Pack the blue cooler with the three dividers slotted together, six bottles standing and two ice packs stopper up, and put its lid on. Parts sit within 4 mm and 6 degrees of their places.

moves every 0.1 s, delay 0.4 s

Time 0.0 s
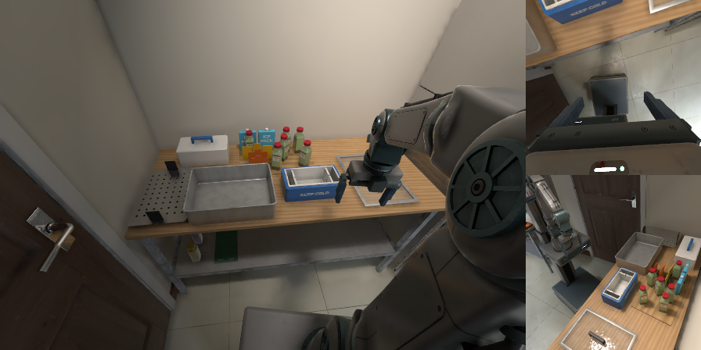C543 R570615342500600501600500491110e545523264

hold
R500498500
R500492500e500493500
R500485500e500484500
R500478500e500477500
R500473500e500476499
R500471500e499477498
R500474500e500478499
R500478500e500478500
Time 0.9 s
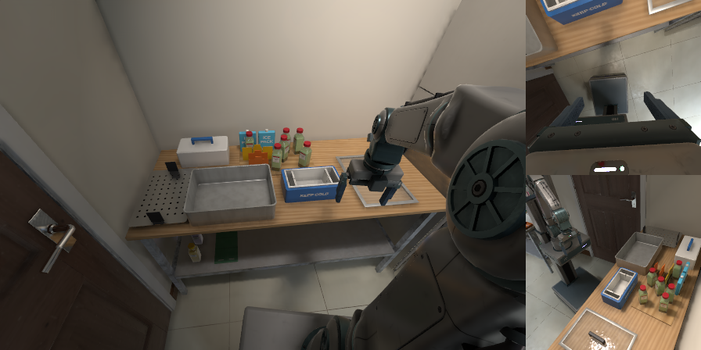C543 R570615342500600501600500491110e545523264

R500479500e500478501
R500479500e500478501
R500479500e500478500
R500479500e500478500
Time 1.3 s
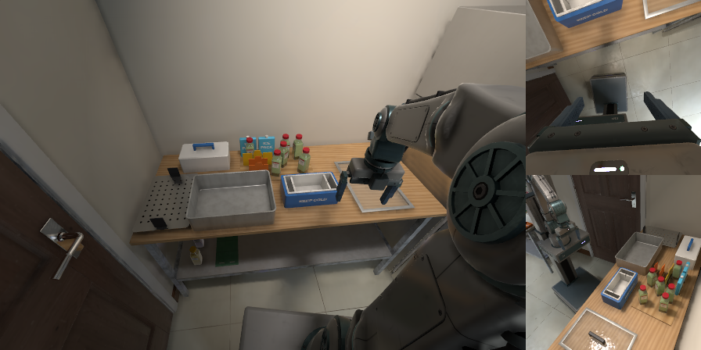C543 R570613342500600501600500491110e545523263

R500478500e500478500
R500479500e500478500
R500484500e501478502
R500492500e501485502
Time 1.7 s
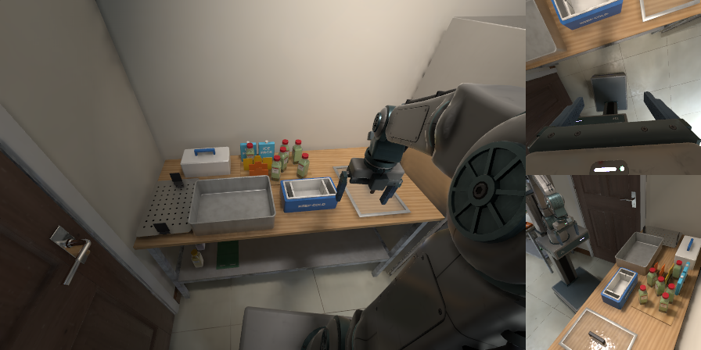C543 R570613342500600501600500491110e545523264

hold
hold
hold
hold
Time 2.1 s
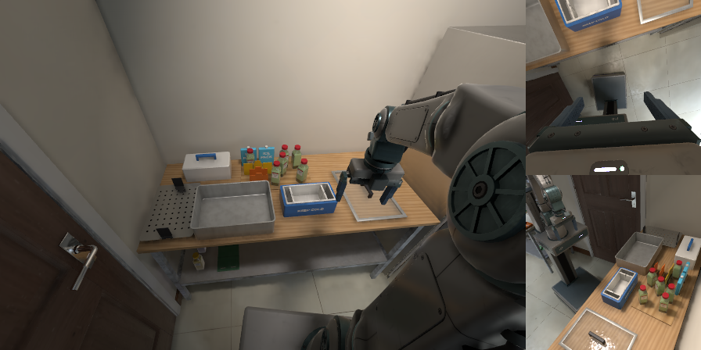C543 R570614342500600501600500491110e545523264

hold
B500500501
B500500508
B500500519
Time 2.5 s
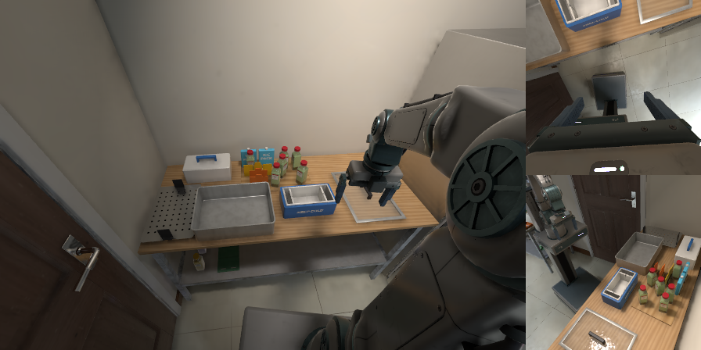C543 R570615342500600501600500491110e546523264

B500500533
B500500546
B500500556
R499500500 B500500565
B500500572
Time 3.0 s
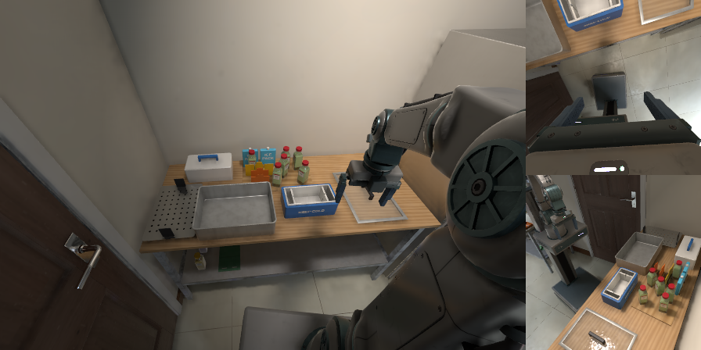C543 R570615342500600501600500491110e545523264

B500500579
B500500583
B500500586
R500499500 B500500586
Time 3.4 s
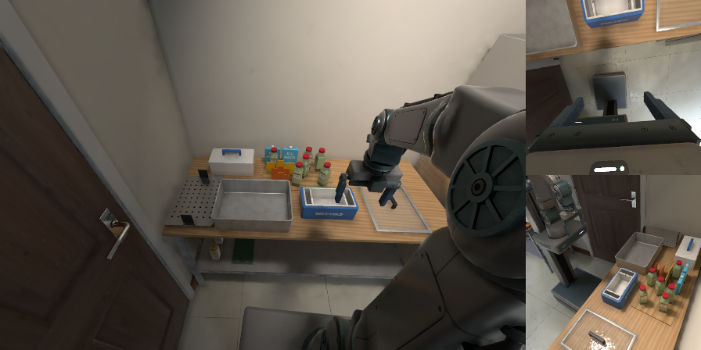C543 R570615342500600501600500491110e545523264

B500500584
B500500580
R500500500 B500500574
B500500567
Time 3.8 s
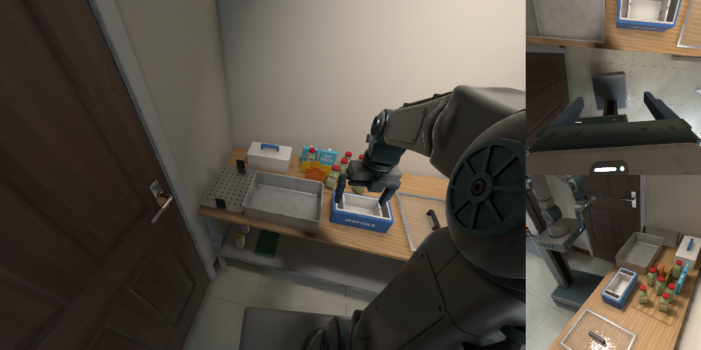C543 R570615342500600501600500491110e545523264

B500500558
B500500547
R501500500 B500500535
B500500523
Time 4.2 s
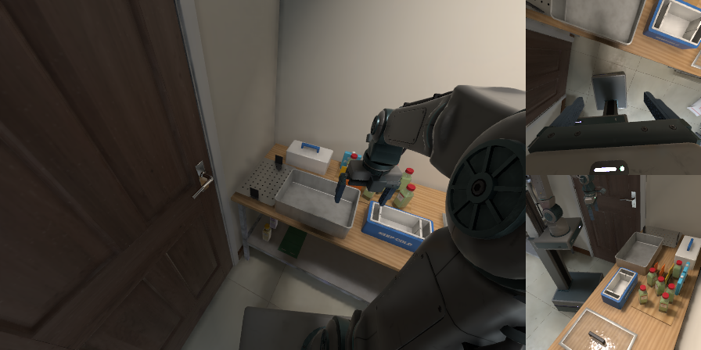C543 R570615342500600501600500491110e545523264

hold
R501500499 B505500498
B515500486
R501500501 B527499474
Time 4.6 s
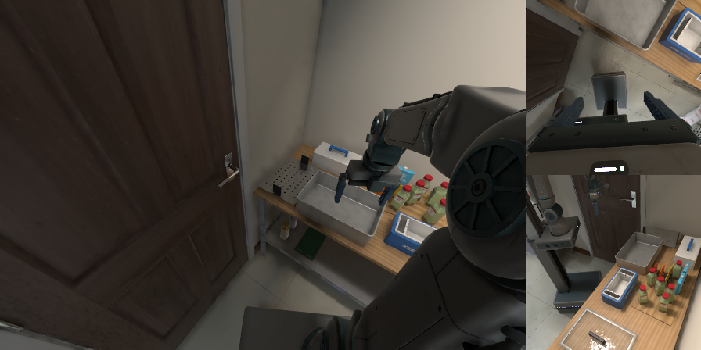C543 R570615342500600501600500491110e546523264

R501501503 B539499463
B549498454
B558497448
R501500501 B564496441
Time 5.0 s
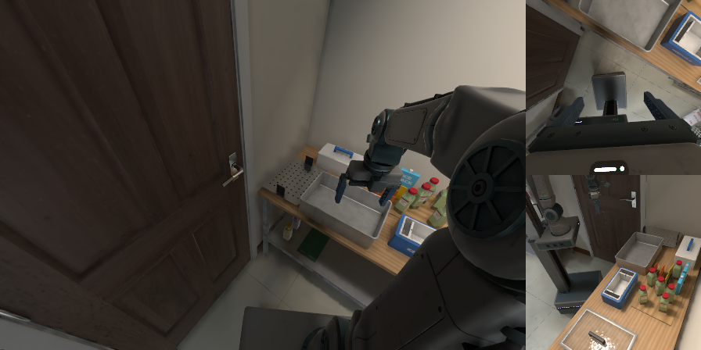C543 R570615342500600501600500491110e546523265

B569496438
B571496437
B572496436
B570496436
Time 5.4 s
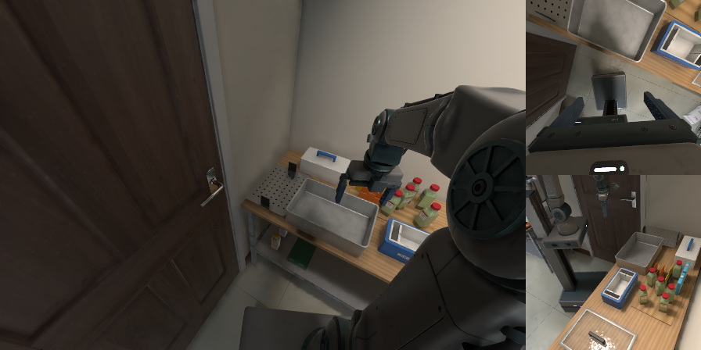C543 R571615342500600501600500491110e546523264

B567496440
B561496445
B553497453
B543498462
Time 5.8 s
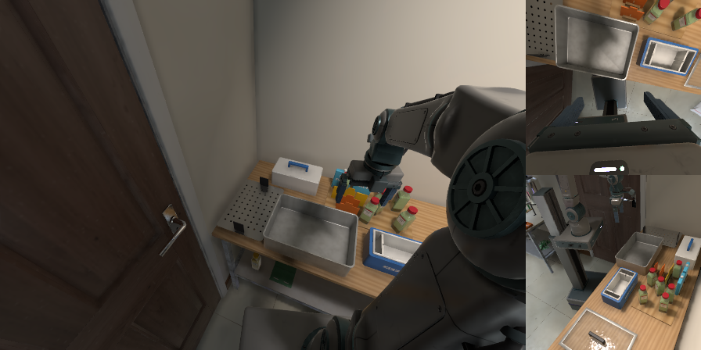C543 R571615342500600501600500491110e546523264

B533499473
B521499482
R499500499
hold
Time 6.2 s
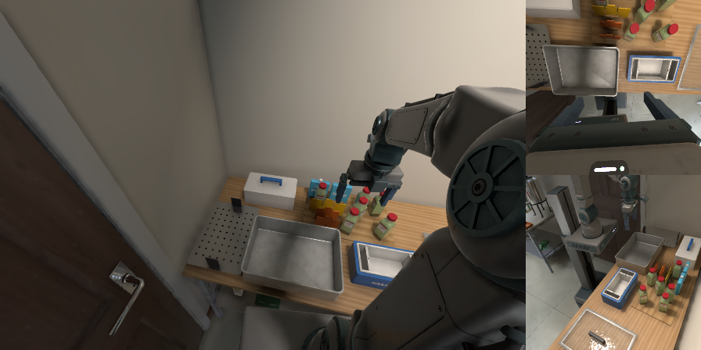C544 R571615342500600500600500491110e546523264

R499499498
hold
hold
hold
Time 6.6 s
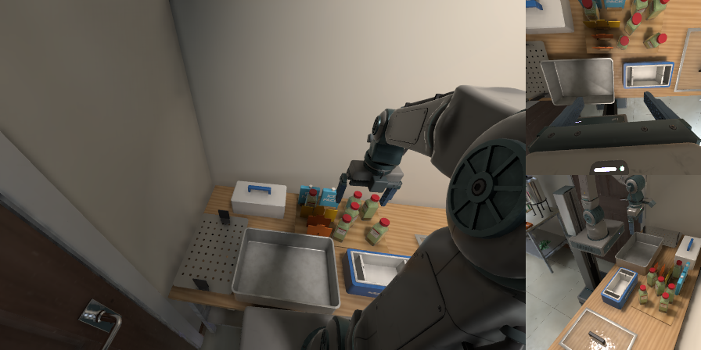C544 R570615342500600500600500491110e545523263

hold
R500497504500502500460 B500500500
R500496510500505500460
R499501515500511500460
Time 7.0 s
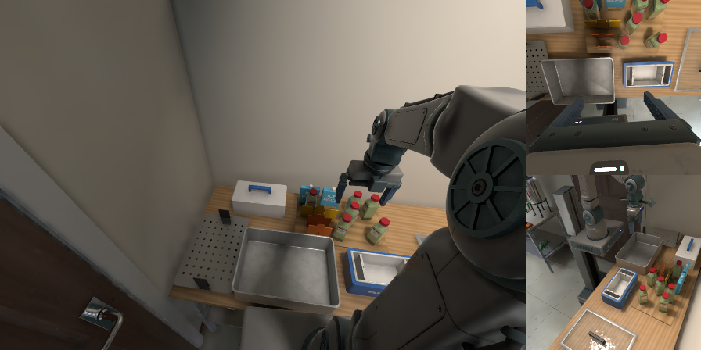C544 R570615342500600501600500491110e545523264

R499508518500515500460
R499513520500518500460
R499516521500519500500
R499518521500520500500
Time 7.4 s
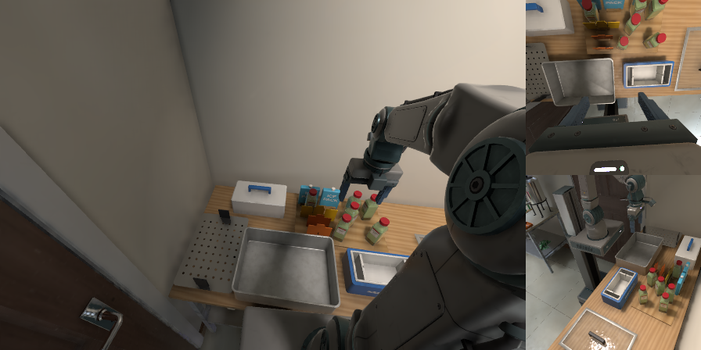C543 R570614344500600501599500488074e546523265

R500519521500520500500
R500519520500519500500
R500519521501519500500
R499520521501519500500
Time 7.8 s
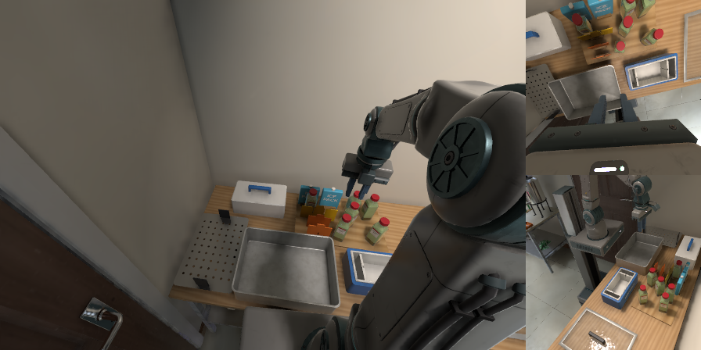C543 R570619351500600500594500465025e548524274

R499520521500520500500
R499520521500520500500
R499521521500519500500
R499521521501519500500
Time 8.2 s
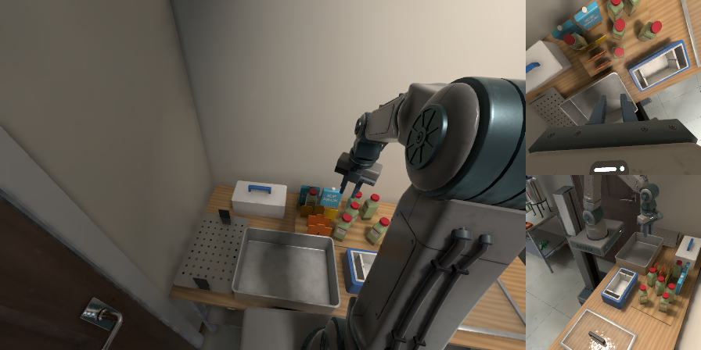C543 R570626360500600500581500441025e549526284

R499520521501519500500
R500520521500519500500
R500520521500519500500
R499520521500519500500
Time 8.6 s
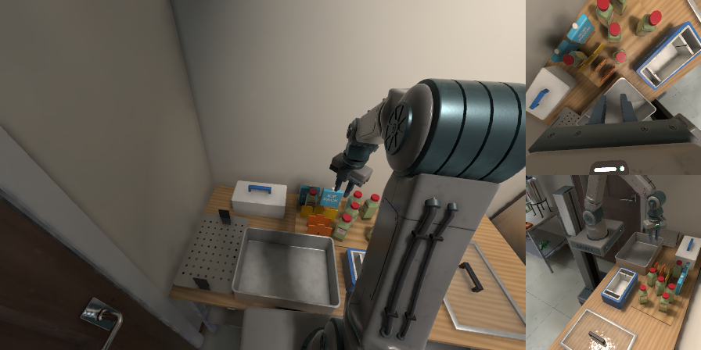C543 R569634368500600500562500421025e550530295

R499520521501520500500
R499521520501520500500
R499522521501519500500
R500523521500519500500
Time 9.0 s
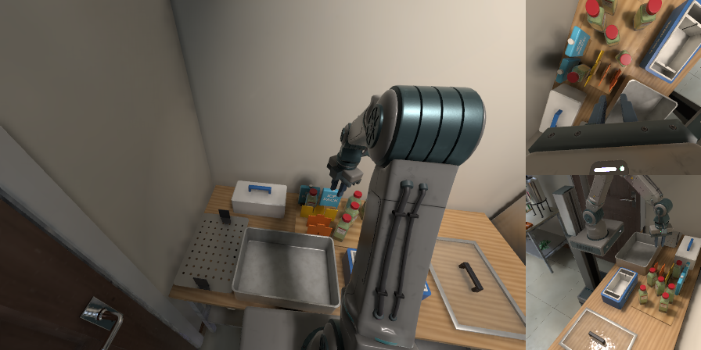C543 R569643377500600500539500408025e550536306

R499525521500519500500
R499529520500519500500
R499531519501517500500
R500529514501511500500
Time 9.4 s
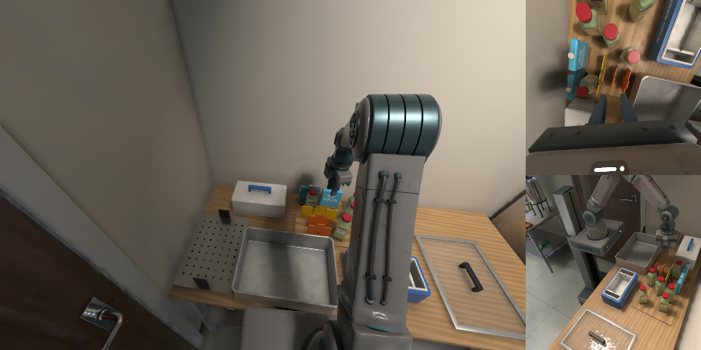C543 R569651385500600501512501401025e549542315

R500524509
R500514503
hold
hold
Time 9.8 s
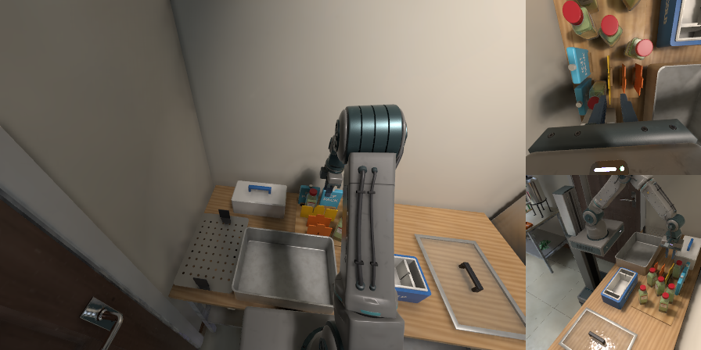C543 R568663393500600501486501401025e548551325

hold
hold
R500510501
R499519501
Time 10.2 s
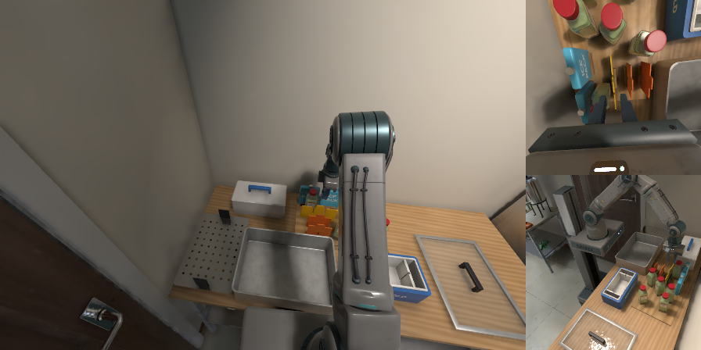C544 R568669395500600501482501402025e548555329

R499527501
R499527501
R500528500
R500527500
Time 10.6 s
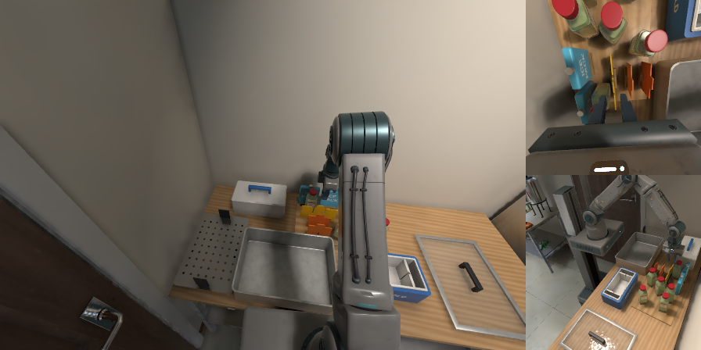C543 R568671396500600501483501402025e548556330

R500527500
R500525500
R500520500
R500514499
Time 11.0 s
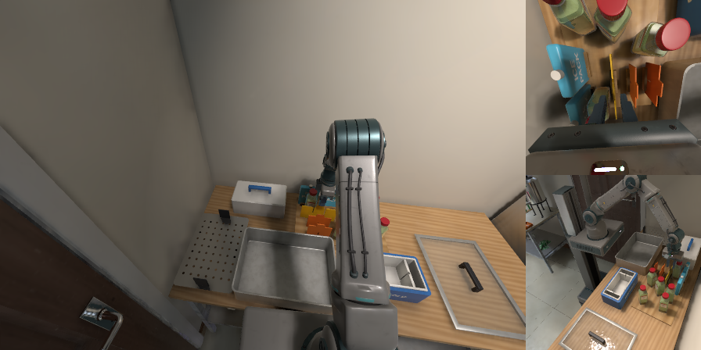C543 R568682396500600501483501402025e548561334

R500506500
hold
R500500500
hold
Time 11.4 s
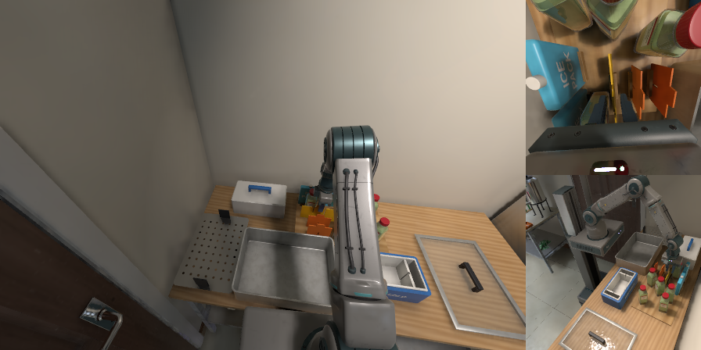C544 R568692396500600501483501402025e549567338

hold
R500500500500500500475
hold
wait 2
R500495500
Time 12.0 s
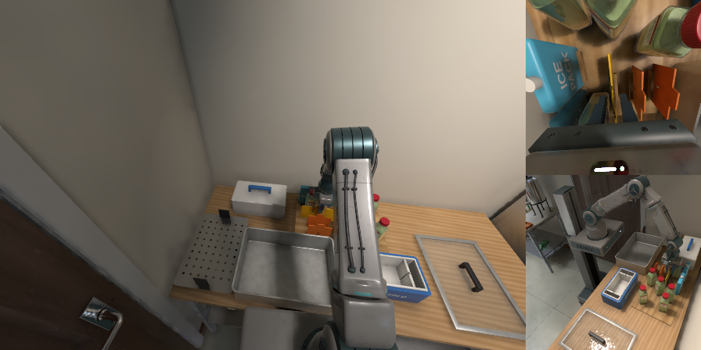C543 R568693396500600501483501402025e550568339

R500486500
R500472500
R501460499
R501451499
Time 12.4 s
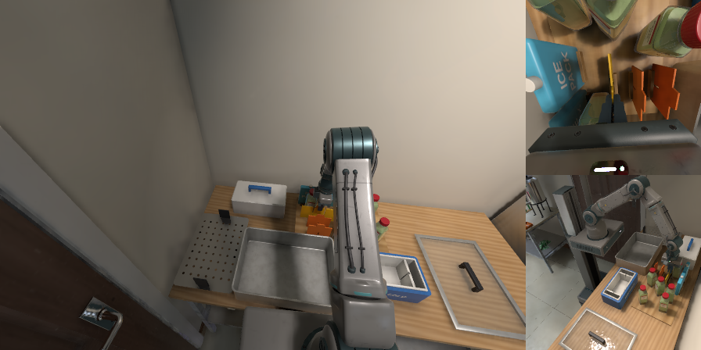C543 R568693396500600501483501402002e550568339

R501446498
R503444496
R505444492
R509446487
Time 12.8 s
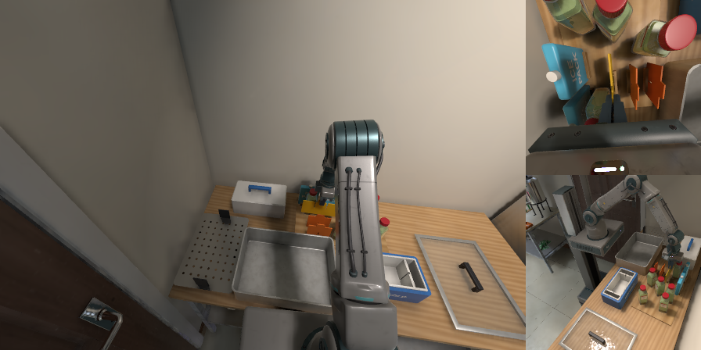C543 R568681396500600502483502402002e549562335

R512448483
R517457475
R522471468
R527488461
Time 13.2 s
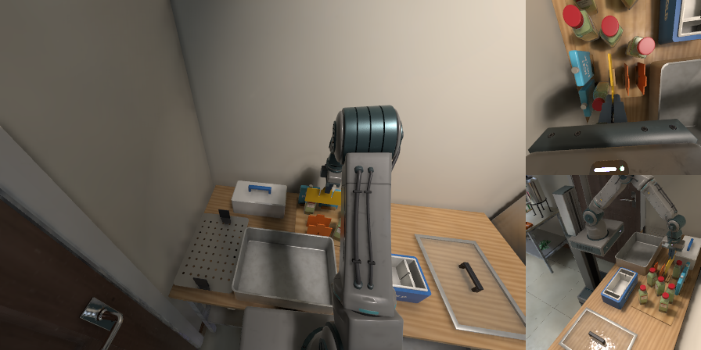C543 R569658394500600502483502402002e547551325

R530501457499499500500
R531510454
R531513454
R531514454
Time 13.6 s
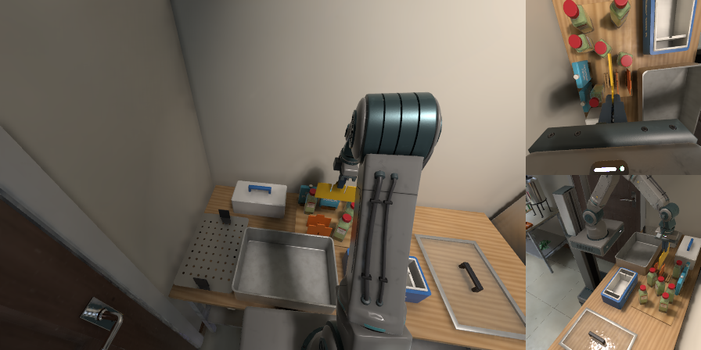C543 R577643383500600502483502402002e548540313

R531513455500499500500
R531514455
R531514455
R531517455
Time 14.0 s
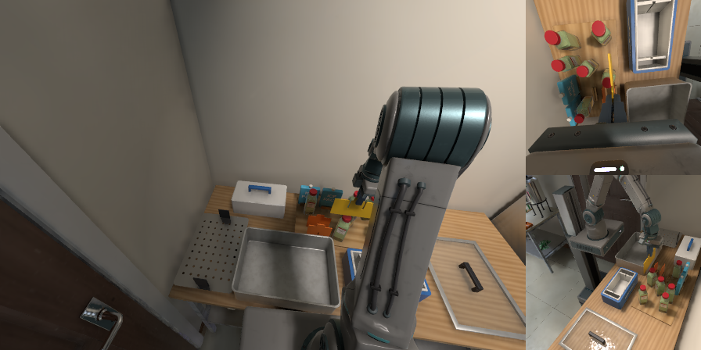C543 R589647365500600501484501401002e553535304

R531519456500499499500
R529523458
R526527461
R520529470499500500500
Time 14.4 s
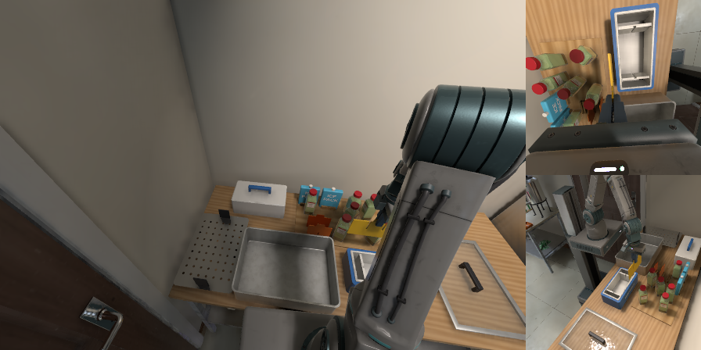C543 R602653346500600501484501401002e559533299

R512527482
R505519493
R501509498
hold
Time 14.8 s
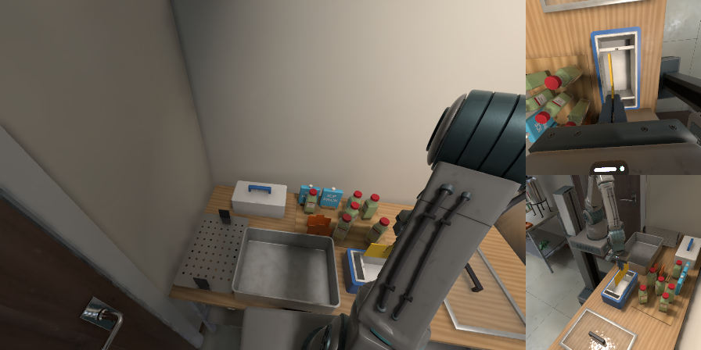C543 R613662330501600501485501401002e567534297

hold
R498505500
R497510501
R498513501
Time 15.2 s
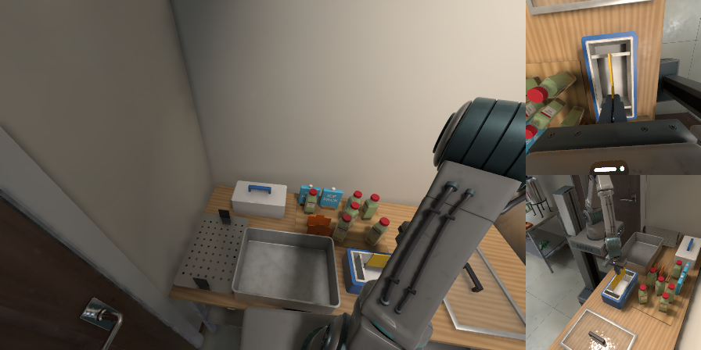C543 R615669327501600501485501401002e573538300

R500511500
R500511500
R500513500
R500521500
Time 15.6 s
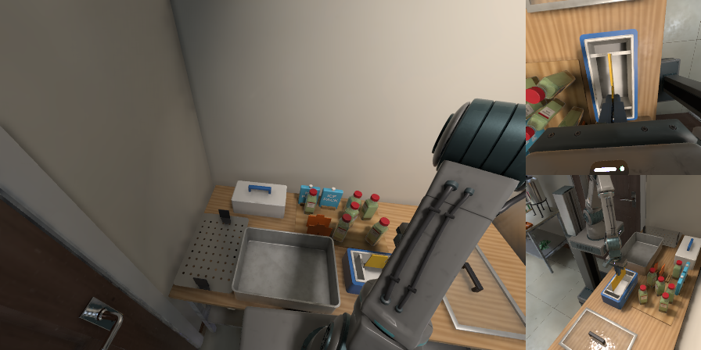C543 R614671327501600501485501401002e574538301

R500528500
R500531500
R500528500
R500521500
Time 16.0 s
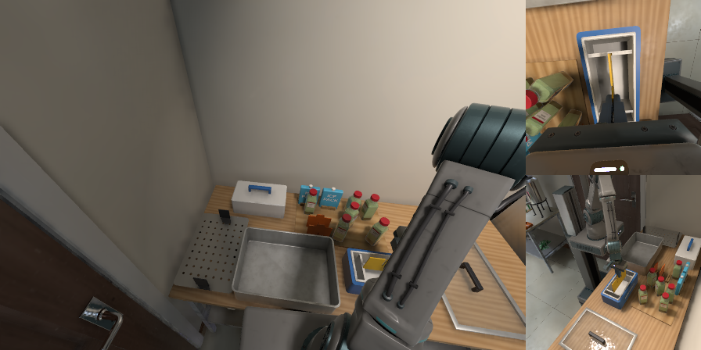C543 R614677327501600501485501401002e576541303

R500514500
R500507500
hold
hold
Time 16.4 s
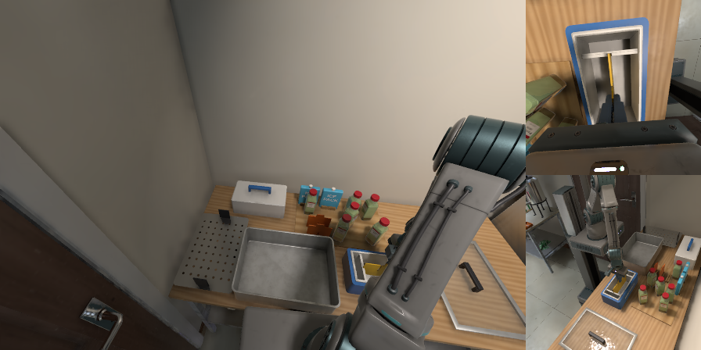C543 R614688327501600501485501401002e584548308

R499501500500500500514
hold
hold
hold
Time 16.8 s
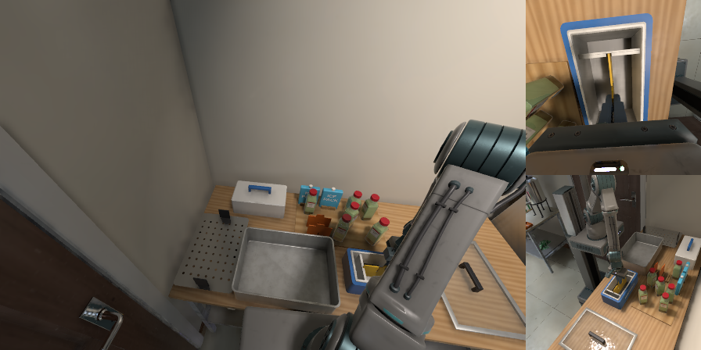C543 R615691327500600501485501401002e586550310

R500493500
R500482500
R496470503
R488461509e469475486
R477460519e463476489
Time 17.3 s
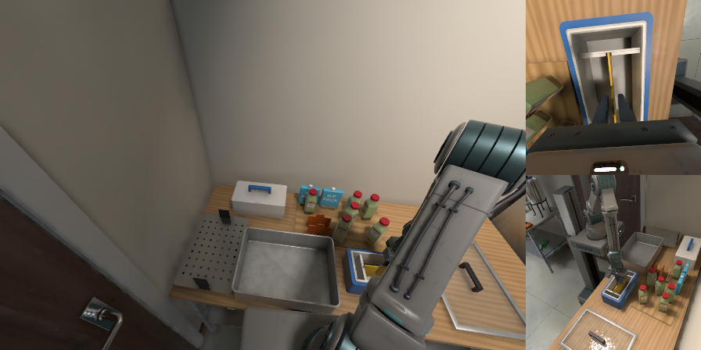C543 R614691327500600501485501401016e586551310

R467467527
R461477533500501500508
R457485535
R456490536
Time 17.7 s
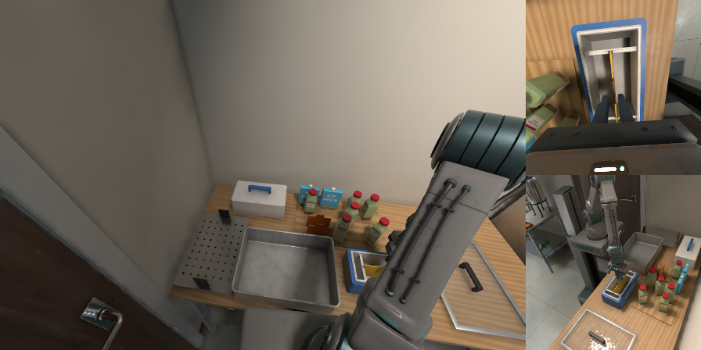C543 R612681329500600501485501401016e578544306

R455493536499501500500
R456496537
R455497538
R455501537
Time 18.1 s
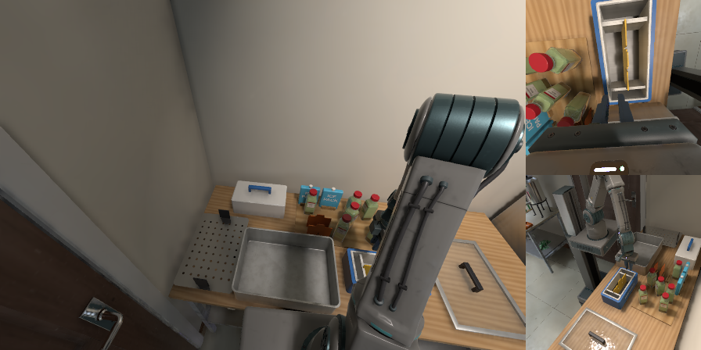C543 R598670341501600501484501401016e563538306

R456506537501501501500
R460516533
R466527528500501500500
R476533520
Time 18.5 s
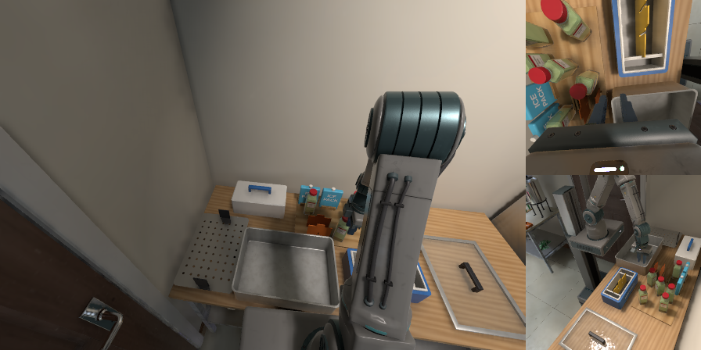C543 R580668355501600500484500401024e551539311

R487531511
R496521504
R499510501
hold
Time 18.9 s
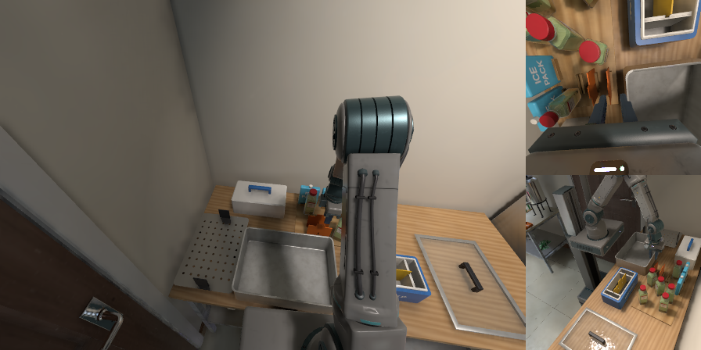C543 R564674369500600500482500402024e543545319

hold
R501499499
hold
hold
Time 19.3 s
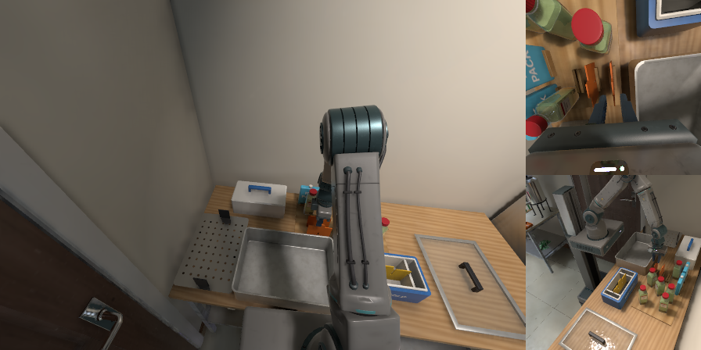C543 R560683372500600500482500402024e541551326

R500509500
R500517500
R500522500
R500520500
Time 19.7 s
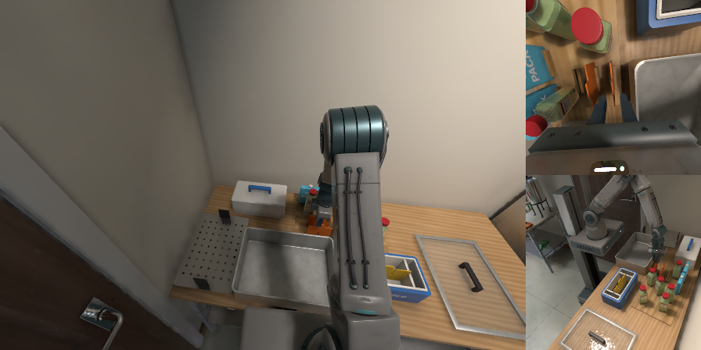C543 R560683372500600500482501402024e542551326

R500517499
R500512500
R500506500
hold
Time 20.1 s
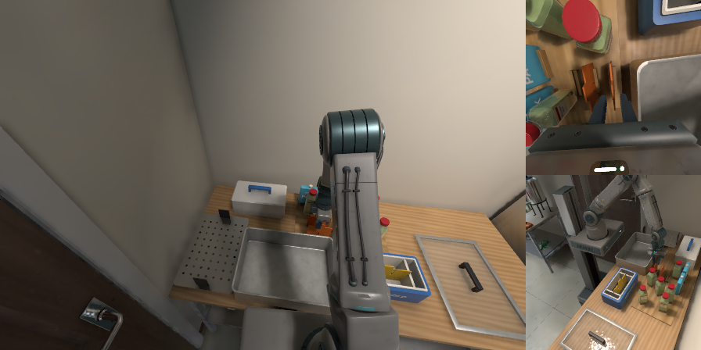C544 R560688372500600500482500402024e542554329

hold
R500500500
hold
R500500500500500500476
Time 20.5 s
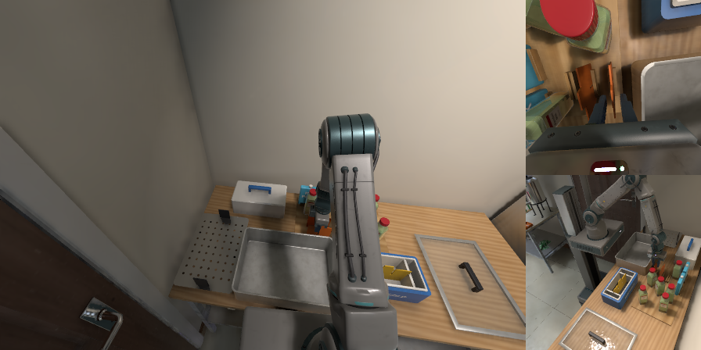C543 R560694372500600500482500402024e544558332

hold
hold
hold
R500494500
R500484500
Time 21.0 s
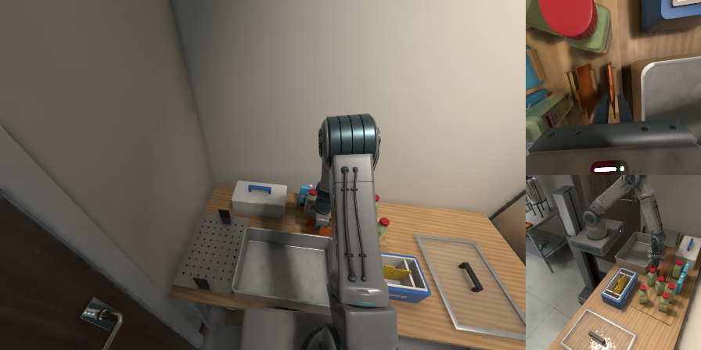C543 R560694372500600500482501402003e544558332

R500470500
R500457500
R500448500
R501442499
R502440498
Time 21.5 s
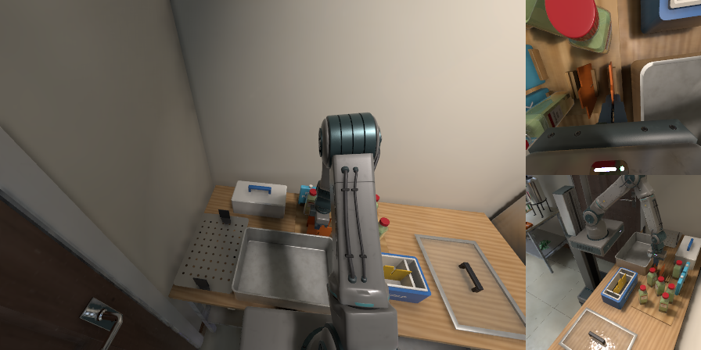C544 R560691372500600500482500402002e543556330

R505440496500499500500
R510447492500495500500
R517457487500489500500
R522472482499484500500
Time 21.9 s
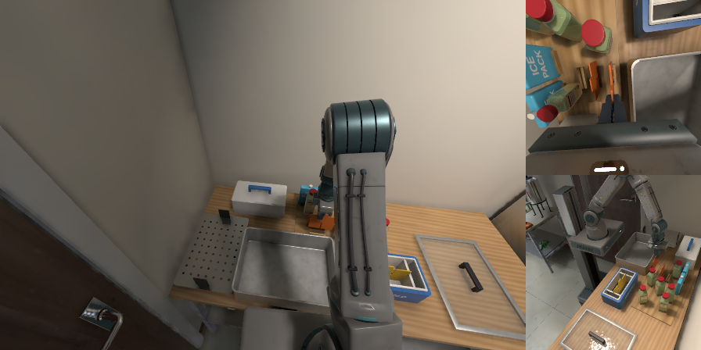C543 R560672372500600501482501402002e540545319

R525488480499481500500
R526500480499479500500
R526505480500479500500
R526506479500479500500
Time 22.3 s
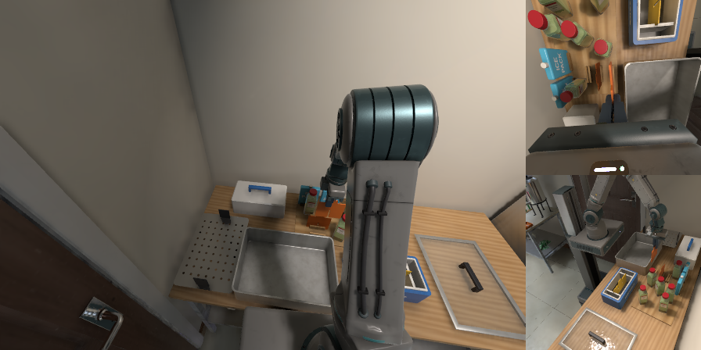C543 R564650369500600501489501401002e541535305

R526506478500480500500
R526506479500480500500
R526506479500480500500
R526506479500479500500
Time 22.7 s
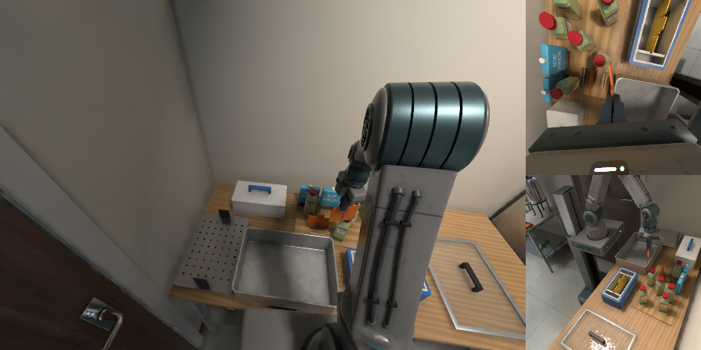C544 R574648361500600501517501401002e547532299

R526506479500479500500
R526506479500479499500
R526506479500479499500
R526506479500479500500
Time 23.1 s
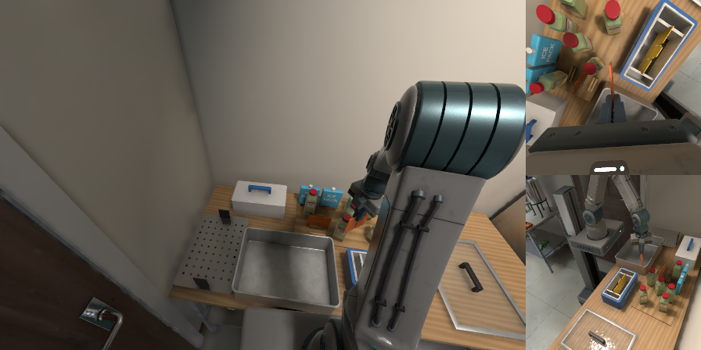C543 R584650352500600501544501410002e552531296

R526506479499480500500
R526507479500480500500
R526507479500479500500
R526508479500479500500
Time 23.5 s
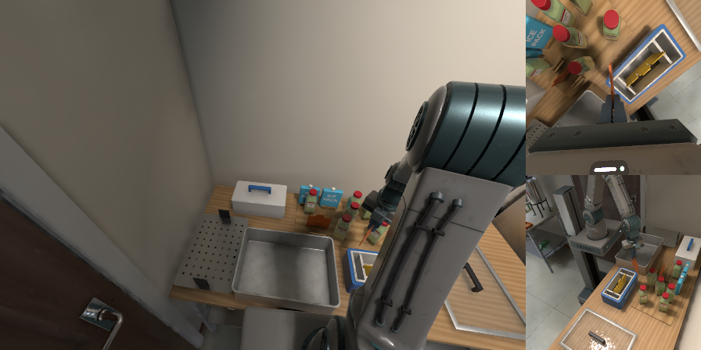C543 R595653344501600501568500427002e558531294

R526508479500479500500
R526509480500480499500
R525511480500480499500
R522513482500483500500
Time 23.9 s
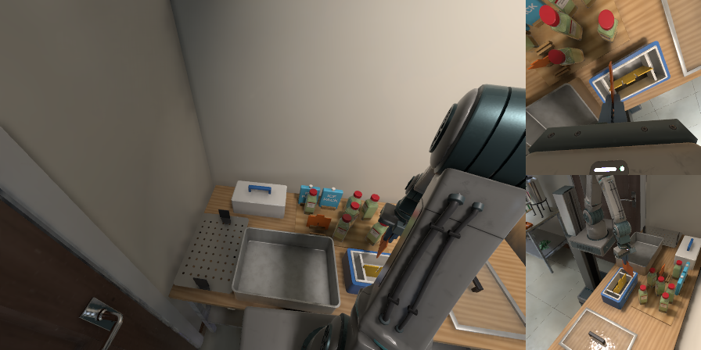C543 R605655335500600501586500449002e564531292

R517514486500489500500
R511512491501495500500
R504506496500498500500
R501501499
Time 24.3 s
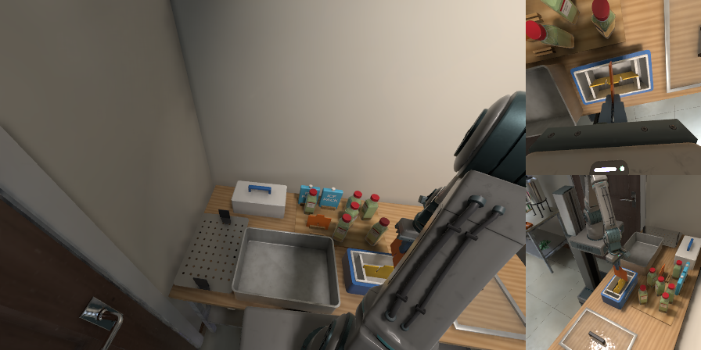C543 R616659327501600501597500475002e572533291

hold
hold
R500509501
R499518501
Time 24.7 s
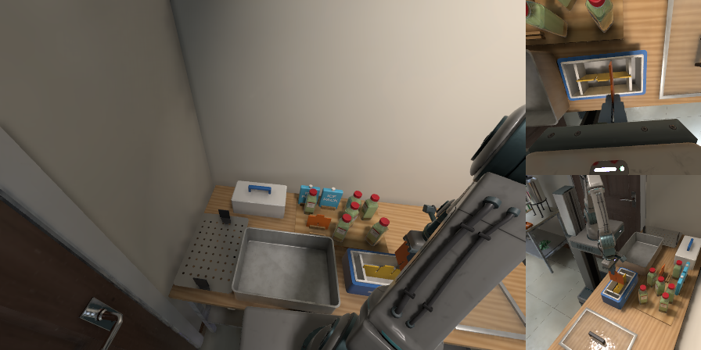C543 R621664323500600501599500486002e577535290

R499521501
R500516501
R500513500
R500513500
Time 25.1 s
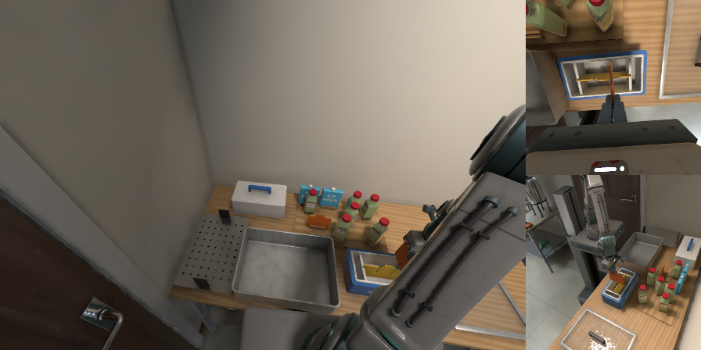C543 R621665323500600501599500486002e578535291

R500518500
R500521500
R500523500
R500522500
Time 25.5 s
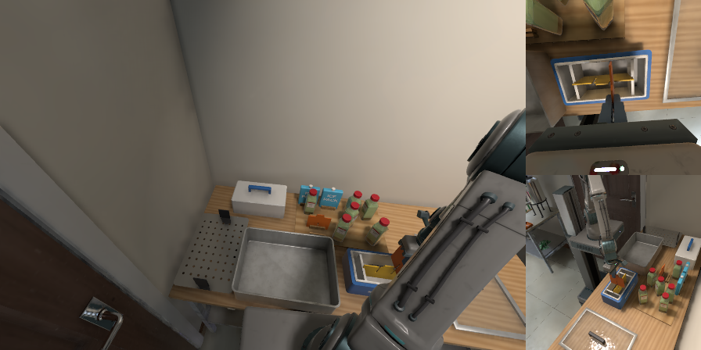C543 R620672323500600501599500486002e582539295

R500525500
R500527500
R500524500
R500516500
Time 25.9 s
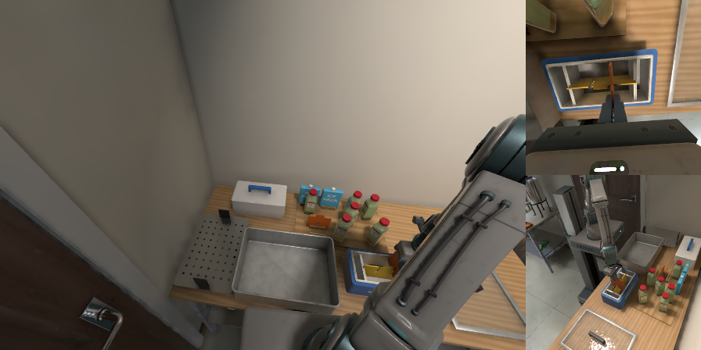C543 R620680323500600501599500486002e587543298

hold
R499502500
hold
hold
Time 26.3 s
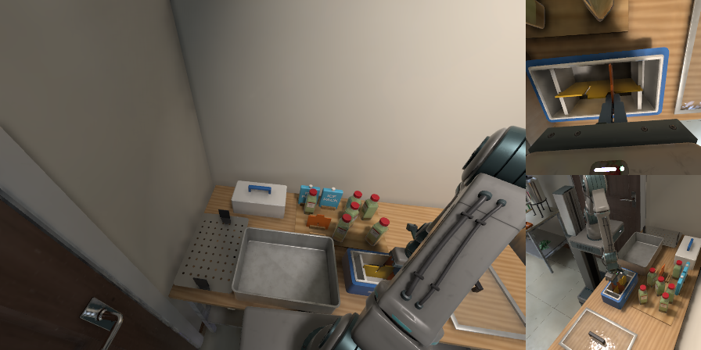C544 R620690323500600501599500486002e593550302

hold
R500500500500500500512
hold
hold
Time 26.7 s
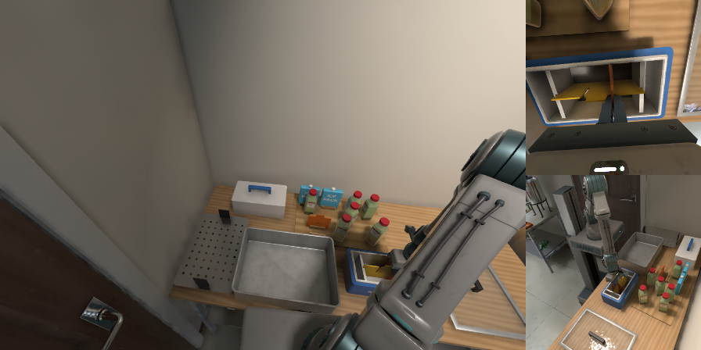C543 R620692323500600501599500486002e594551303

hold
R500494500
R500483500
R496472504501498500500
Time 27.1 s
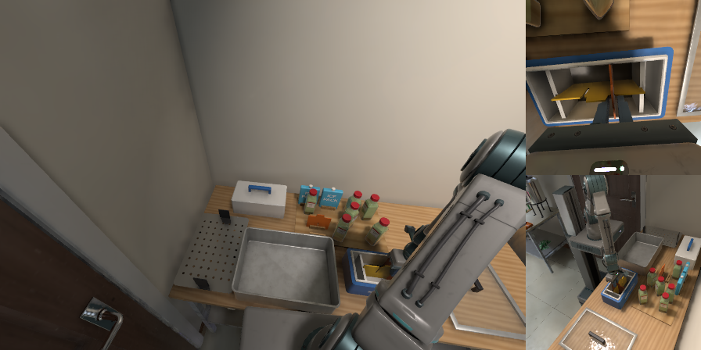C543 R620692323500600501599500486014e594551303

R490466511500494500500
R484468518500488500500
R481475524500484500500
R479482525500481500510
R478487526500480500500
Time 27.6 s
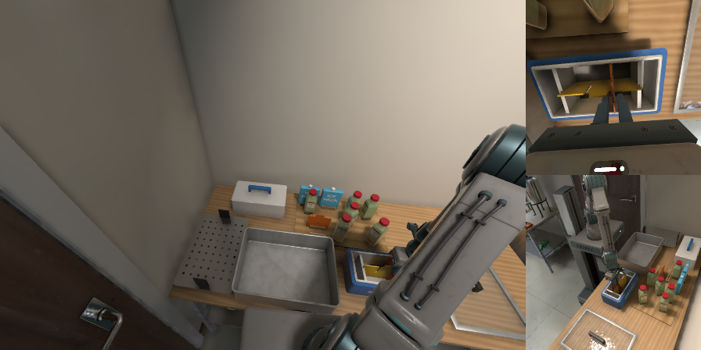C543 R620686324500600501599500486014e590547301

R478489526500480500500
R478491525500481500500
R478492525500481500500
R478493526499480500500
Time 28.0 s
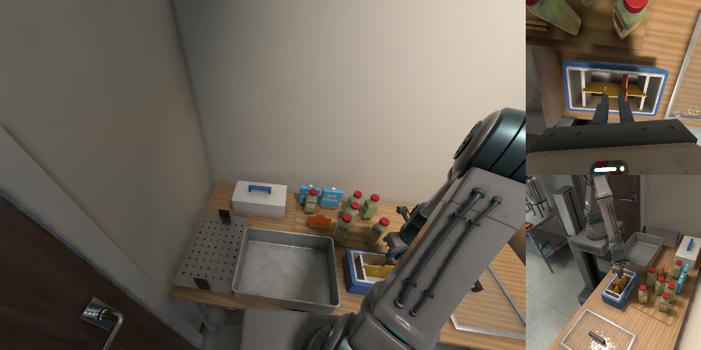C543 R613675332500600501600500506024e581541300

R478493526500480500500
R478495526500481500500
R479495525500481500500
R478495526500480501500
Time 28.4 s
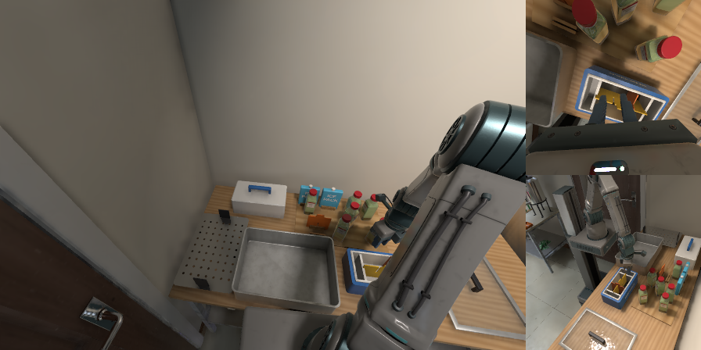C543 R604671342500600501594499533024e576539301

R478495526500480501500
R478496525500481500500
R479496525500481500500
R478497526500480500500
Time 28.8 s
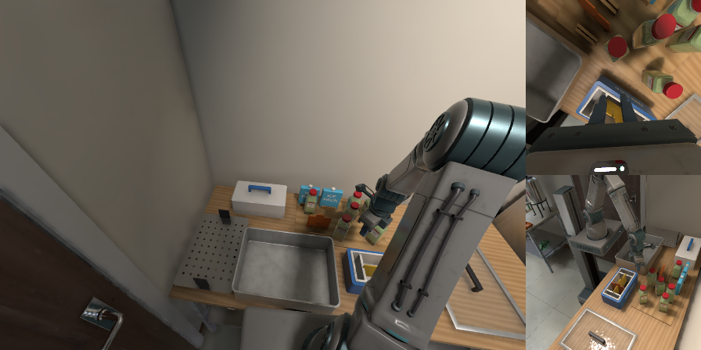C543 R595669353500600501582499557024e573540304

R479499525500480500500
R478502525500481500500
R478505526500481500500
R478509526500481500500
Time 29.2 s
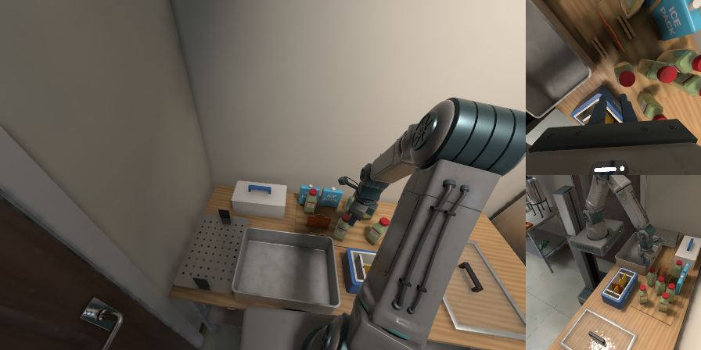C543 R586667363500600501563500578024e571541308

R479518525500481500500
R481528523501484500500
R485533517501489500500
R492530510
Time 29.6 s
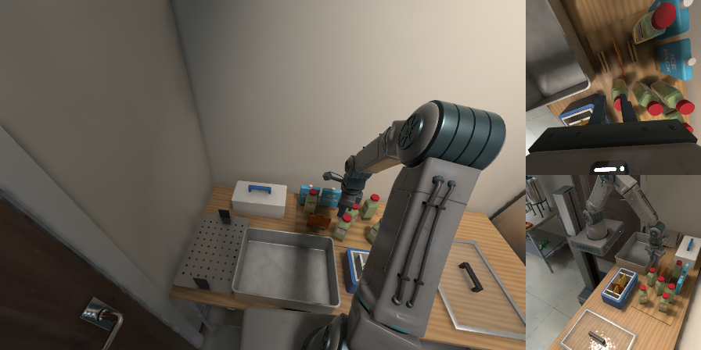C543 R577668373500600500540500592024e570545313

R497521503
R500510500500500500500
hold
hold
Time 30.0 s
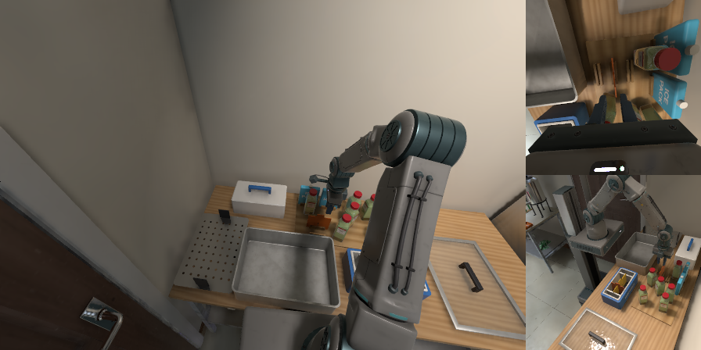C544 R570677382500600500518500598024e569553323

hold
hold
R500508500
R500517500
R500523500
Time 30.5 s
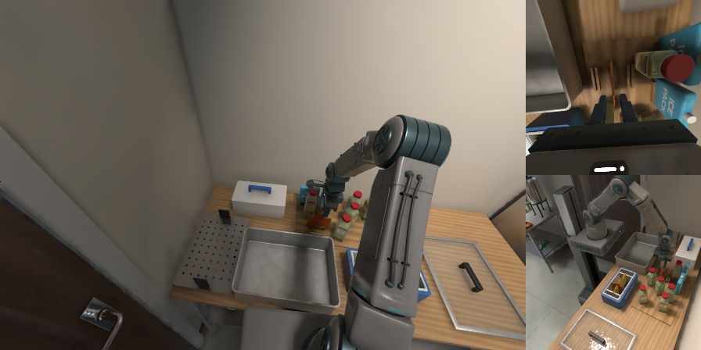C543 R569683383500600500517500599024e569557326

R500521500
R500516500
R500512500
R500506500
hold
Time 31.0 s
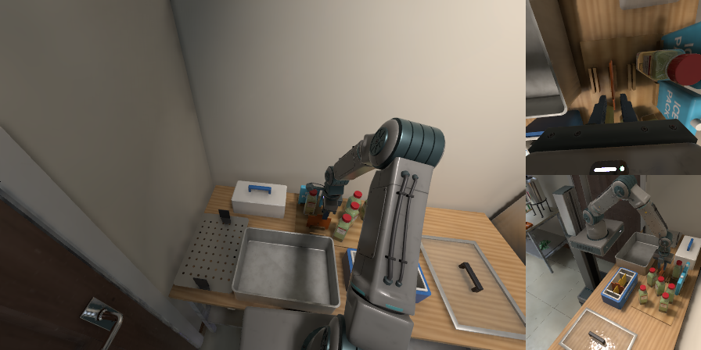C544 R569688383500600500517500598024e570560329

hold
R500500500
hold
R500500500500500500476
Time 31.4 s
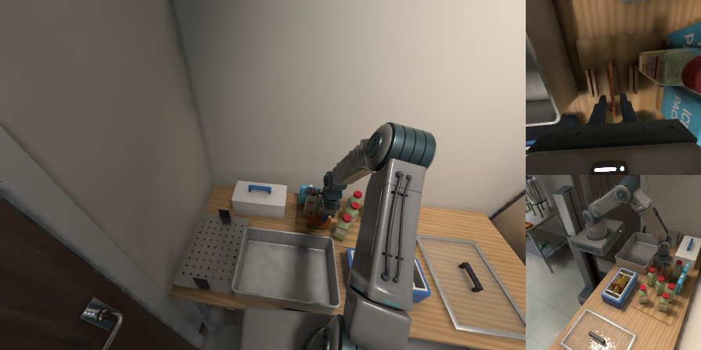C543 R569694383500600500517500598024e570563331

hold
hold
hold
R500495500
R500485500
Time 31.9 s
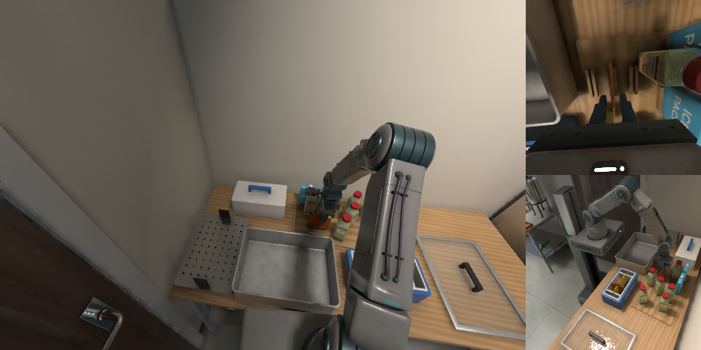C543 R569694383500600500517500598009e570563331

R500471500
R500459500
R500450500
R500444499
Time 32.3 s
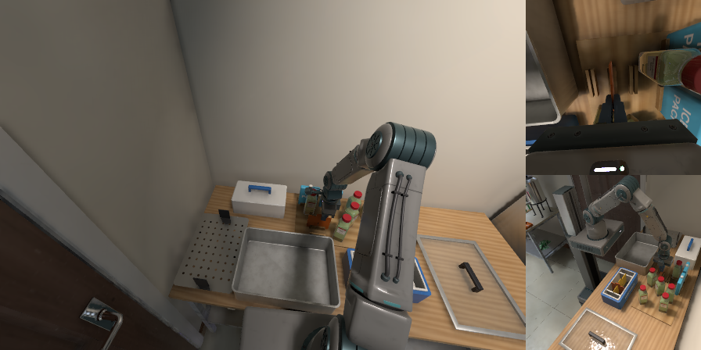C544 R569692383500600500517500598002e570563331

R501441498
R503442495500502500500
R507448489500506500500
R512458482500512500500
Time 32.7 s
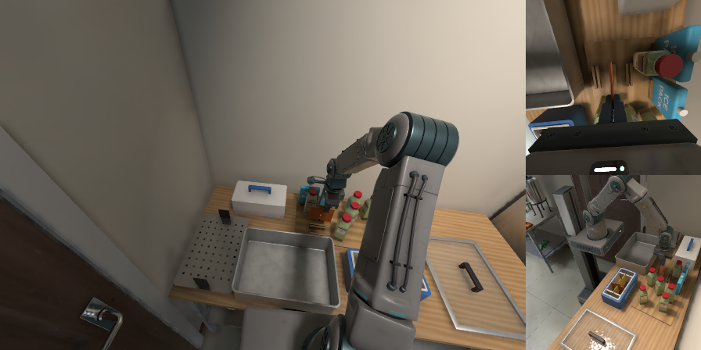C543 R569676383500600500517500598002e569554324

R515472477500517500500
R516486475499519501500
R517496475499520500500
R517500475500520500500
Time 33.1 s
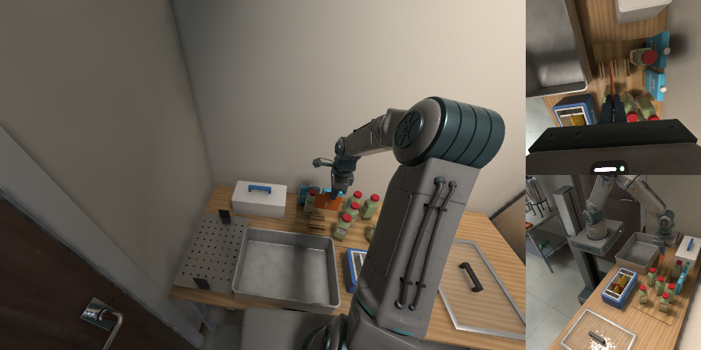C543 R571653380500600501522499597002e567542311

R517501474500520500500
R517501474500520500500
R517501475499520500500
R516501475500520500500
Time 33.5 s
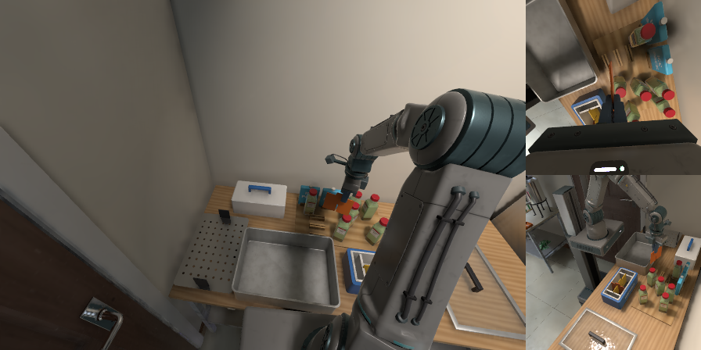C543 R577648370500600500547500588002e565536302

R517501474500520500500
R517501474500520500500
R517501475499520500500
R517501475500520500500
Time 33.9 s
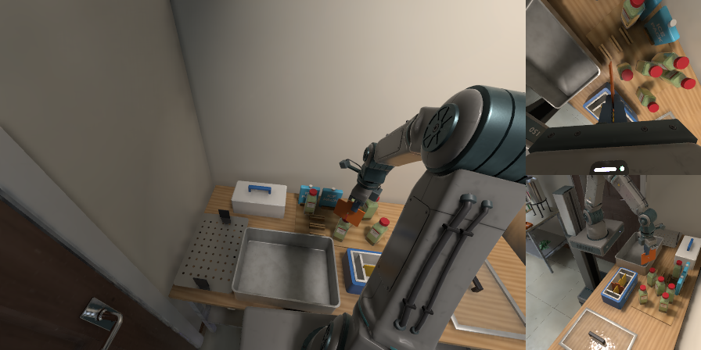C543 R584648360500600500570500572002e564533296

R517501474500520500500
R517502474500520499500
R516503475499520499500
R516505475499520500500
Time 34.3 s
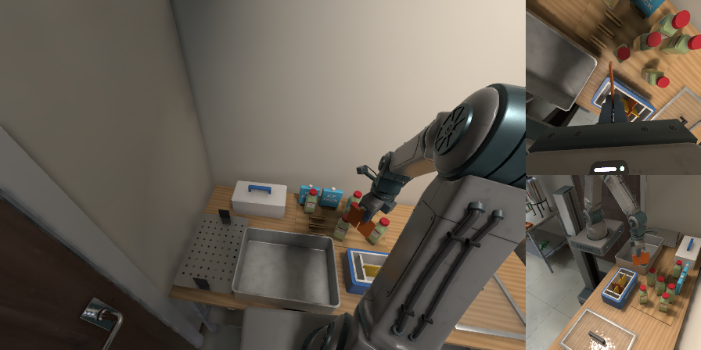C543 R591649350500600500587500549002e564531291

R517506474500520500500
R517509474500520500500
R516514475500520500500
R516521476500519500500
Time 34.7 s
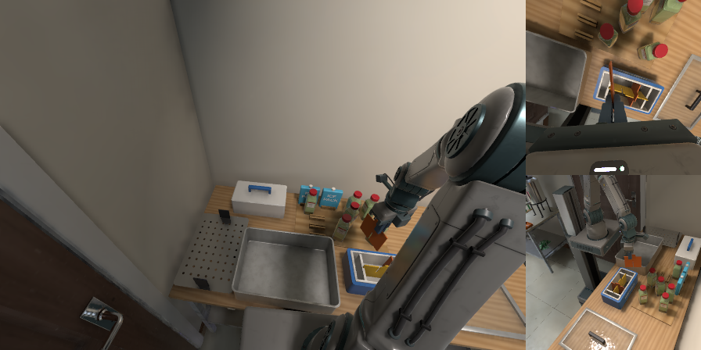C543 R598650339501600500597499523002e564529287

R513526480500514500500
R509526487
R503520494
R501510498
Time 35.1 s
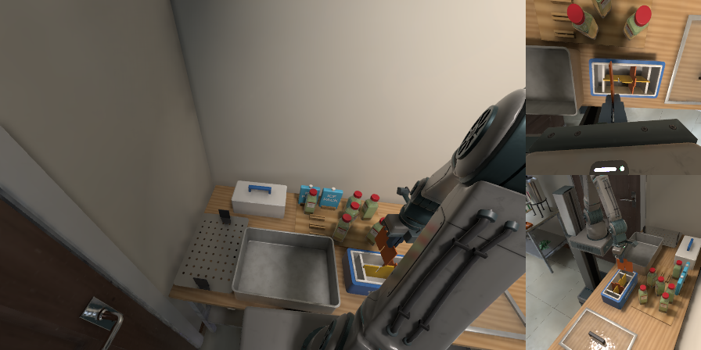C543 R604654329500600500600500495002e566529285

hold
hold
hold
R500509501
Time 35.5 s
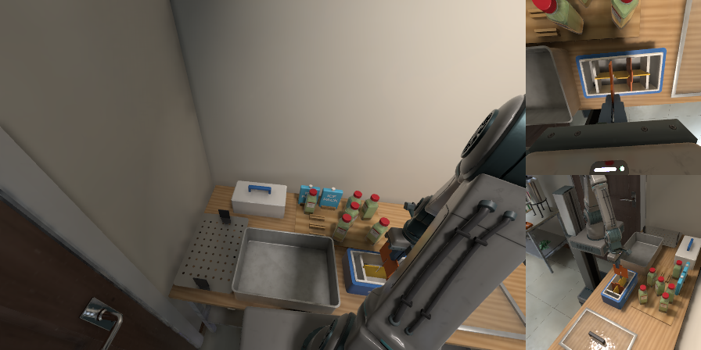C544 R607664324500600500599500486002e571532289

R500517502500501500500
R500520502
R500516501
R499513499
R500513499
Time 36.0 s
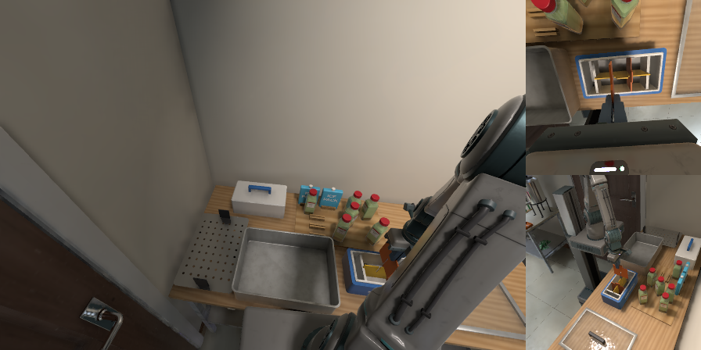C543 R608665325500600500599500486002e572533290

R500518500
R500522500
R500523500
R500522500
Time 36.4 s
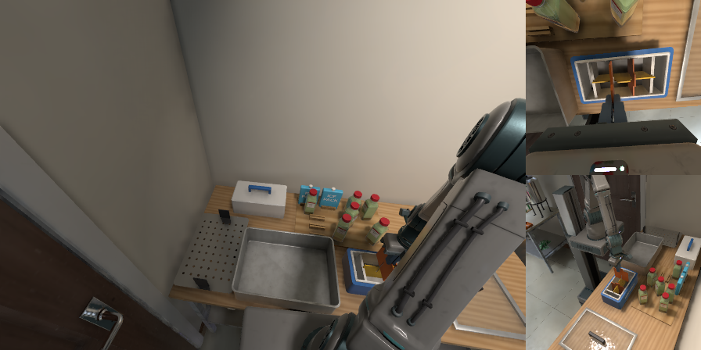C543 R607672325500600500599500485002e577536295

R500525500
R500527500
R500523500
R500516500
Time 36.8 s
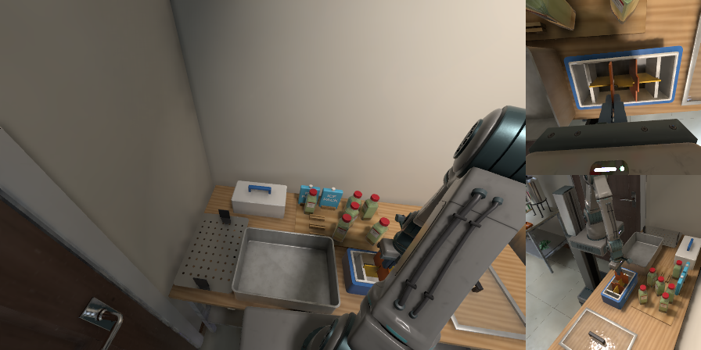C543 R607680325500600500599500485002e581541299

R500508500
hold
hold
hold
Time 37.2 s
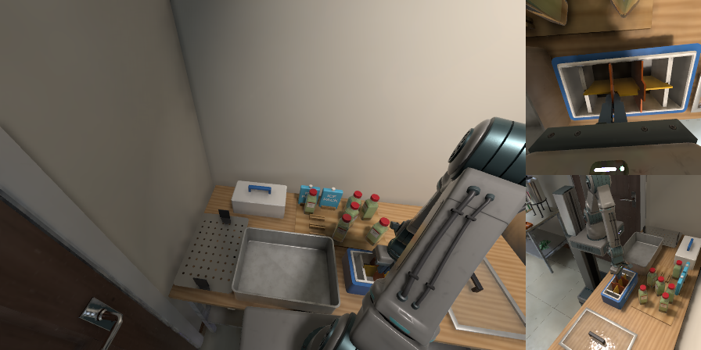C544 R607690325500600500599500485002e587548305

R500500500500500500512
hold
hold
hold
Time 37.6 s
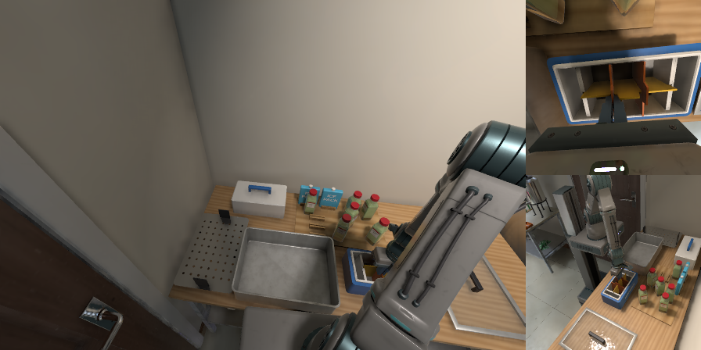C543 R607692325500600500599500485002e589549306

R500493500
R500481501
R503469508500502500500
R507462519500505500500
R513463533500510500500
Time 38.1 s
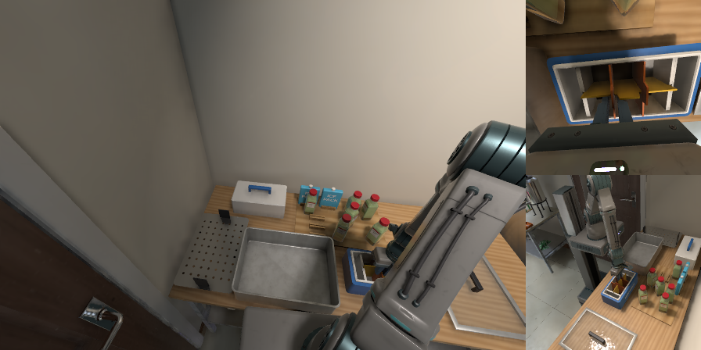C543 R607692325500600500599500485014e589549306

R518469545500514500500
R520476551500516500538
R521481554500517500500
R521484554500517500500
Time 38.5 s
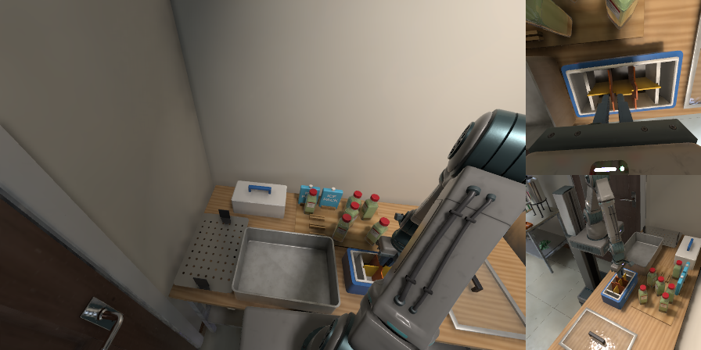C543 R609679330500600501598500481014e582543302

R521487554500517500500
R519494546500515500500
R513503533501510499500
R507507518501505499500
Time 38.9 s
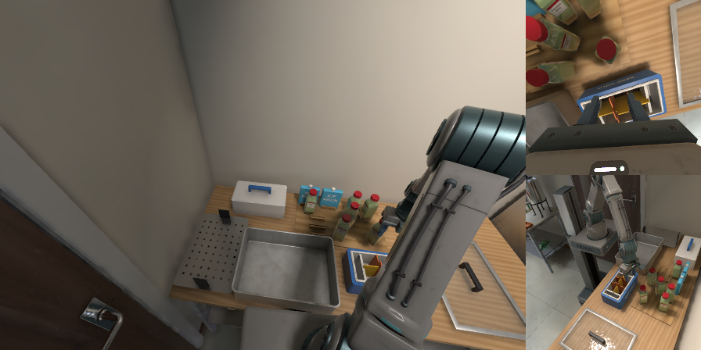C543 R617670350500600500591500460052e578544307

R503505507
hold
hold
hold
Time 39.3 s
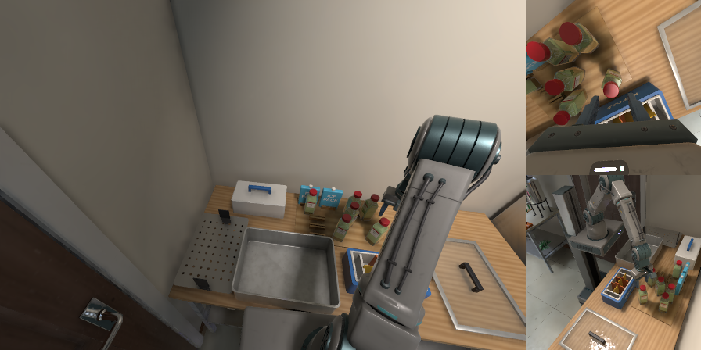C544 R624668366501600501583500444052e578551316

R498507500
R497514500
R497518500
R499517500
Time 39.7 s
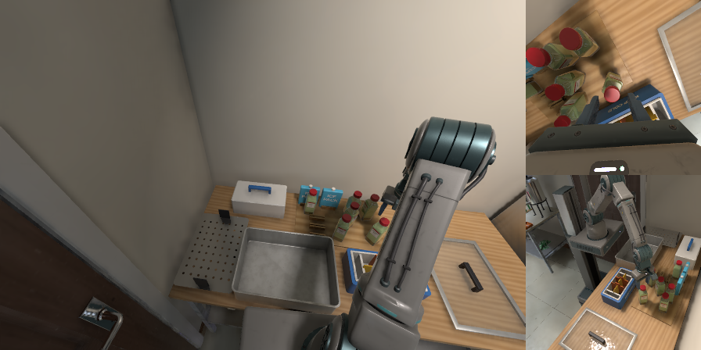C543 R624669367501600501582500443052e579553318

R500513500
R500510500
hold
R500502499
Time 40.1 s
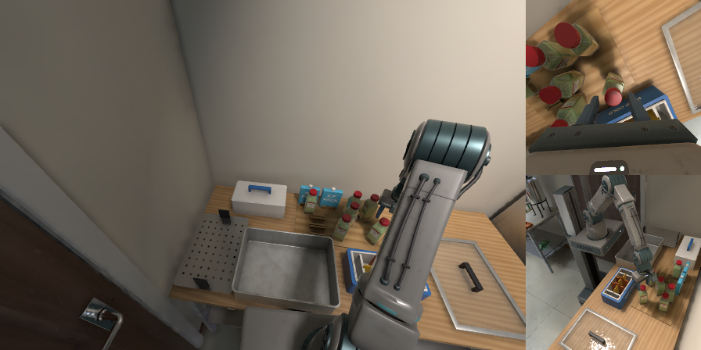C543 R623674367501600501583500444052e580555319

hold
hold
hold
R500500500500500500494
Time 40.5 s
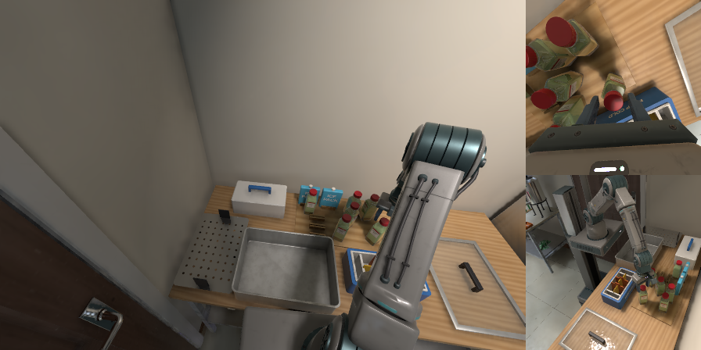C543 R623678367501600501583500444052e581557321

hold
R500500500500500500494
hold
R500500500500500500494
hold
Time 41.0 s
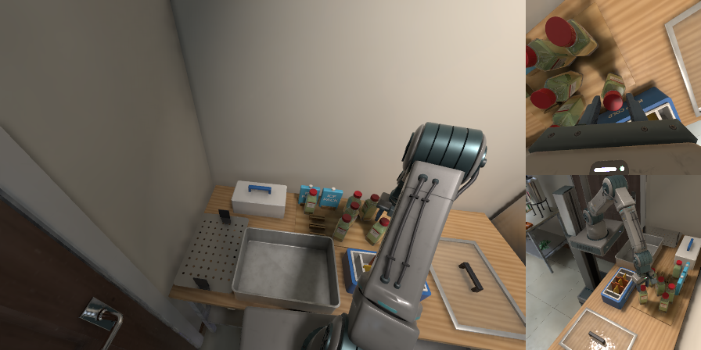C543 R623678367501600501583500444046e581557321

R500500500500500500494
hold
hold
hold
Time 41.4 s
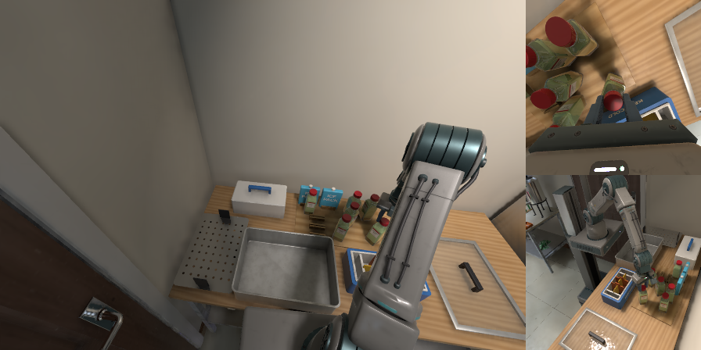C543 R623678367501600501583500444034e581557321

R500493500500500500494
R500481500
R499464498500501500500
R497450495
R495443490500503500500
R492443484500506500500
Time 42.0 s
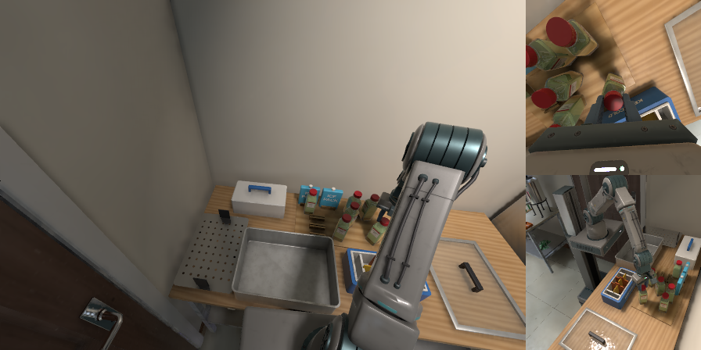C544 R623677367501600501583500444033e581557320

R487450474500512500500
R482460465500516500500
R478474458500519500500
R477487455500520500500
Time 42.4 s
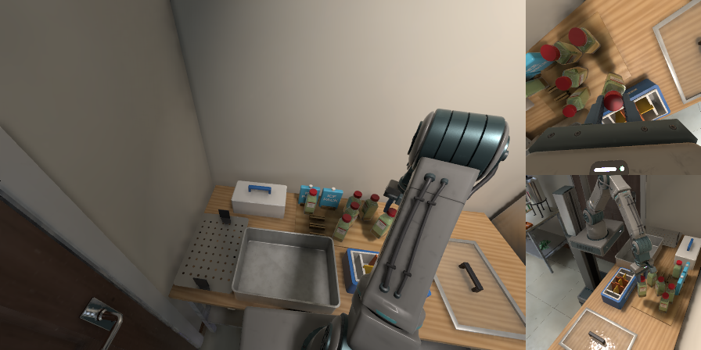C543 R622657365501600501581500441033e575547313

R477496455500521501500
R477500455500521501500
R477502455500520500500
R477505455500520500500
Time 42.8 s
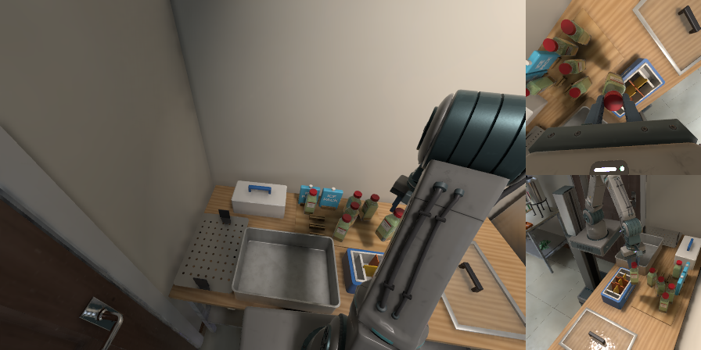C543 R615643351501600501566500425033e566535300

R480509462500517500500
R486513473499511500500
R492512485499505500500
hold
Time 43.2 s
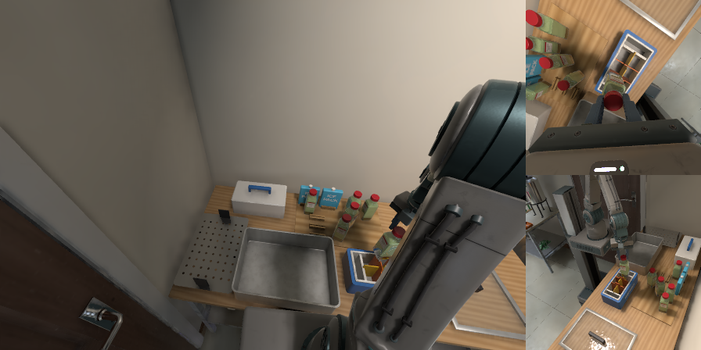C543 R606644332501600501542501409033e558528286

R500501498
hold
hold
R500506501
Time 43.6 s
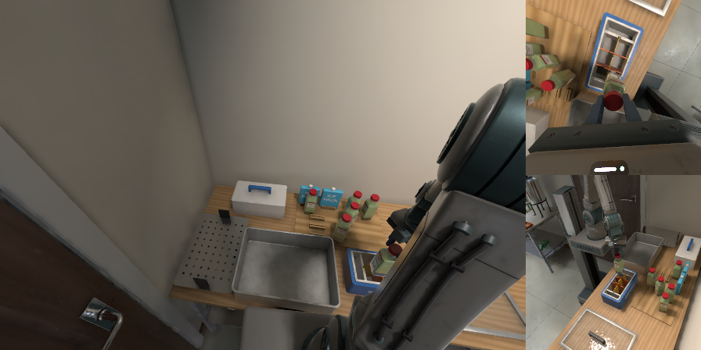C544 R600648322501600501528500404033e555526280

R501513502
R501518502
R500518501
R499517499
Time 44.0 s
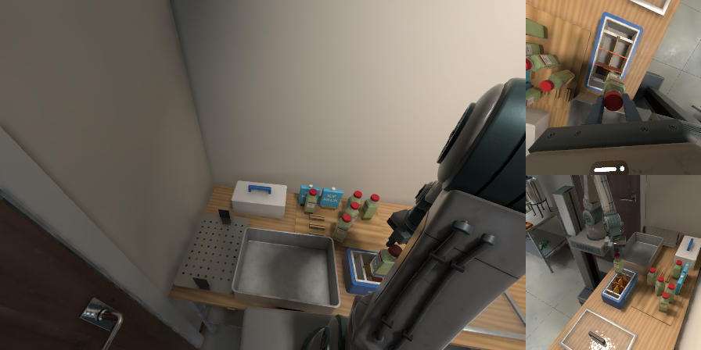C543 R600648322501600501528500404033e555526280

R500518500
R500525500
R500533500
R500536500
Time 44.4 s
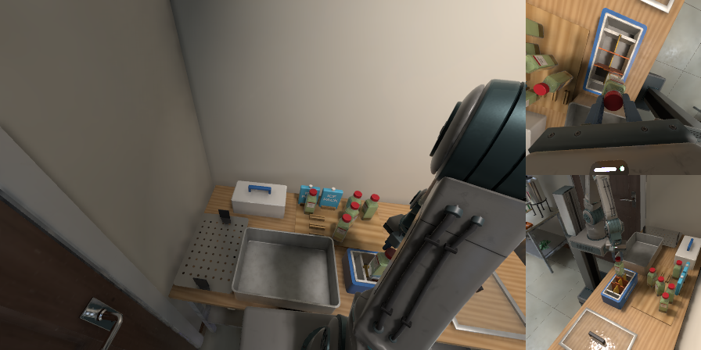C543 R601656323501600501528500404033e558528286

R500533500
R500524500
R500515499
R500506500
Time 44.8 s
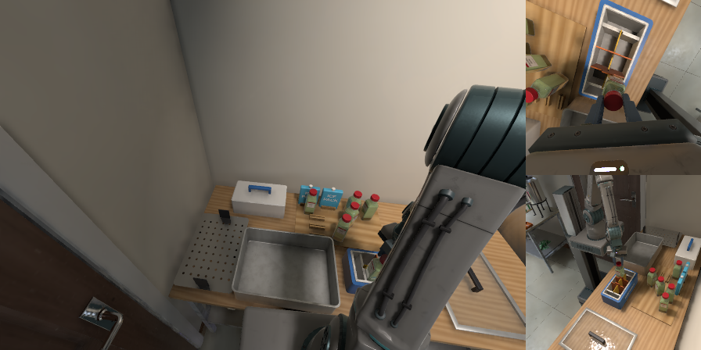C543 R601667323501600501528500404033e563532294

R500502500
hold
hold
R500501500501501500510
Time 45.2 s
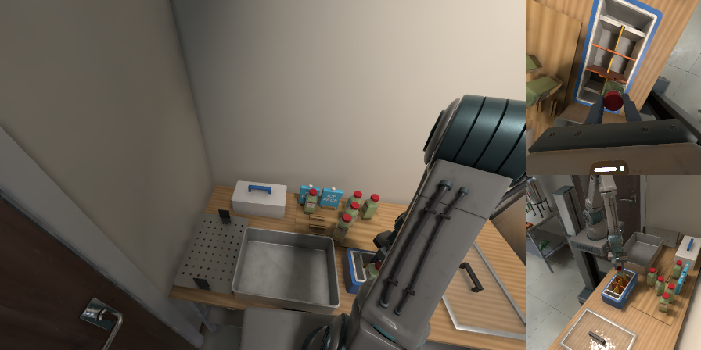C543 R601676323501600500528500404033e570537301

R500501500501501500508
hold
hold
R499494500
R499484500
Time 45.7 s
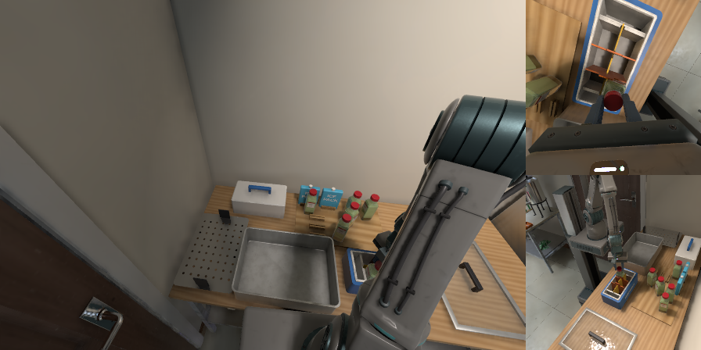C543 R601676323501600501528500404035e570537301

R498475505500499500500
R496472514500498500500
R493476528499496500500
R490484541499494501500
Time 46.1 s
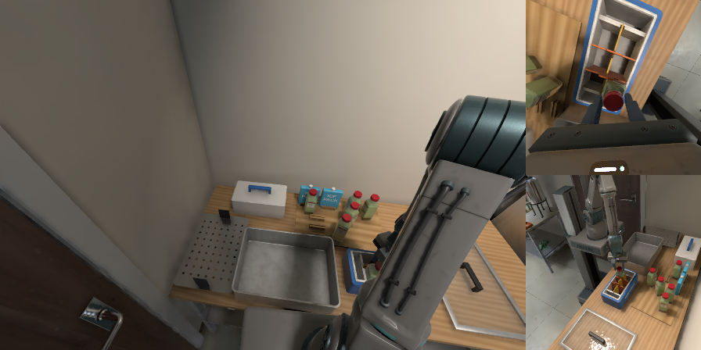C543 R601676323501600501527501404041e570537301

R487492549500492500511
R486498552500492500500
R486502553500492500500
R486504553500492501500
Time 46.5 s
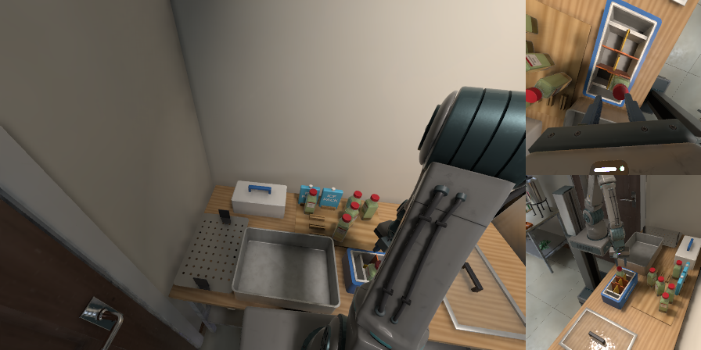C543 R599666328501600501530501405041e562533297

R486506552500492500500
R487508549500492500500
R488512541501493500500
R493515528
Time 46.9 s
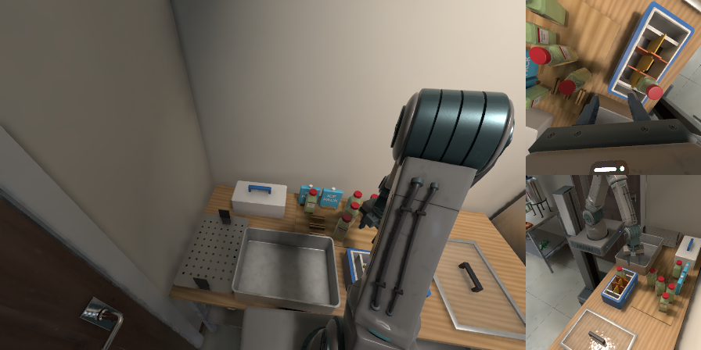C543 R594664349501600501540500408052e559537305

R497512514
R498506505
R499501501500499500500
hold
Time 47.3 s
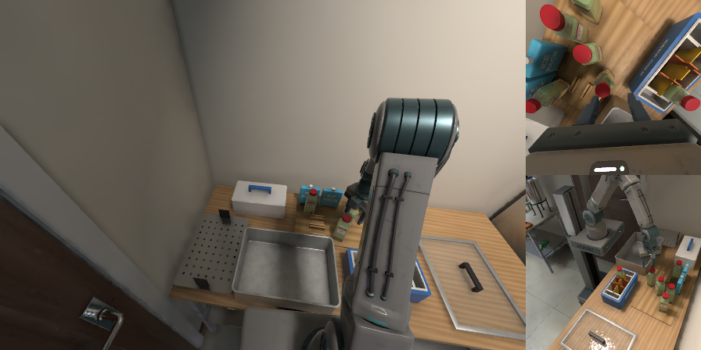C544 R589667368500600500550500413052e557544316

R501500500500500500500
R501502500
R501509500
R500517501
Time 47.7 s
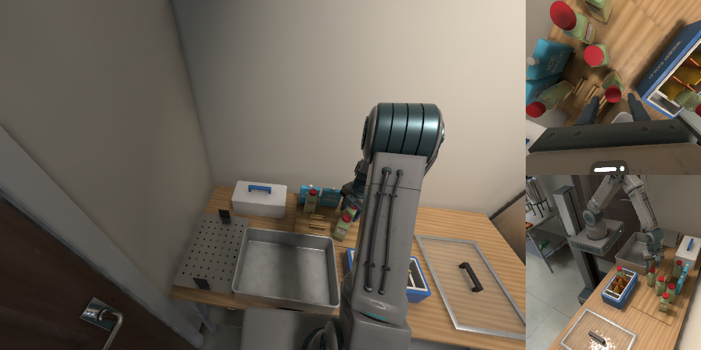C543 R587671372500600501551501414052e558547320

R500519501
R500515501
R501508499
hold
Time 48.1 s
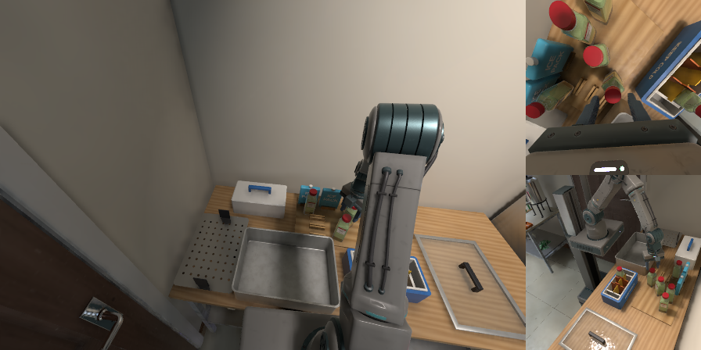C543 R588672372500600501551501414052e558548321

hold
hold
R500499500500500500494
hold
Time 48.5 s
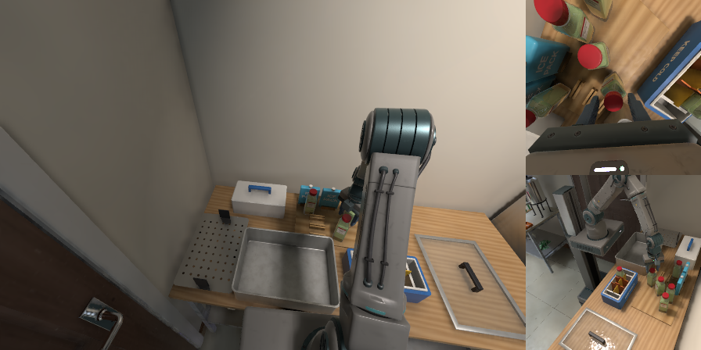C543 R588678372500600501551500414052e559551324

R500500500500500500494
hold
R500500500500500500494
hold
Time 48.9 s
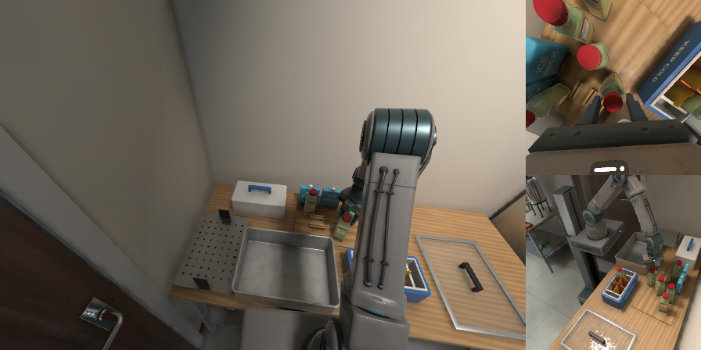C543 R588678372500600501551500414046e559551324

R500500500500500500494
hold
hold
hold
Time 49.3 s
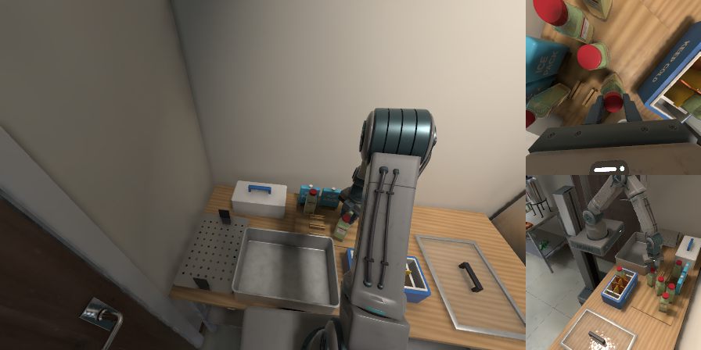C543 R588678372500600501551500414034e559551324

R500494500500500500494
R500484500
R501469498
R502455496
R506448492500499500500
R510447487500497500500
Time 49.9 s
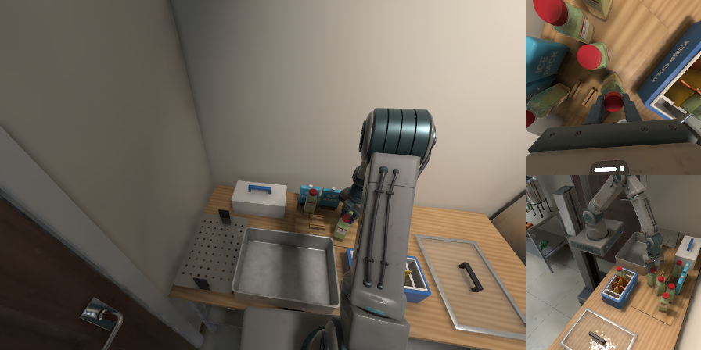C544 R588678372500600500551500414033e559551323

R515451480500496500500
R519455475500495500500
R522461470500494500500
R526468465500493500500
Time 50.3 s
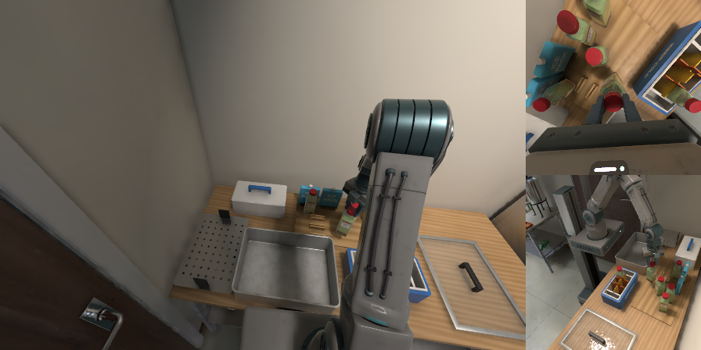C543 R589662370500600501551500414033e556543315

R529474461500492500500
R531478459500491500500
R530481458500491500500
R531483458500491500500
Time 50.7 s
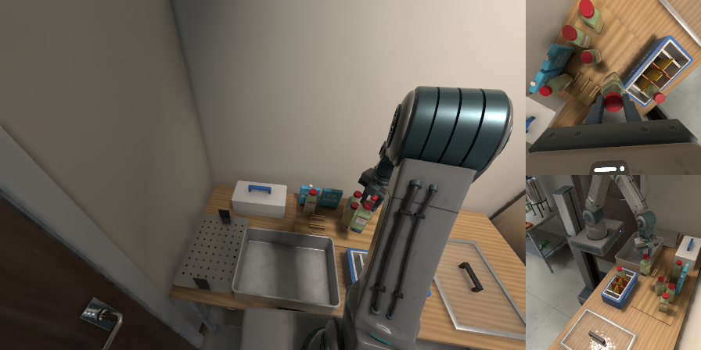C543 R596644361500600501557500418033e557534301

R531485457500491500500
R532488457500491500500
R531494459500492500500
R529502462500493500500
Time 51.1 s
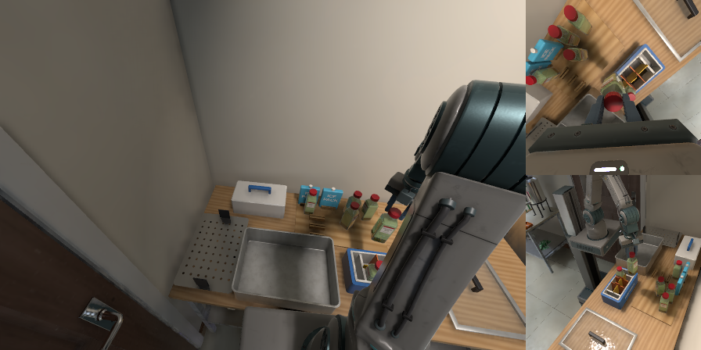C543 R608635345500600501566500425033e558529288

R522511470500494500500
R513517482
R505514492
R501507498
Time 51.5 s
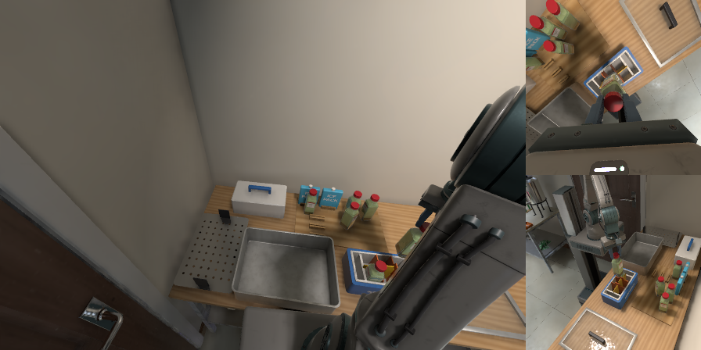C543 R620630328500600501575501434033e560527281

hold
hold
hold
hold
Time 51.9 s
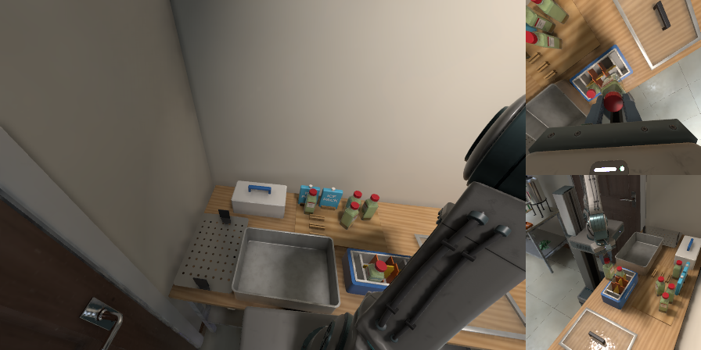C543 R627636319500600501579501438033e564528281

hold
R500511501499500499500
R500523501
R499532501
R499532501
R499527500
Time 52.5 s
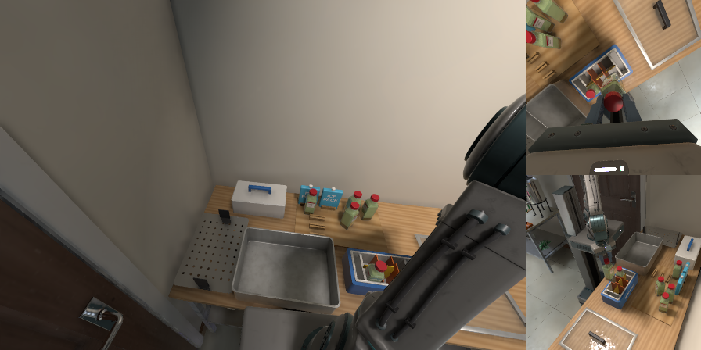C543 R627636319500600501578500438033e564528281

R500521500
R500517499
R500516499
R500516500
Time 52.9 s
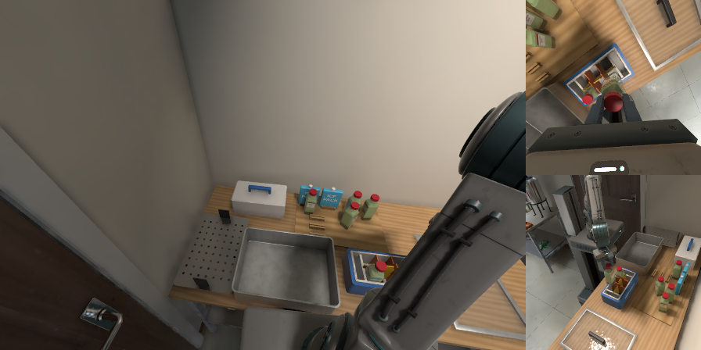C543 R626647319501600500578499438033e568530287

R500518500
R500525500
R499532500
R499535500
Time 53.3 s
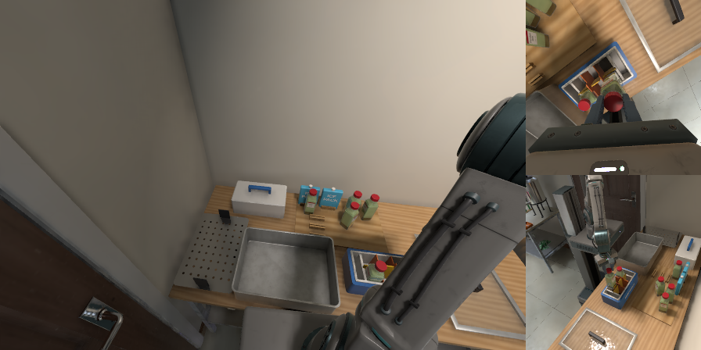C543 R626655319501600500578499438033e572533291

R500532500
R500523499
R500514500
R500506500
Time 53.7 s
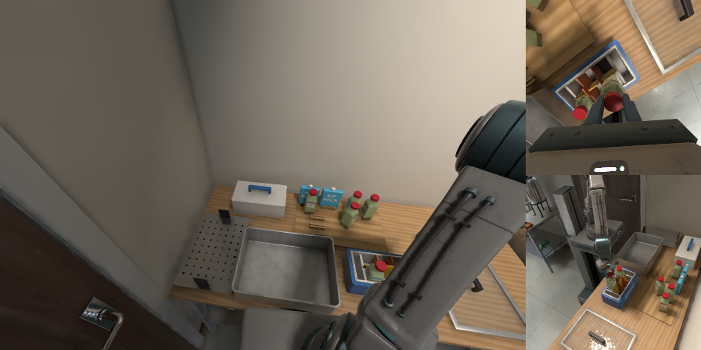C543 R627666319501600500578499438033e577537296

hold
hold
R500501500500500500510
R500501500500500500508
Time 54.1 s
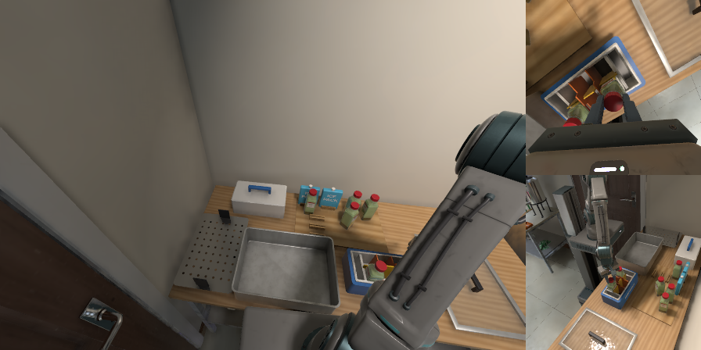C543 R626676319501600500578499438033e584542300

hold
hold
R500493500
R500482501
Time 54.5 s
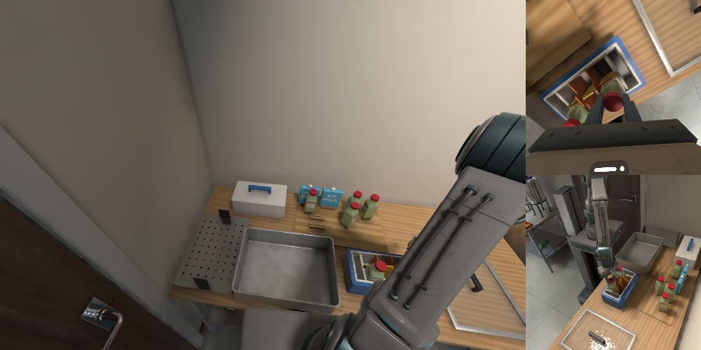C543 R627676319501600500578499438035e584543300

R497473509500499500500
R491472521500498500500
R485478537500497500500
R481486548500496500500
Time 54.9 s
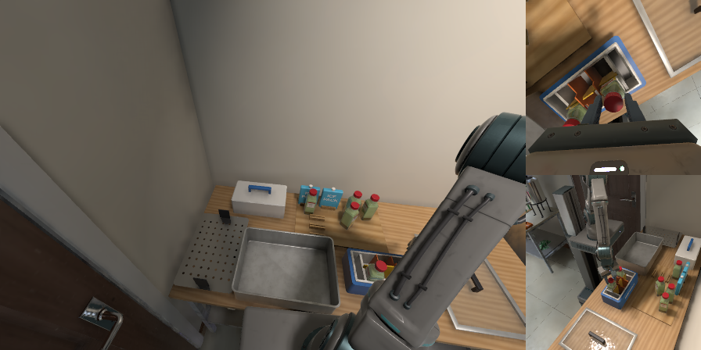C543 R626676319501600500578499438041e584542300

R479493555500495500511
R479498557500494500500
R479500558500494500500e486513528
R478502557500494501500
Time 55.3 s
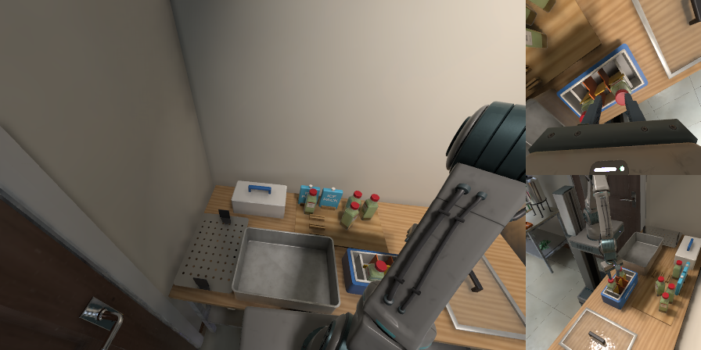C543 R624666327501600500580499440041e576538299

R478503557500494500500
R479504557501495500500
R479505556501495500500
R479508555501495501500
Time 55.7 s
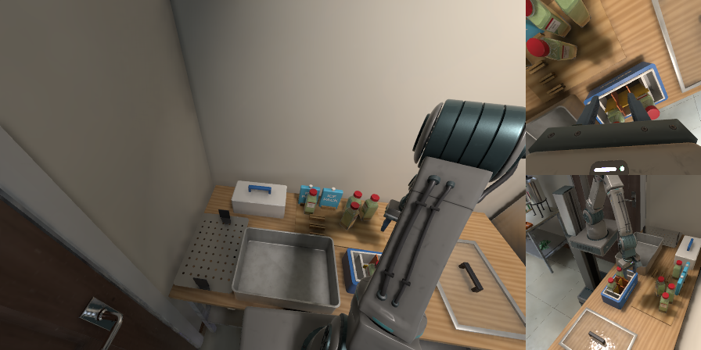C543 R615664350501600500584499446052e570541308

R482511547500495500500
R488514534
R492512519501498500500
R497506507
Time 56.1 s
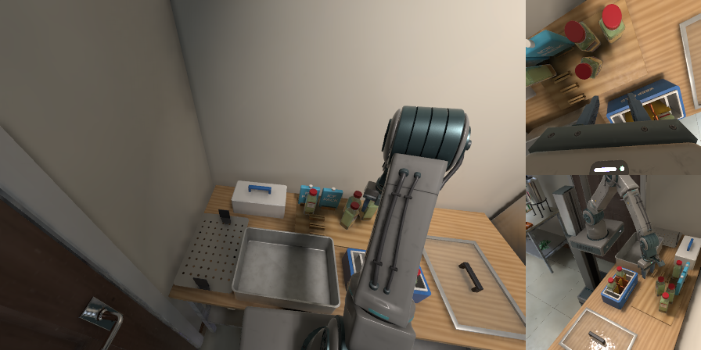C543 R606665373500600500588500453052e566549319

hold
hold
hold
R501509500
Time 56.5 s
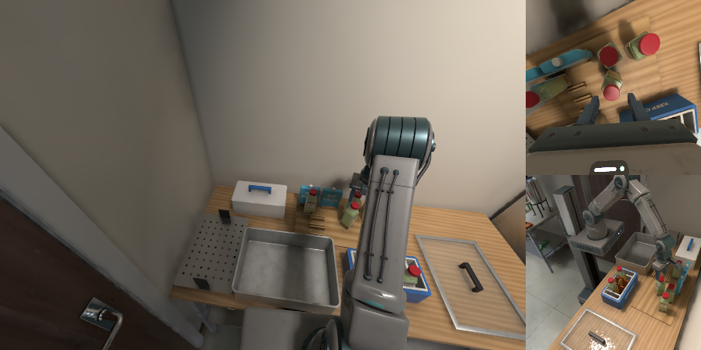C544 R601670387500600500590500457052e565557328

R501518500
R500521500
R500515500
R500507500
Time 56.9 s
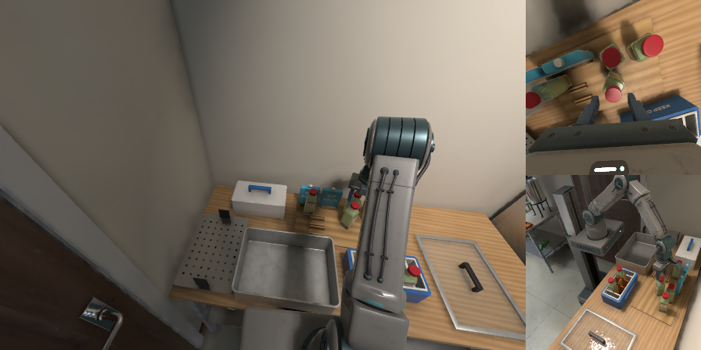C543 R601671388500600501590500457052e565557328

hold
hold
hold
R500500500500500500494
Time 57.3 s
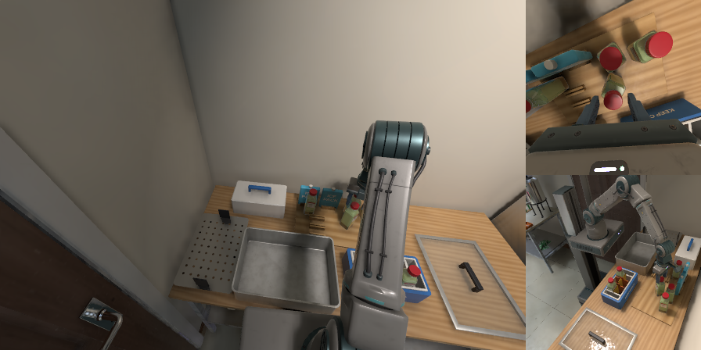C544 R601677388500600501590500457052e566561330

hold
R500500500500500500494
R500499500500500500494
R500499500500500500494
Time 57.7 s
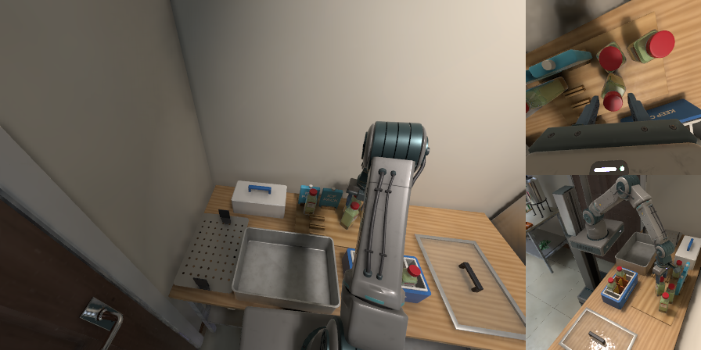C543 R601678388500600501590500457052e566561331

R500500500500500500494
R500500500500500500494
R500500499500500500494
hold
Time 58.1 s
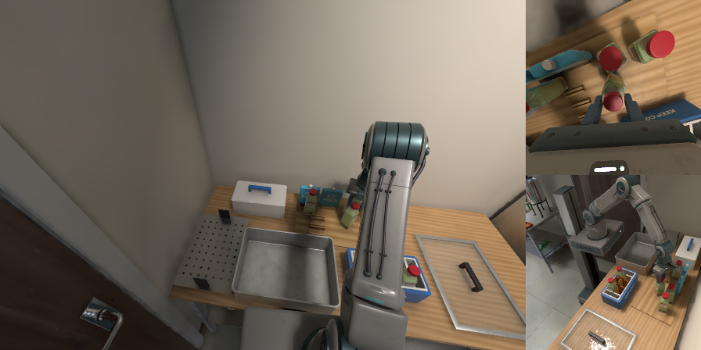C543 R601678388500600501590500457038e566561331

R500500500500500500494
R500498500
R500488500
R500474498
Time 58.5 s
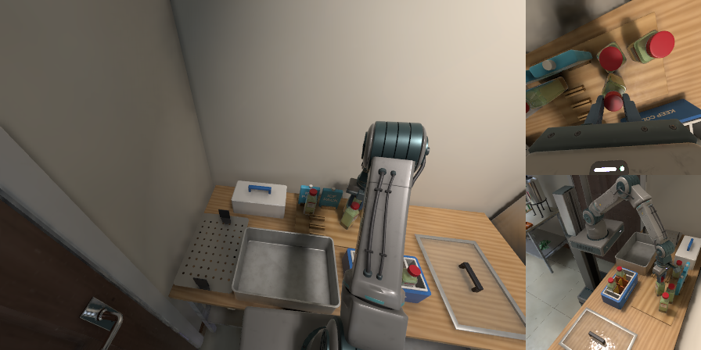C543 R601678388500600501590500457033e566561331

R501457493500502500500
R503446486500504500500
R505444477500507500500
R506449467500510500500
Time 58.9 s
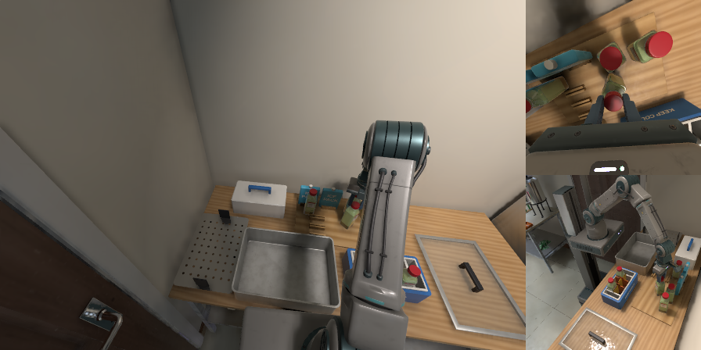C544 R601675387500600501590500457033e566560330

R508457459500514500500
R509463453500516500500
R510469448500517500500
R511473446500518500500
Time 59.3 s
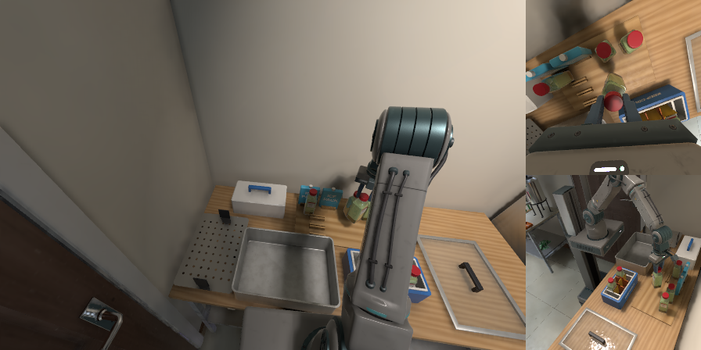C543 R602655381500600501587500451033e563549321

R511476444499519500500
R511478444499519500500
R510480443500519500500
R511483443500519500500
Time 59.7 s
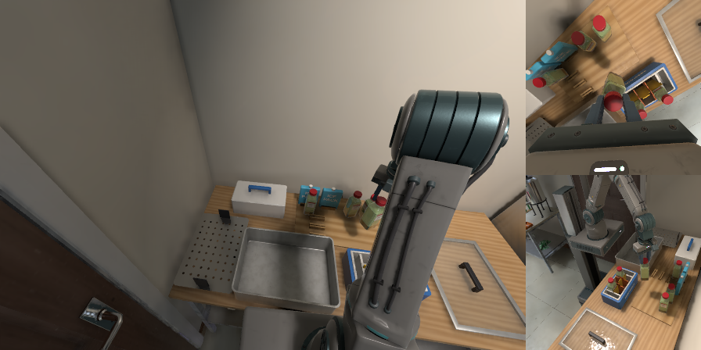C543 R606641362500600501574501433033e559537305

R511490445500519500500
R510499451499517500500
R506510465500511500500
R504516480500505500500
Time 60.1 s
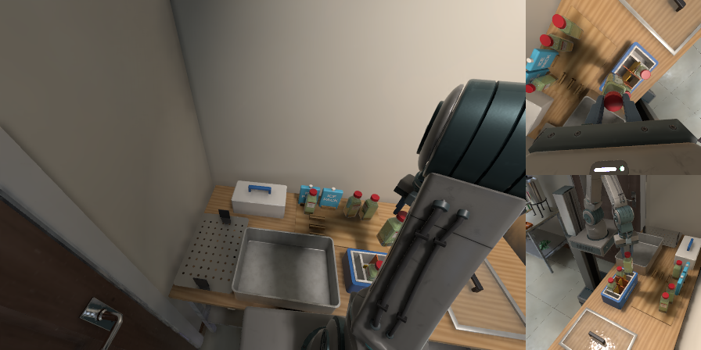C543 R610633339501600501554501416033e556528288

R502513493
hold
hold
hold
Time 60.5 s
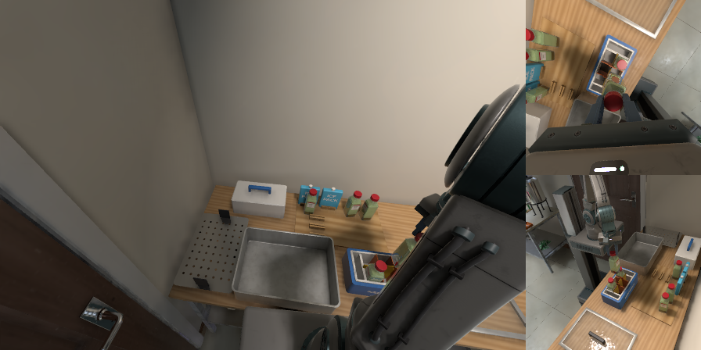C543 R613634322501600501536501407033e555525277

R499511500
R499523500
R499531500
R501531500
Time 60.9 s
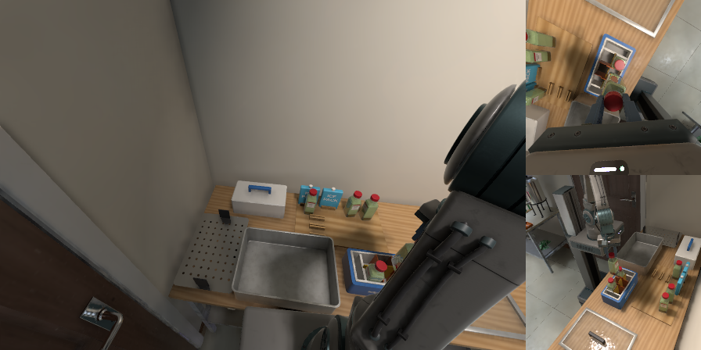C543 R614636321501600501536501407033e556525278

R500527499
R500521499
R499516500
R500515500
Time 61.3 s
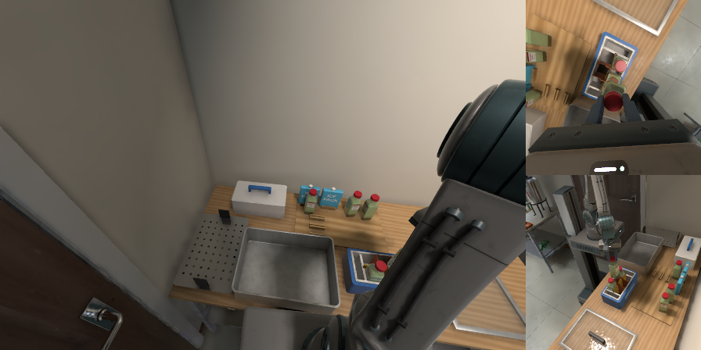C543 R613645321501600501536501407033e558527283

R500516500
R500519500
R500526500
R500532500
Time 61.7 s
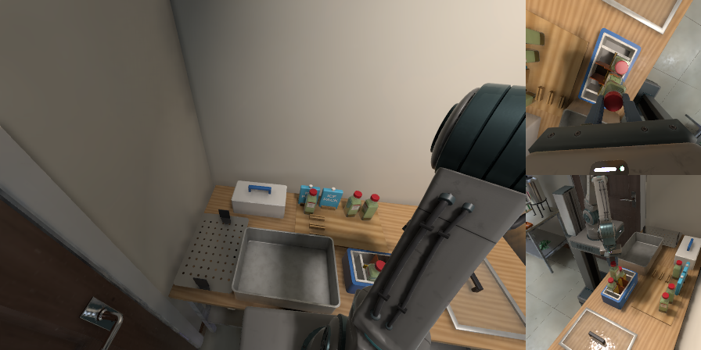C543 R614654321501600501536500407033e562530290

R500535500
R500532500
R500523499
R500514500
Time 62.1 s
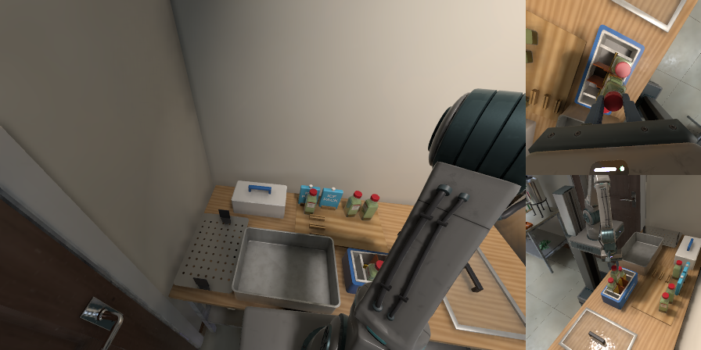C543 R614664321501600501536501407033e566533295

R500505500
hold
hold
R499501500500500500510
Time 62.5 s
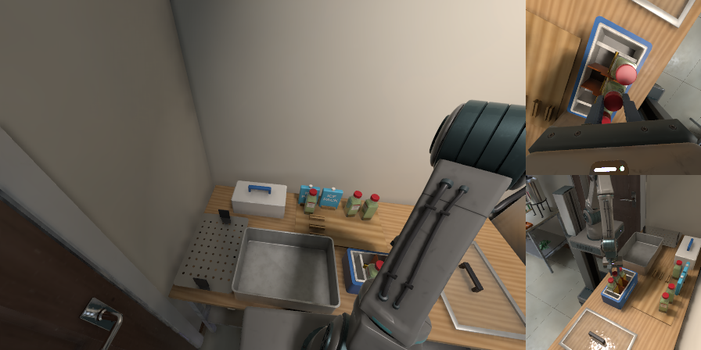C544 R614675321501600501536500407033e574539302

R499501500500500500508
hold
hold
R501494500
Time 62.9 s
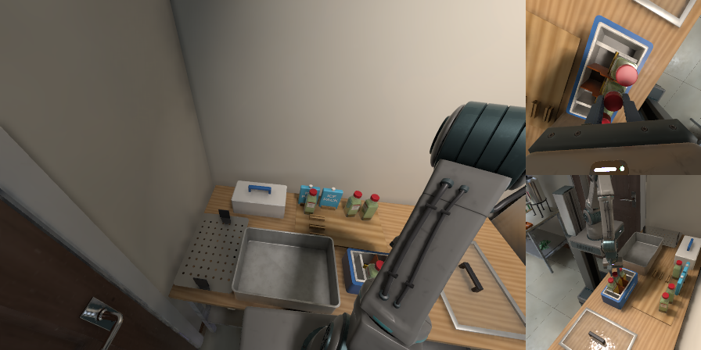C543 R614676321501600501536500407035e575540303

R501483500
R501475507500499500500
R503473519500498500500
R506477534500496500500
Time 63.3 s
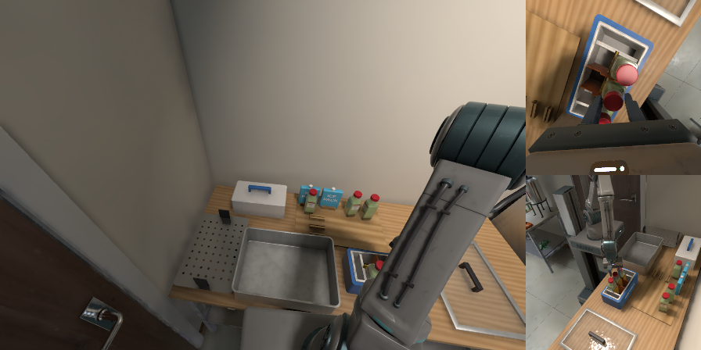C543 R613676321501600501536500407041e575540303

R509484547500495500500e490507517
R510491553499493500511
R510495557500493500500
R510498557500493500500
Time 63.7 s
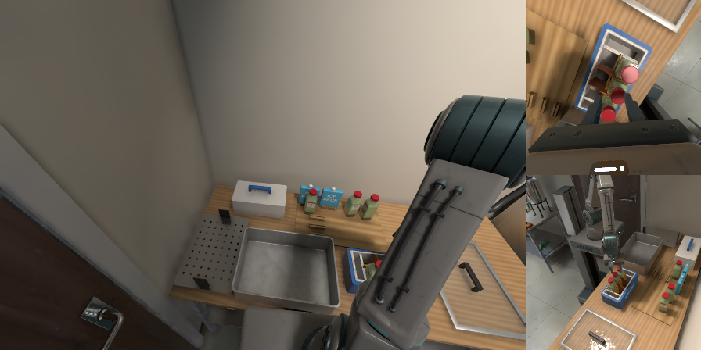C543 R615667326501600501538500408041e570537301

R510500556500493500500
R510501556500492500500
R510501557501492500500
R510502556501493500500
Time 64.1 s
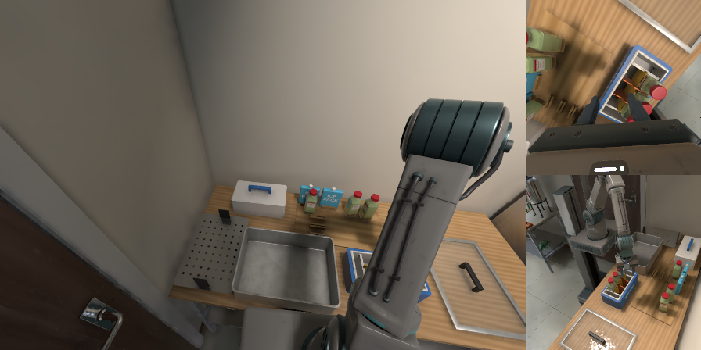C544 R618663347501600501546500411052e567541309

R510503556500493500500
R510505556500493500500
R510507554501493500500
R508510545501494500500
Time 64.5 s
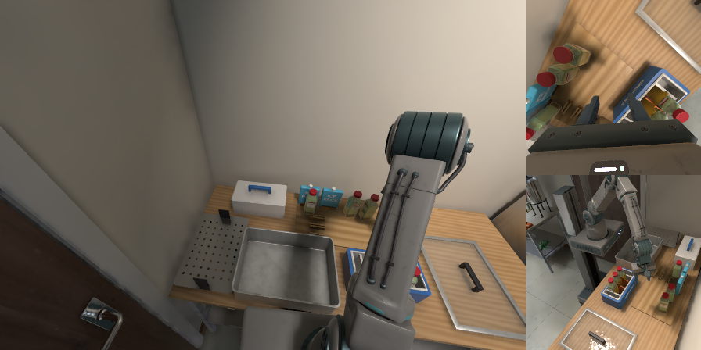C543 R622663370500600500555500417052e570551320

R506512532
R503511519
hold
R501501501501499500500
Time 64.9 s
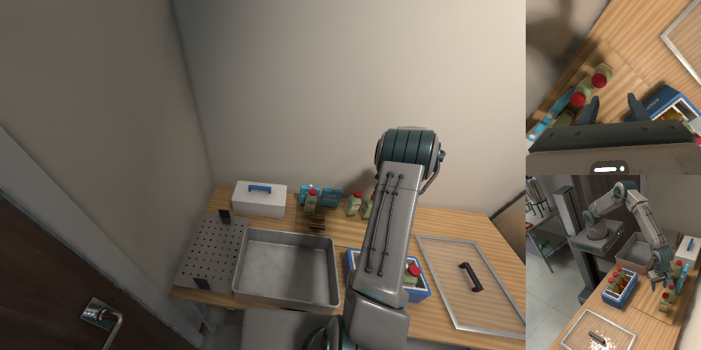C543 R626666391500600500563500422052e574565330

hold
hold
R498507502
R497514503
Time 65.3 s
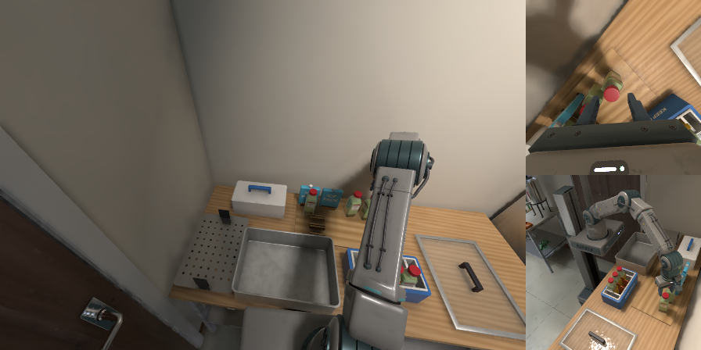C543 R627669398500600500564500423052e577574335

R497518502
R499516501
R500514500
R500510500
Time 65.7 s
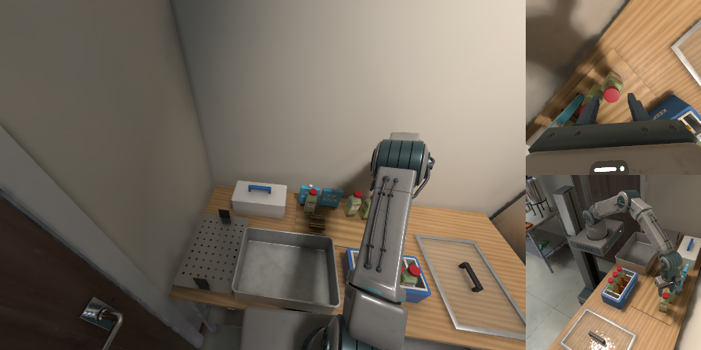C543 R627671398500600501565501424052e577574335

R500505500
hold
hold
R500500500500500500494
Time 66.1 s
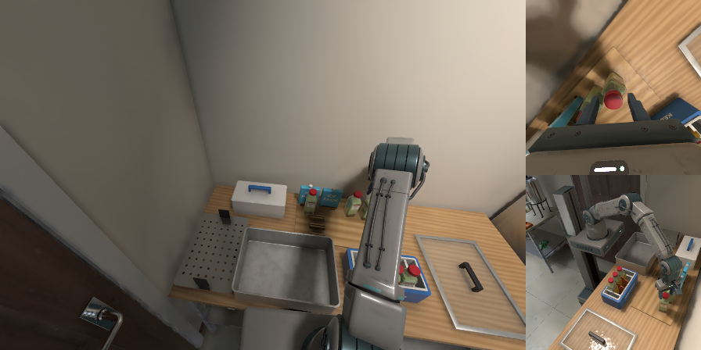C543 R627677399500600501565501424052e578578337

hold
R500500500500500500494
hold
R500500500500500500494
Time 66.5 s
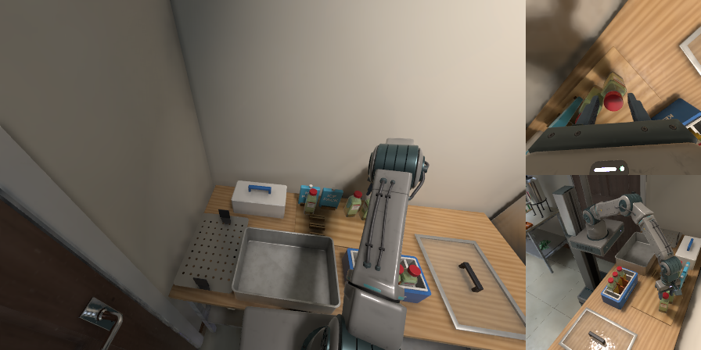C543 R626678399500600501565501424052e578578337

hold
R500500500500500500494
hold
R500498500500500500494
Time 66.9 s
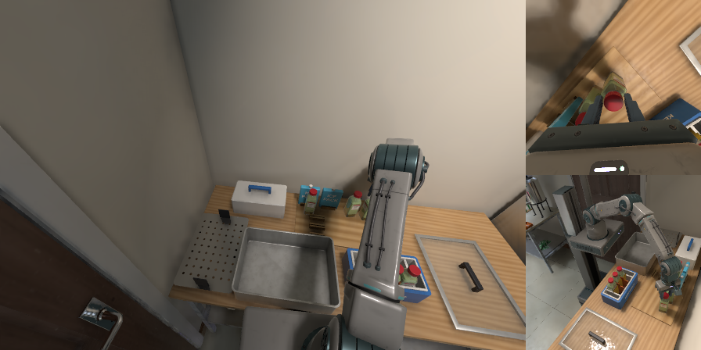C543 R626678399500600501565501424033e578578337

R500489500
R500476500
R500460500
R500449500
R500443499
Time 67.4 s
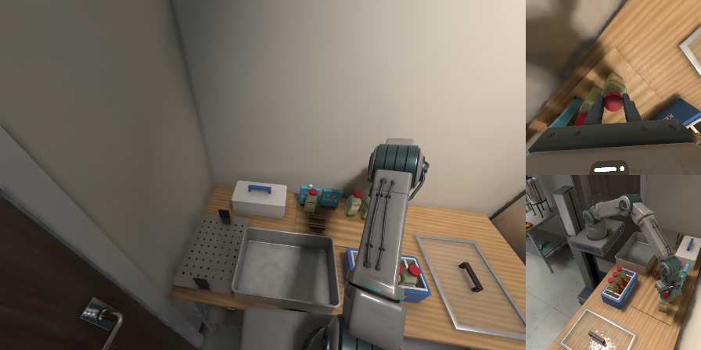C543 R626678399500600501565501424033e578578337

R499443498
R498444494
R496446490500501500500
R493453482500502500500
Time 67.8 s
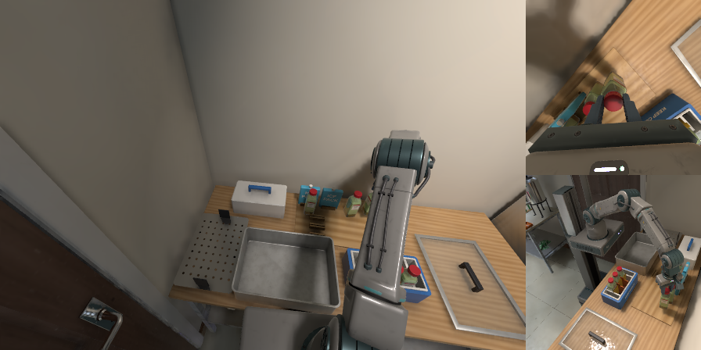C544 R626664399500600501565501424033e576572334

R490464473500502500500
R486479462500503500500e479464474
R483490454500504500500
R480496449499504500500
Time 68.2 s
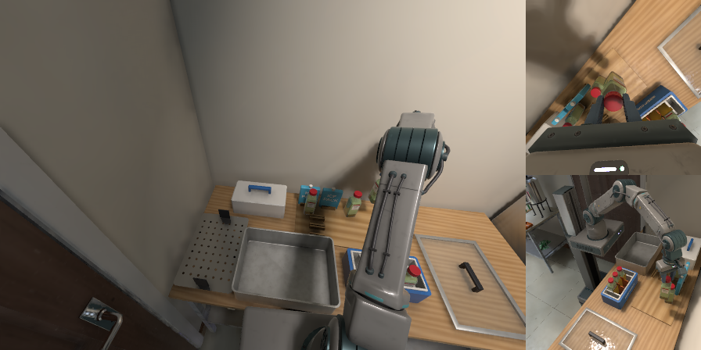C544 R626642397500600501565501424033e574562328

R480497447499504500500
R480497447499504500500
R480498447500504500500
R480498448500504500500
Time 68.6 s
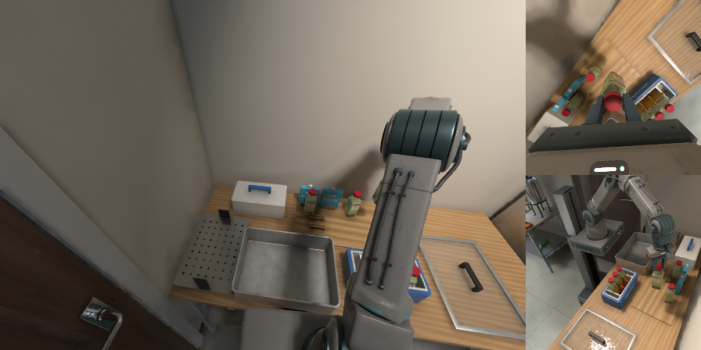C543 R621632383500600501562501421033e566548318

R481499448500504501500
R481501449499504501500
R482505452499504500500
R486509464
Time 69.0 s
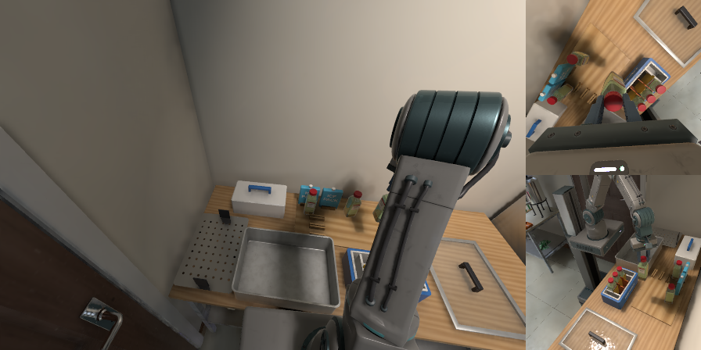C543 R613632362501600501557500418033e559535303

R491510477500501500500
R496507490
hold
hold
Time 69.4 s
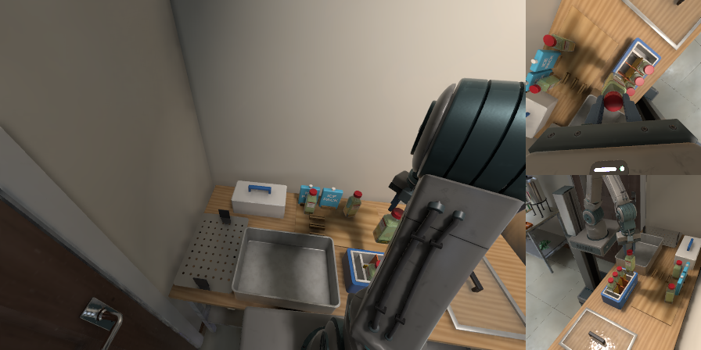C543 R605633342501600501552500415033e554527286

hold
hold
R500511500
R500523501
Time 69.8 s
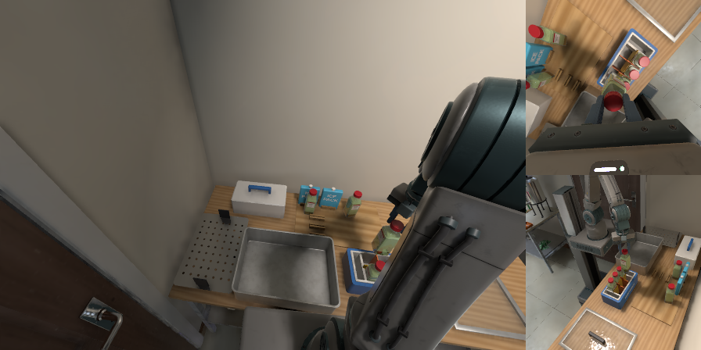C543 R603636335501600501552500414033e553526282

R500533501
R500533500
R499527499
R499520499
R500516500
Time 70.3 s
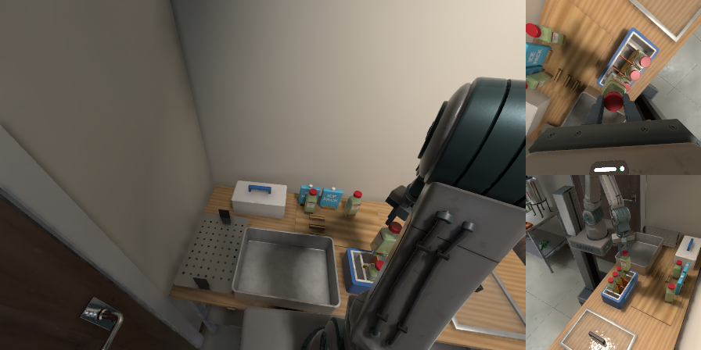C543 R603640336501600501552500414033e554527286

R500516500
R500517500
R500519500
R500526500
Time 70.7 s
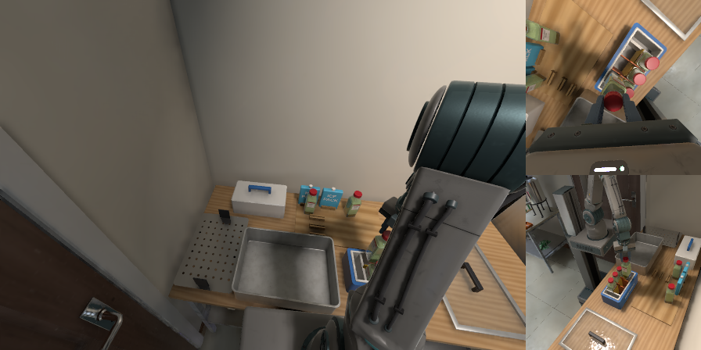C543 R602651336501600501552500414033e556530293

R500532500
R500535500
R500531500
R500523499
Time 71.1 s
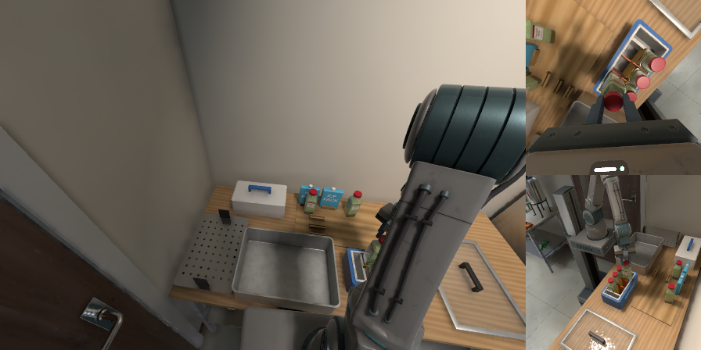C543 R602659336501600501552500414033e559533298

R500514499
R500507499
hold
hold
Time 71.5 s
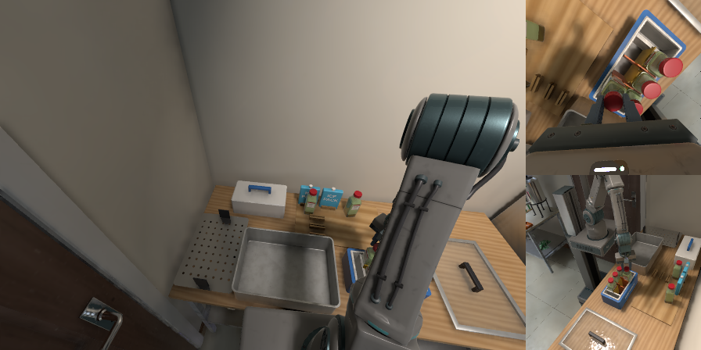C543 R602672336501600501552500414033e565539307

hold
R499501500500500500510
R499501500500500500508
hold
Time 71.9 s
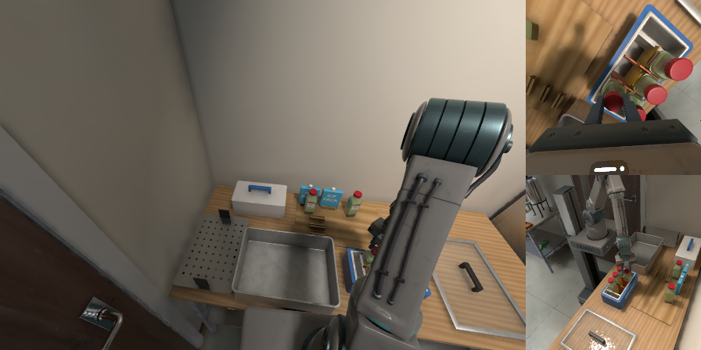C543 R603676336501600501552500414033e567541309

hold
R500494500
R500483501
R501474508500499500500
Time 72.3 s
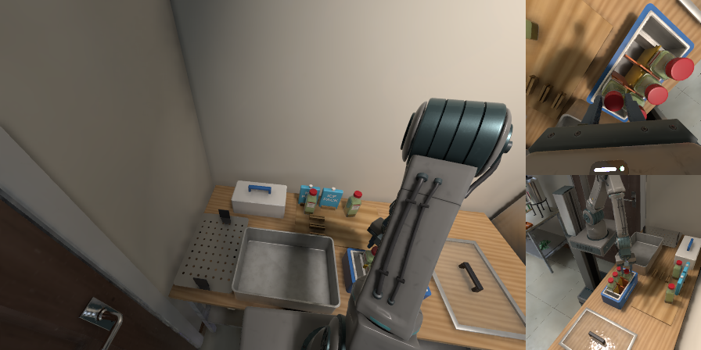C543 R602676336501600501552500414041e567541309

R502472520500498500500
R504477535500496500500
R505485548499494500500
R506492555499492500511
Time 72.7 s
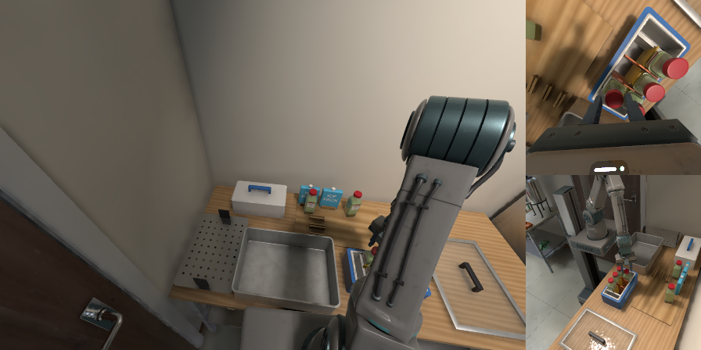C543 R602672336501600501552500414041e566540307

R506498558500491500500
R506501558501492500500
R505502558501492500500
R505503558500492500500
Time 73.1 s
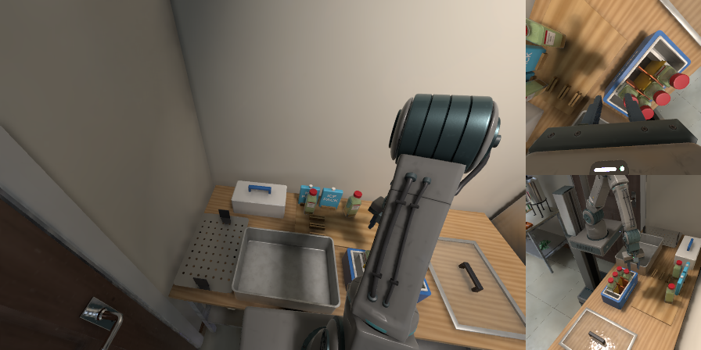C543 R604664351501600500557500418041e562539308

R505504558500491500500
R506506557501492500500
R506508556501492500500
R505511547501493500500
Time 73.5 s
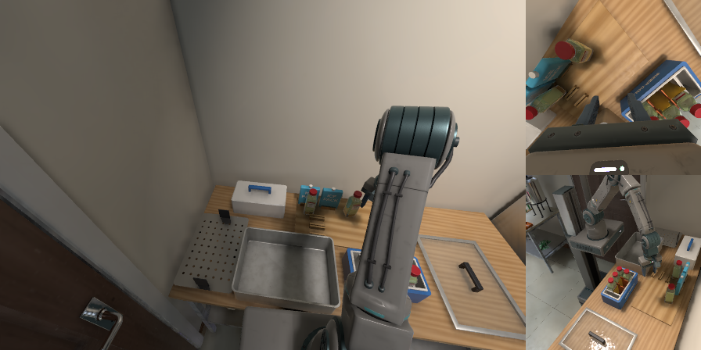C543 R606664374500600500566500425052e563548320

R504514533
R502511518501498499500
R501506507
hold
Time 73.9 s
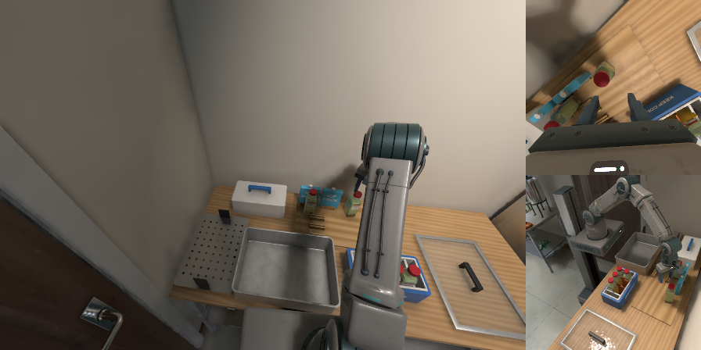C543 R608667397500600500574500433052e566562331

hold
hold
R500509500
R500517500
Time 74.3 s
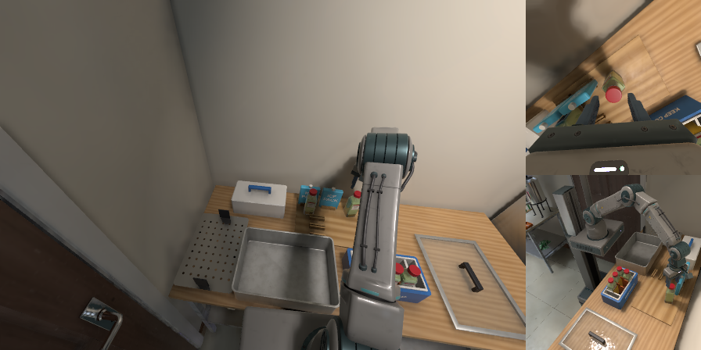C543 R609671404501600501576500435052e568571337

R500520500
R500514500
hold
hold
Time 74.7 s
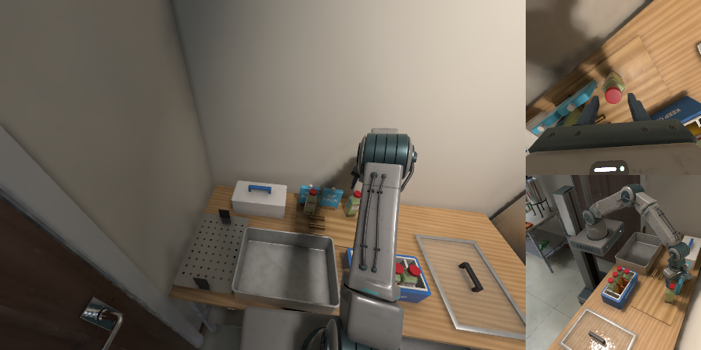C543 R609673404501600501576500435052e569571337

R500500500
hold
hold
R500500500500500500494
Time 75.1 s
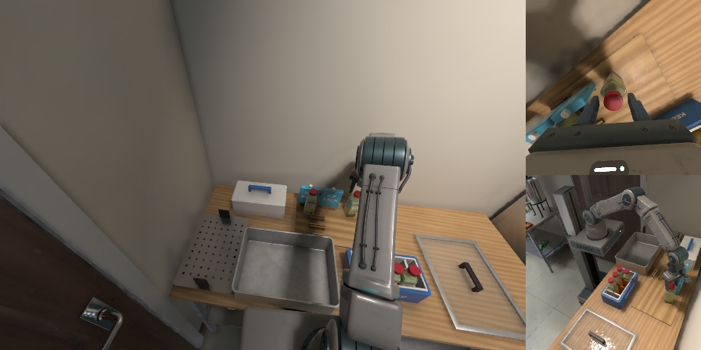C543 R609678404501600501576500435052e569574338

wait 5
R500500500500500500494
hold
R500500500500500500494
hold
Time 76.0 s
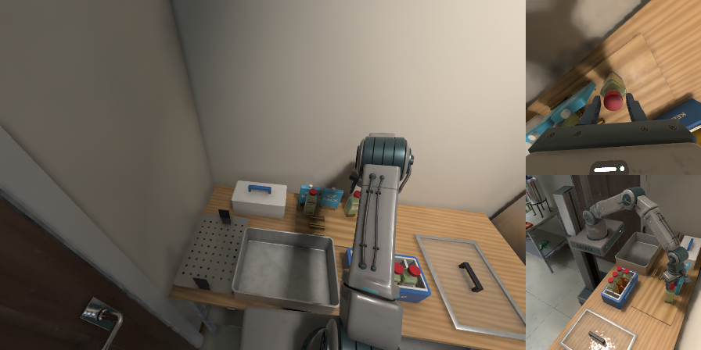C543 R609678403501600501576500435046e569574338

R500499500500500500494
hold
R500499500500500500494
hold
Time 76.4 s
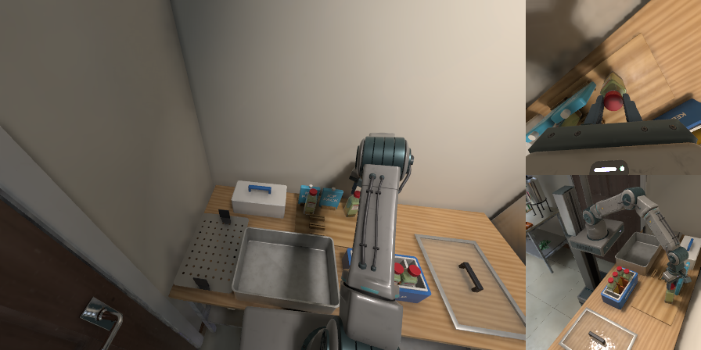C543 R609678403501600501576500435034e569574338

R500493500
R500482499e495492498
R503469491500501500500
R505460479500502500500
R509457467500503500500
R511460458500503500500
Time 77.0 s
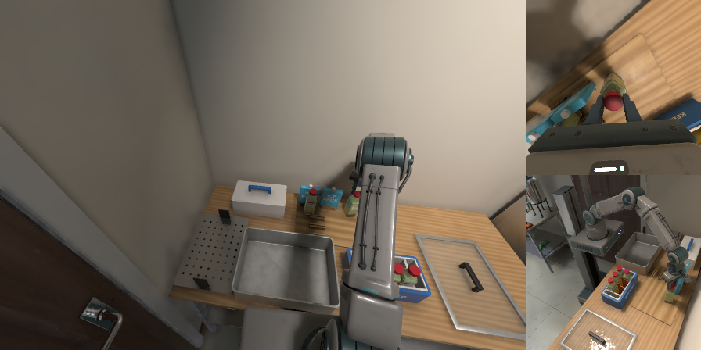C544 R609677403501600501576500435033e569574338

R512466453500504500500
R513470451500505500500
R513473450500505501500
R513475449499505501500
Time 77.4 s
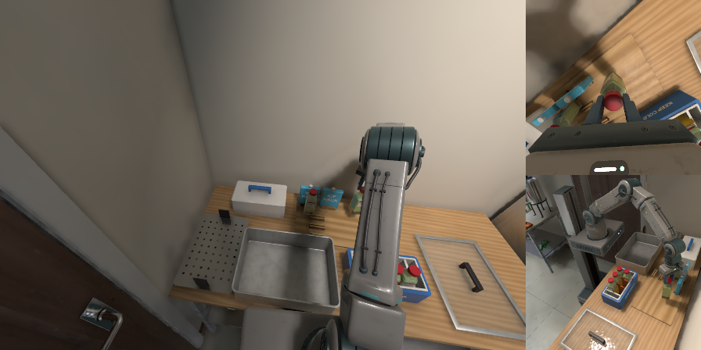C543 R611663396501600501575500434033e567563332

R514476448499505500500
R514476448500505500500
R514476448500505500500
R514477447500505500500
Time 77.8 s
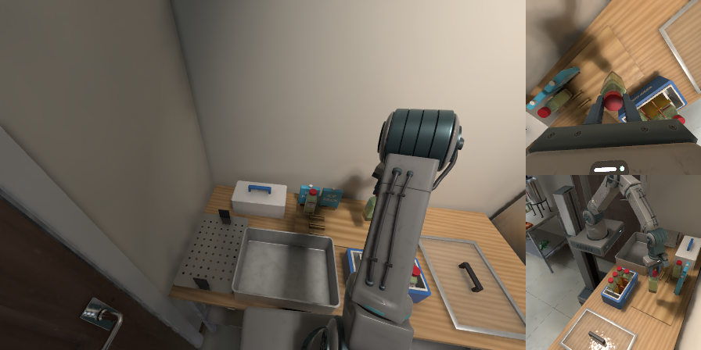C543 R616651377501600502571501429033e566548318

R514479448499505500500
R513482449500505500500
R511488457500504500500
R508497468
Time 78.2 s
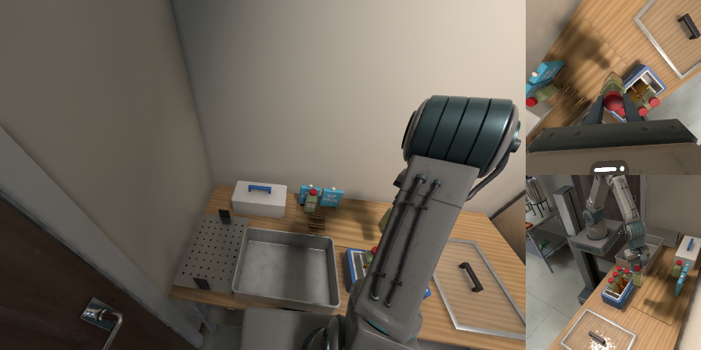C543 R622642356501600501566501424033e565538305

R505503482499501500500
R502503493
hold
R500499500
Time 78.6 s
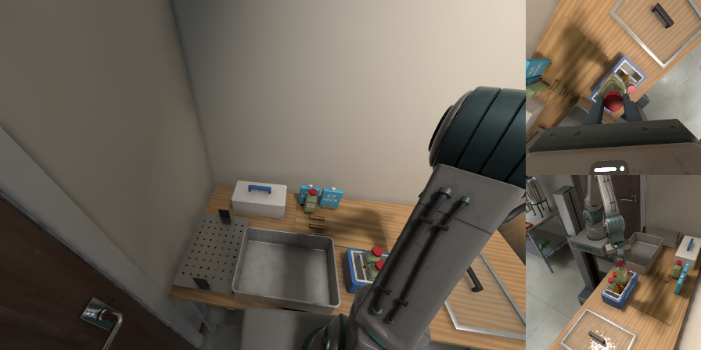C543 R627635337501600501560501420033e564531292

hold
R500501500
R500510500
R500522500
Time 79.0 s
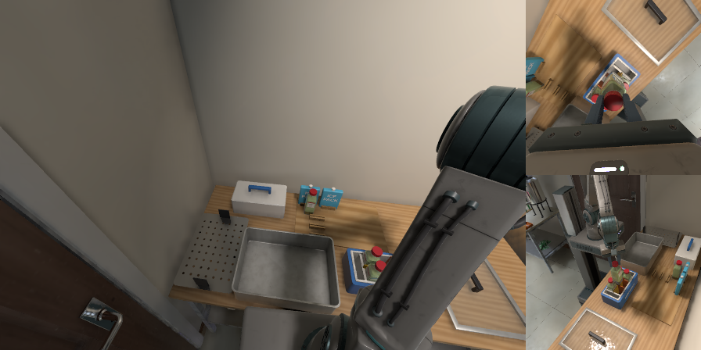C543 R628636332501600500560500420033e564531291

R500531501
R500533500
R500527500
R500521499
R500517500
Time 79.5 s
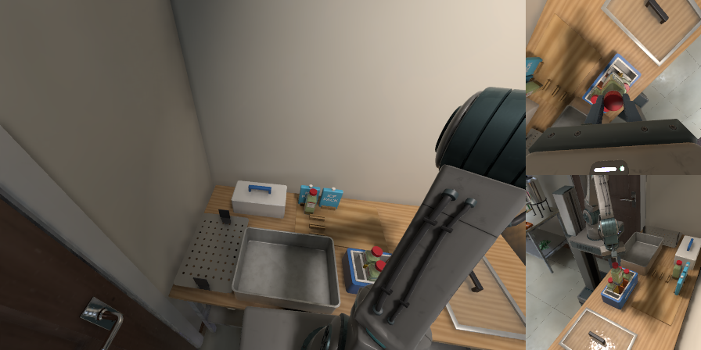C543 R628640332501600501560500420033e566532293

R499516500
R499516500
R500518500
R500525500
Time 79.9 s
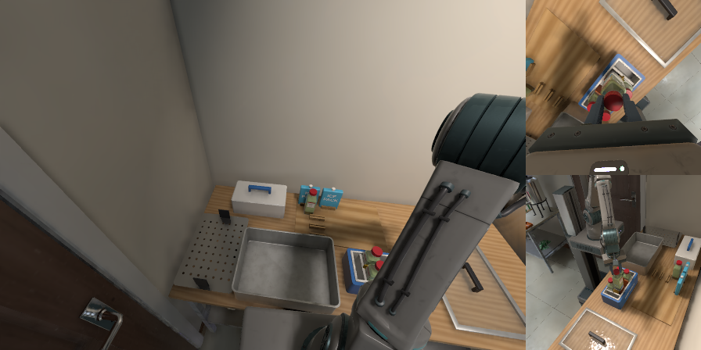C543 R628652332501600500560500420033e570536298

R500533500
R500535500
R500531500
R500523500
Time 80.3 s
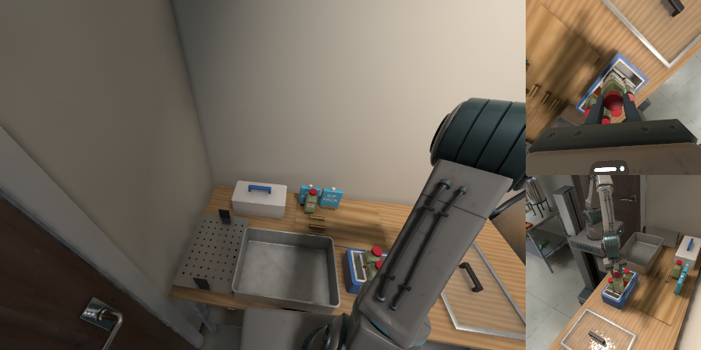C543 R628659332501600501560500420033e573538301

R500515500
R500506500
hold
hold
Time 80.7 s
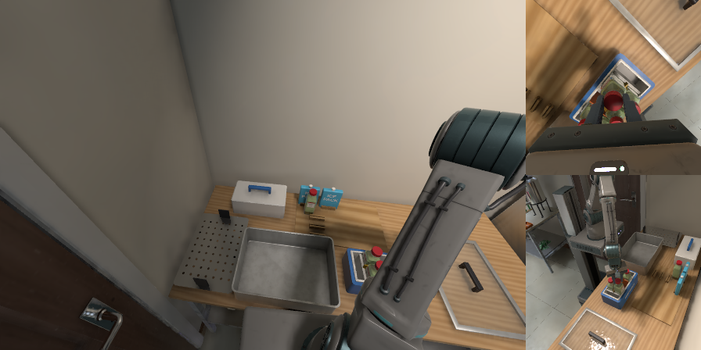C543 R628672332501600500560500420033e579544307

R500500500500500500510
R500500500500500500508
hold
hold
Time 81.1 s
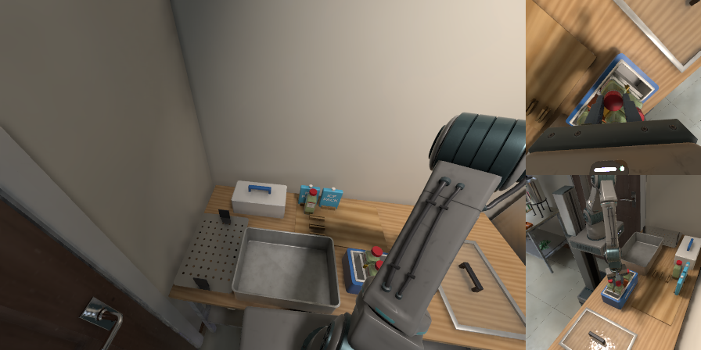C543 R628676332501600500560500420033e581546308

R499494500
R499484500
R495476505
R487474514500499500500
R476478526500498500500
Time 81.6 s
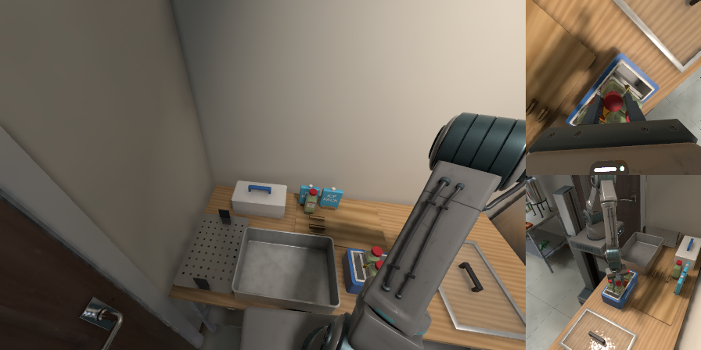C543 R628676332501600501560500420041e581546308

R468485535500497500500
R463492540500497500511
R462495542500497500500
R462498543500497500500
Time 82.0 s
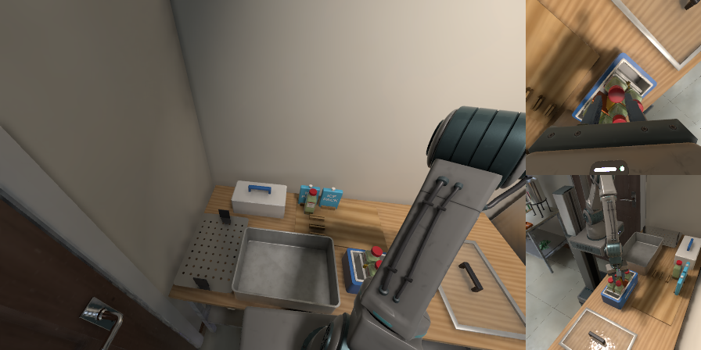C543 R626668334501600501560500420041e576542306

R462499543500496500500
R461501542500496500500e477508518
R462501542500497500500e477509518
R462501542500497500500e479511518
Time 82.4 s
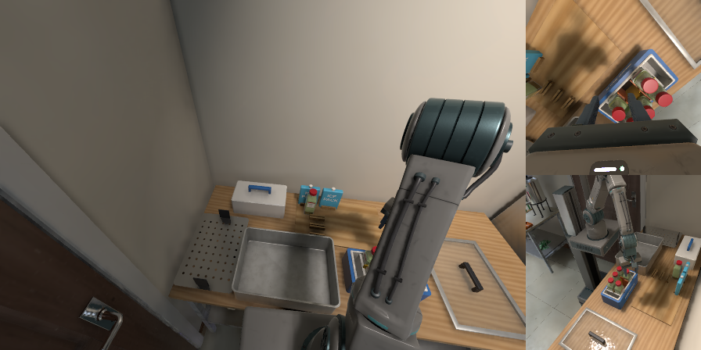C543 R612664349501600501563500422052e566541309

R462502542500497501500e481512517
R462502542500496501500
R462502542500496500500
R462503542501497500500
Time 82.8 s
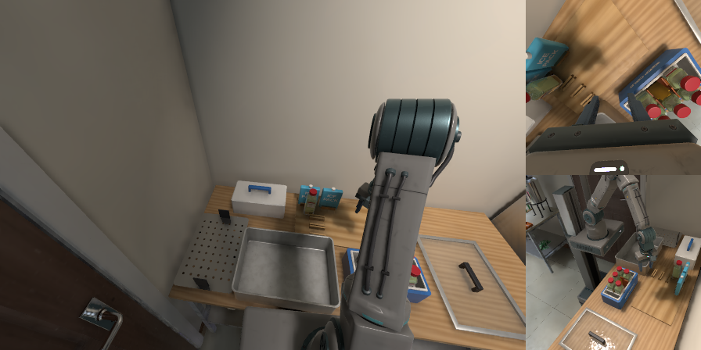C543 R597664367501600501567500426052e557544316

R462504542501497500500
R463506542500497500500
R463508540500496500500
R469510534
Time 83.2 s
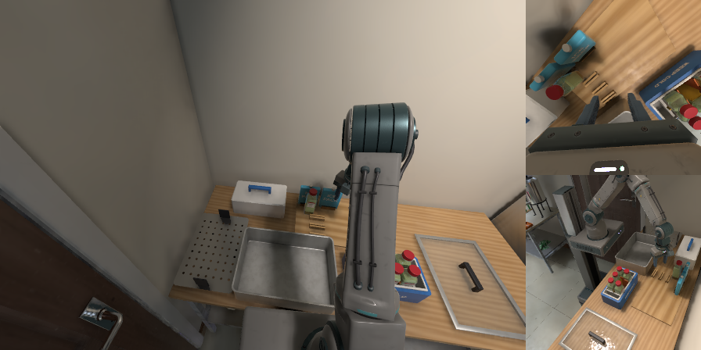C543 R581664383500600500570500429052e549549324

R478511524
R488510514
hold
hold
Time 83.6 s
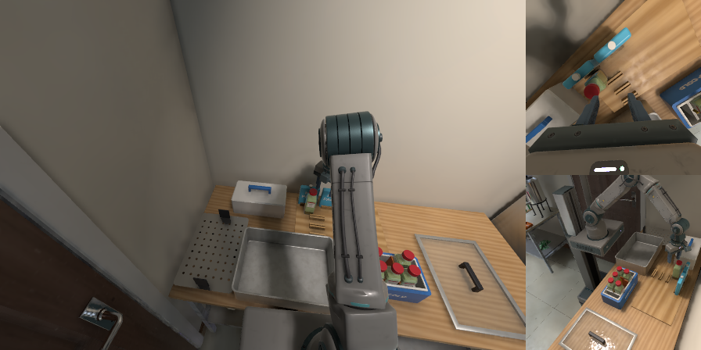C544 R566667400501600500573500432052e542558332

hold
R500500500
R500502500500499500500
R500510500
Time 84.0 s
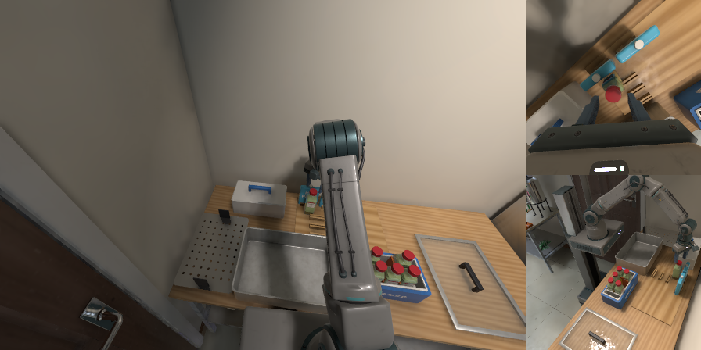C544 R560670407500600500574500433052e540563336

R501518500
R500520500
R500515500
hold
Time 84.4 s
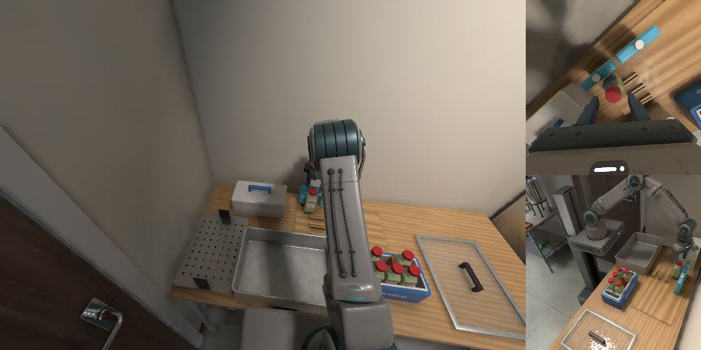C543 R560671407500600501574500433052e540563336

R500502500
R500500500
hold
hold
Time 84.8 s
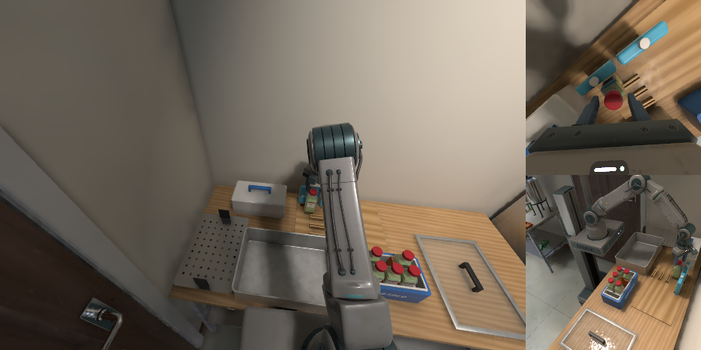C543 R560677407500600501575500434052e540567338

R500500500500500500494
hold
R500500500500500500494
hold
R501500500500500500494
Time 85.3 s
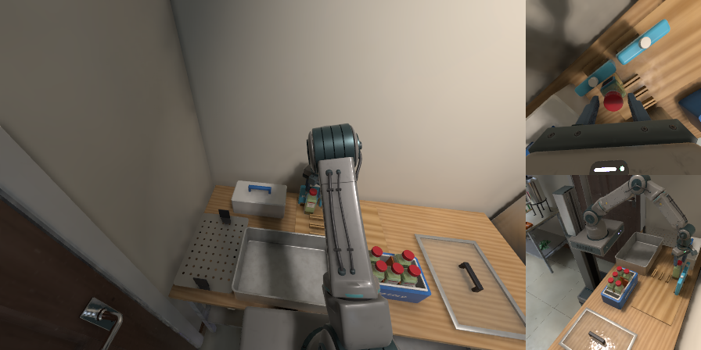C543 R560678407500600501575500433052e540567338

hold
R500500500500500500494
hold
R500499500500500500494
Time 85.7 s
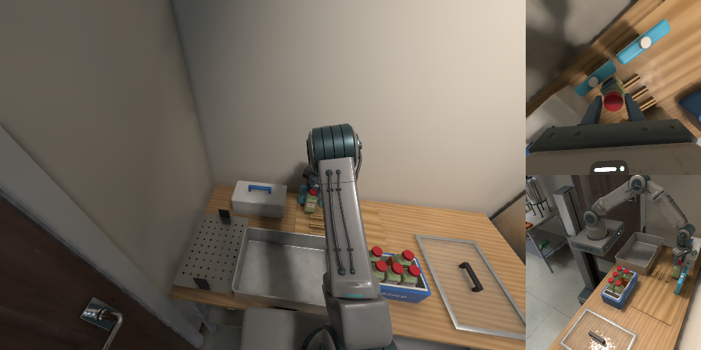C543 R560678407500600501575500433035e540567338

hold
R500493499
R501482499
R505468494
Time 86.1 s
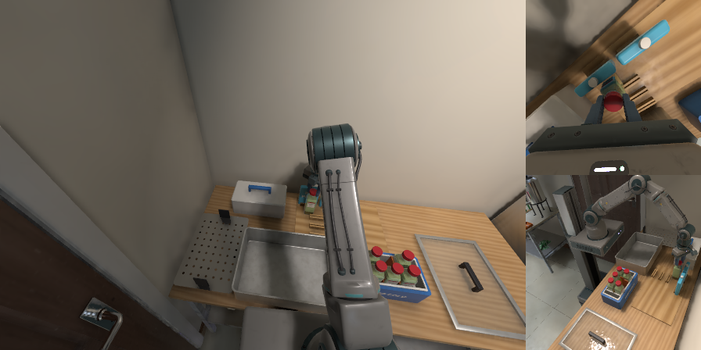C543 R560678407501600501575500433033e540567338

R511458485
R519455475
R525458467
R529464463500499500500
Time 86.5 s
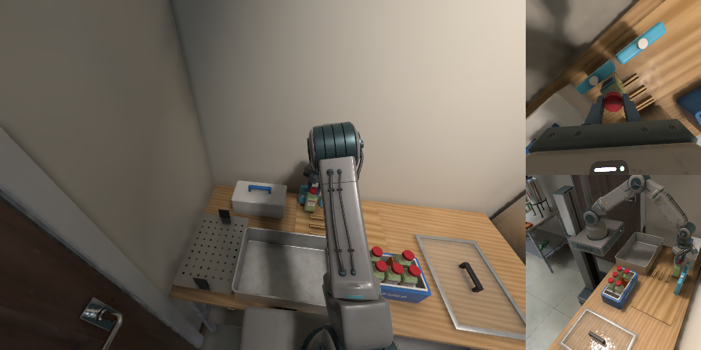C544 R560674407500600501575500433033e540566337

R529468460
R531471459
R531473458500499500500
R533475458
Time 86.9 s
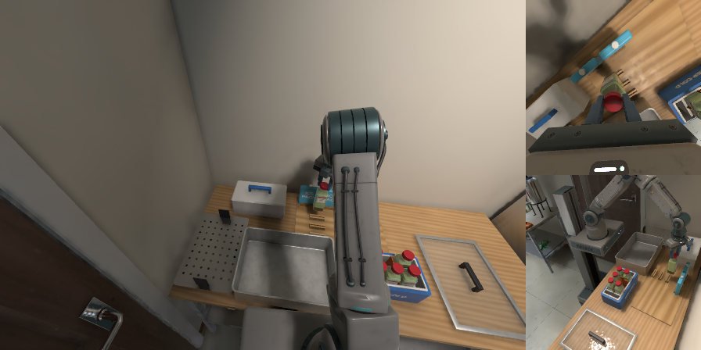C543 R568657396501600501575500433033e543553327

R532476457499499500500
R532477457499499500500
R532477457
R533478456500499500500
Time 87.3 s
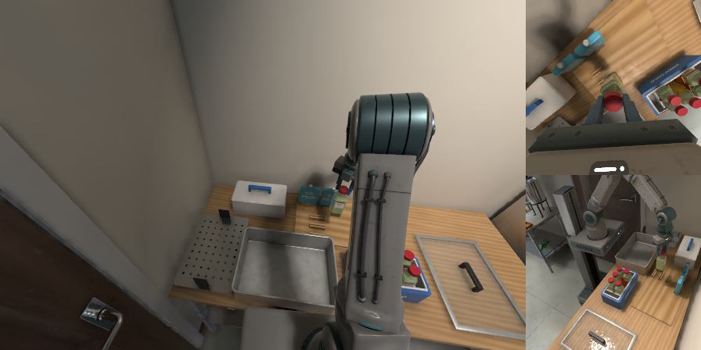C544 R580646380501600501576500435033e547541314

R533478456500499500500
R534481456500499500500
R534484456500499500500
R532491457500499500500
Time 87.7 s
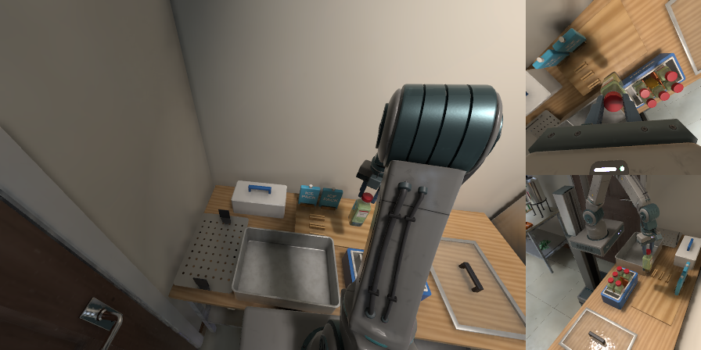C543 R593637363501600501577500436033e551533301

R530500460
R523510469499499500500
R514518481
R506517492
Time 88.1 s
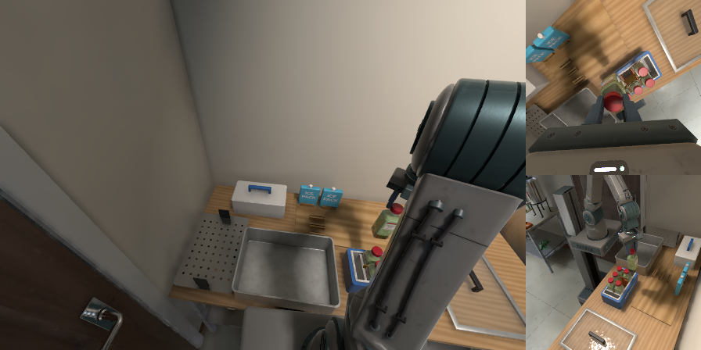C543 R607630345501600501578500437033e554528289

hold
hold
hold
hold
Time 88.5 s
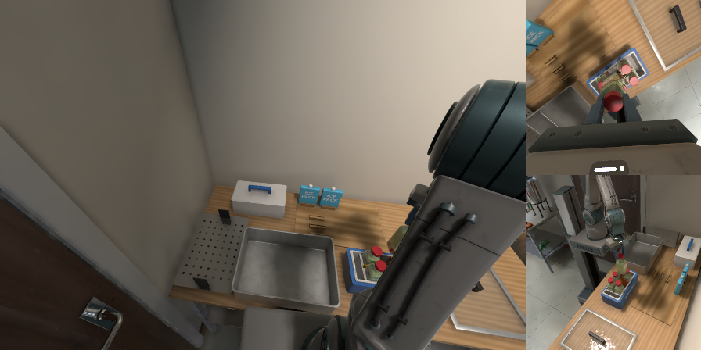C543 R615635334500600500578500438033e557528286

R500511501
R500523501
R500533501
R500532501
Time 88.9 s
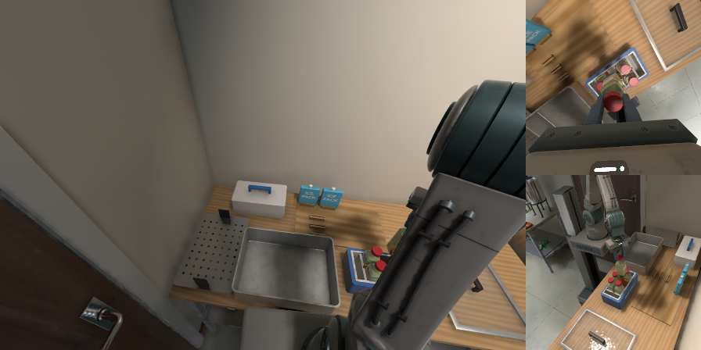C543 R615636334501600500578500438033e558528287

R500527500
R500521499
R500517499
R500516500e504506512
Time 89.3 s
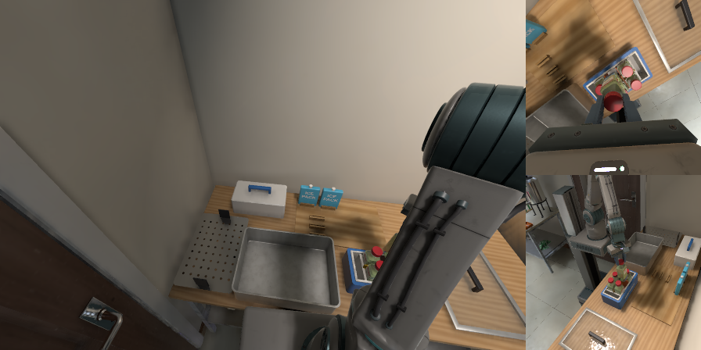C544 R615646334501600500578500438033e560530291

R500516500e504507512
R500518500
R500525500
R500532500
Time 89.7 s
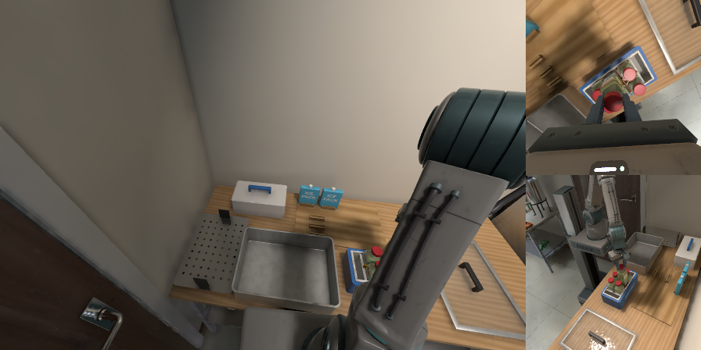C543 R615654334501600500578500438033e564533297

R500535500
R500532500
R500523499
R499515499
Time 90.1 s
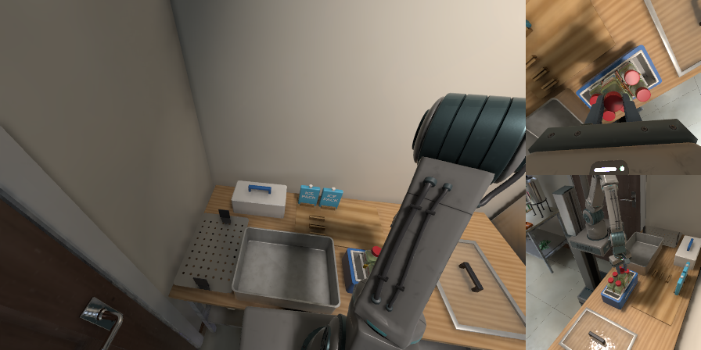C543 R615664334501600500578500438033e567537302

hold
R499502500
hold
hold
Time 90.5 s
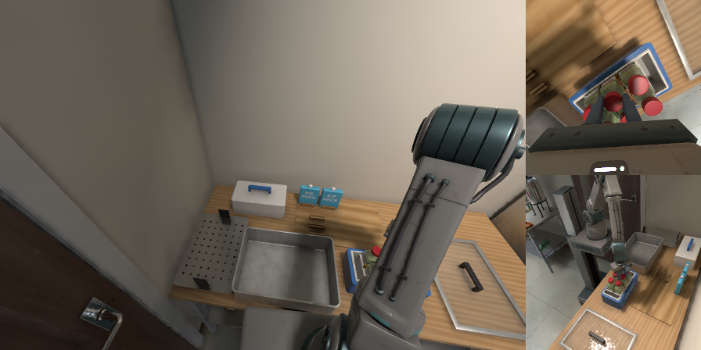C544 R615675334501600500578500438033e573543309

R500501500501500500510
R500501500501500500508
hold
hold
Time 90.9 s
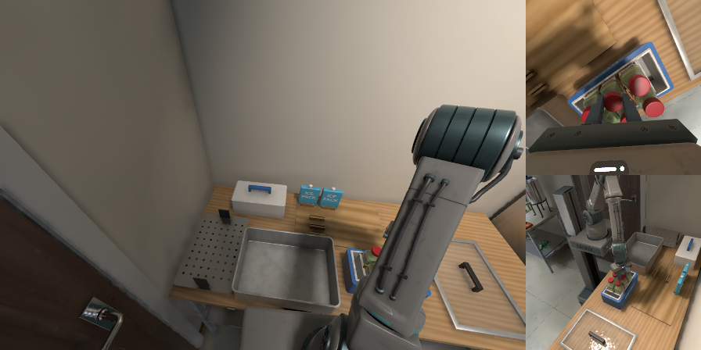C543 R615676334501600500578499438033e574544310

R500493500
R500482501
R497474509500499500500
R491473522500497500500
R486480538501494499500
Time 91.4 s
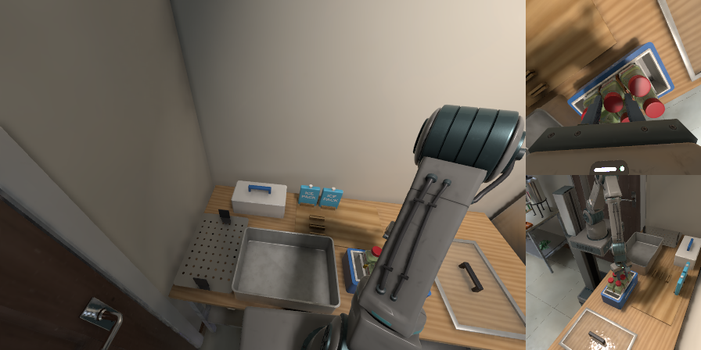C543 R615677334501600501578500438041e574544309

R482487550502491498500
R480495556502490498540
R479499558502489499540
R479502558503489499540
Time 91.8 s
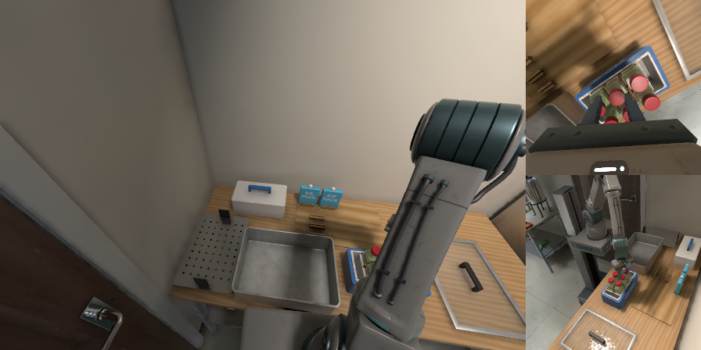C543 R614668338501600501579500439041e569540307

R478503558503489499521
R478504558503489499500
R478504558503490499500
R479505557504490499500e489521525
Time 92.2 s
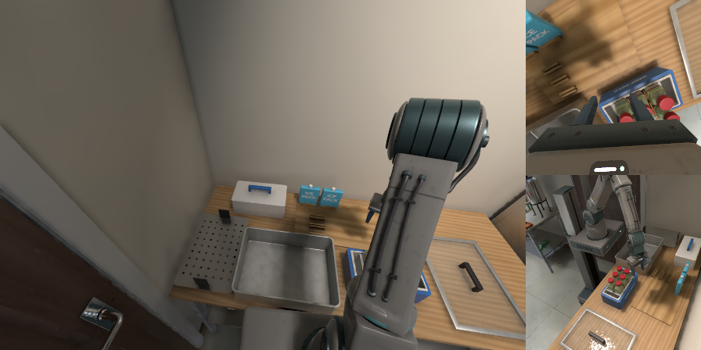C543 R606665359503600504587499450074e563542313

R479505557504489499500e490524525
R479508557503489499500
R479510556503490499500
R482512547503492499500
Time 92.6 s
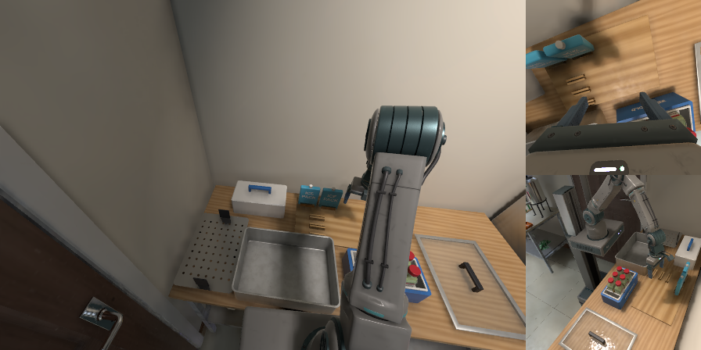C543 R597666382503600508593500464095e559550322

R487514534503494499500
R493512519
R498506508
hold
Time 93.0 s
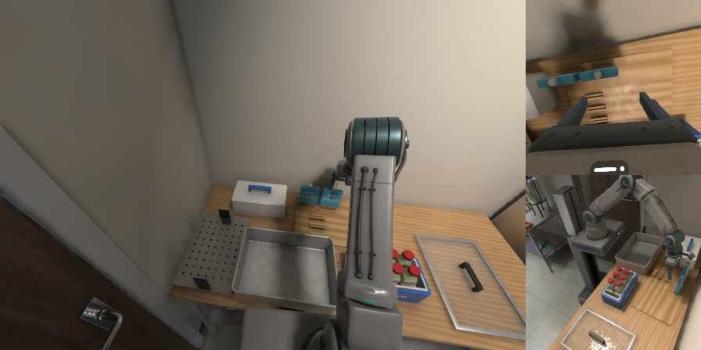C543 R589669405503599512597500477095e556560333

hold
hold
R501509500
R500516500
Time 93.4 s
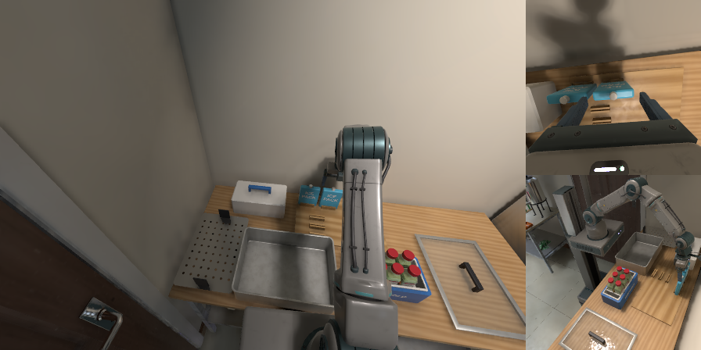C544 R585674415503599514598499483095e555568338

R500519500
R500515500
R500511499
R500510499
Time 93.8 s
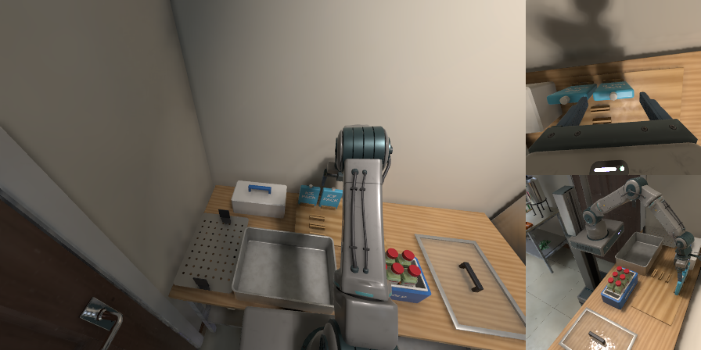C543 R585674415503599515598500483095e556568338

R500510500
R500509500
R500506500
R500502500
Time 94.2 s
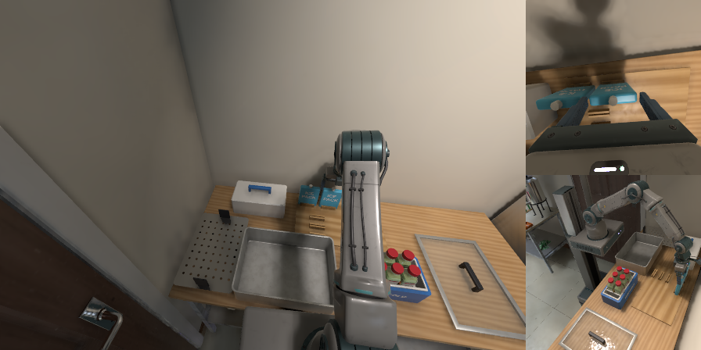C543 R585681415503599515598500483095e556571340

hold
hold
R500500500500500500494
hold
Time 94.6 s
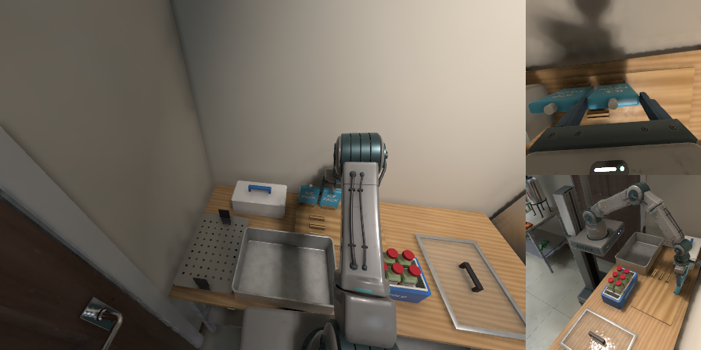C543 R585684415503599515598500483095e557573341

R500500500500500500494
hold
R500494500
R500485500500500500494
R501470499
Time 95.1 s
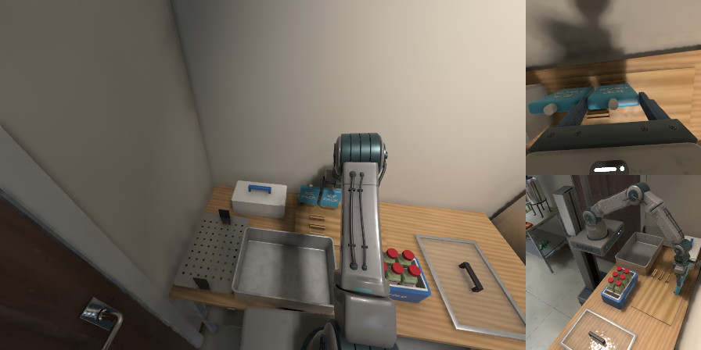C543 R585684415503599515598500483091e557573341

R503456495
R507449488500503500500
R513449479500509500500
R518455470500514501500
R522461463500518501500
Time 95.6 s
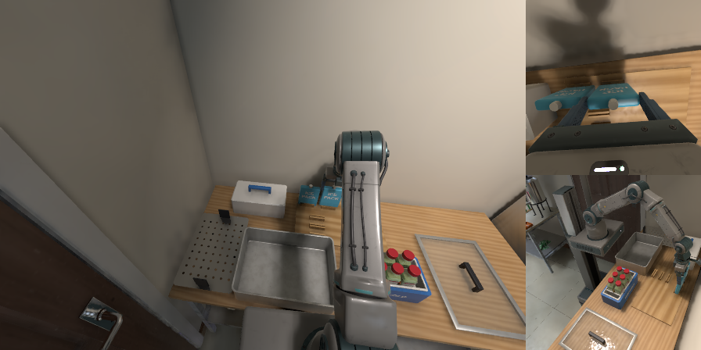C544 R585679414503599515598500482092e556570339

R523469460500520500500
R523475460500521500500
R523480460499520500500
R525483459499521500500
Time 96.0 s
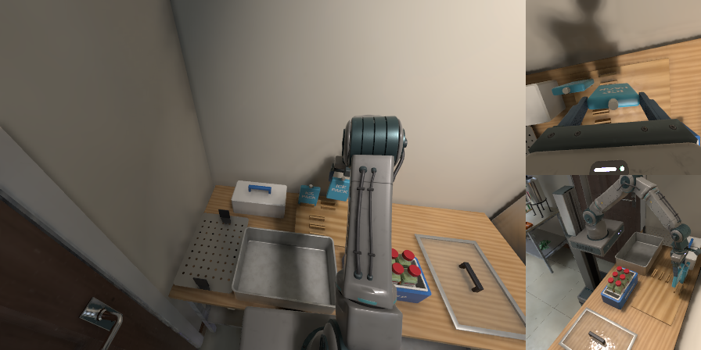C544 R590660407504599514596500472091e555557330

R525485459500521500500
R524487459500521500500
R523488459500520500500
R524489459499520500500
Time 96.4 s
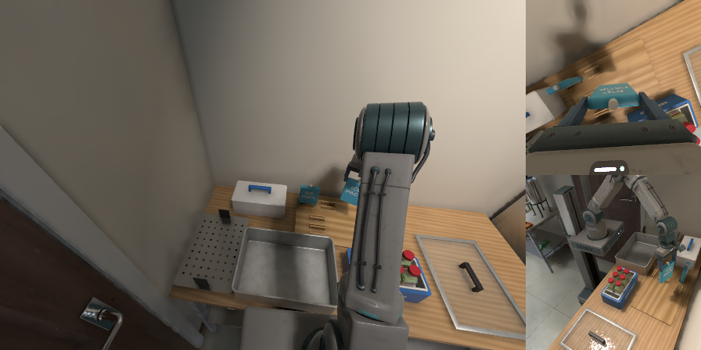C543 R599649391508599513585500447091e554546320

R523489459500520500500e498490486
R523490459500520500500
R523490460500520500500
R523490460499521500500
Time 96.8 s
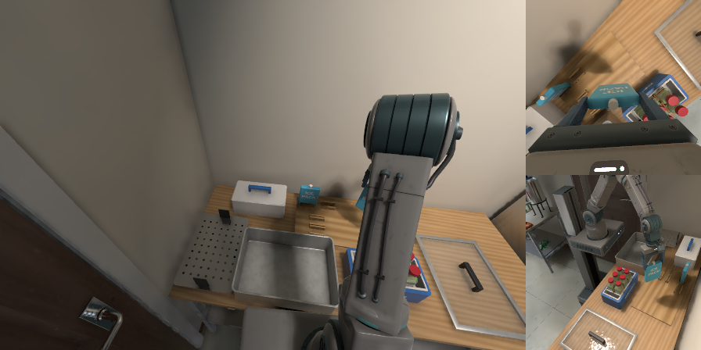C543 R609644375511599510566501425091e554540311

R524491459500521500500
R523493459500520500500
R523494459500520500500
R523496459499521500500
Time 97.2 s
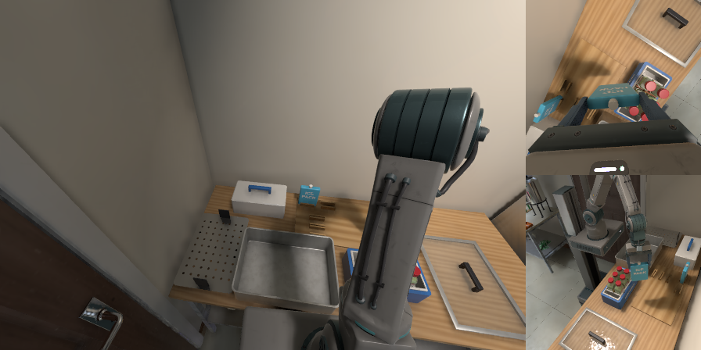C543 R618640358513599507542501409091e554536305

R523499460500520500500
R522503461500519500500
R519509467500515500500
R513516478500509499500
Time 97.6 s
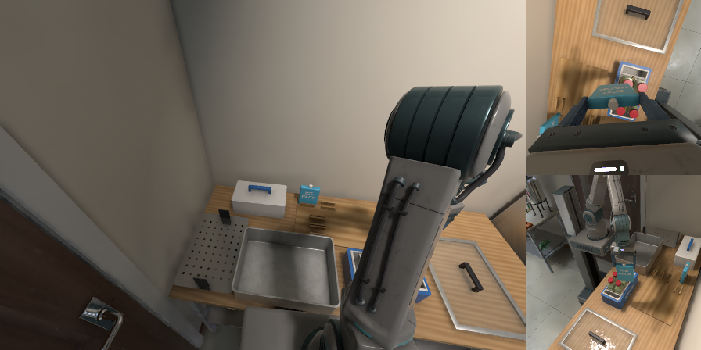C543 R628637342514599503515501401091e555533301

R506516489
R502508496
hold
R500499500
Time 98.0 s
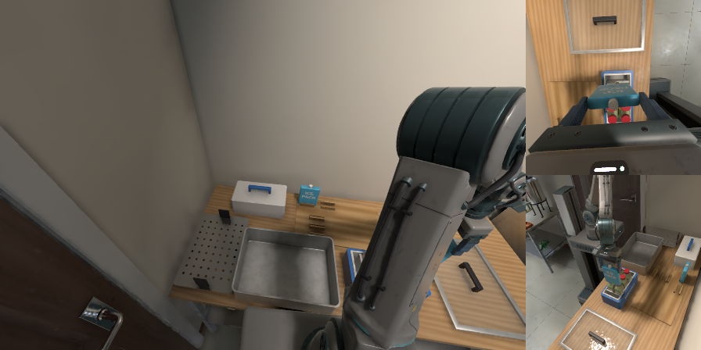C543 R636638327514599499489501401091e559534300

hold
R500501500
R500512500
R501525500
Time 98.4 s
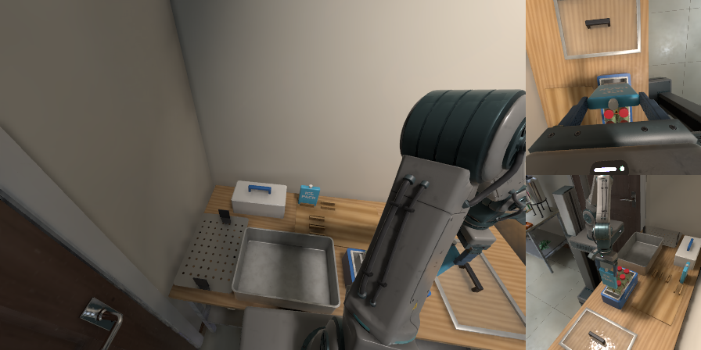C543 R638643324515599499486501401091e561535301

R501537499
R500540500
R499535500
R499527500
R500519500
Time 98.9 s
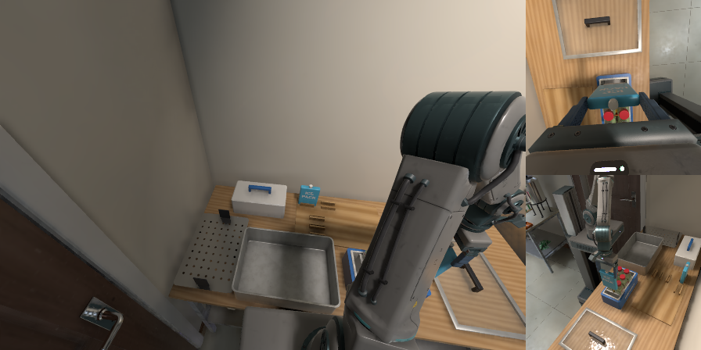C543 R638648323515599499486501401091e563536303

R500517499
R500521500
R500527500
R500532500
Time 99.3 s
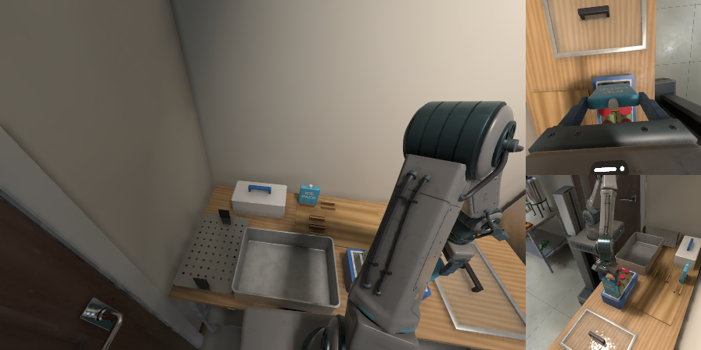C543 R638662323515599499486501401091e569542309

R500534500
R499528500
R499518500
R499507500
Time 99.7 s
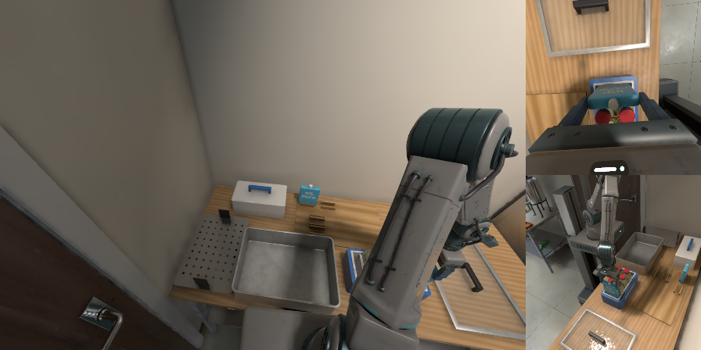C543 R639671323515599499486501401091e574546312

hold
hold
hold
R500501500500500501510
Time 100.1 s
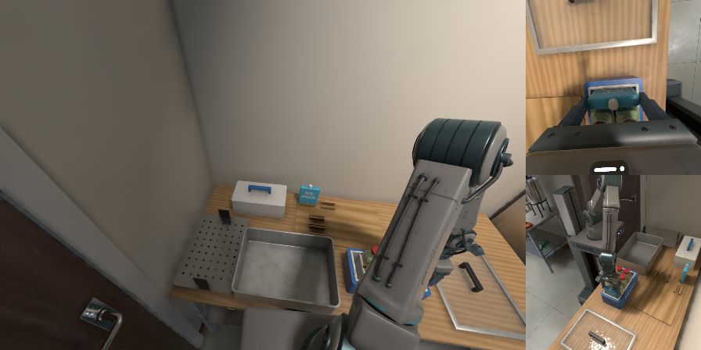C544 R638682323515599499486501401091e581552315

hold
hold
hold
R500494500
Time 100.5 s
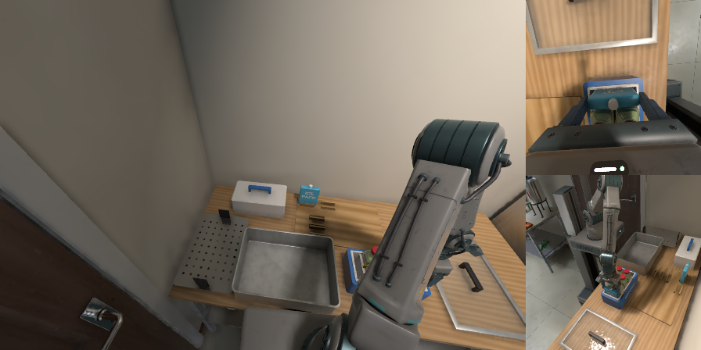C543 R638683323515599498486501401092e581552316

R500483500
R497470503
R492459509500498500500
R484459519500494500500
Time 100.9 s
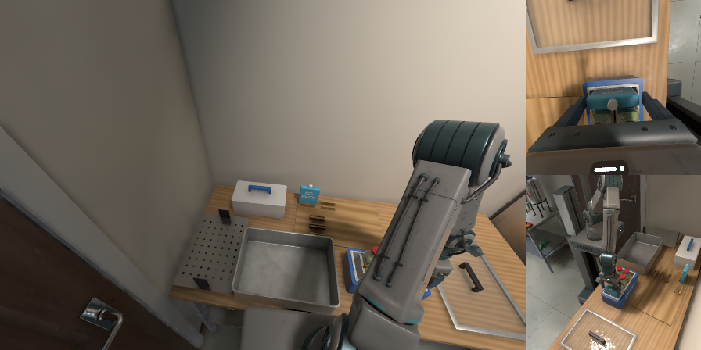C543 R638683323514599498486500401102e581552316

R476466530500488500500
R470478537500483500503
R468488541500481500500
R467496541500480500500
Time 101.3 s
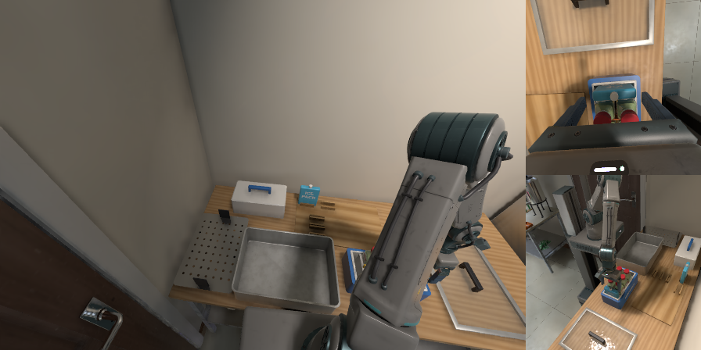C543 R637673325514599499487501401102e574547313

R466500541500480500500
R466503541500480500500
R466504541500481500500
R467504541500481500500
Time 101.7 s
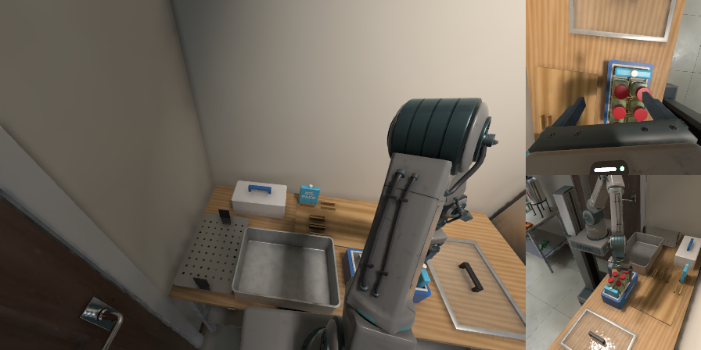C543 R626662338514599502508501400105e563541311

R467503541500480500500e486507512
R467503541500480500500
R466504541500481500500
R466504541500481500500
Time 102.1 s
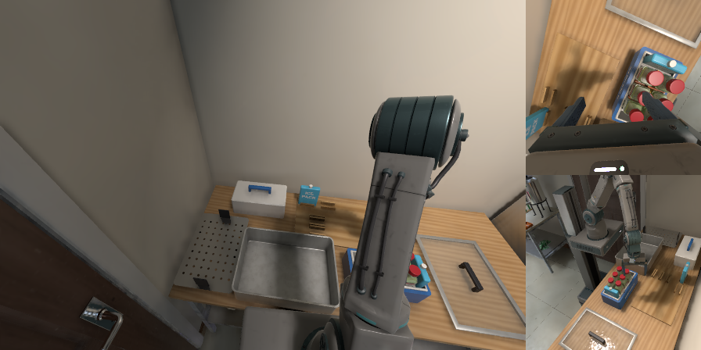C543 R613663355514599505534500406105e556542314

R467504540500480501500
R467504541501480501500
R467504541501481500500
R466504541500481500500
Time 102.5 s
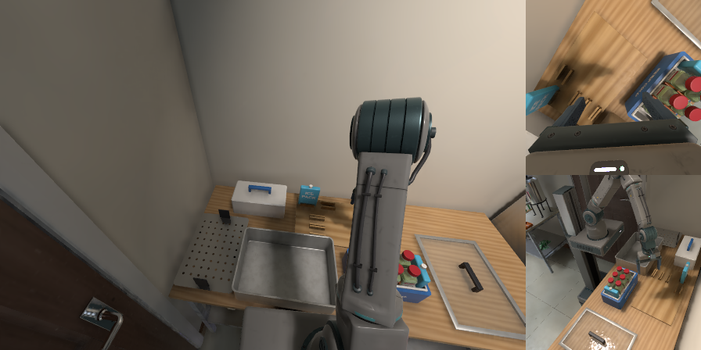C543 R599664372512599508559500419105e551545319

R466505540500480500500
R466505540500480500500
R467506540501480500500
R467507540501481500500
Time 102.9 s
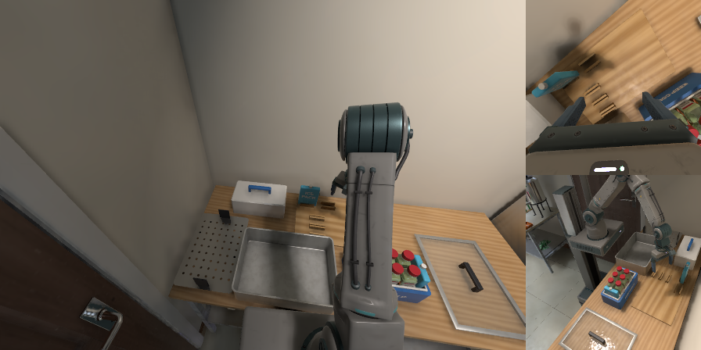C543 R586666388509599512578500438105e548549324

R468510539500481500500
R472511534500485500500
R479513525500491501500
R488510514
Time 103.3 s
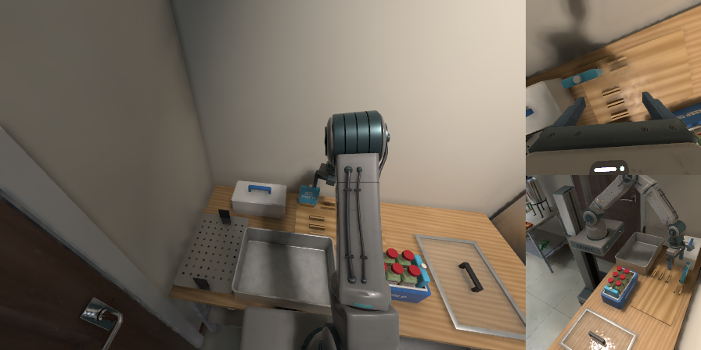C543 R572668404506599513592500462105e545556331

R495505505501499500500
hold
hold
R501500500
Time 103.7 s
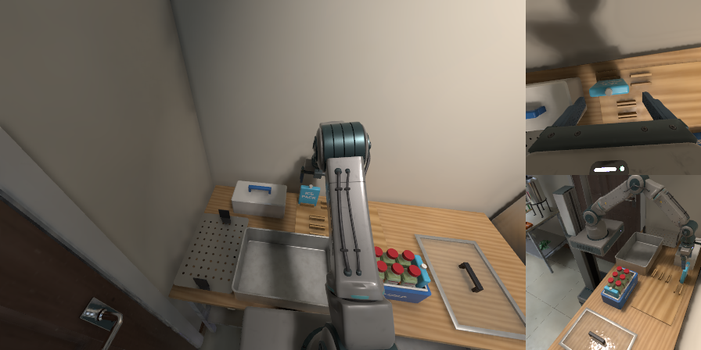C544 R561672418502599514598500481105e544566338

hold
hold
R500508500
R501517500
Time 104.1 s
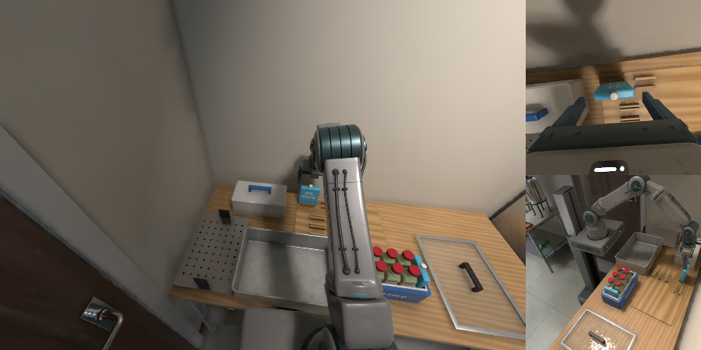C543 R559674419502599515598500482105e543567339

R501522500
R500521500
R500516500
R500512500
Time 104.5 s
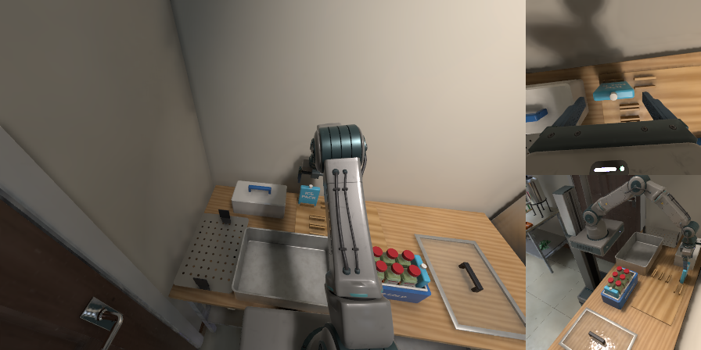C543 R560675419502599515598500482105e543568339

R500506500
hold
hold
hold
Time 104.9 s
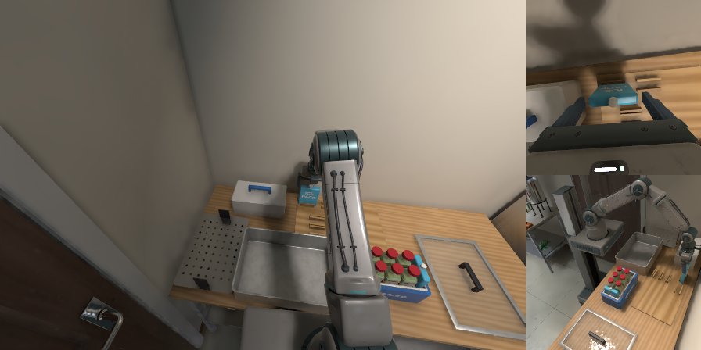C543 R560683419502599515598500482105e544572342

R501499500500500500494
hold
R500500500500500500494
R500500500
R500500500500500500494
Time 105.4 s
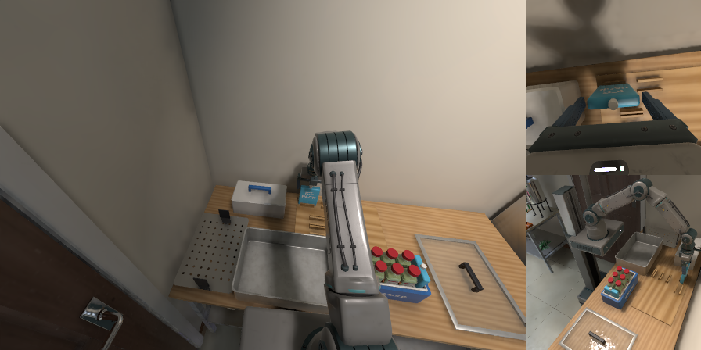C543 R560685419502599515598500482105e544573342

hold
R500498500500500500494
R500490500
R500479499
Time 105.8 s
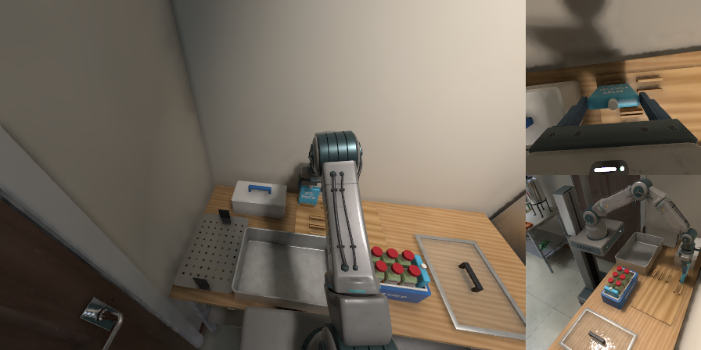C543 R560684419502599515598500482094e544573342

R502465496
R503455491500502500500
R507453481500508500500
R510457470500514500500
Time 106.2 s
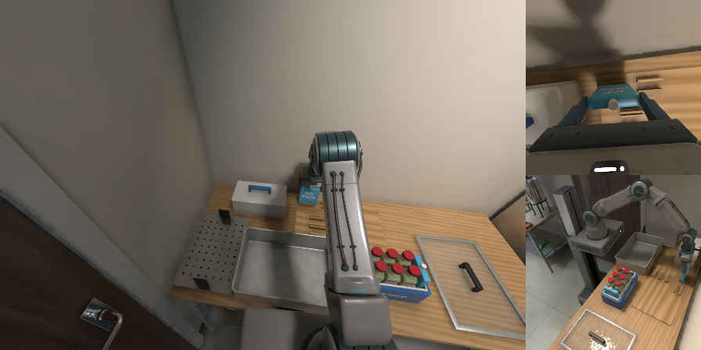C544 R560684419502599514598500482092e544573341

R513465463500518500500
R514471462500520500500
R514478462499520500500e490474474
R513481462499520500500
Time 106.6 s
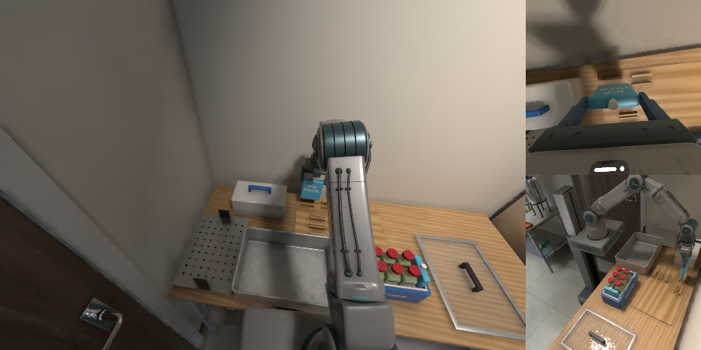C544 R561668416503599515598500478092e543562335

R513484461500520500500
R514485461500520500500
R514487461500520500500
R513488462499520500500
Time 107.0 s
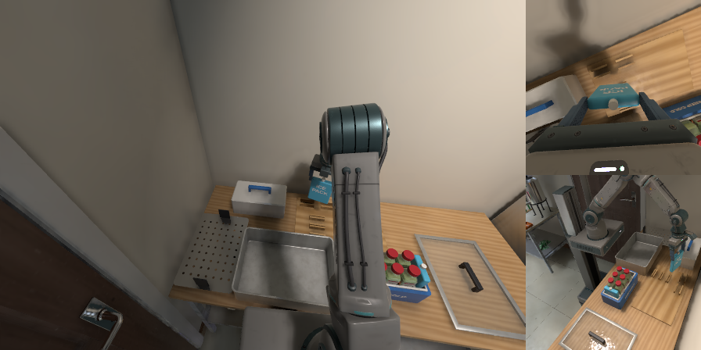C543 R566656401507599513589500454092e540549323

R513488462500520500500
R513488462500520500500
R513489462500519500500
R513489461499519500500
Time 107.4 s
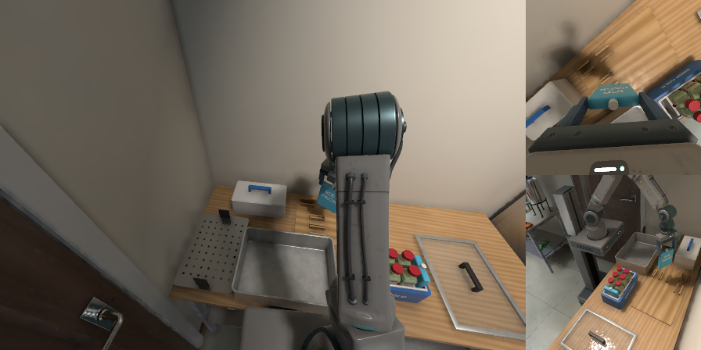C543 R572650385510599511572501431092e538540313

R513489462500520500500
R514489461500520500500
R514490461500520500500
R513491462499520500500
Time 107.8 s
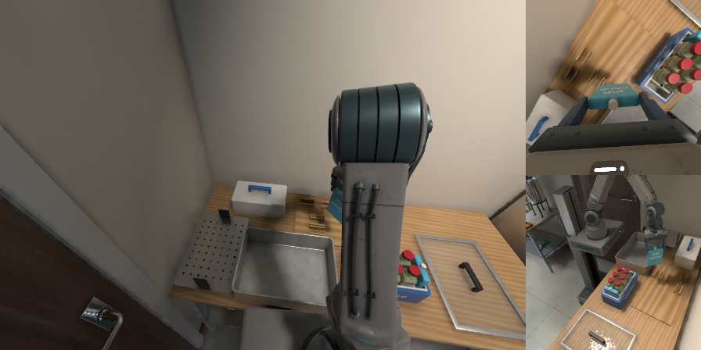C543 R577646370512599508551501414092e537534303

R513492462500520500500
R513494462500519500500
R512497462500519500500
R512500465500518500500
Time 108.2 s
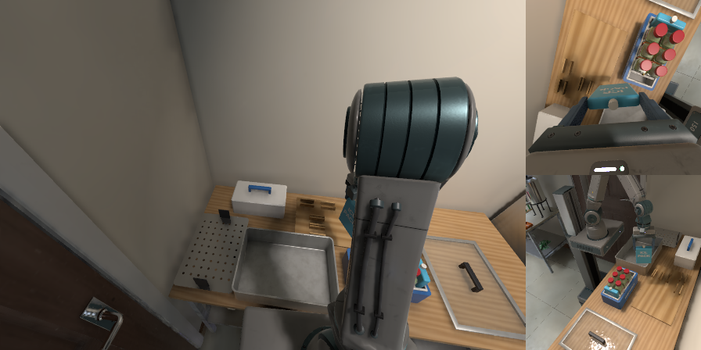C543 R582642354514599505525501403092e538529293

R509506473500512500500
R506511481499506500500
R503509491499503500500
R501503498500501500500
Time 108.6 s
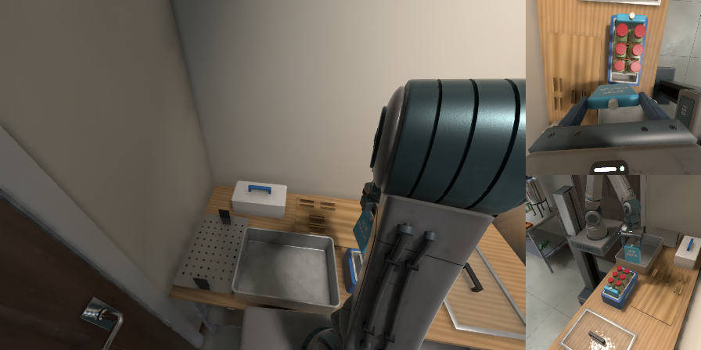C543 R588639339514599501498501400092e541526282

hold
hold
R501513499
R502526499
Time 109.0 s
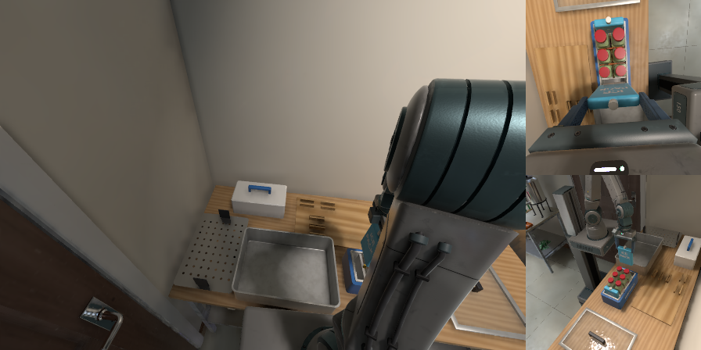C544 R590643331514599499486501401092e542525280

R502538499
R501539500
R500535499
R500527500
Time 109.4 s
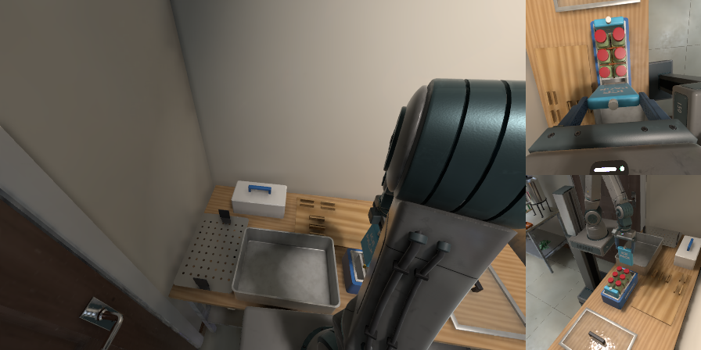C543 R590644331514599499486501401092e542525282

R500520500
R500517499
R500521500
R500526500
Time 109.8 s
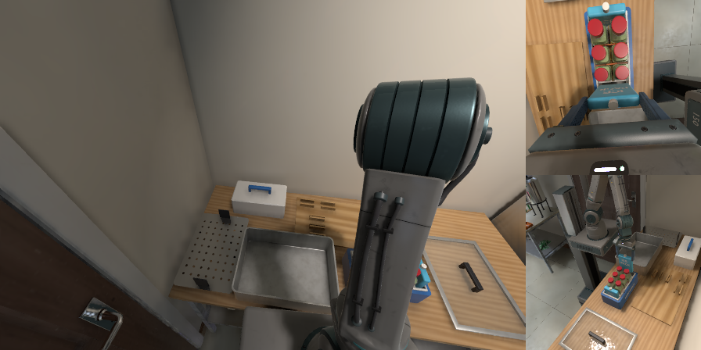C544 R591659330514599499486501401092e542531297

R500532500
R500534500
R500528500
R500518500
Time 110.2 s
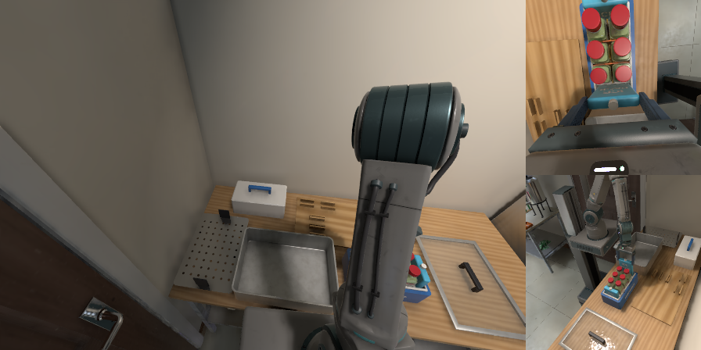C543 R591668330514599499486501401092e545535304

R500507500
hold
hold
R500501500500500500510
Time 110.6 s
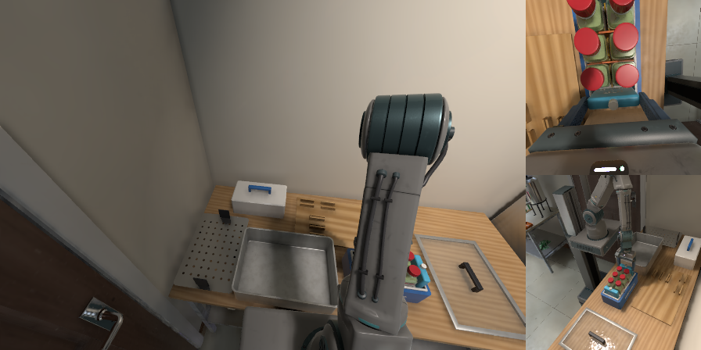C544 R591681330514599499486501401092e553541314

hold
hold
hold
R500497500
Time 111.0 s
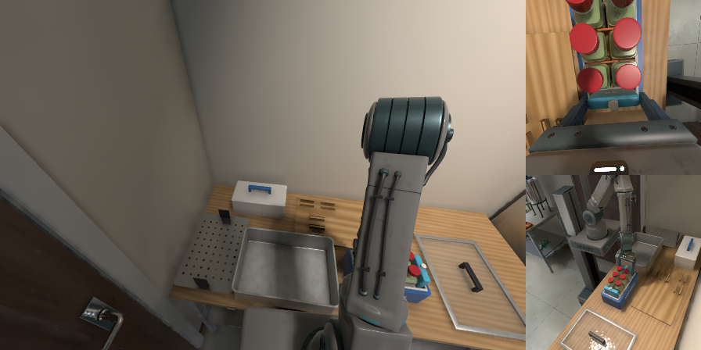C543 R591683330514599499486501401092e555543315

R500488500
R498478502
R490472510
R480472519500500501500
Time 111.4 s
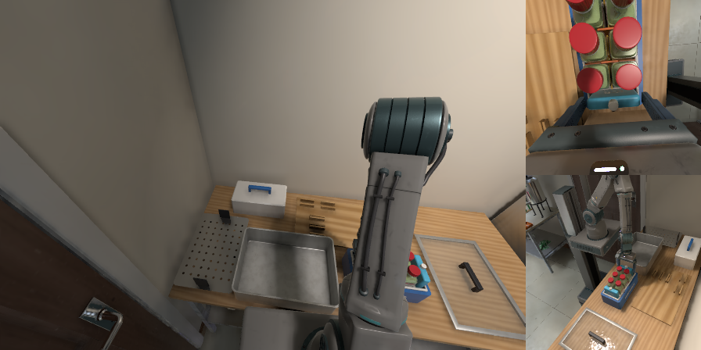C543 R591683330514599499486501401102e555543316

R469478530
R463485536500500502494
R459491540
R459495540500500502494
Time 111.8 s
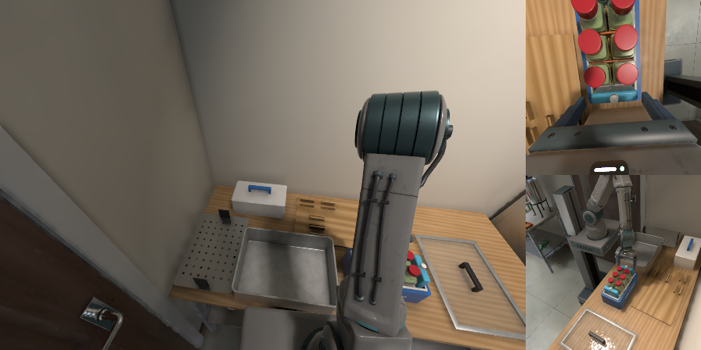C543 R590676332514599499486501401102e548539311

R458497540501500502500
R458499541501500502494
R457500541500500502500
R457501541500500502494
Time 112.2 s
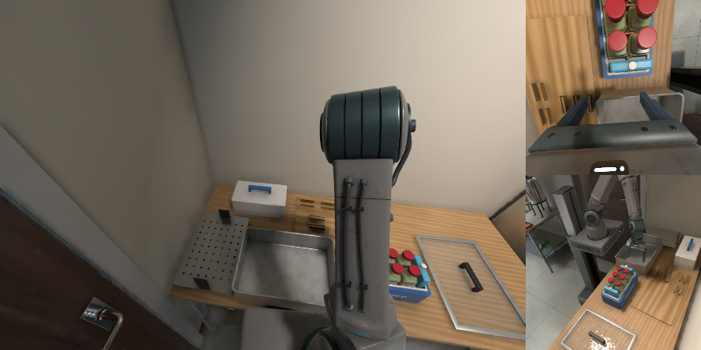C543 R576669345512599499486501401096e535538309

R458502541501500502500
R459502541501500502494
R458502540501500503500
R458503541501499503494e480522514
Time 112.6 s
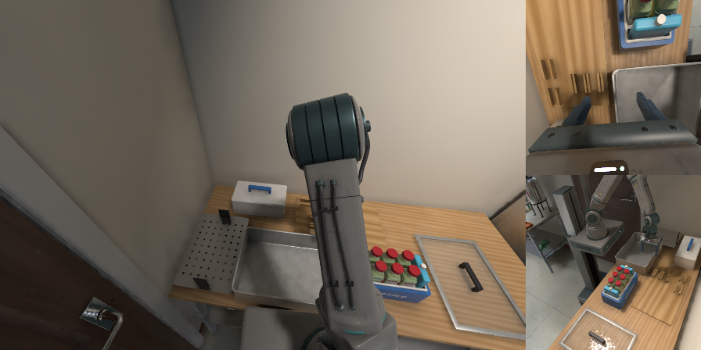C543 R559668362510600499486501401084e524542313

R458503541e480524515
R459503541500500502494e482525516
R458503541
R459504540501500502494
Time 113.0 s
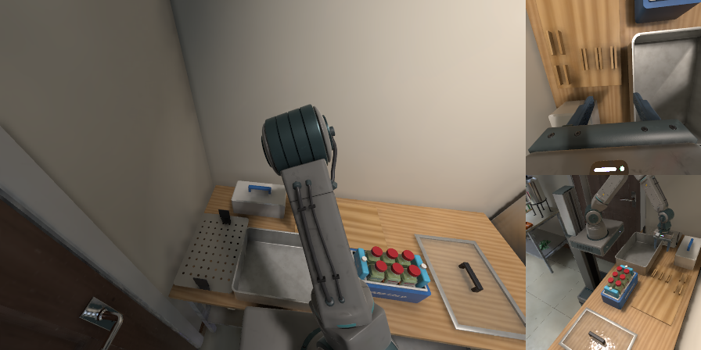C543 R542669378507600500486501401072e516549318

R458505540501500502500
R458505540501500503494
R459507540
R462509538501500502494
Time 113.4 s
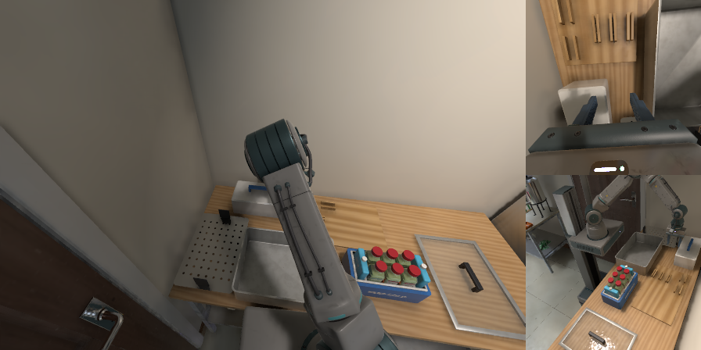C543 R525670394504600500486500401060e508560325

R471512529
R481512519
R491507509
hold
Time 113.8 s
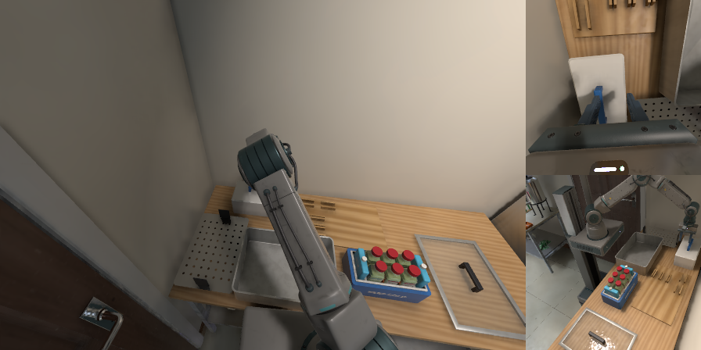C543 R508672410501600500486501401048e504573332

hold
hold
hold
R500509500
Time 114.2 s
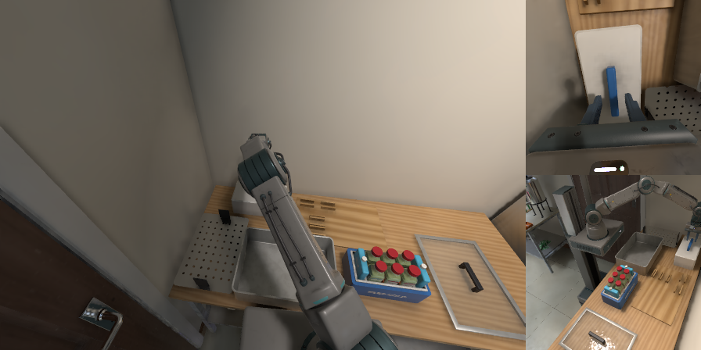C544 R499677419500600501486501401042e503584337

R501517500
R501522500
R501519500
R500516499
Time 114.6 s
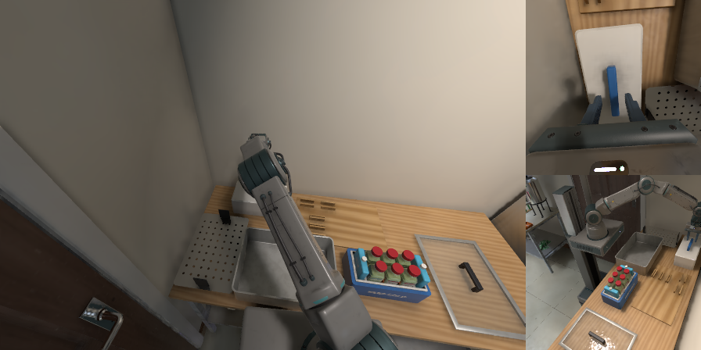C543 R499676419500600501486501401042e503584337

R500511500
R500507500
hold
hold
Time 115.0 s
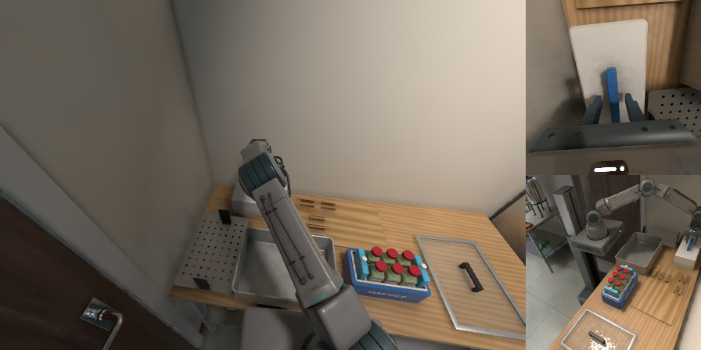C543 R499684419500600501486501401042e503588339

R500499500
hold
hold
R500500500500500500460
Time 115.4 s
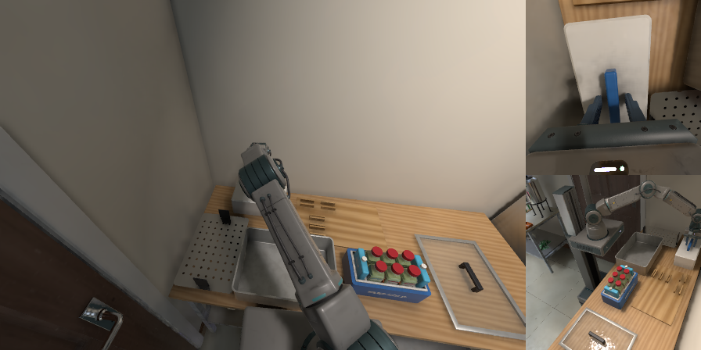C543 R499687419500600501486501401042e503590340

R500500500500500500460
R500500500500500500470
hold
R500497500
R500487500
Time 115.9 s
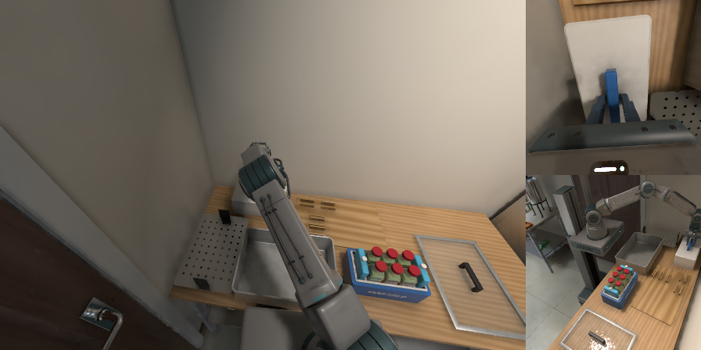C543 R499687419500600501486501401018e503590340

R500473500
R501455500
R501443499
R504438497
R507439494
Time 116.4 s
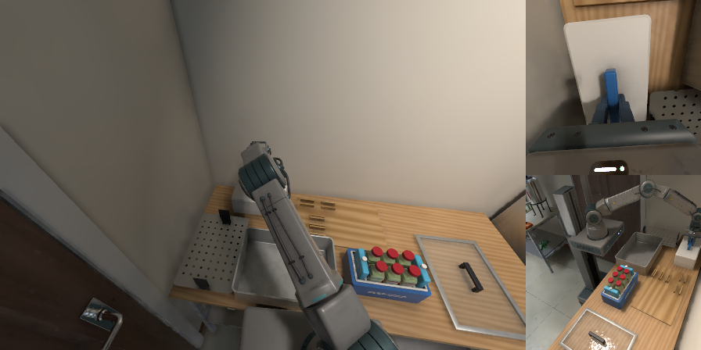C544 R499684419500600501486501401018e503589339

R517445487
R526451480e508461478
R536463471e509459474
R541475466
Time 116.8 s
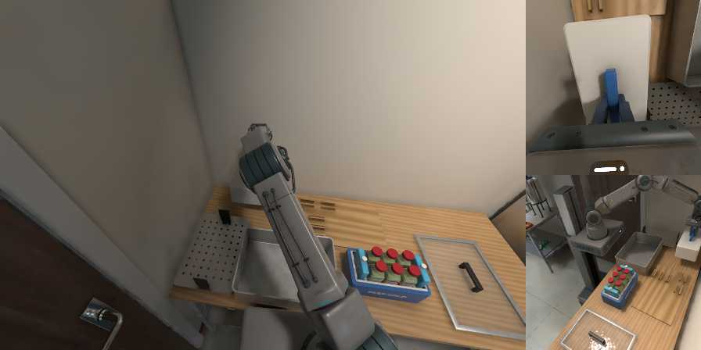C543 R500662419500600501486501401018e505578335

R546486463
R548492462
R548494461
R548495461499500500500
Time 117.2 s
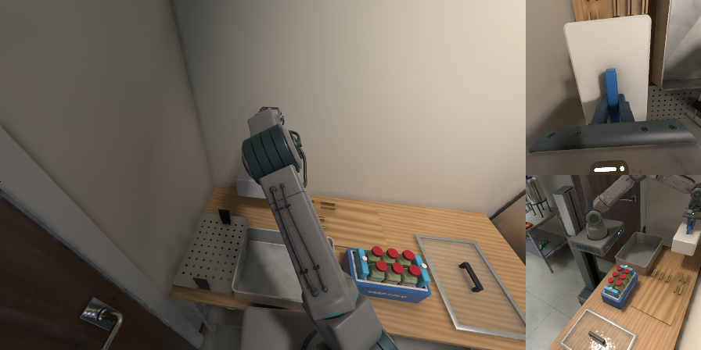C543 R511645410500600501486501401018e508562326

R548494462
R548495462
R547494462
R547494462
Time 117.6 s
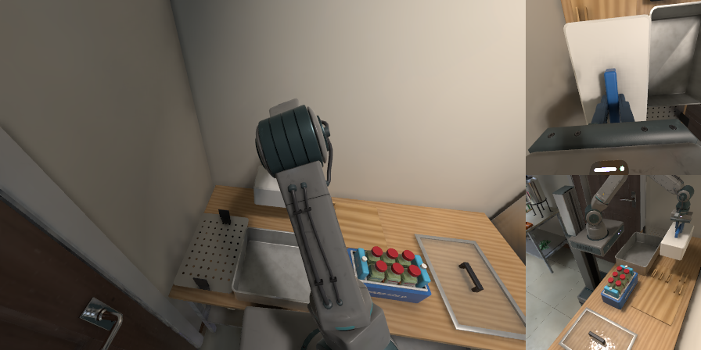C544 R530642394500600501486501401018e515548316

R548494462
R548495462
R547495462
R547495462
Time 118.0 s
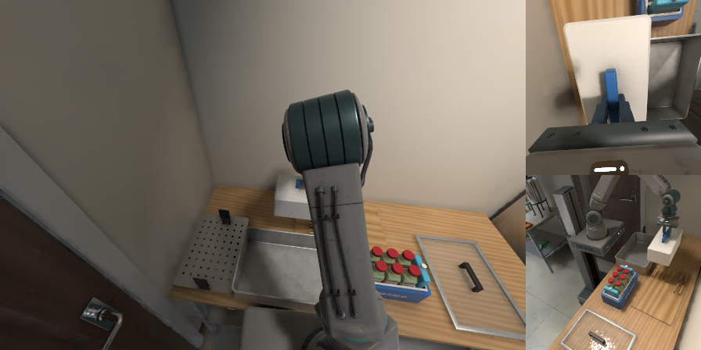C543 R549640379500600501486501401018e523539307

R548495462
R548495462
R548496462
R547497462
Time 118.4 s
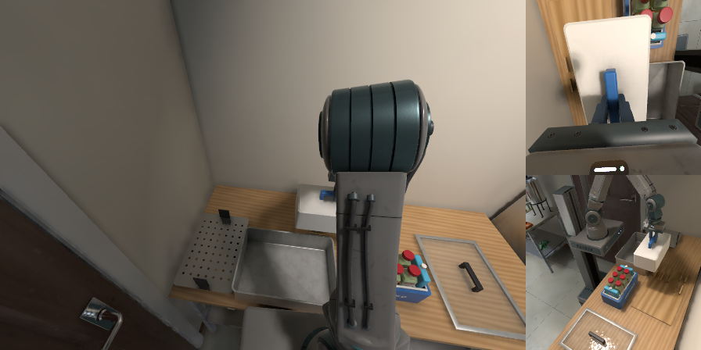C543 R568638364500600501486501401018e533532299

R547499462
R547500462e515499497
R547503462
R544506465
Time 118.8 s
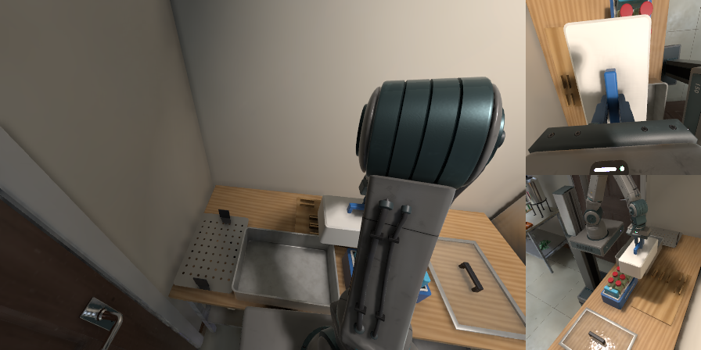C543 R587637349500600501486501401018e541529292

R534510474
R522512483
R509509492
R503503498500500500500
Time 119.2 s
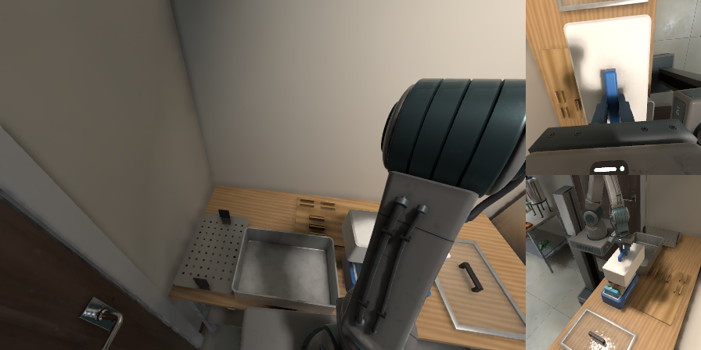C543 R606638333500600501486501401018e547528290

R500499500
hold
hold
R500512500
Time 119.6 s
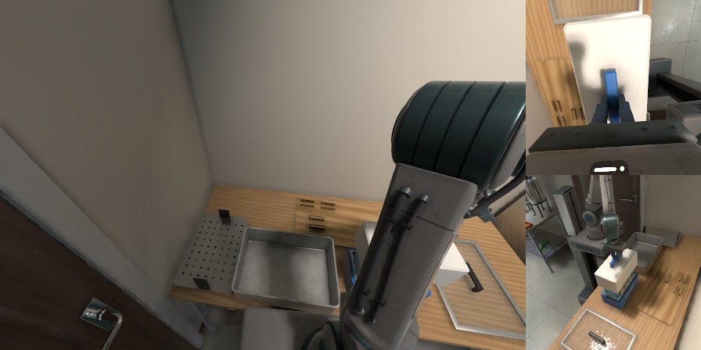C544 R614642327501600500486501401018e552530293

R500526500
R500538500
R500539500
R500533499
R500525500
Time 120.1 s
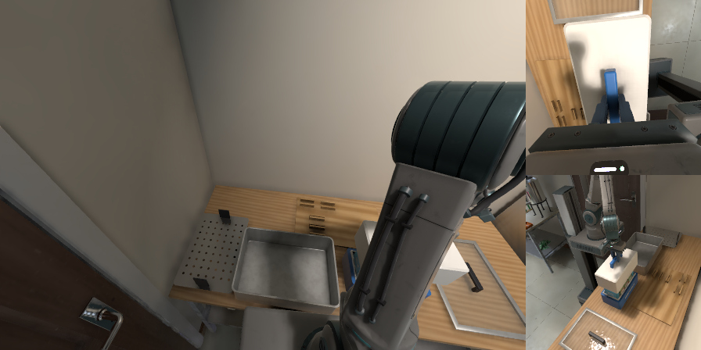C543 R614643327501600501486501401018e553530295

R500516500
R499511500
R500508500
R500507500
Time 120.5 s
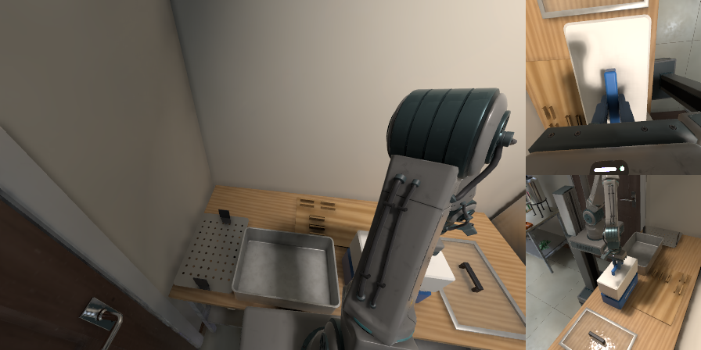C544 R614659327500600500486500401018e558536304

R500505500
hold
hold
R499502499500500500518
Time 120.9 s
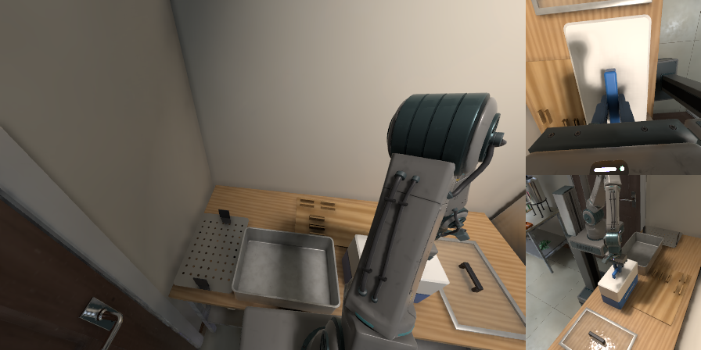C543 R614664327500600500486500401018e561538307

hold
hold
hold
R500495500500500500540
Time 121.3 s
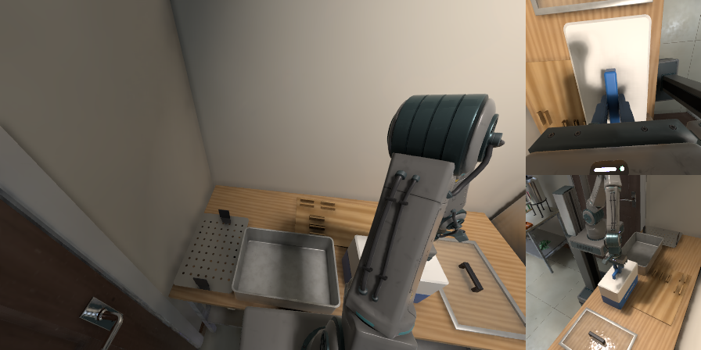C543 R615665327501600501486501401018e561539308

R500486500500500500540
R500475500500500500540
R500466500500500500534
R500461500
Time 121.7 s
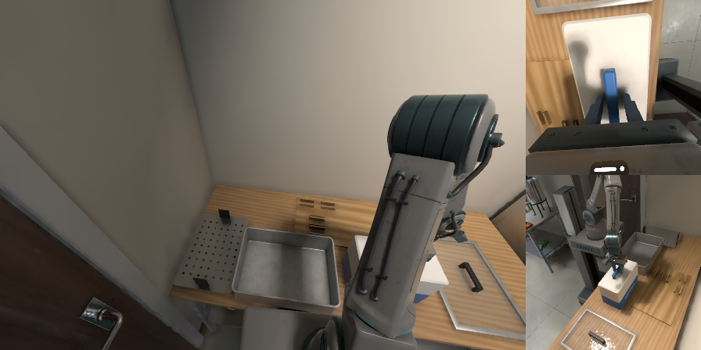C543 R614666327501600501486501401036e561539308

R500460500
R500464500
R500472500
R501482500
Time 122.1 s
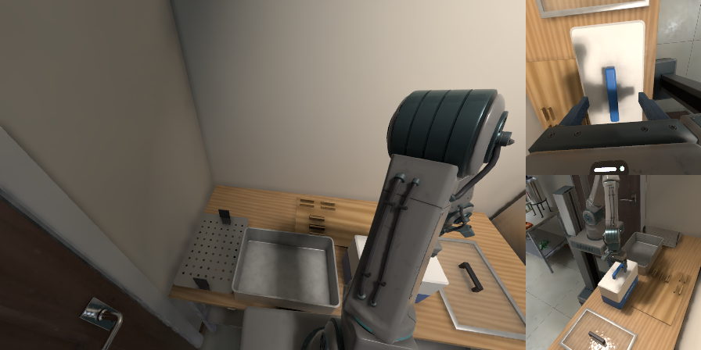C543 R614657327501600501486501401106e557535303

hold
hold
hold
hold
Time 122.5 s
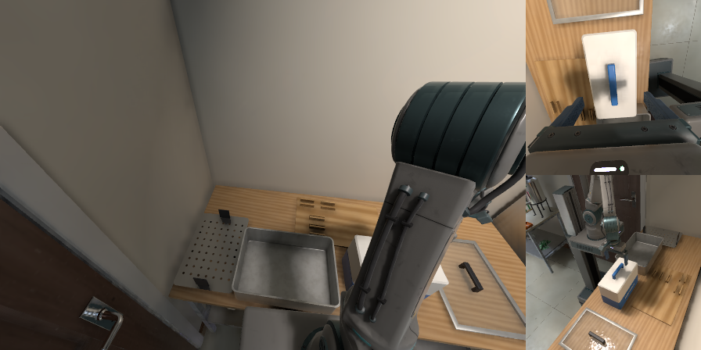C543 R614643327501600501486501401110e553530294

hold
hold
hold
hold
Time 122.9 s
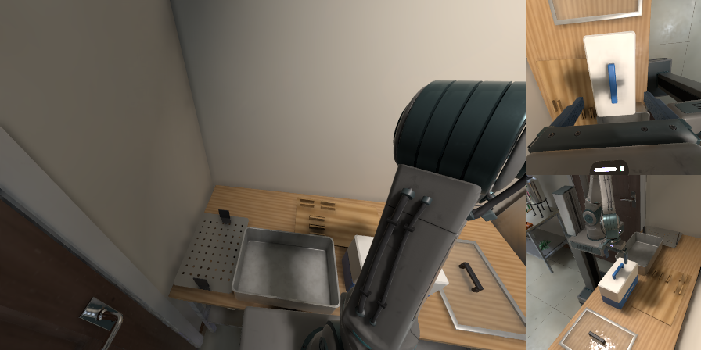C543 R614641327501600501486501401110e552529292

hold
hold
hold
hold
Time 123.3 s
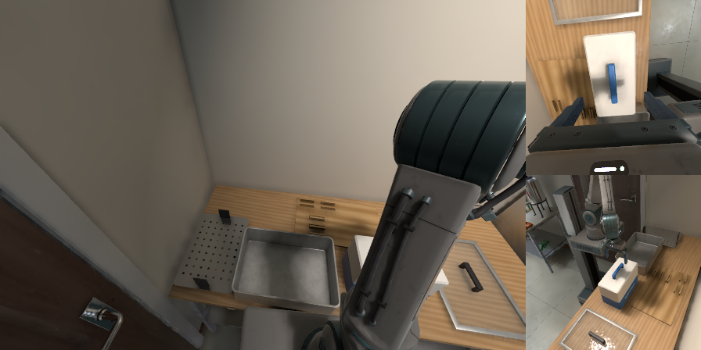C543 R614641327501600501486501401110e552529293

hold
hold
hold
hold
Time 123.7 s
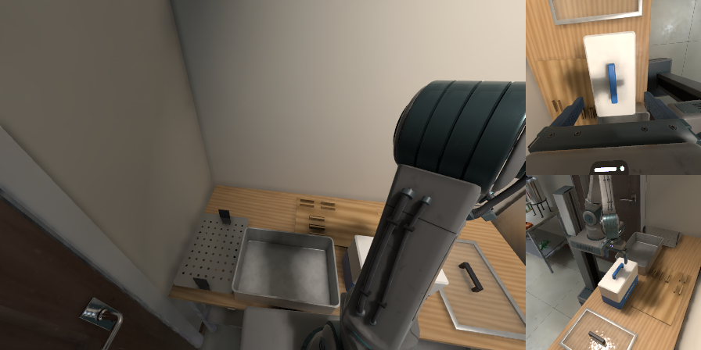C543 R614641327501600501486501401110e552529293

done
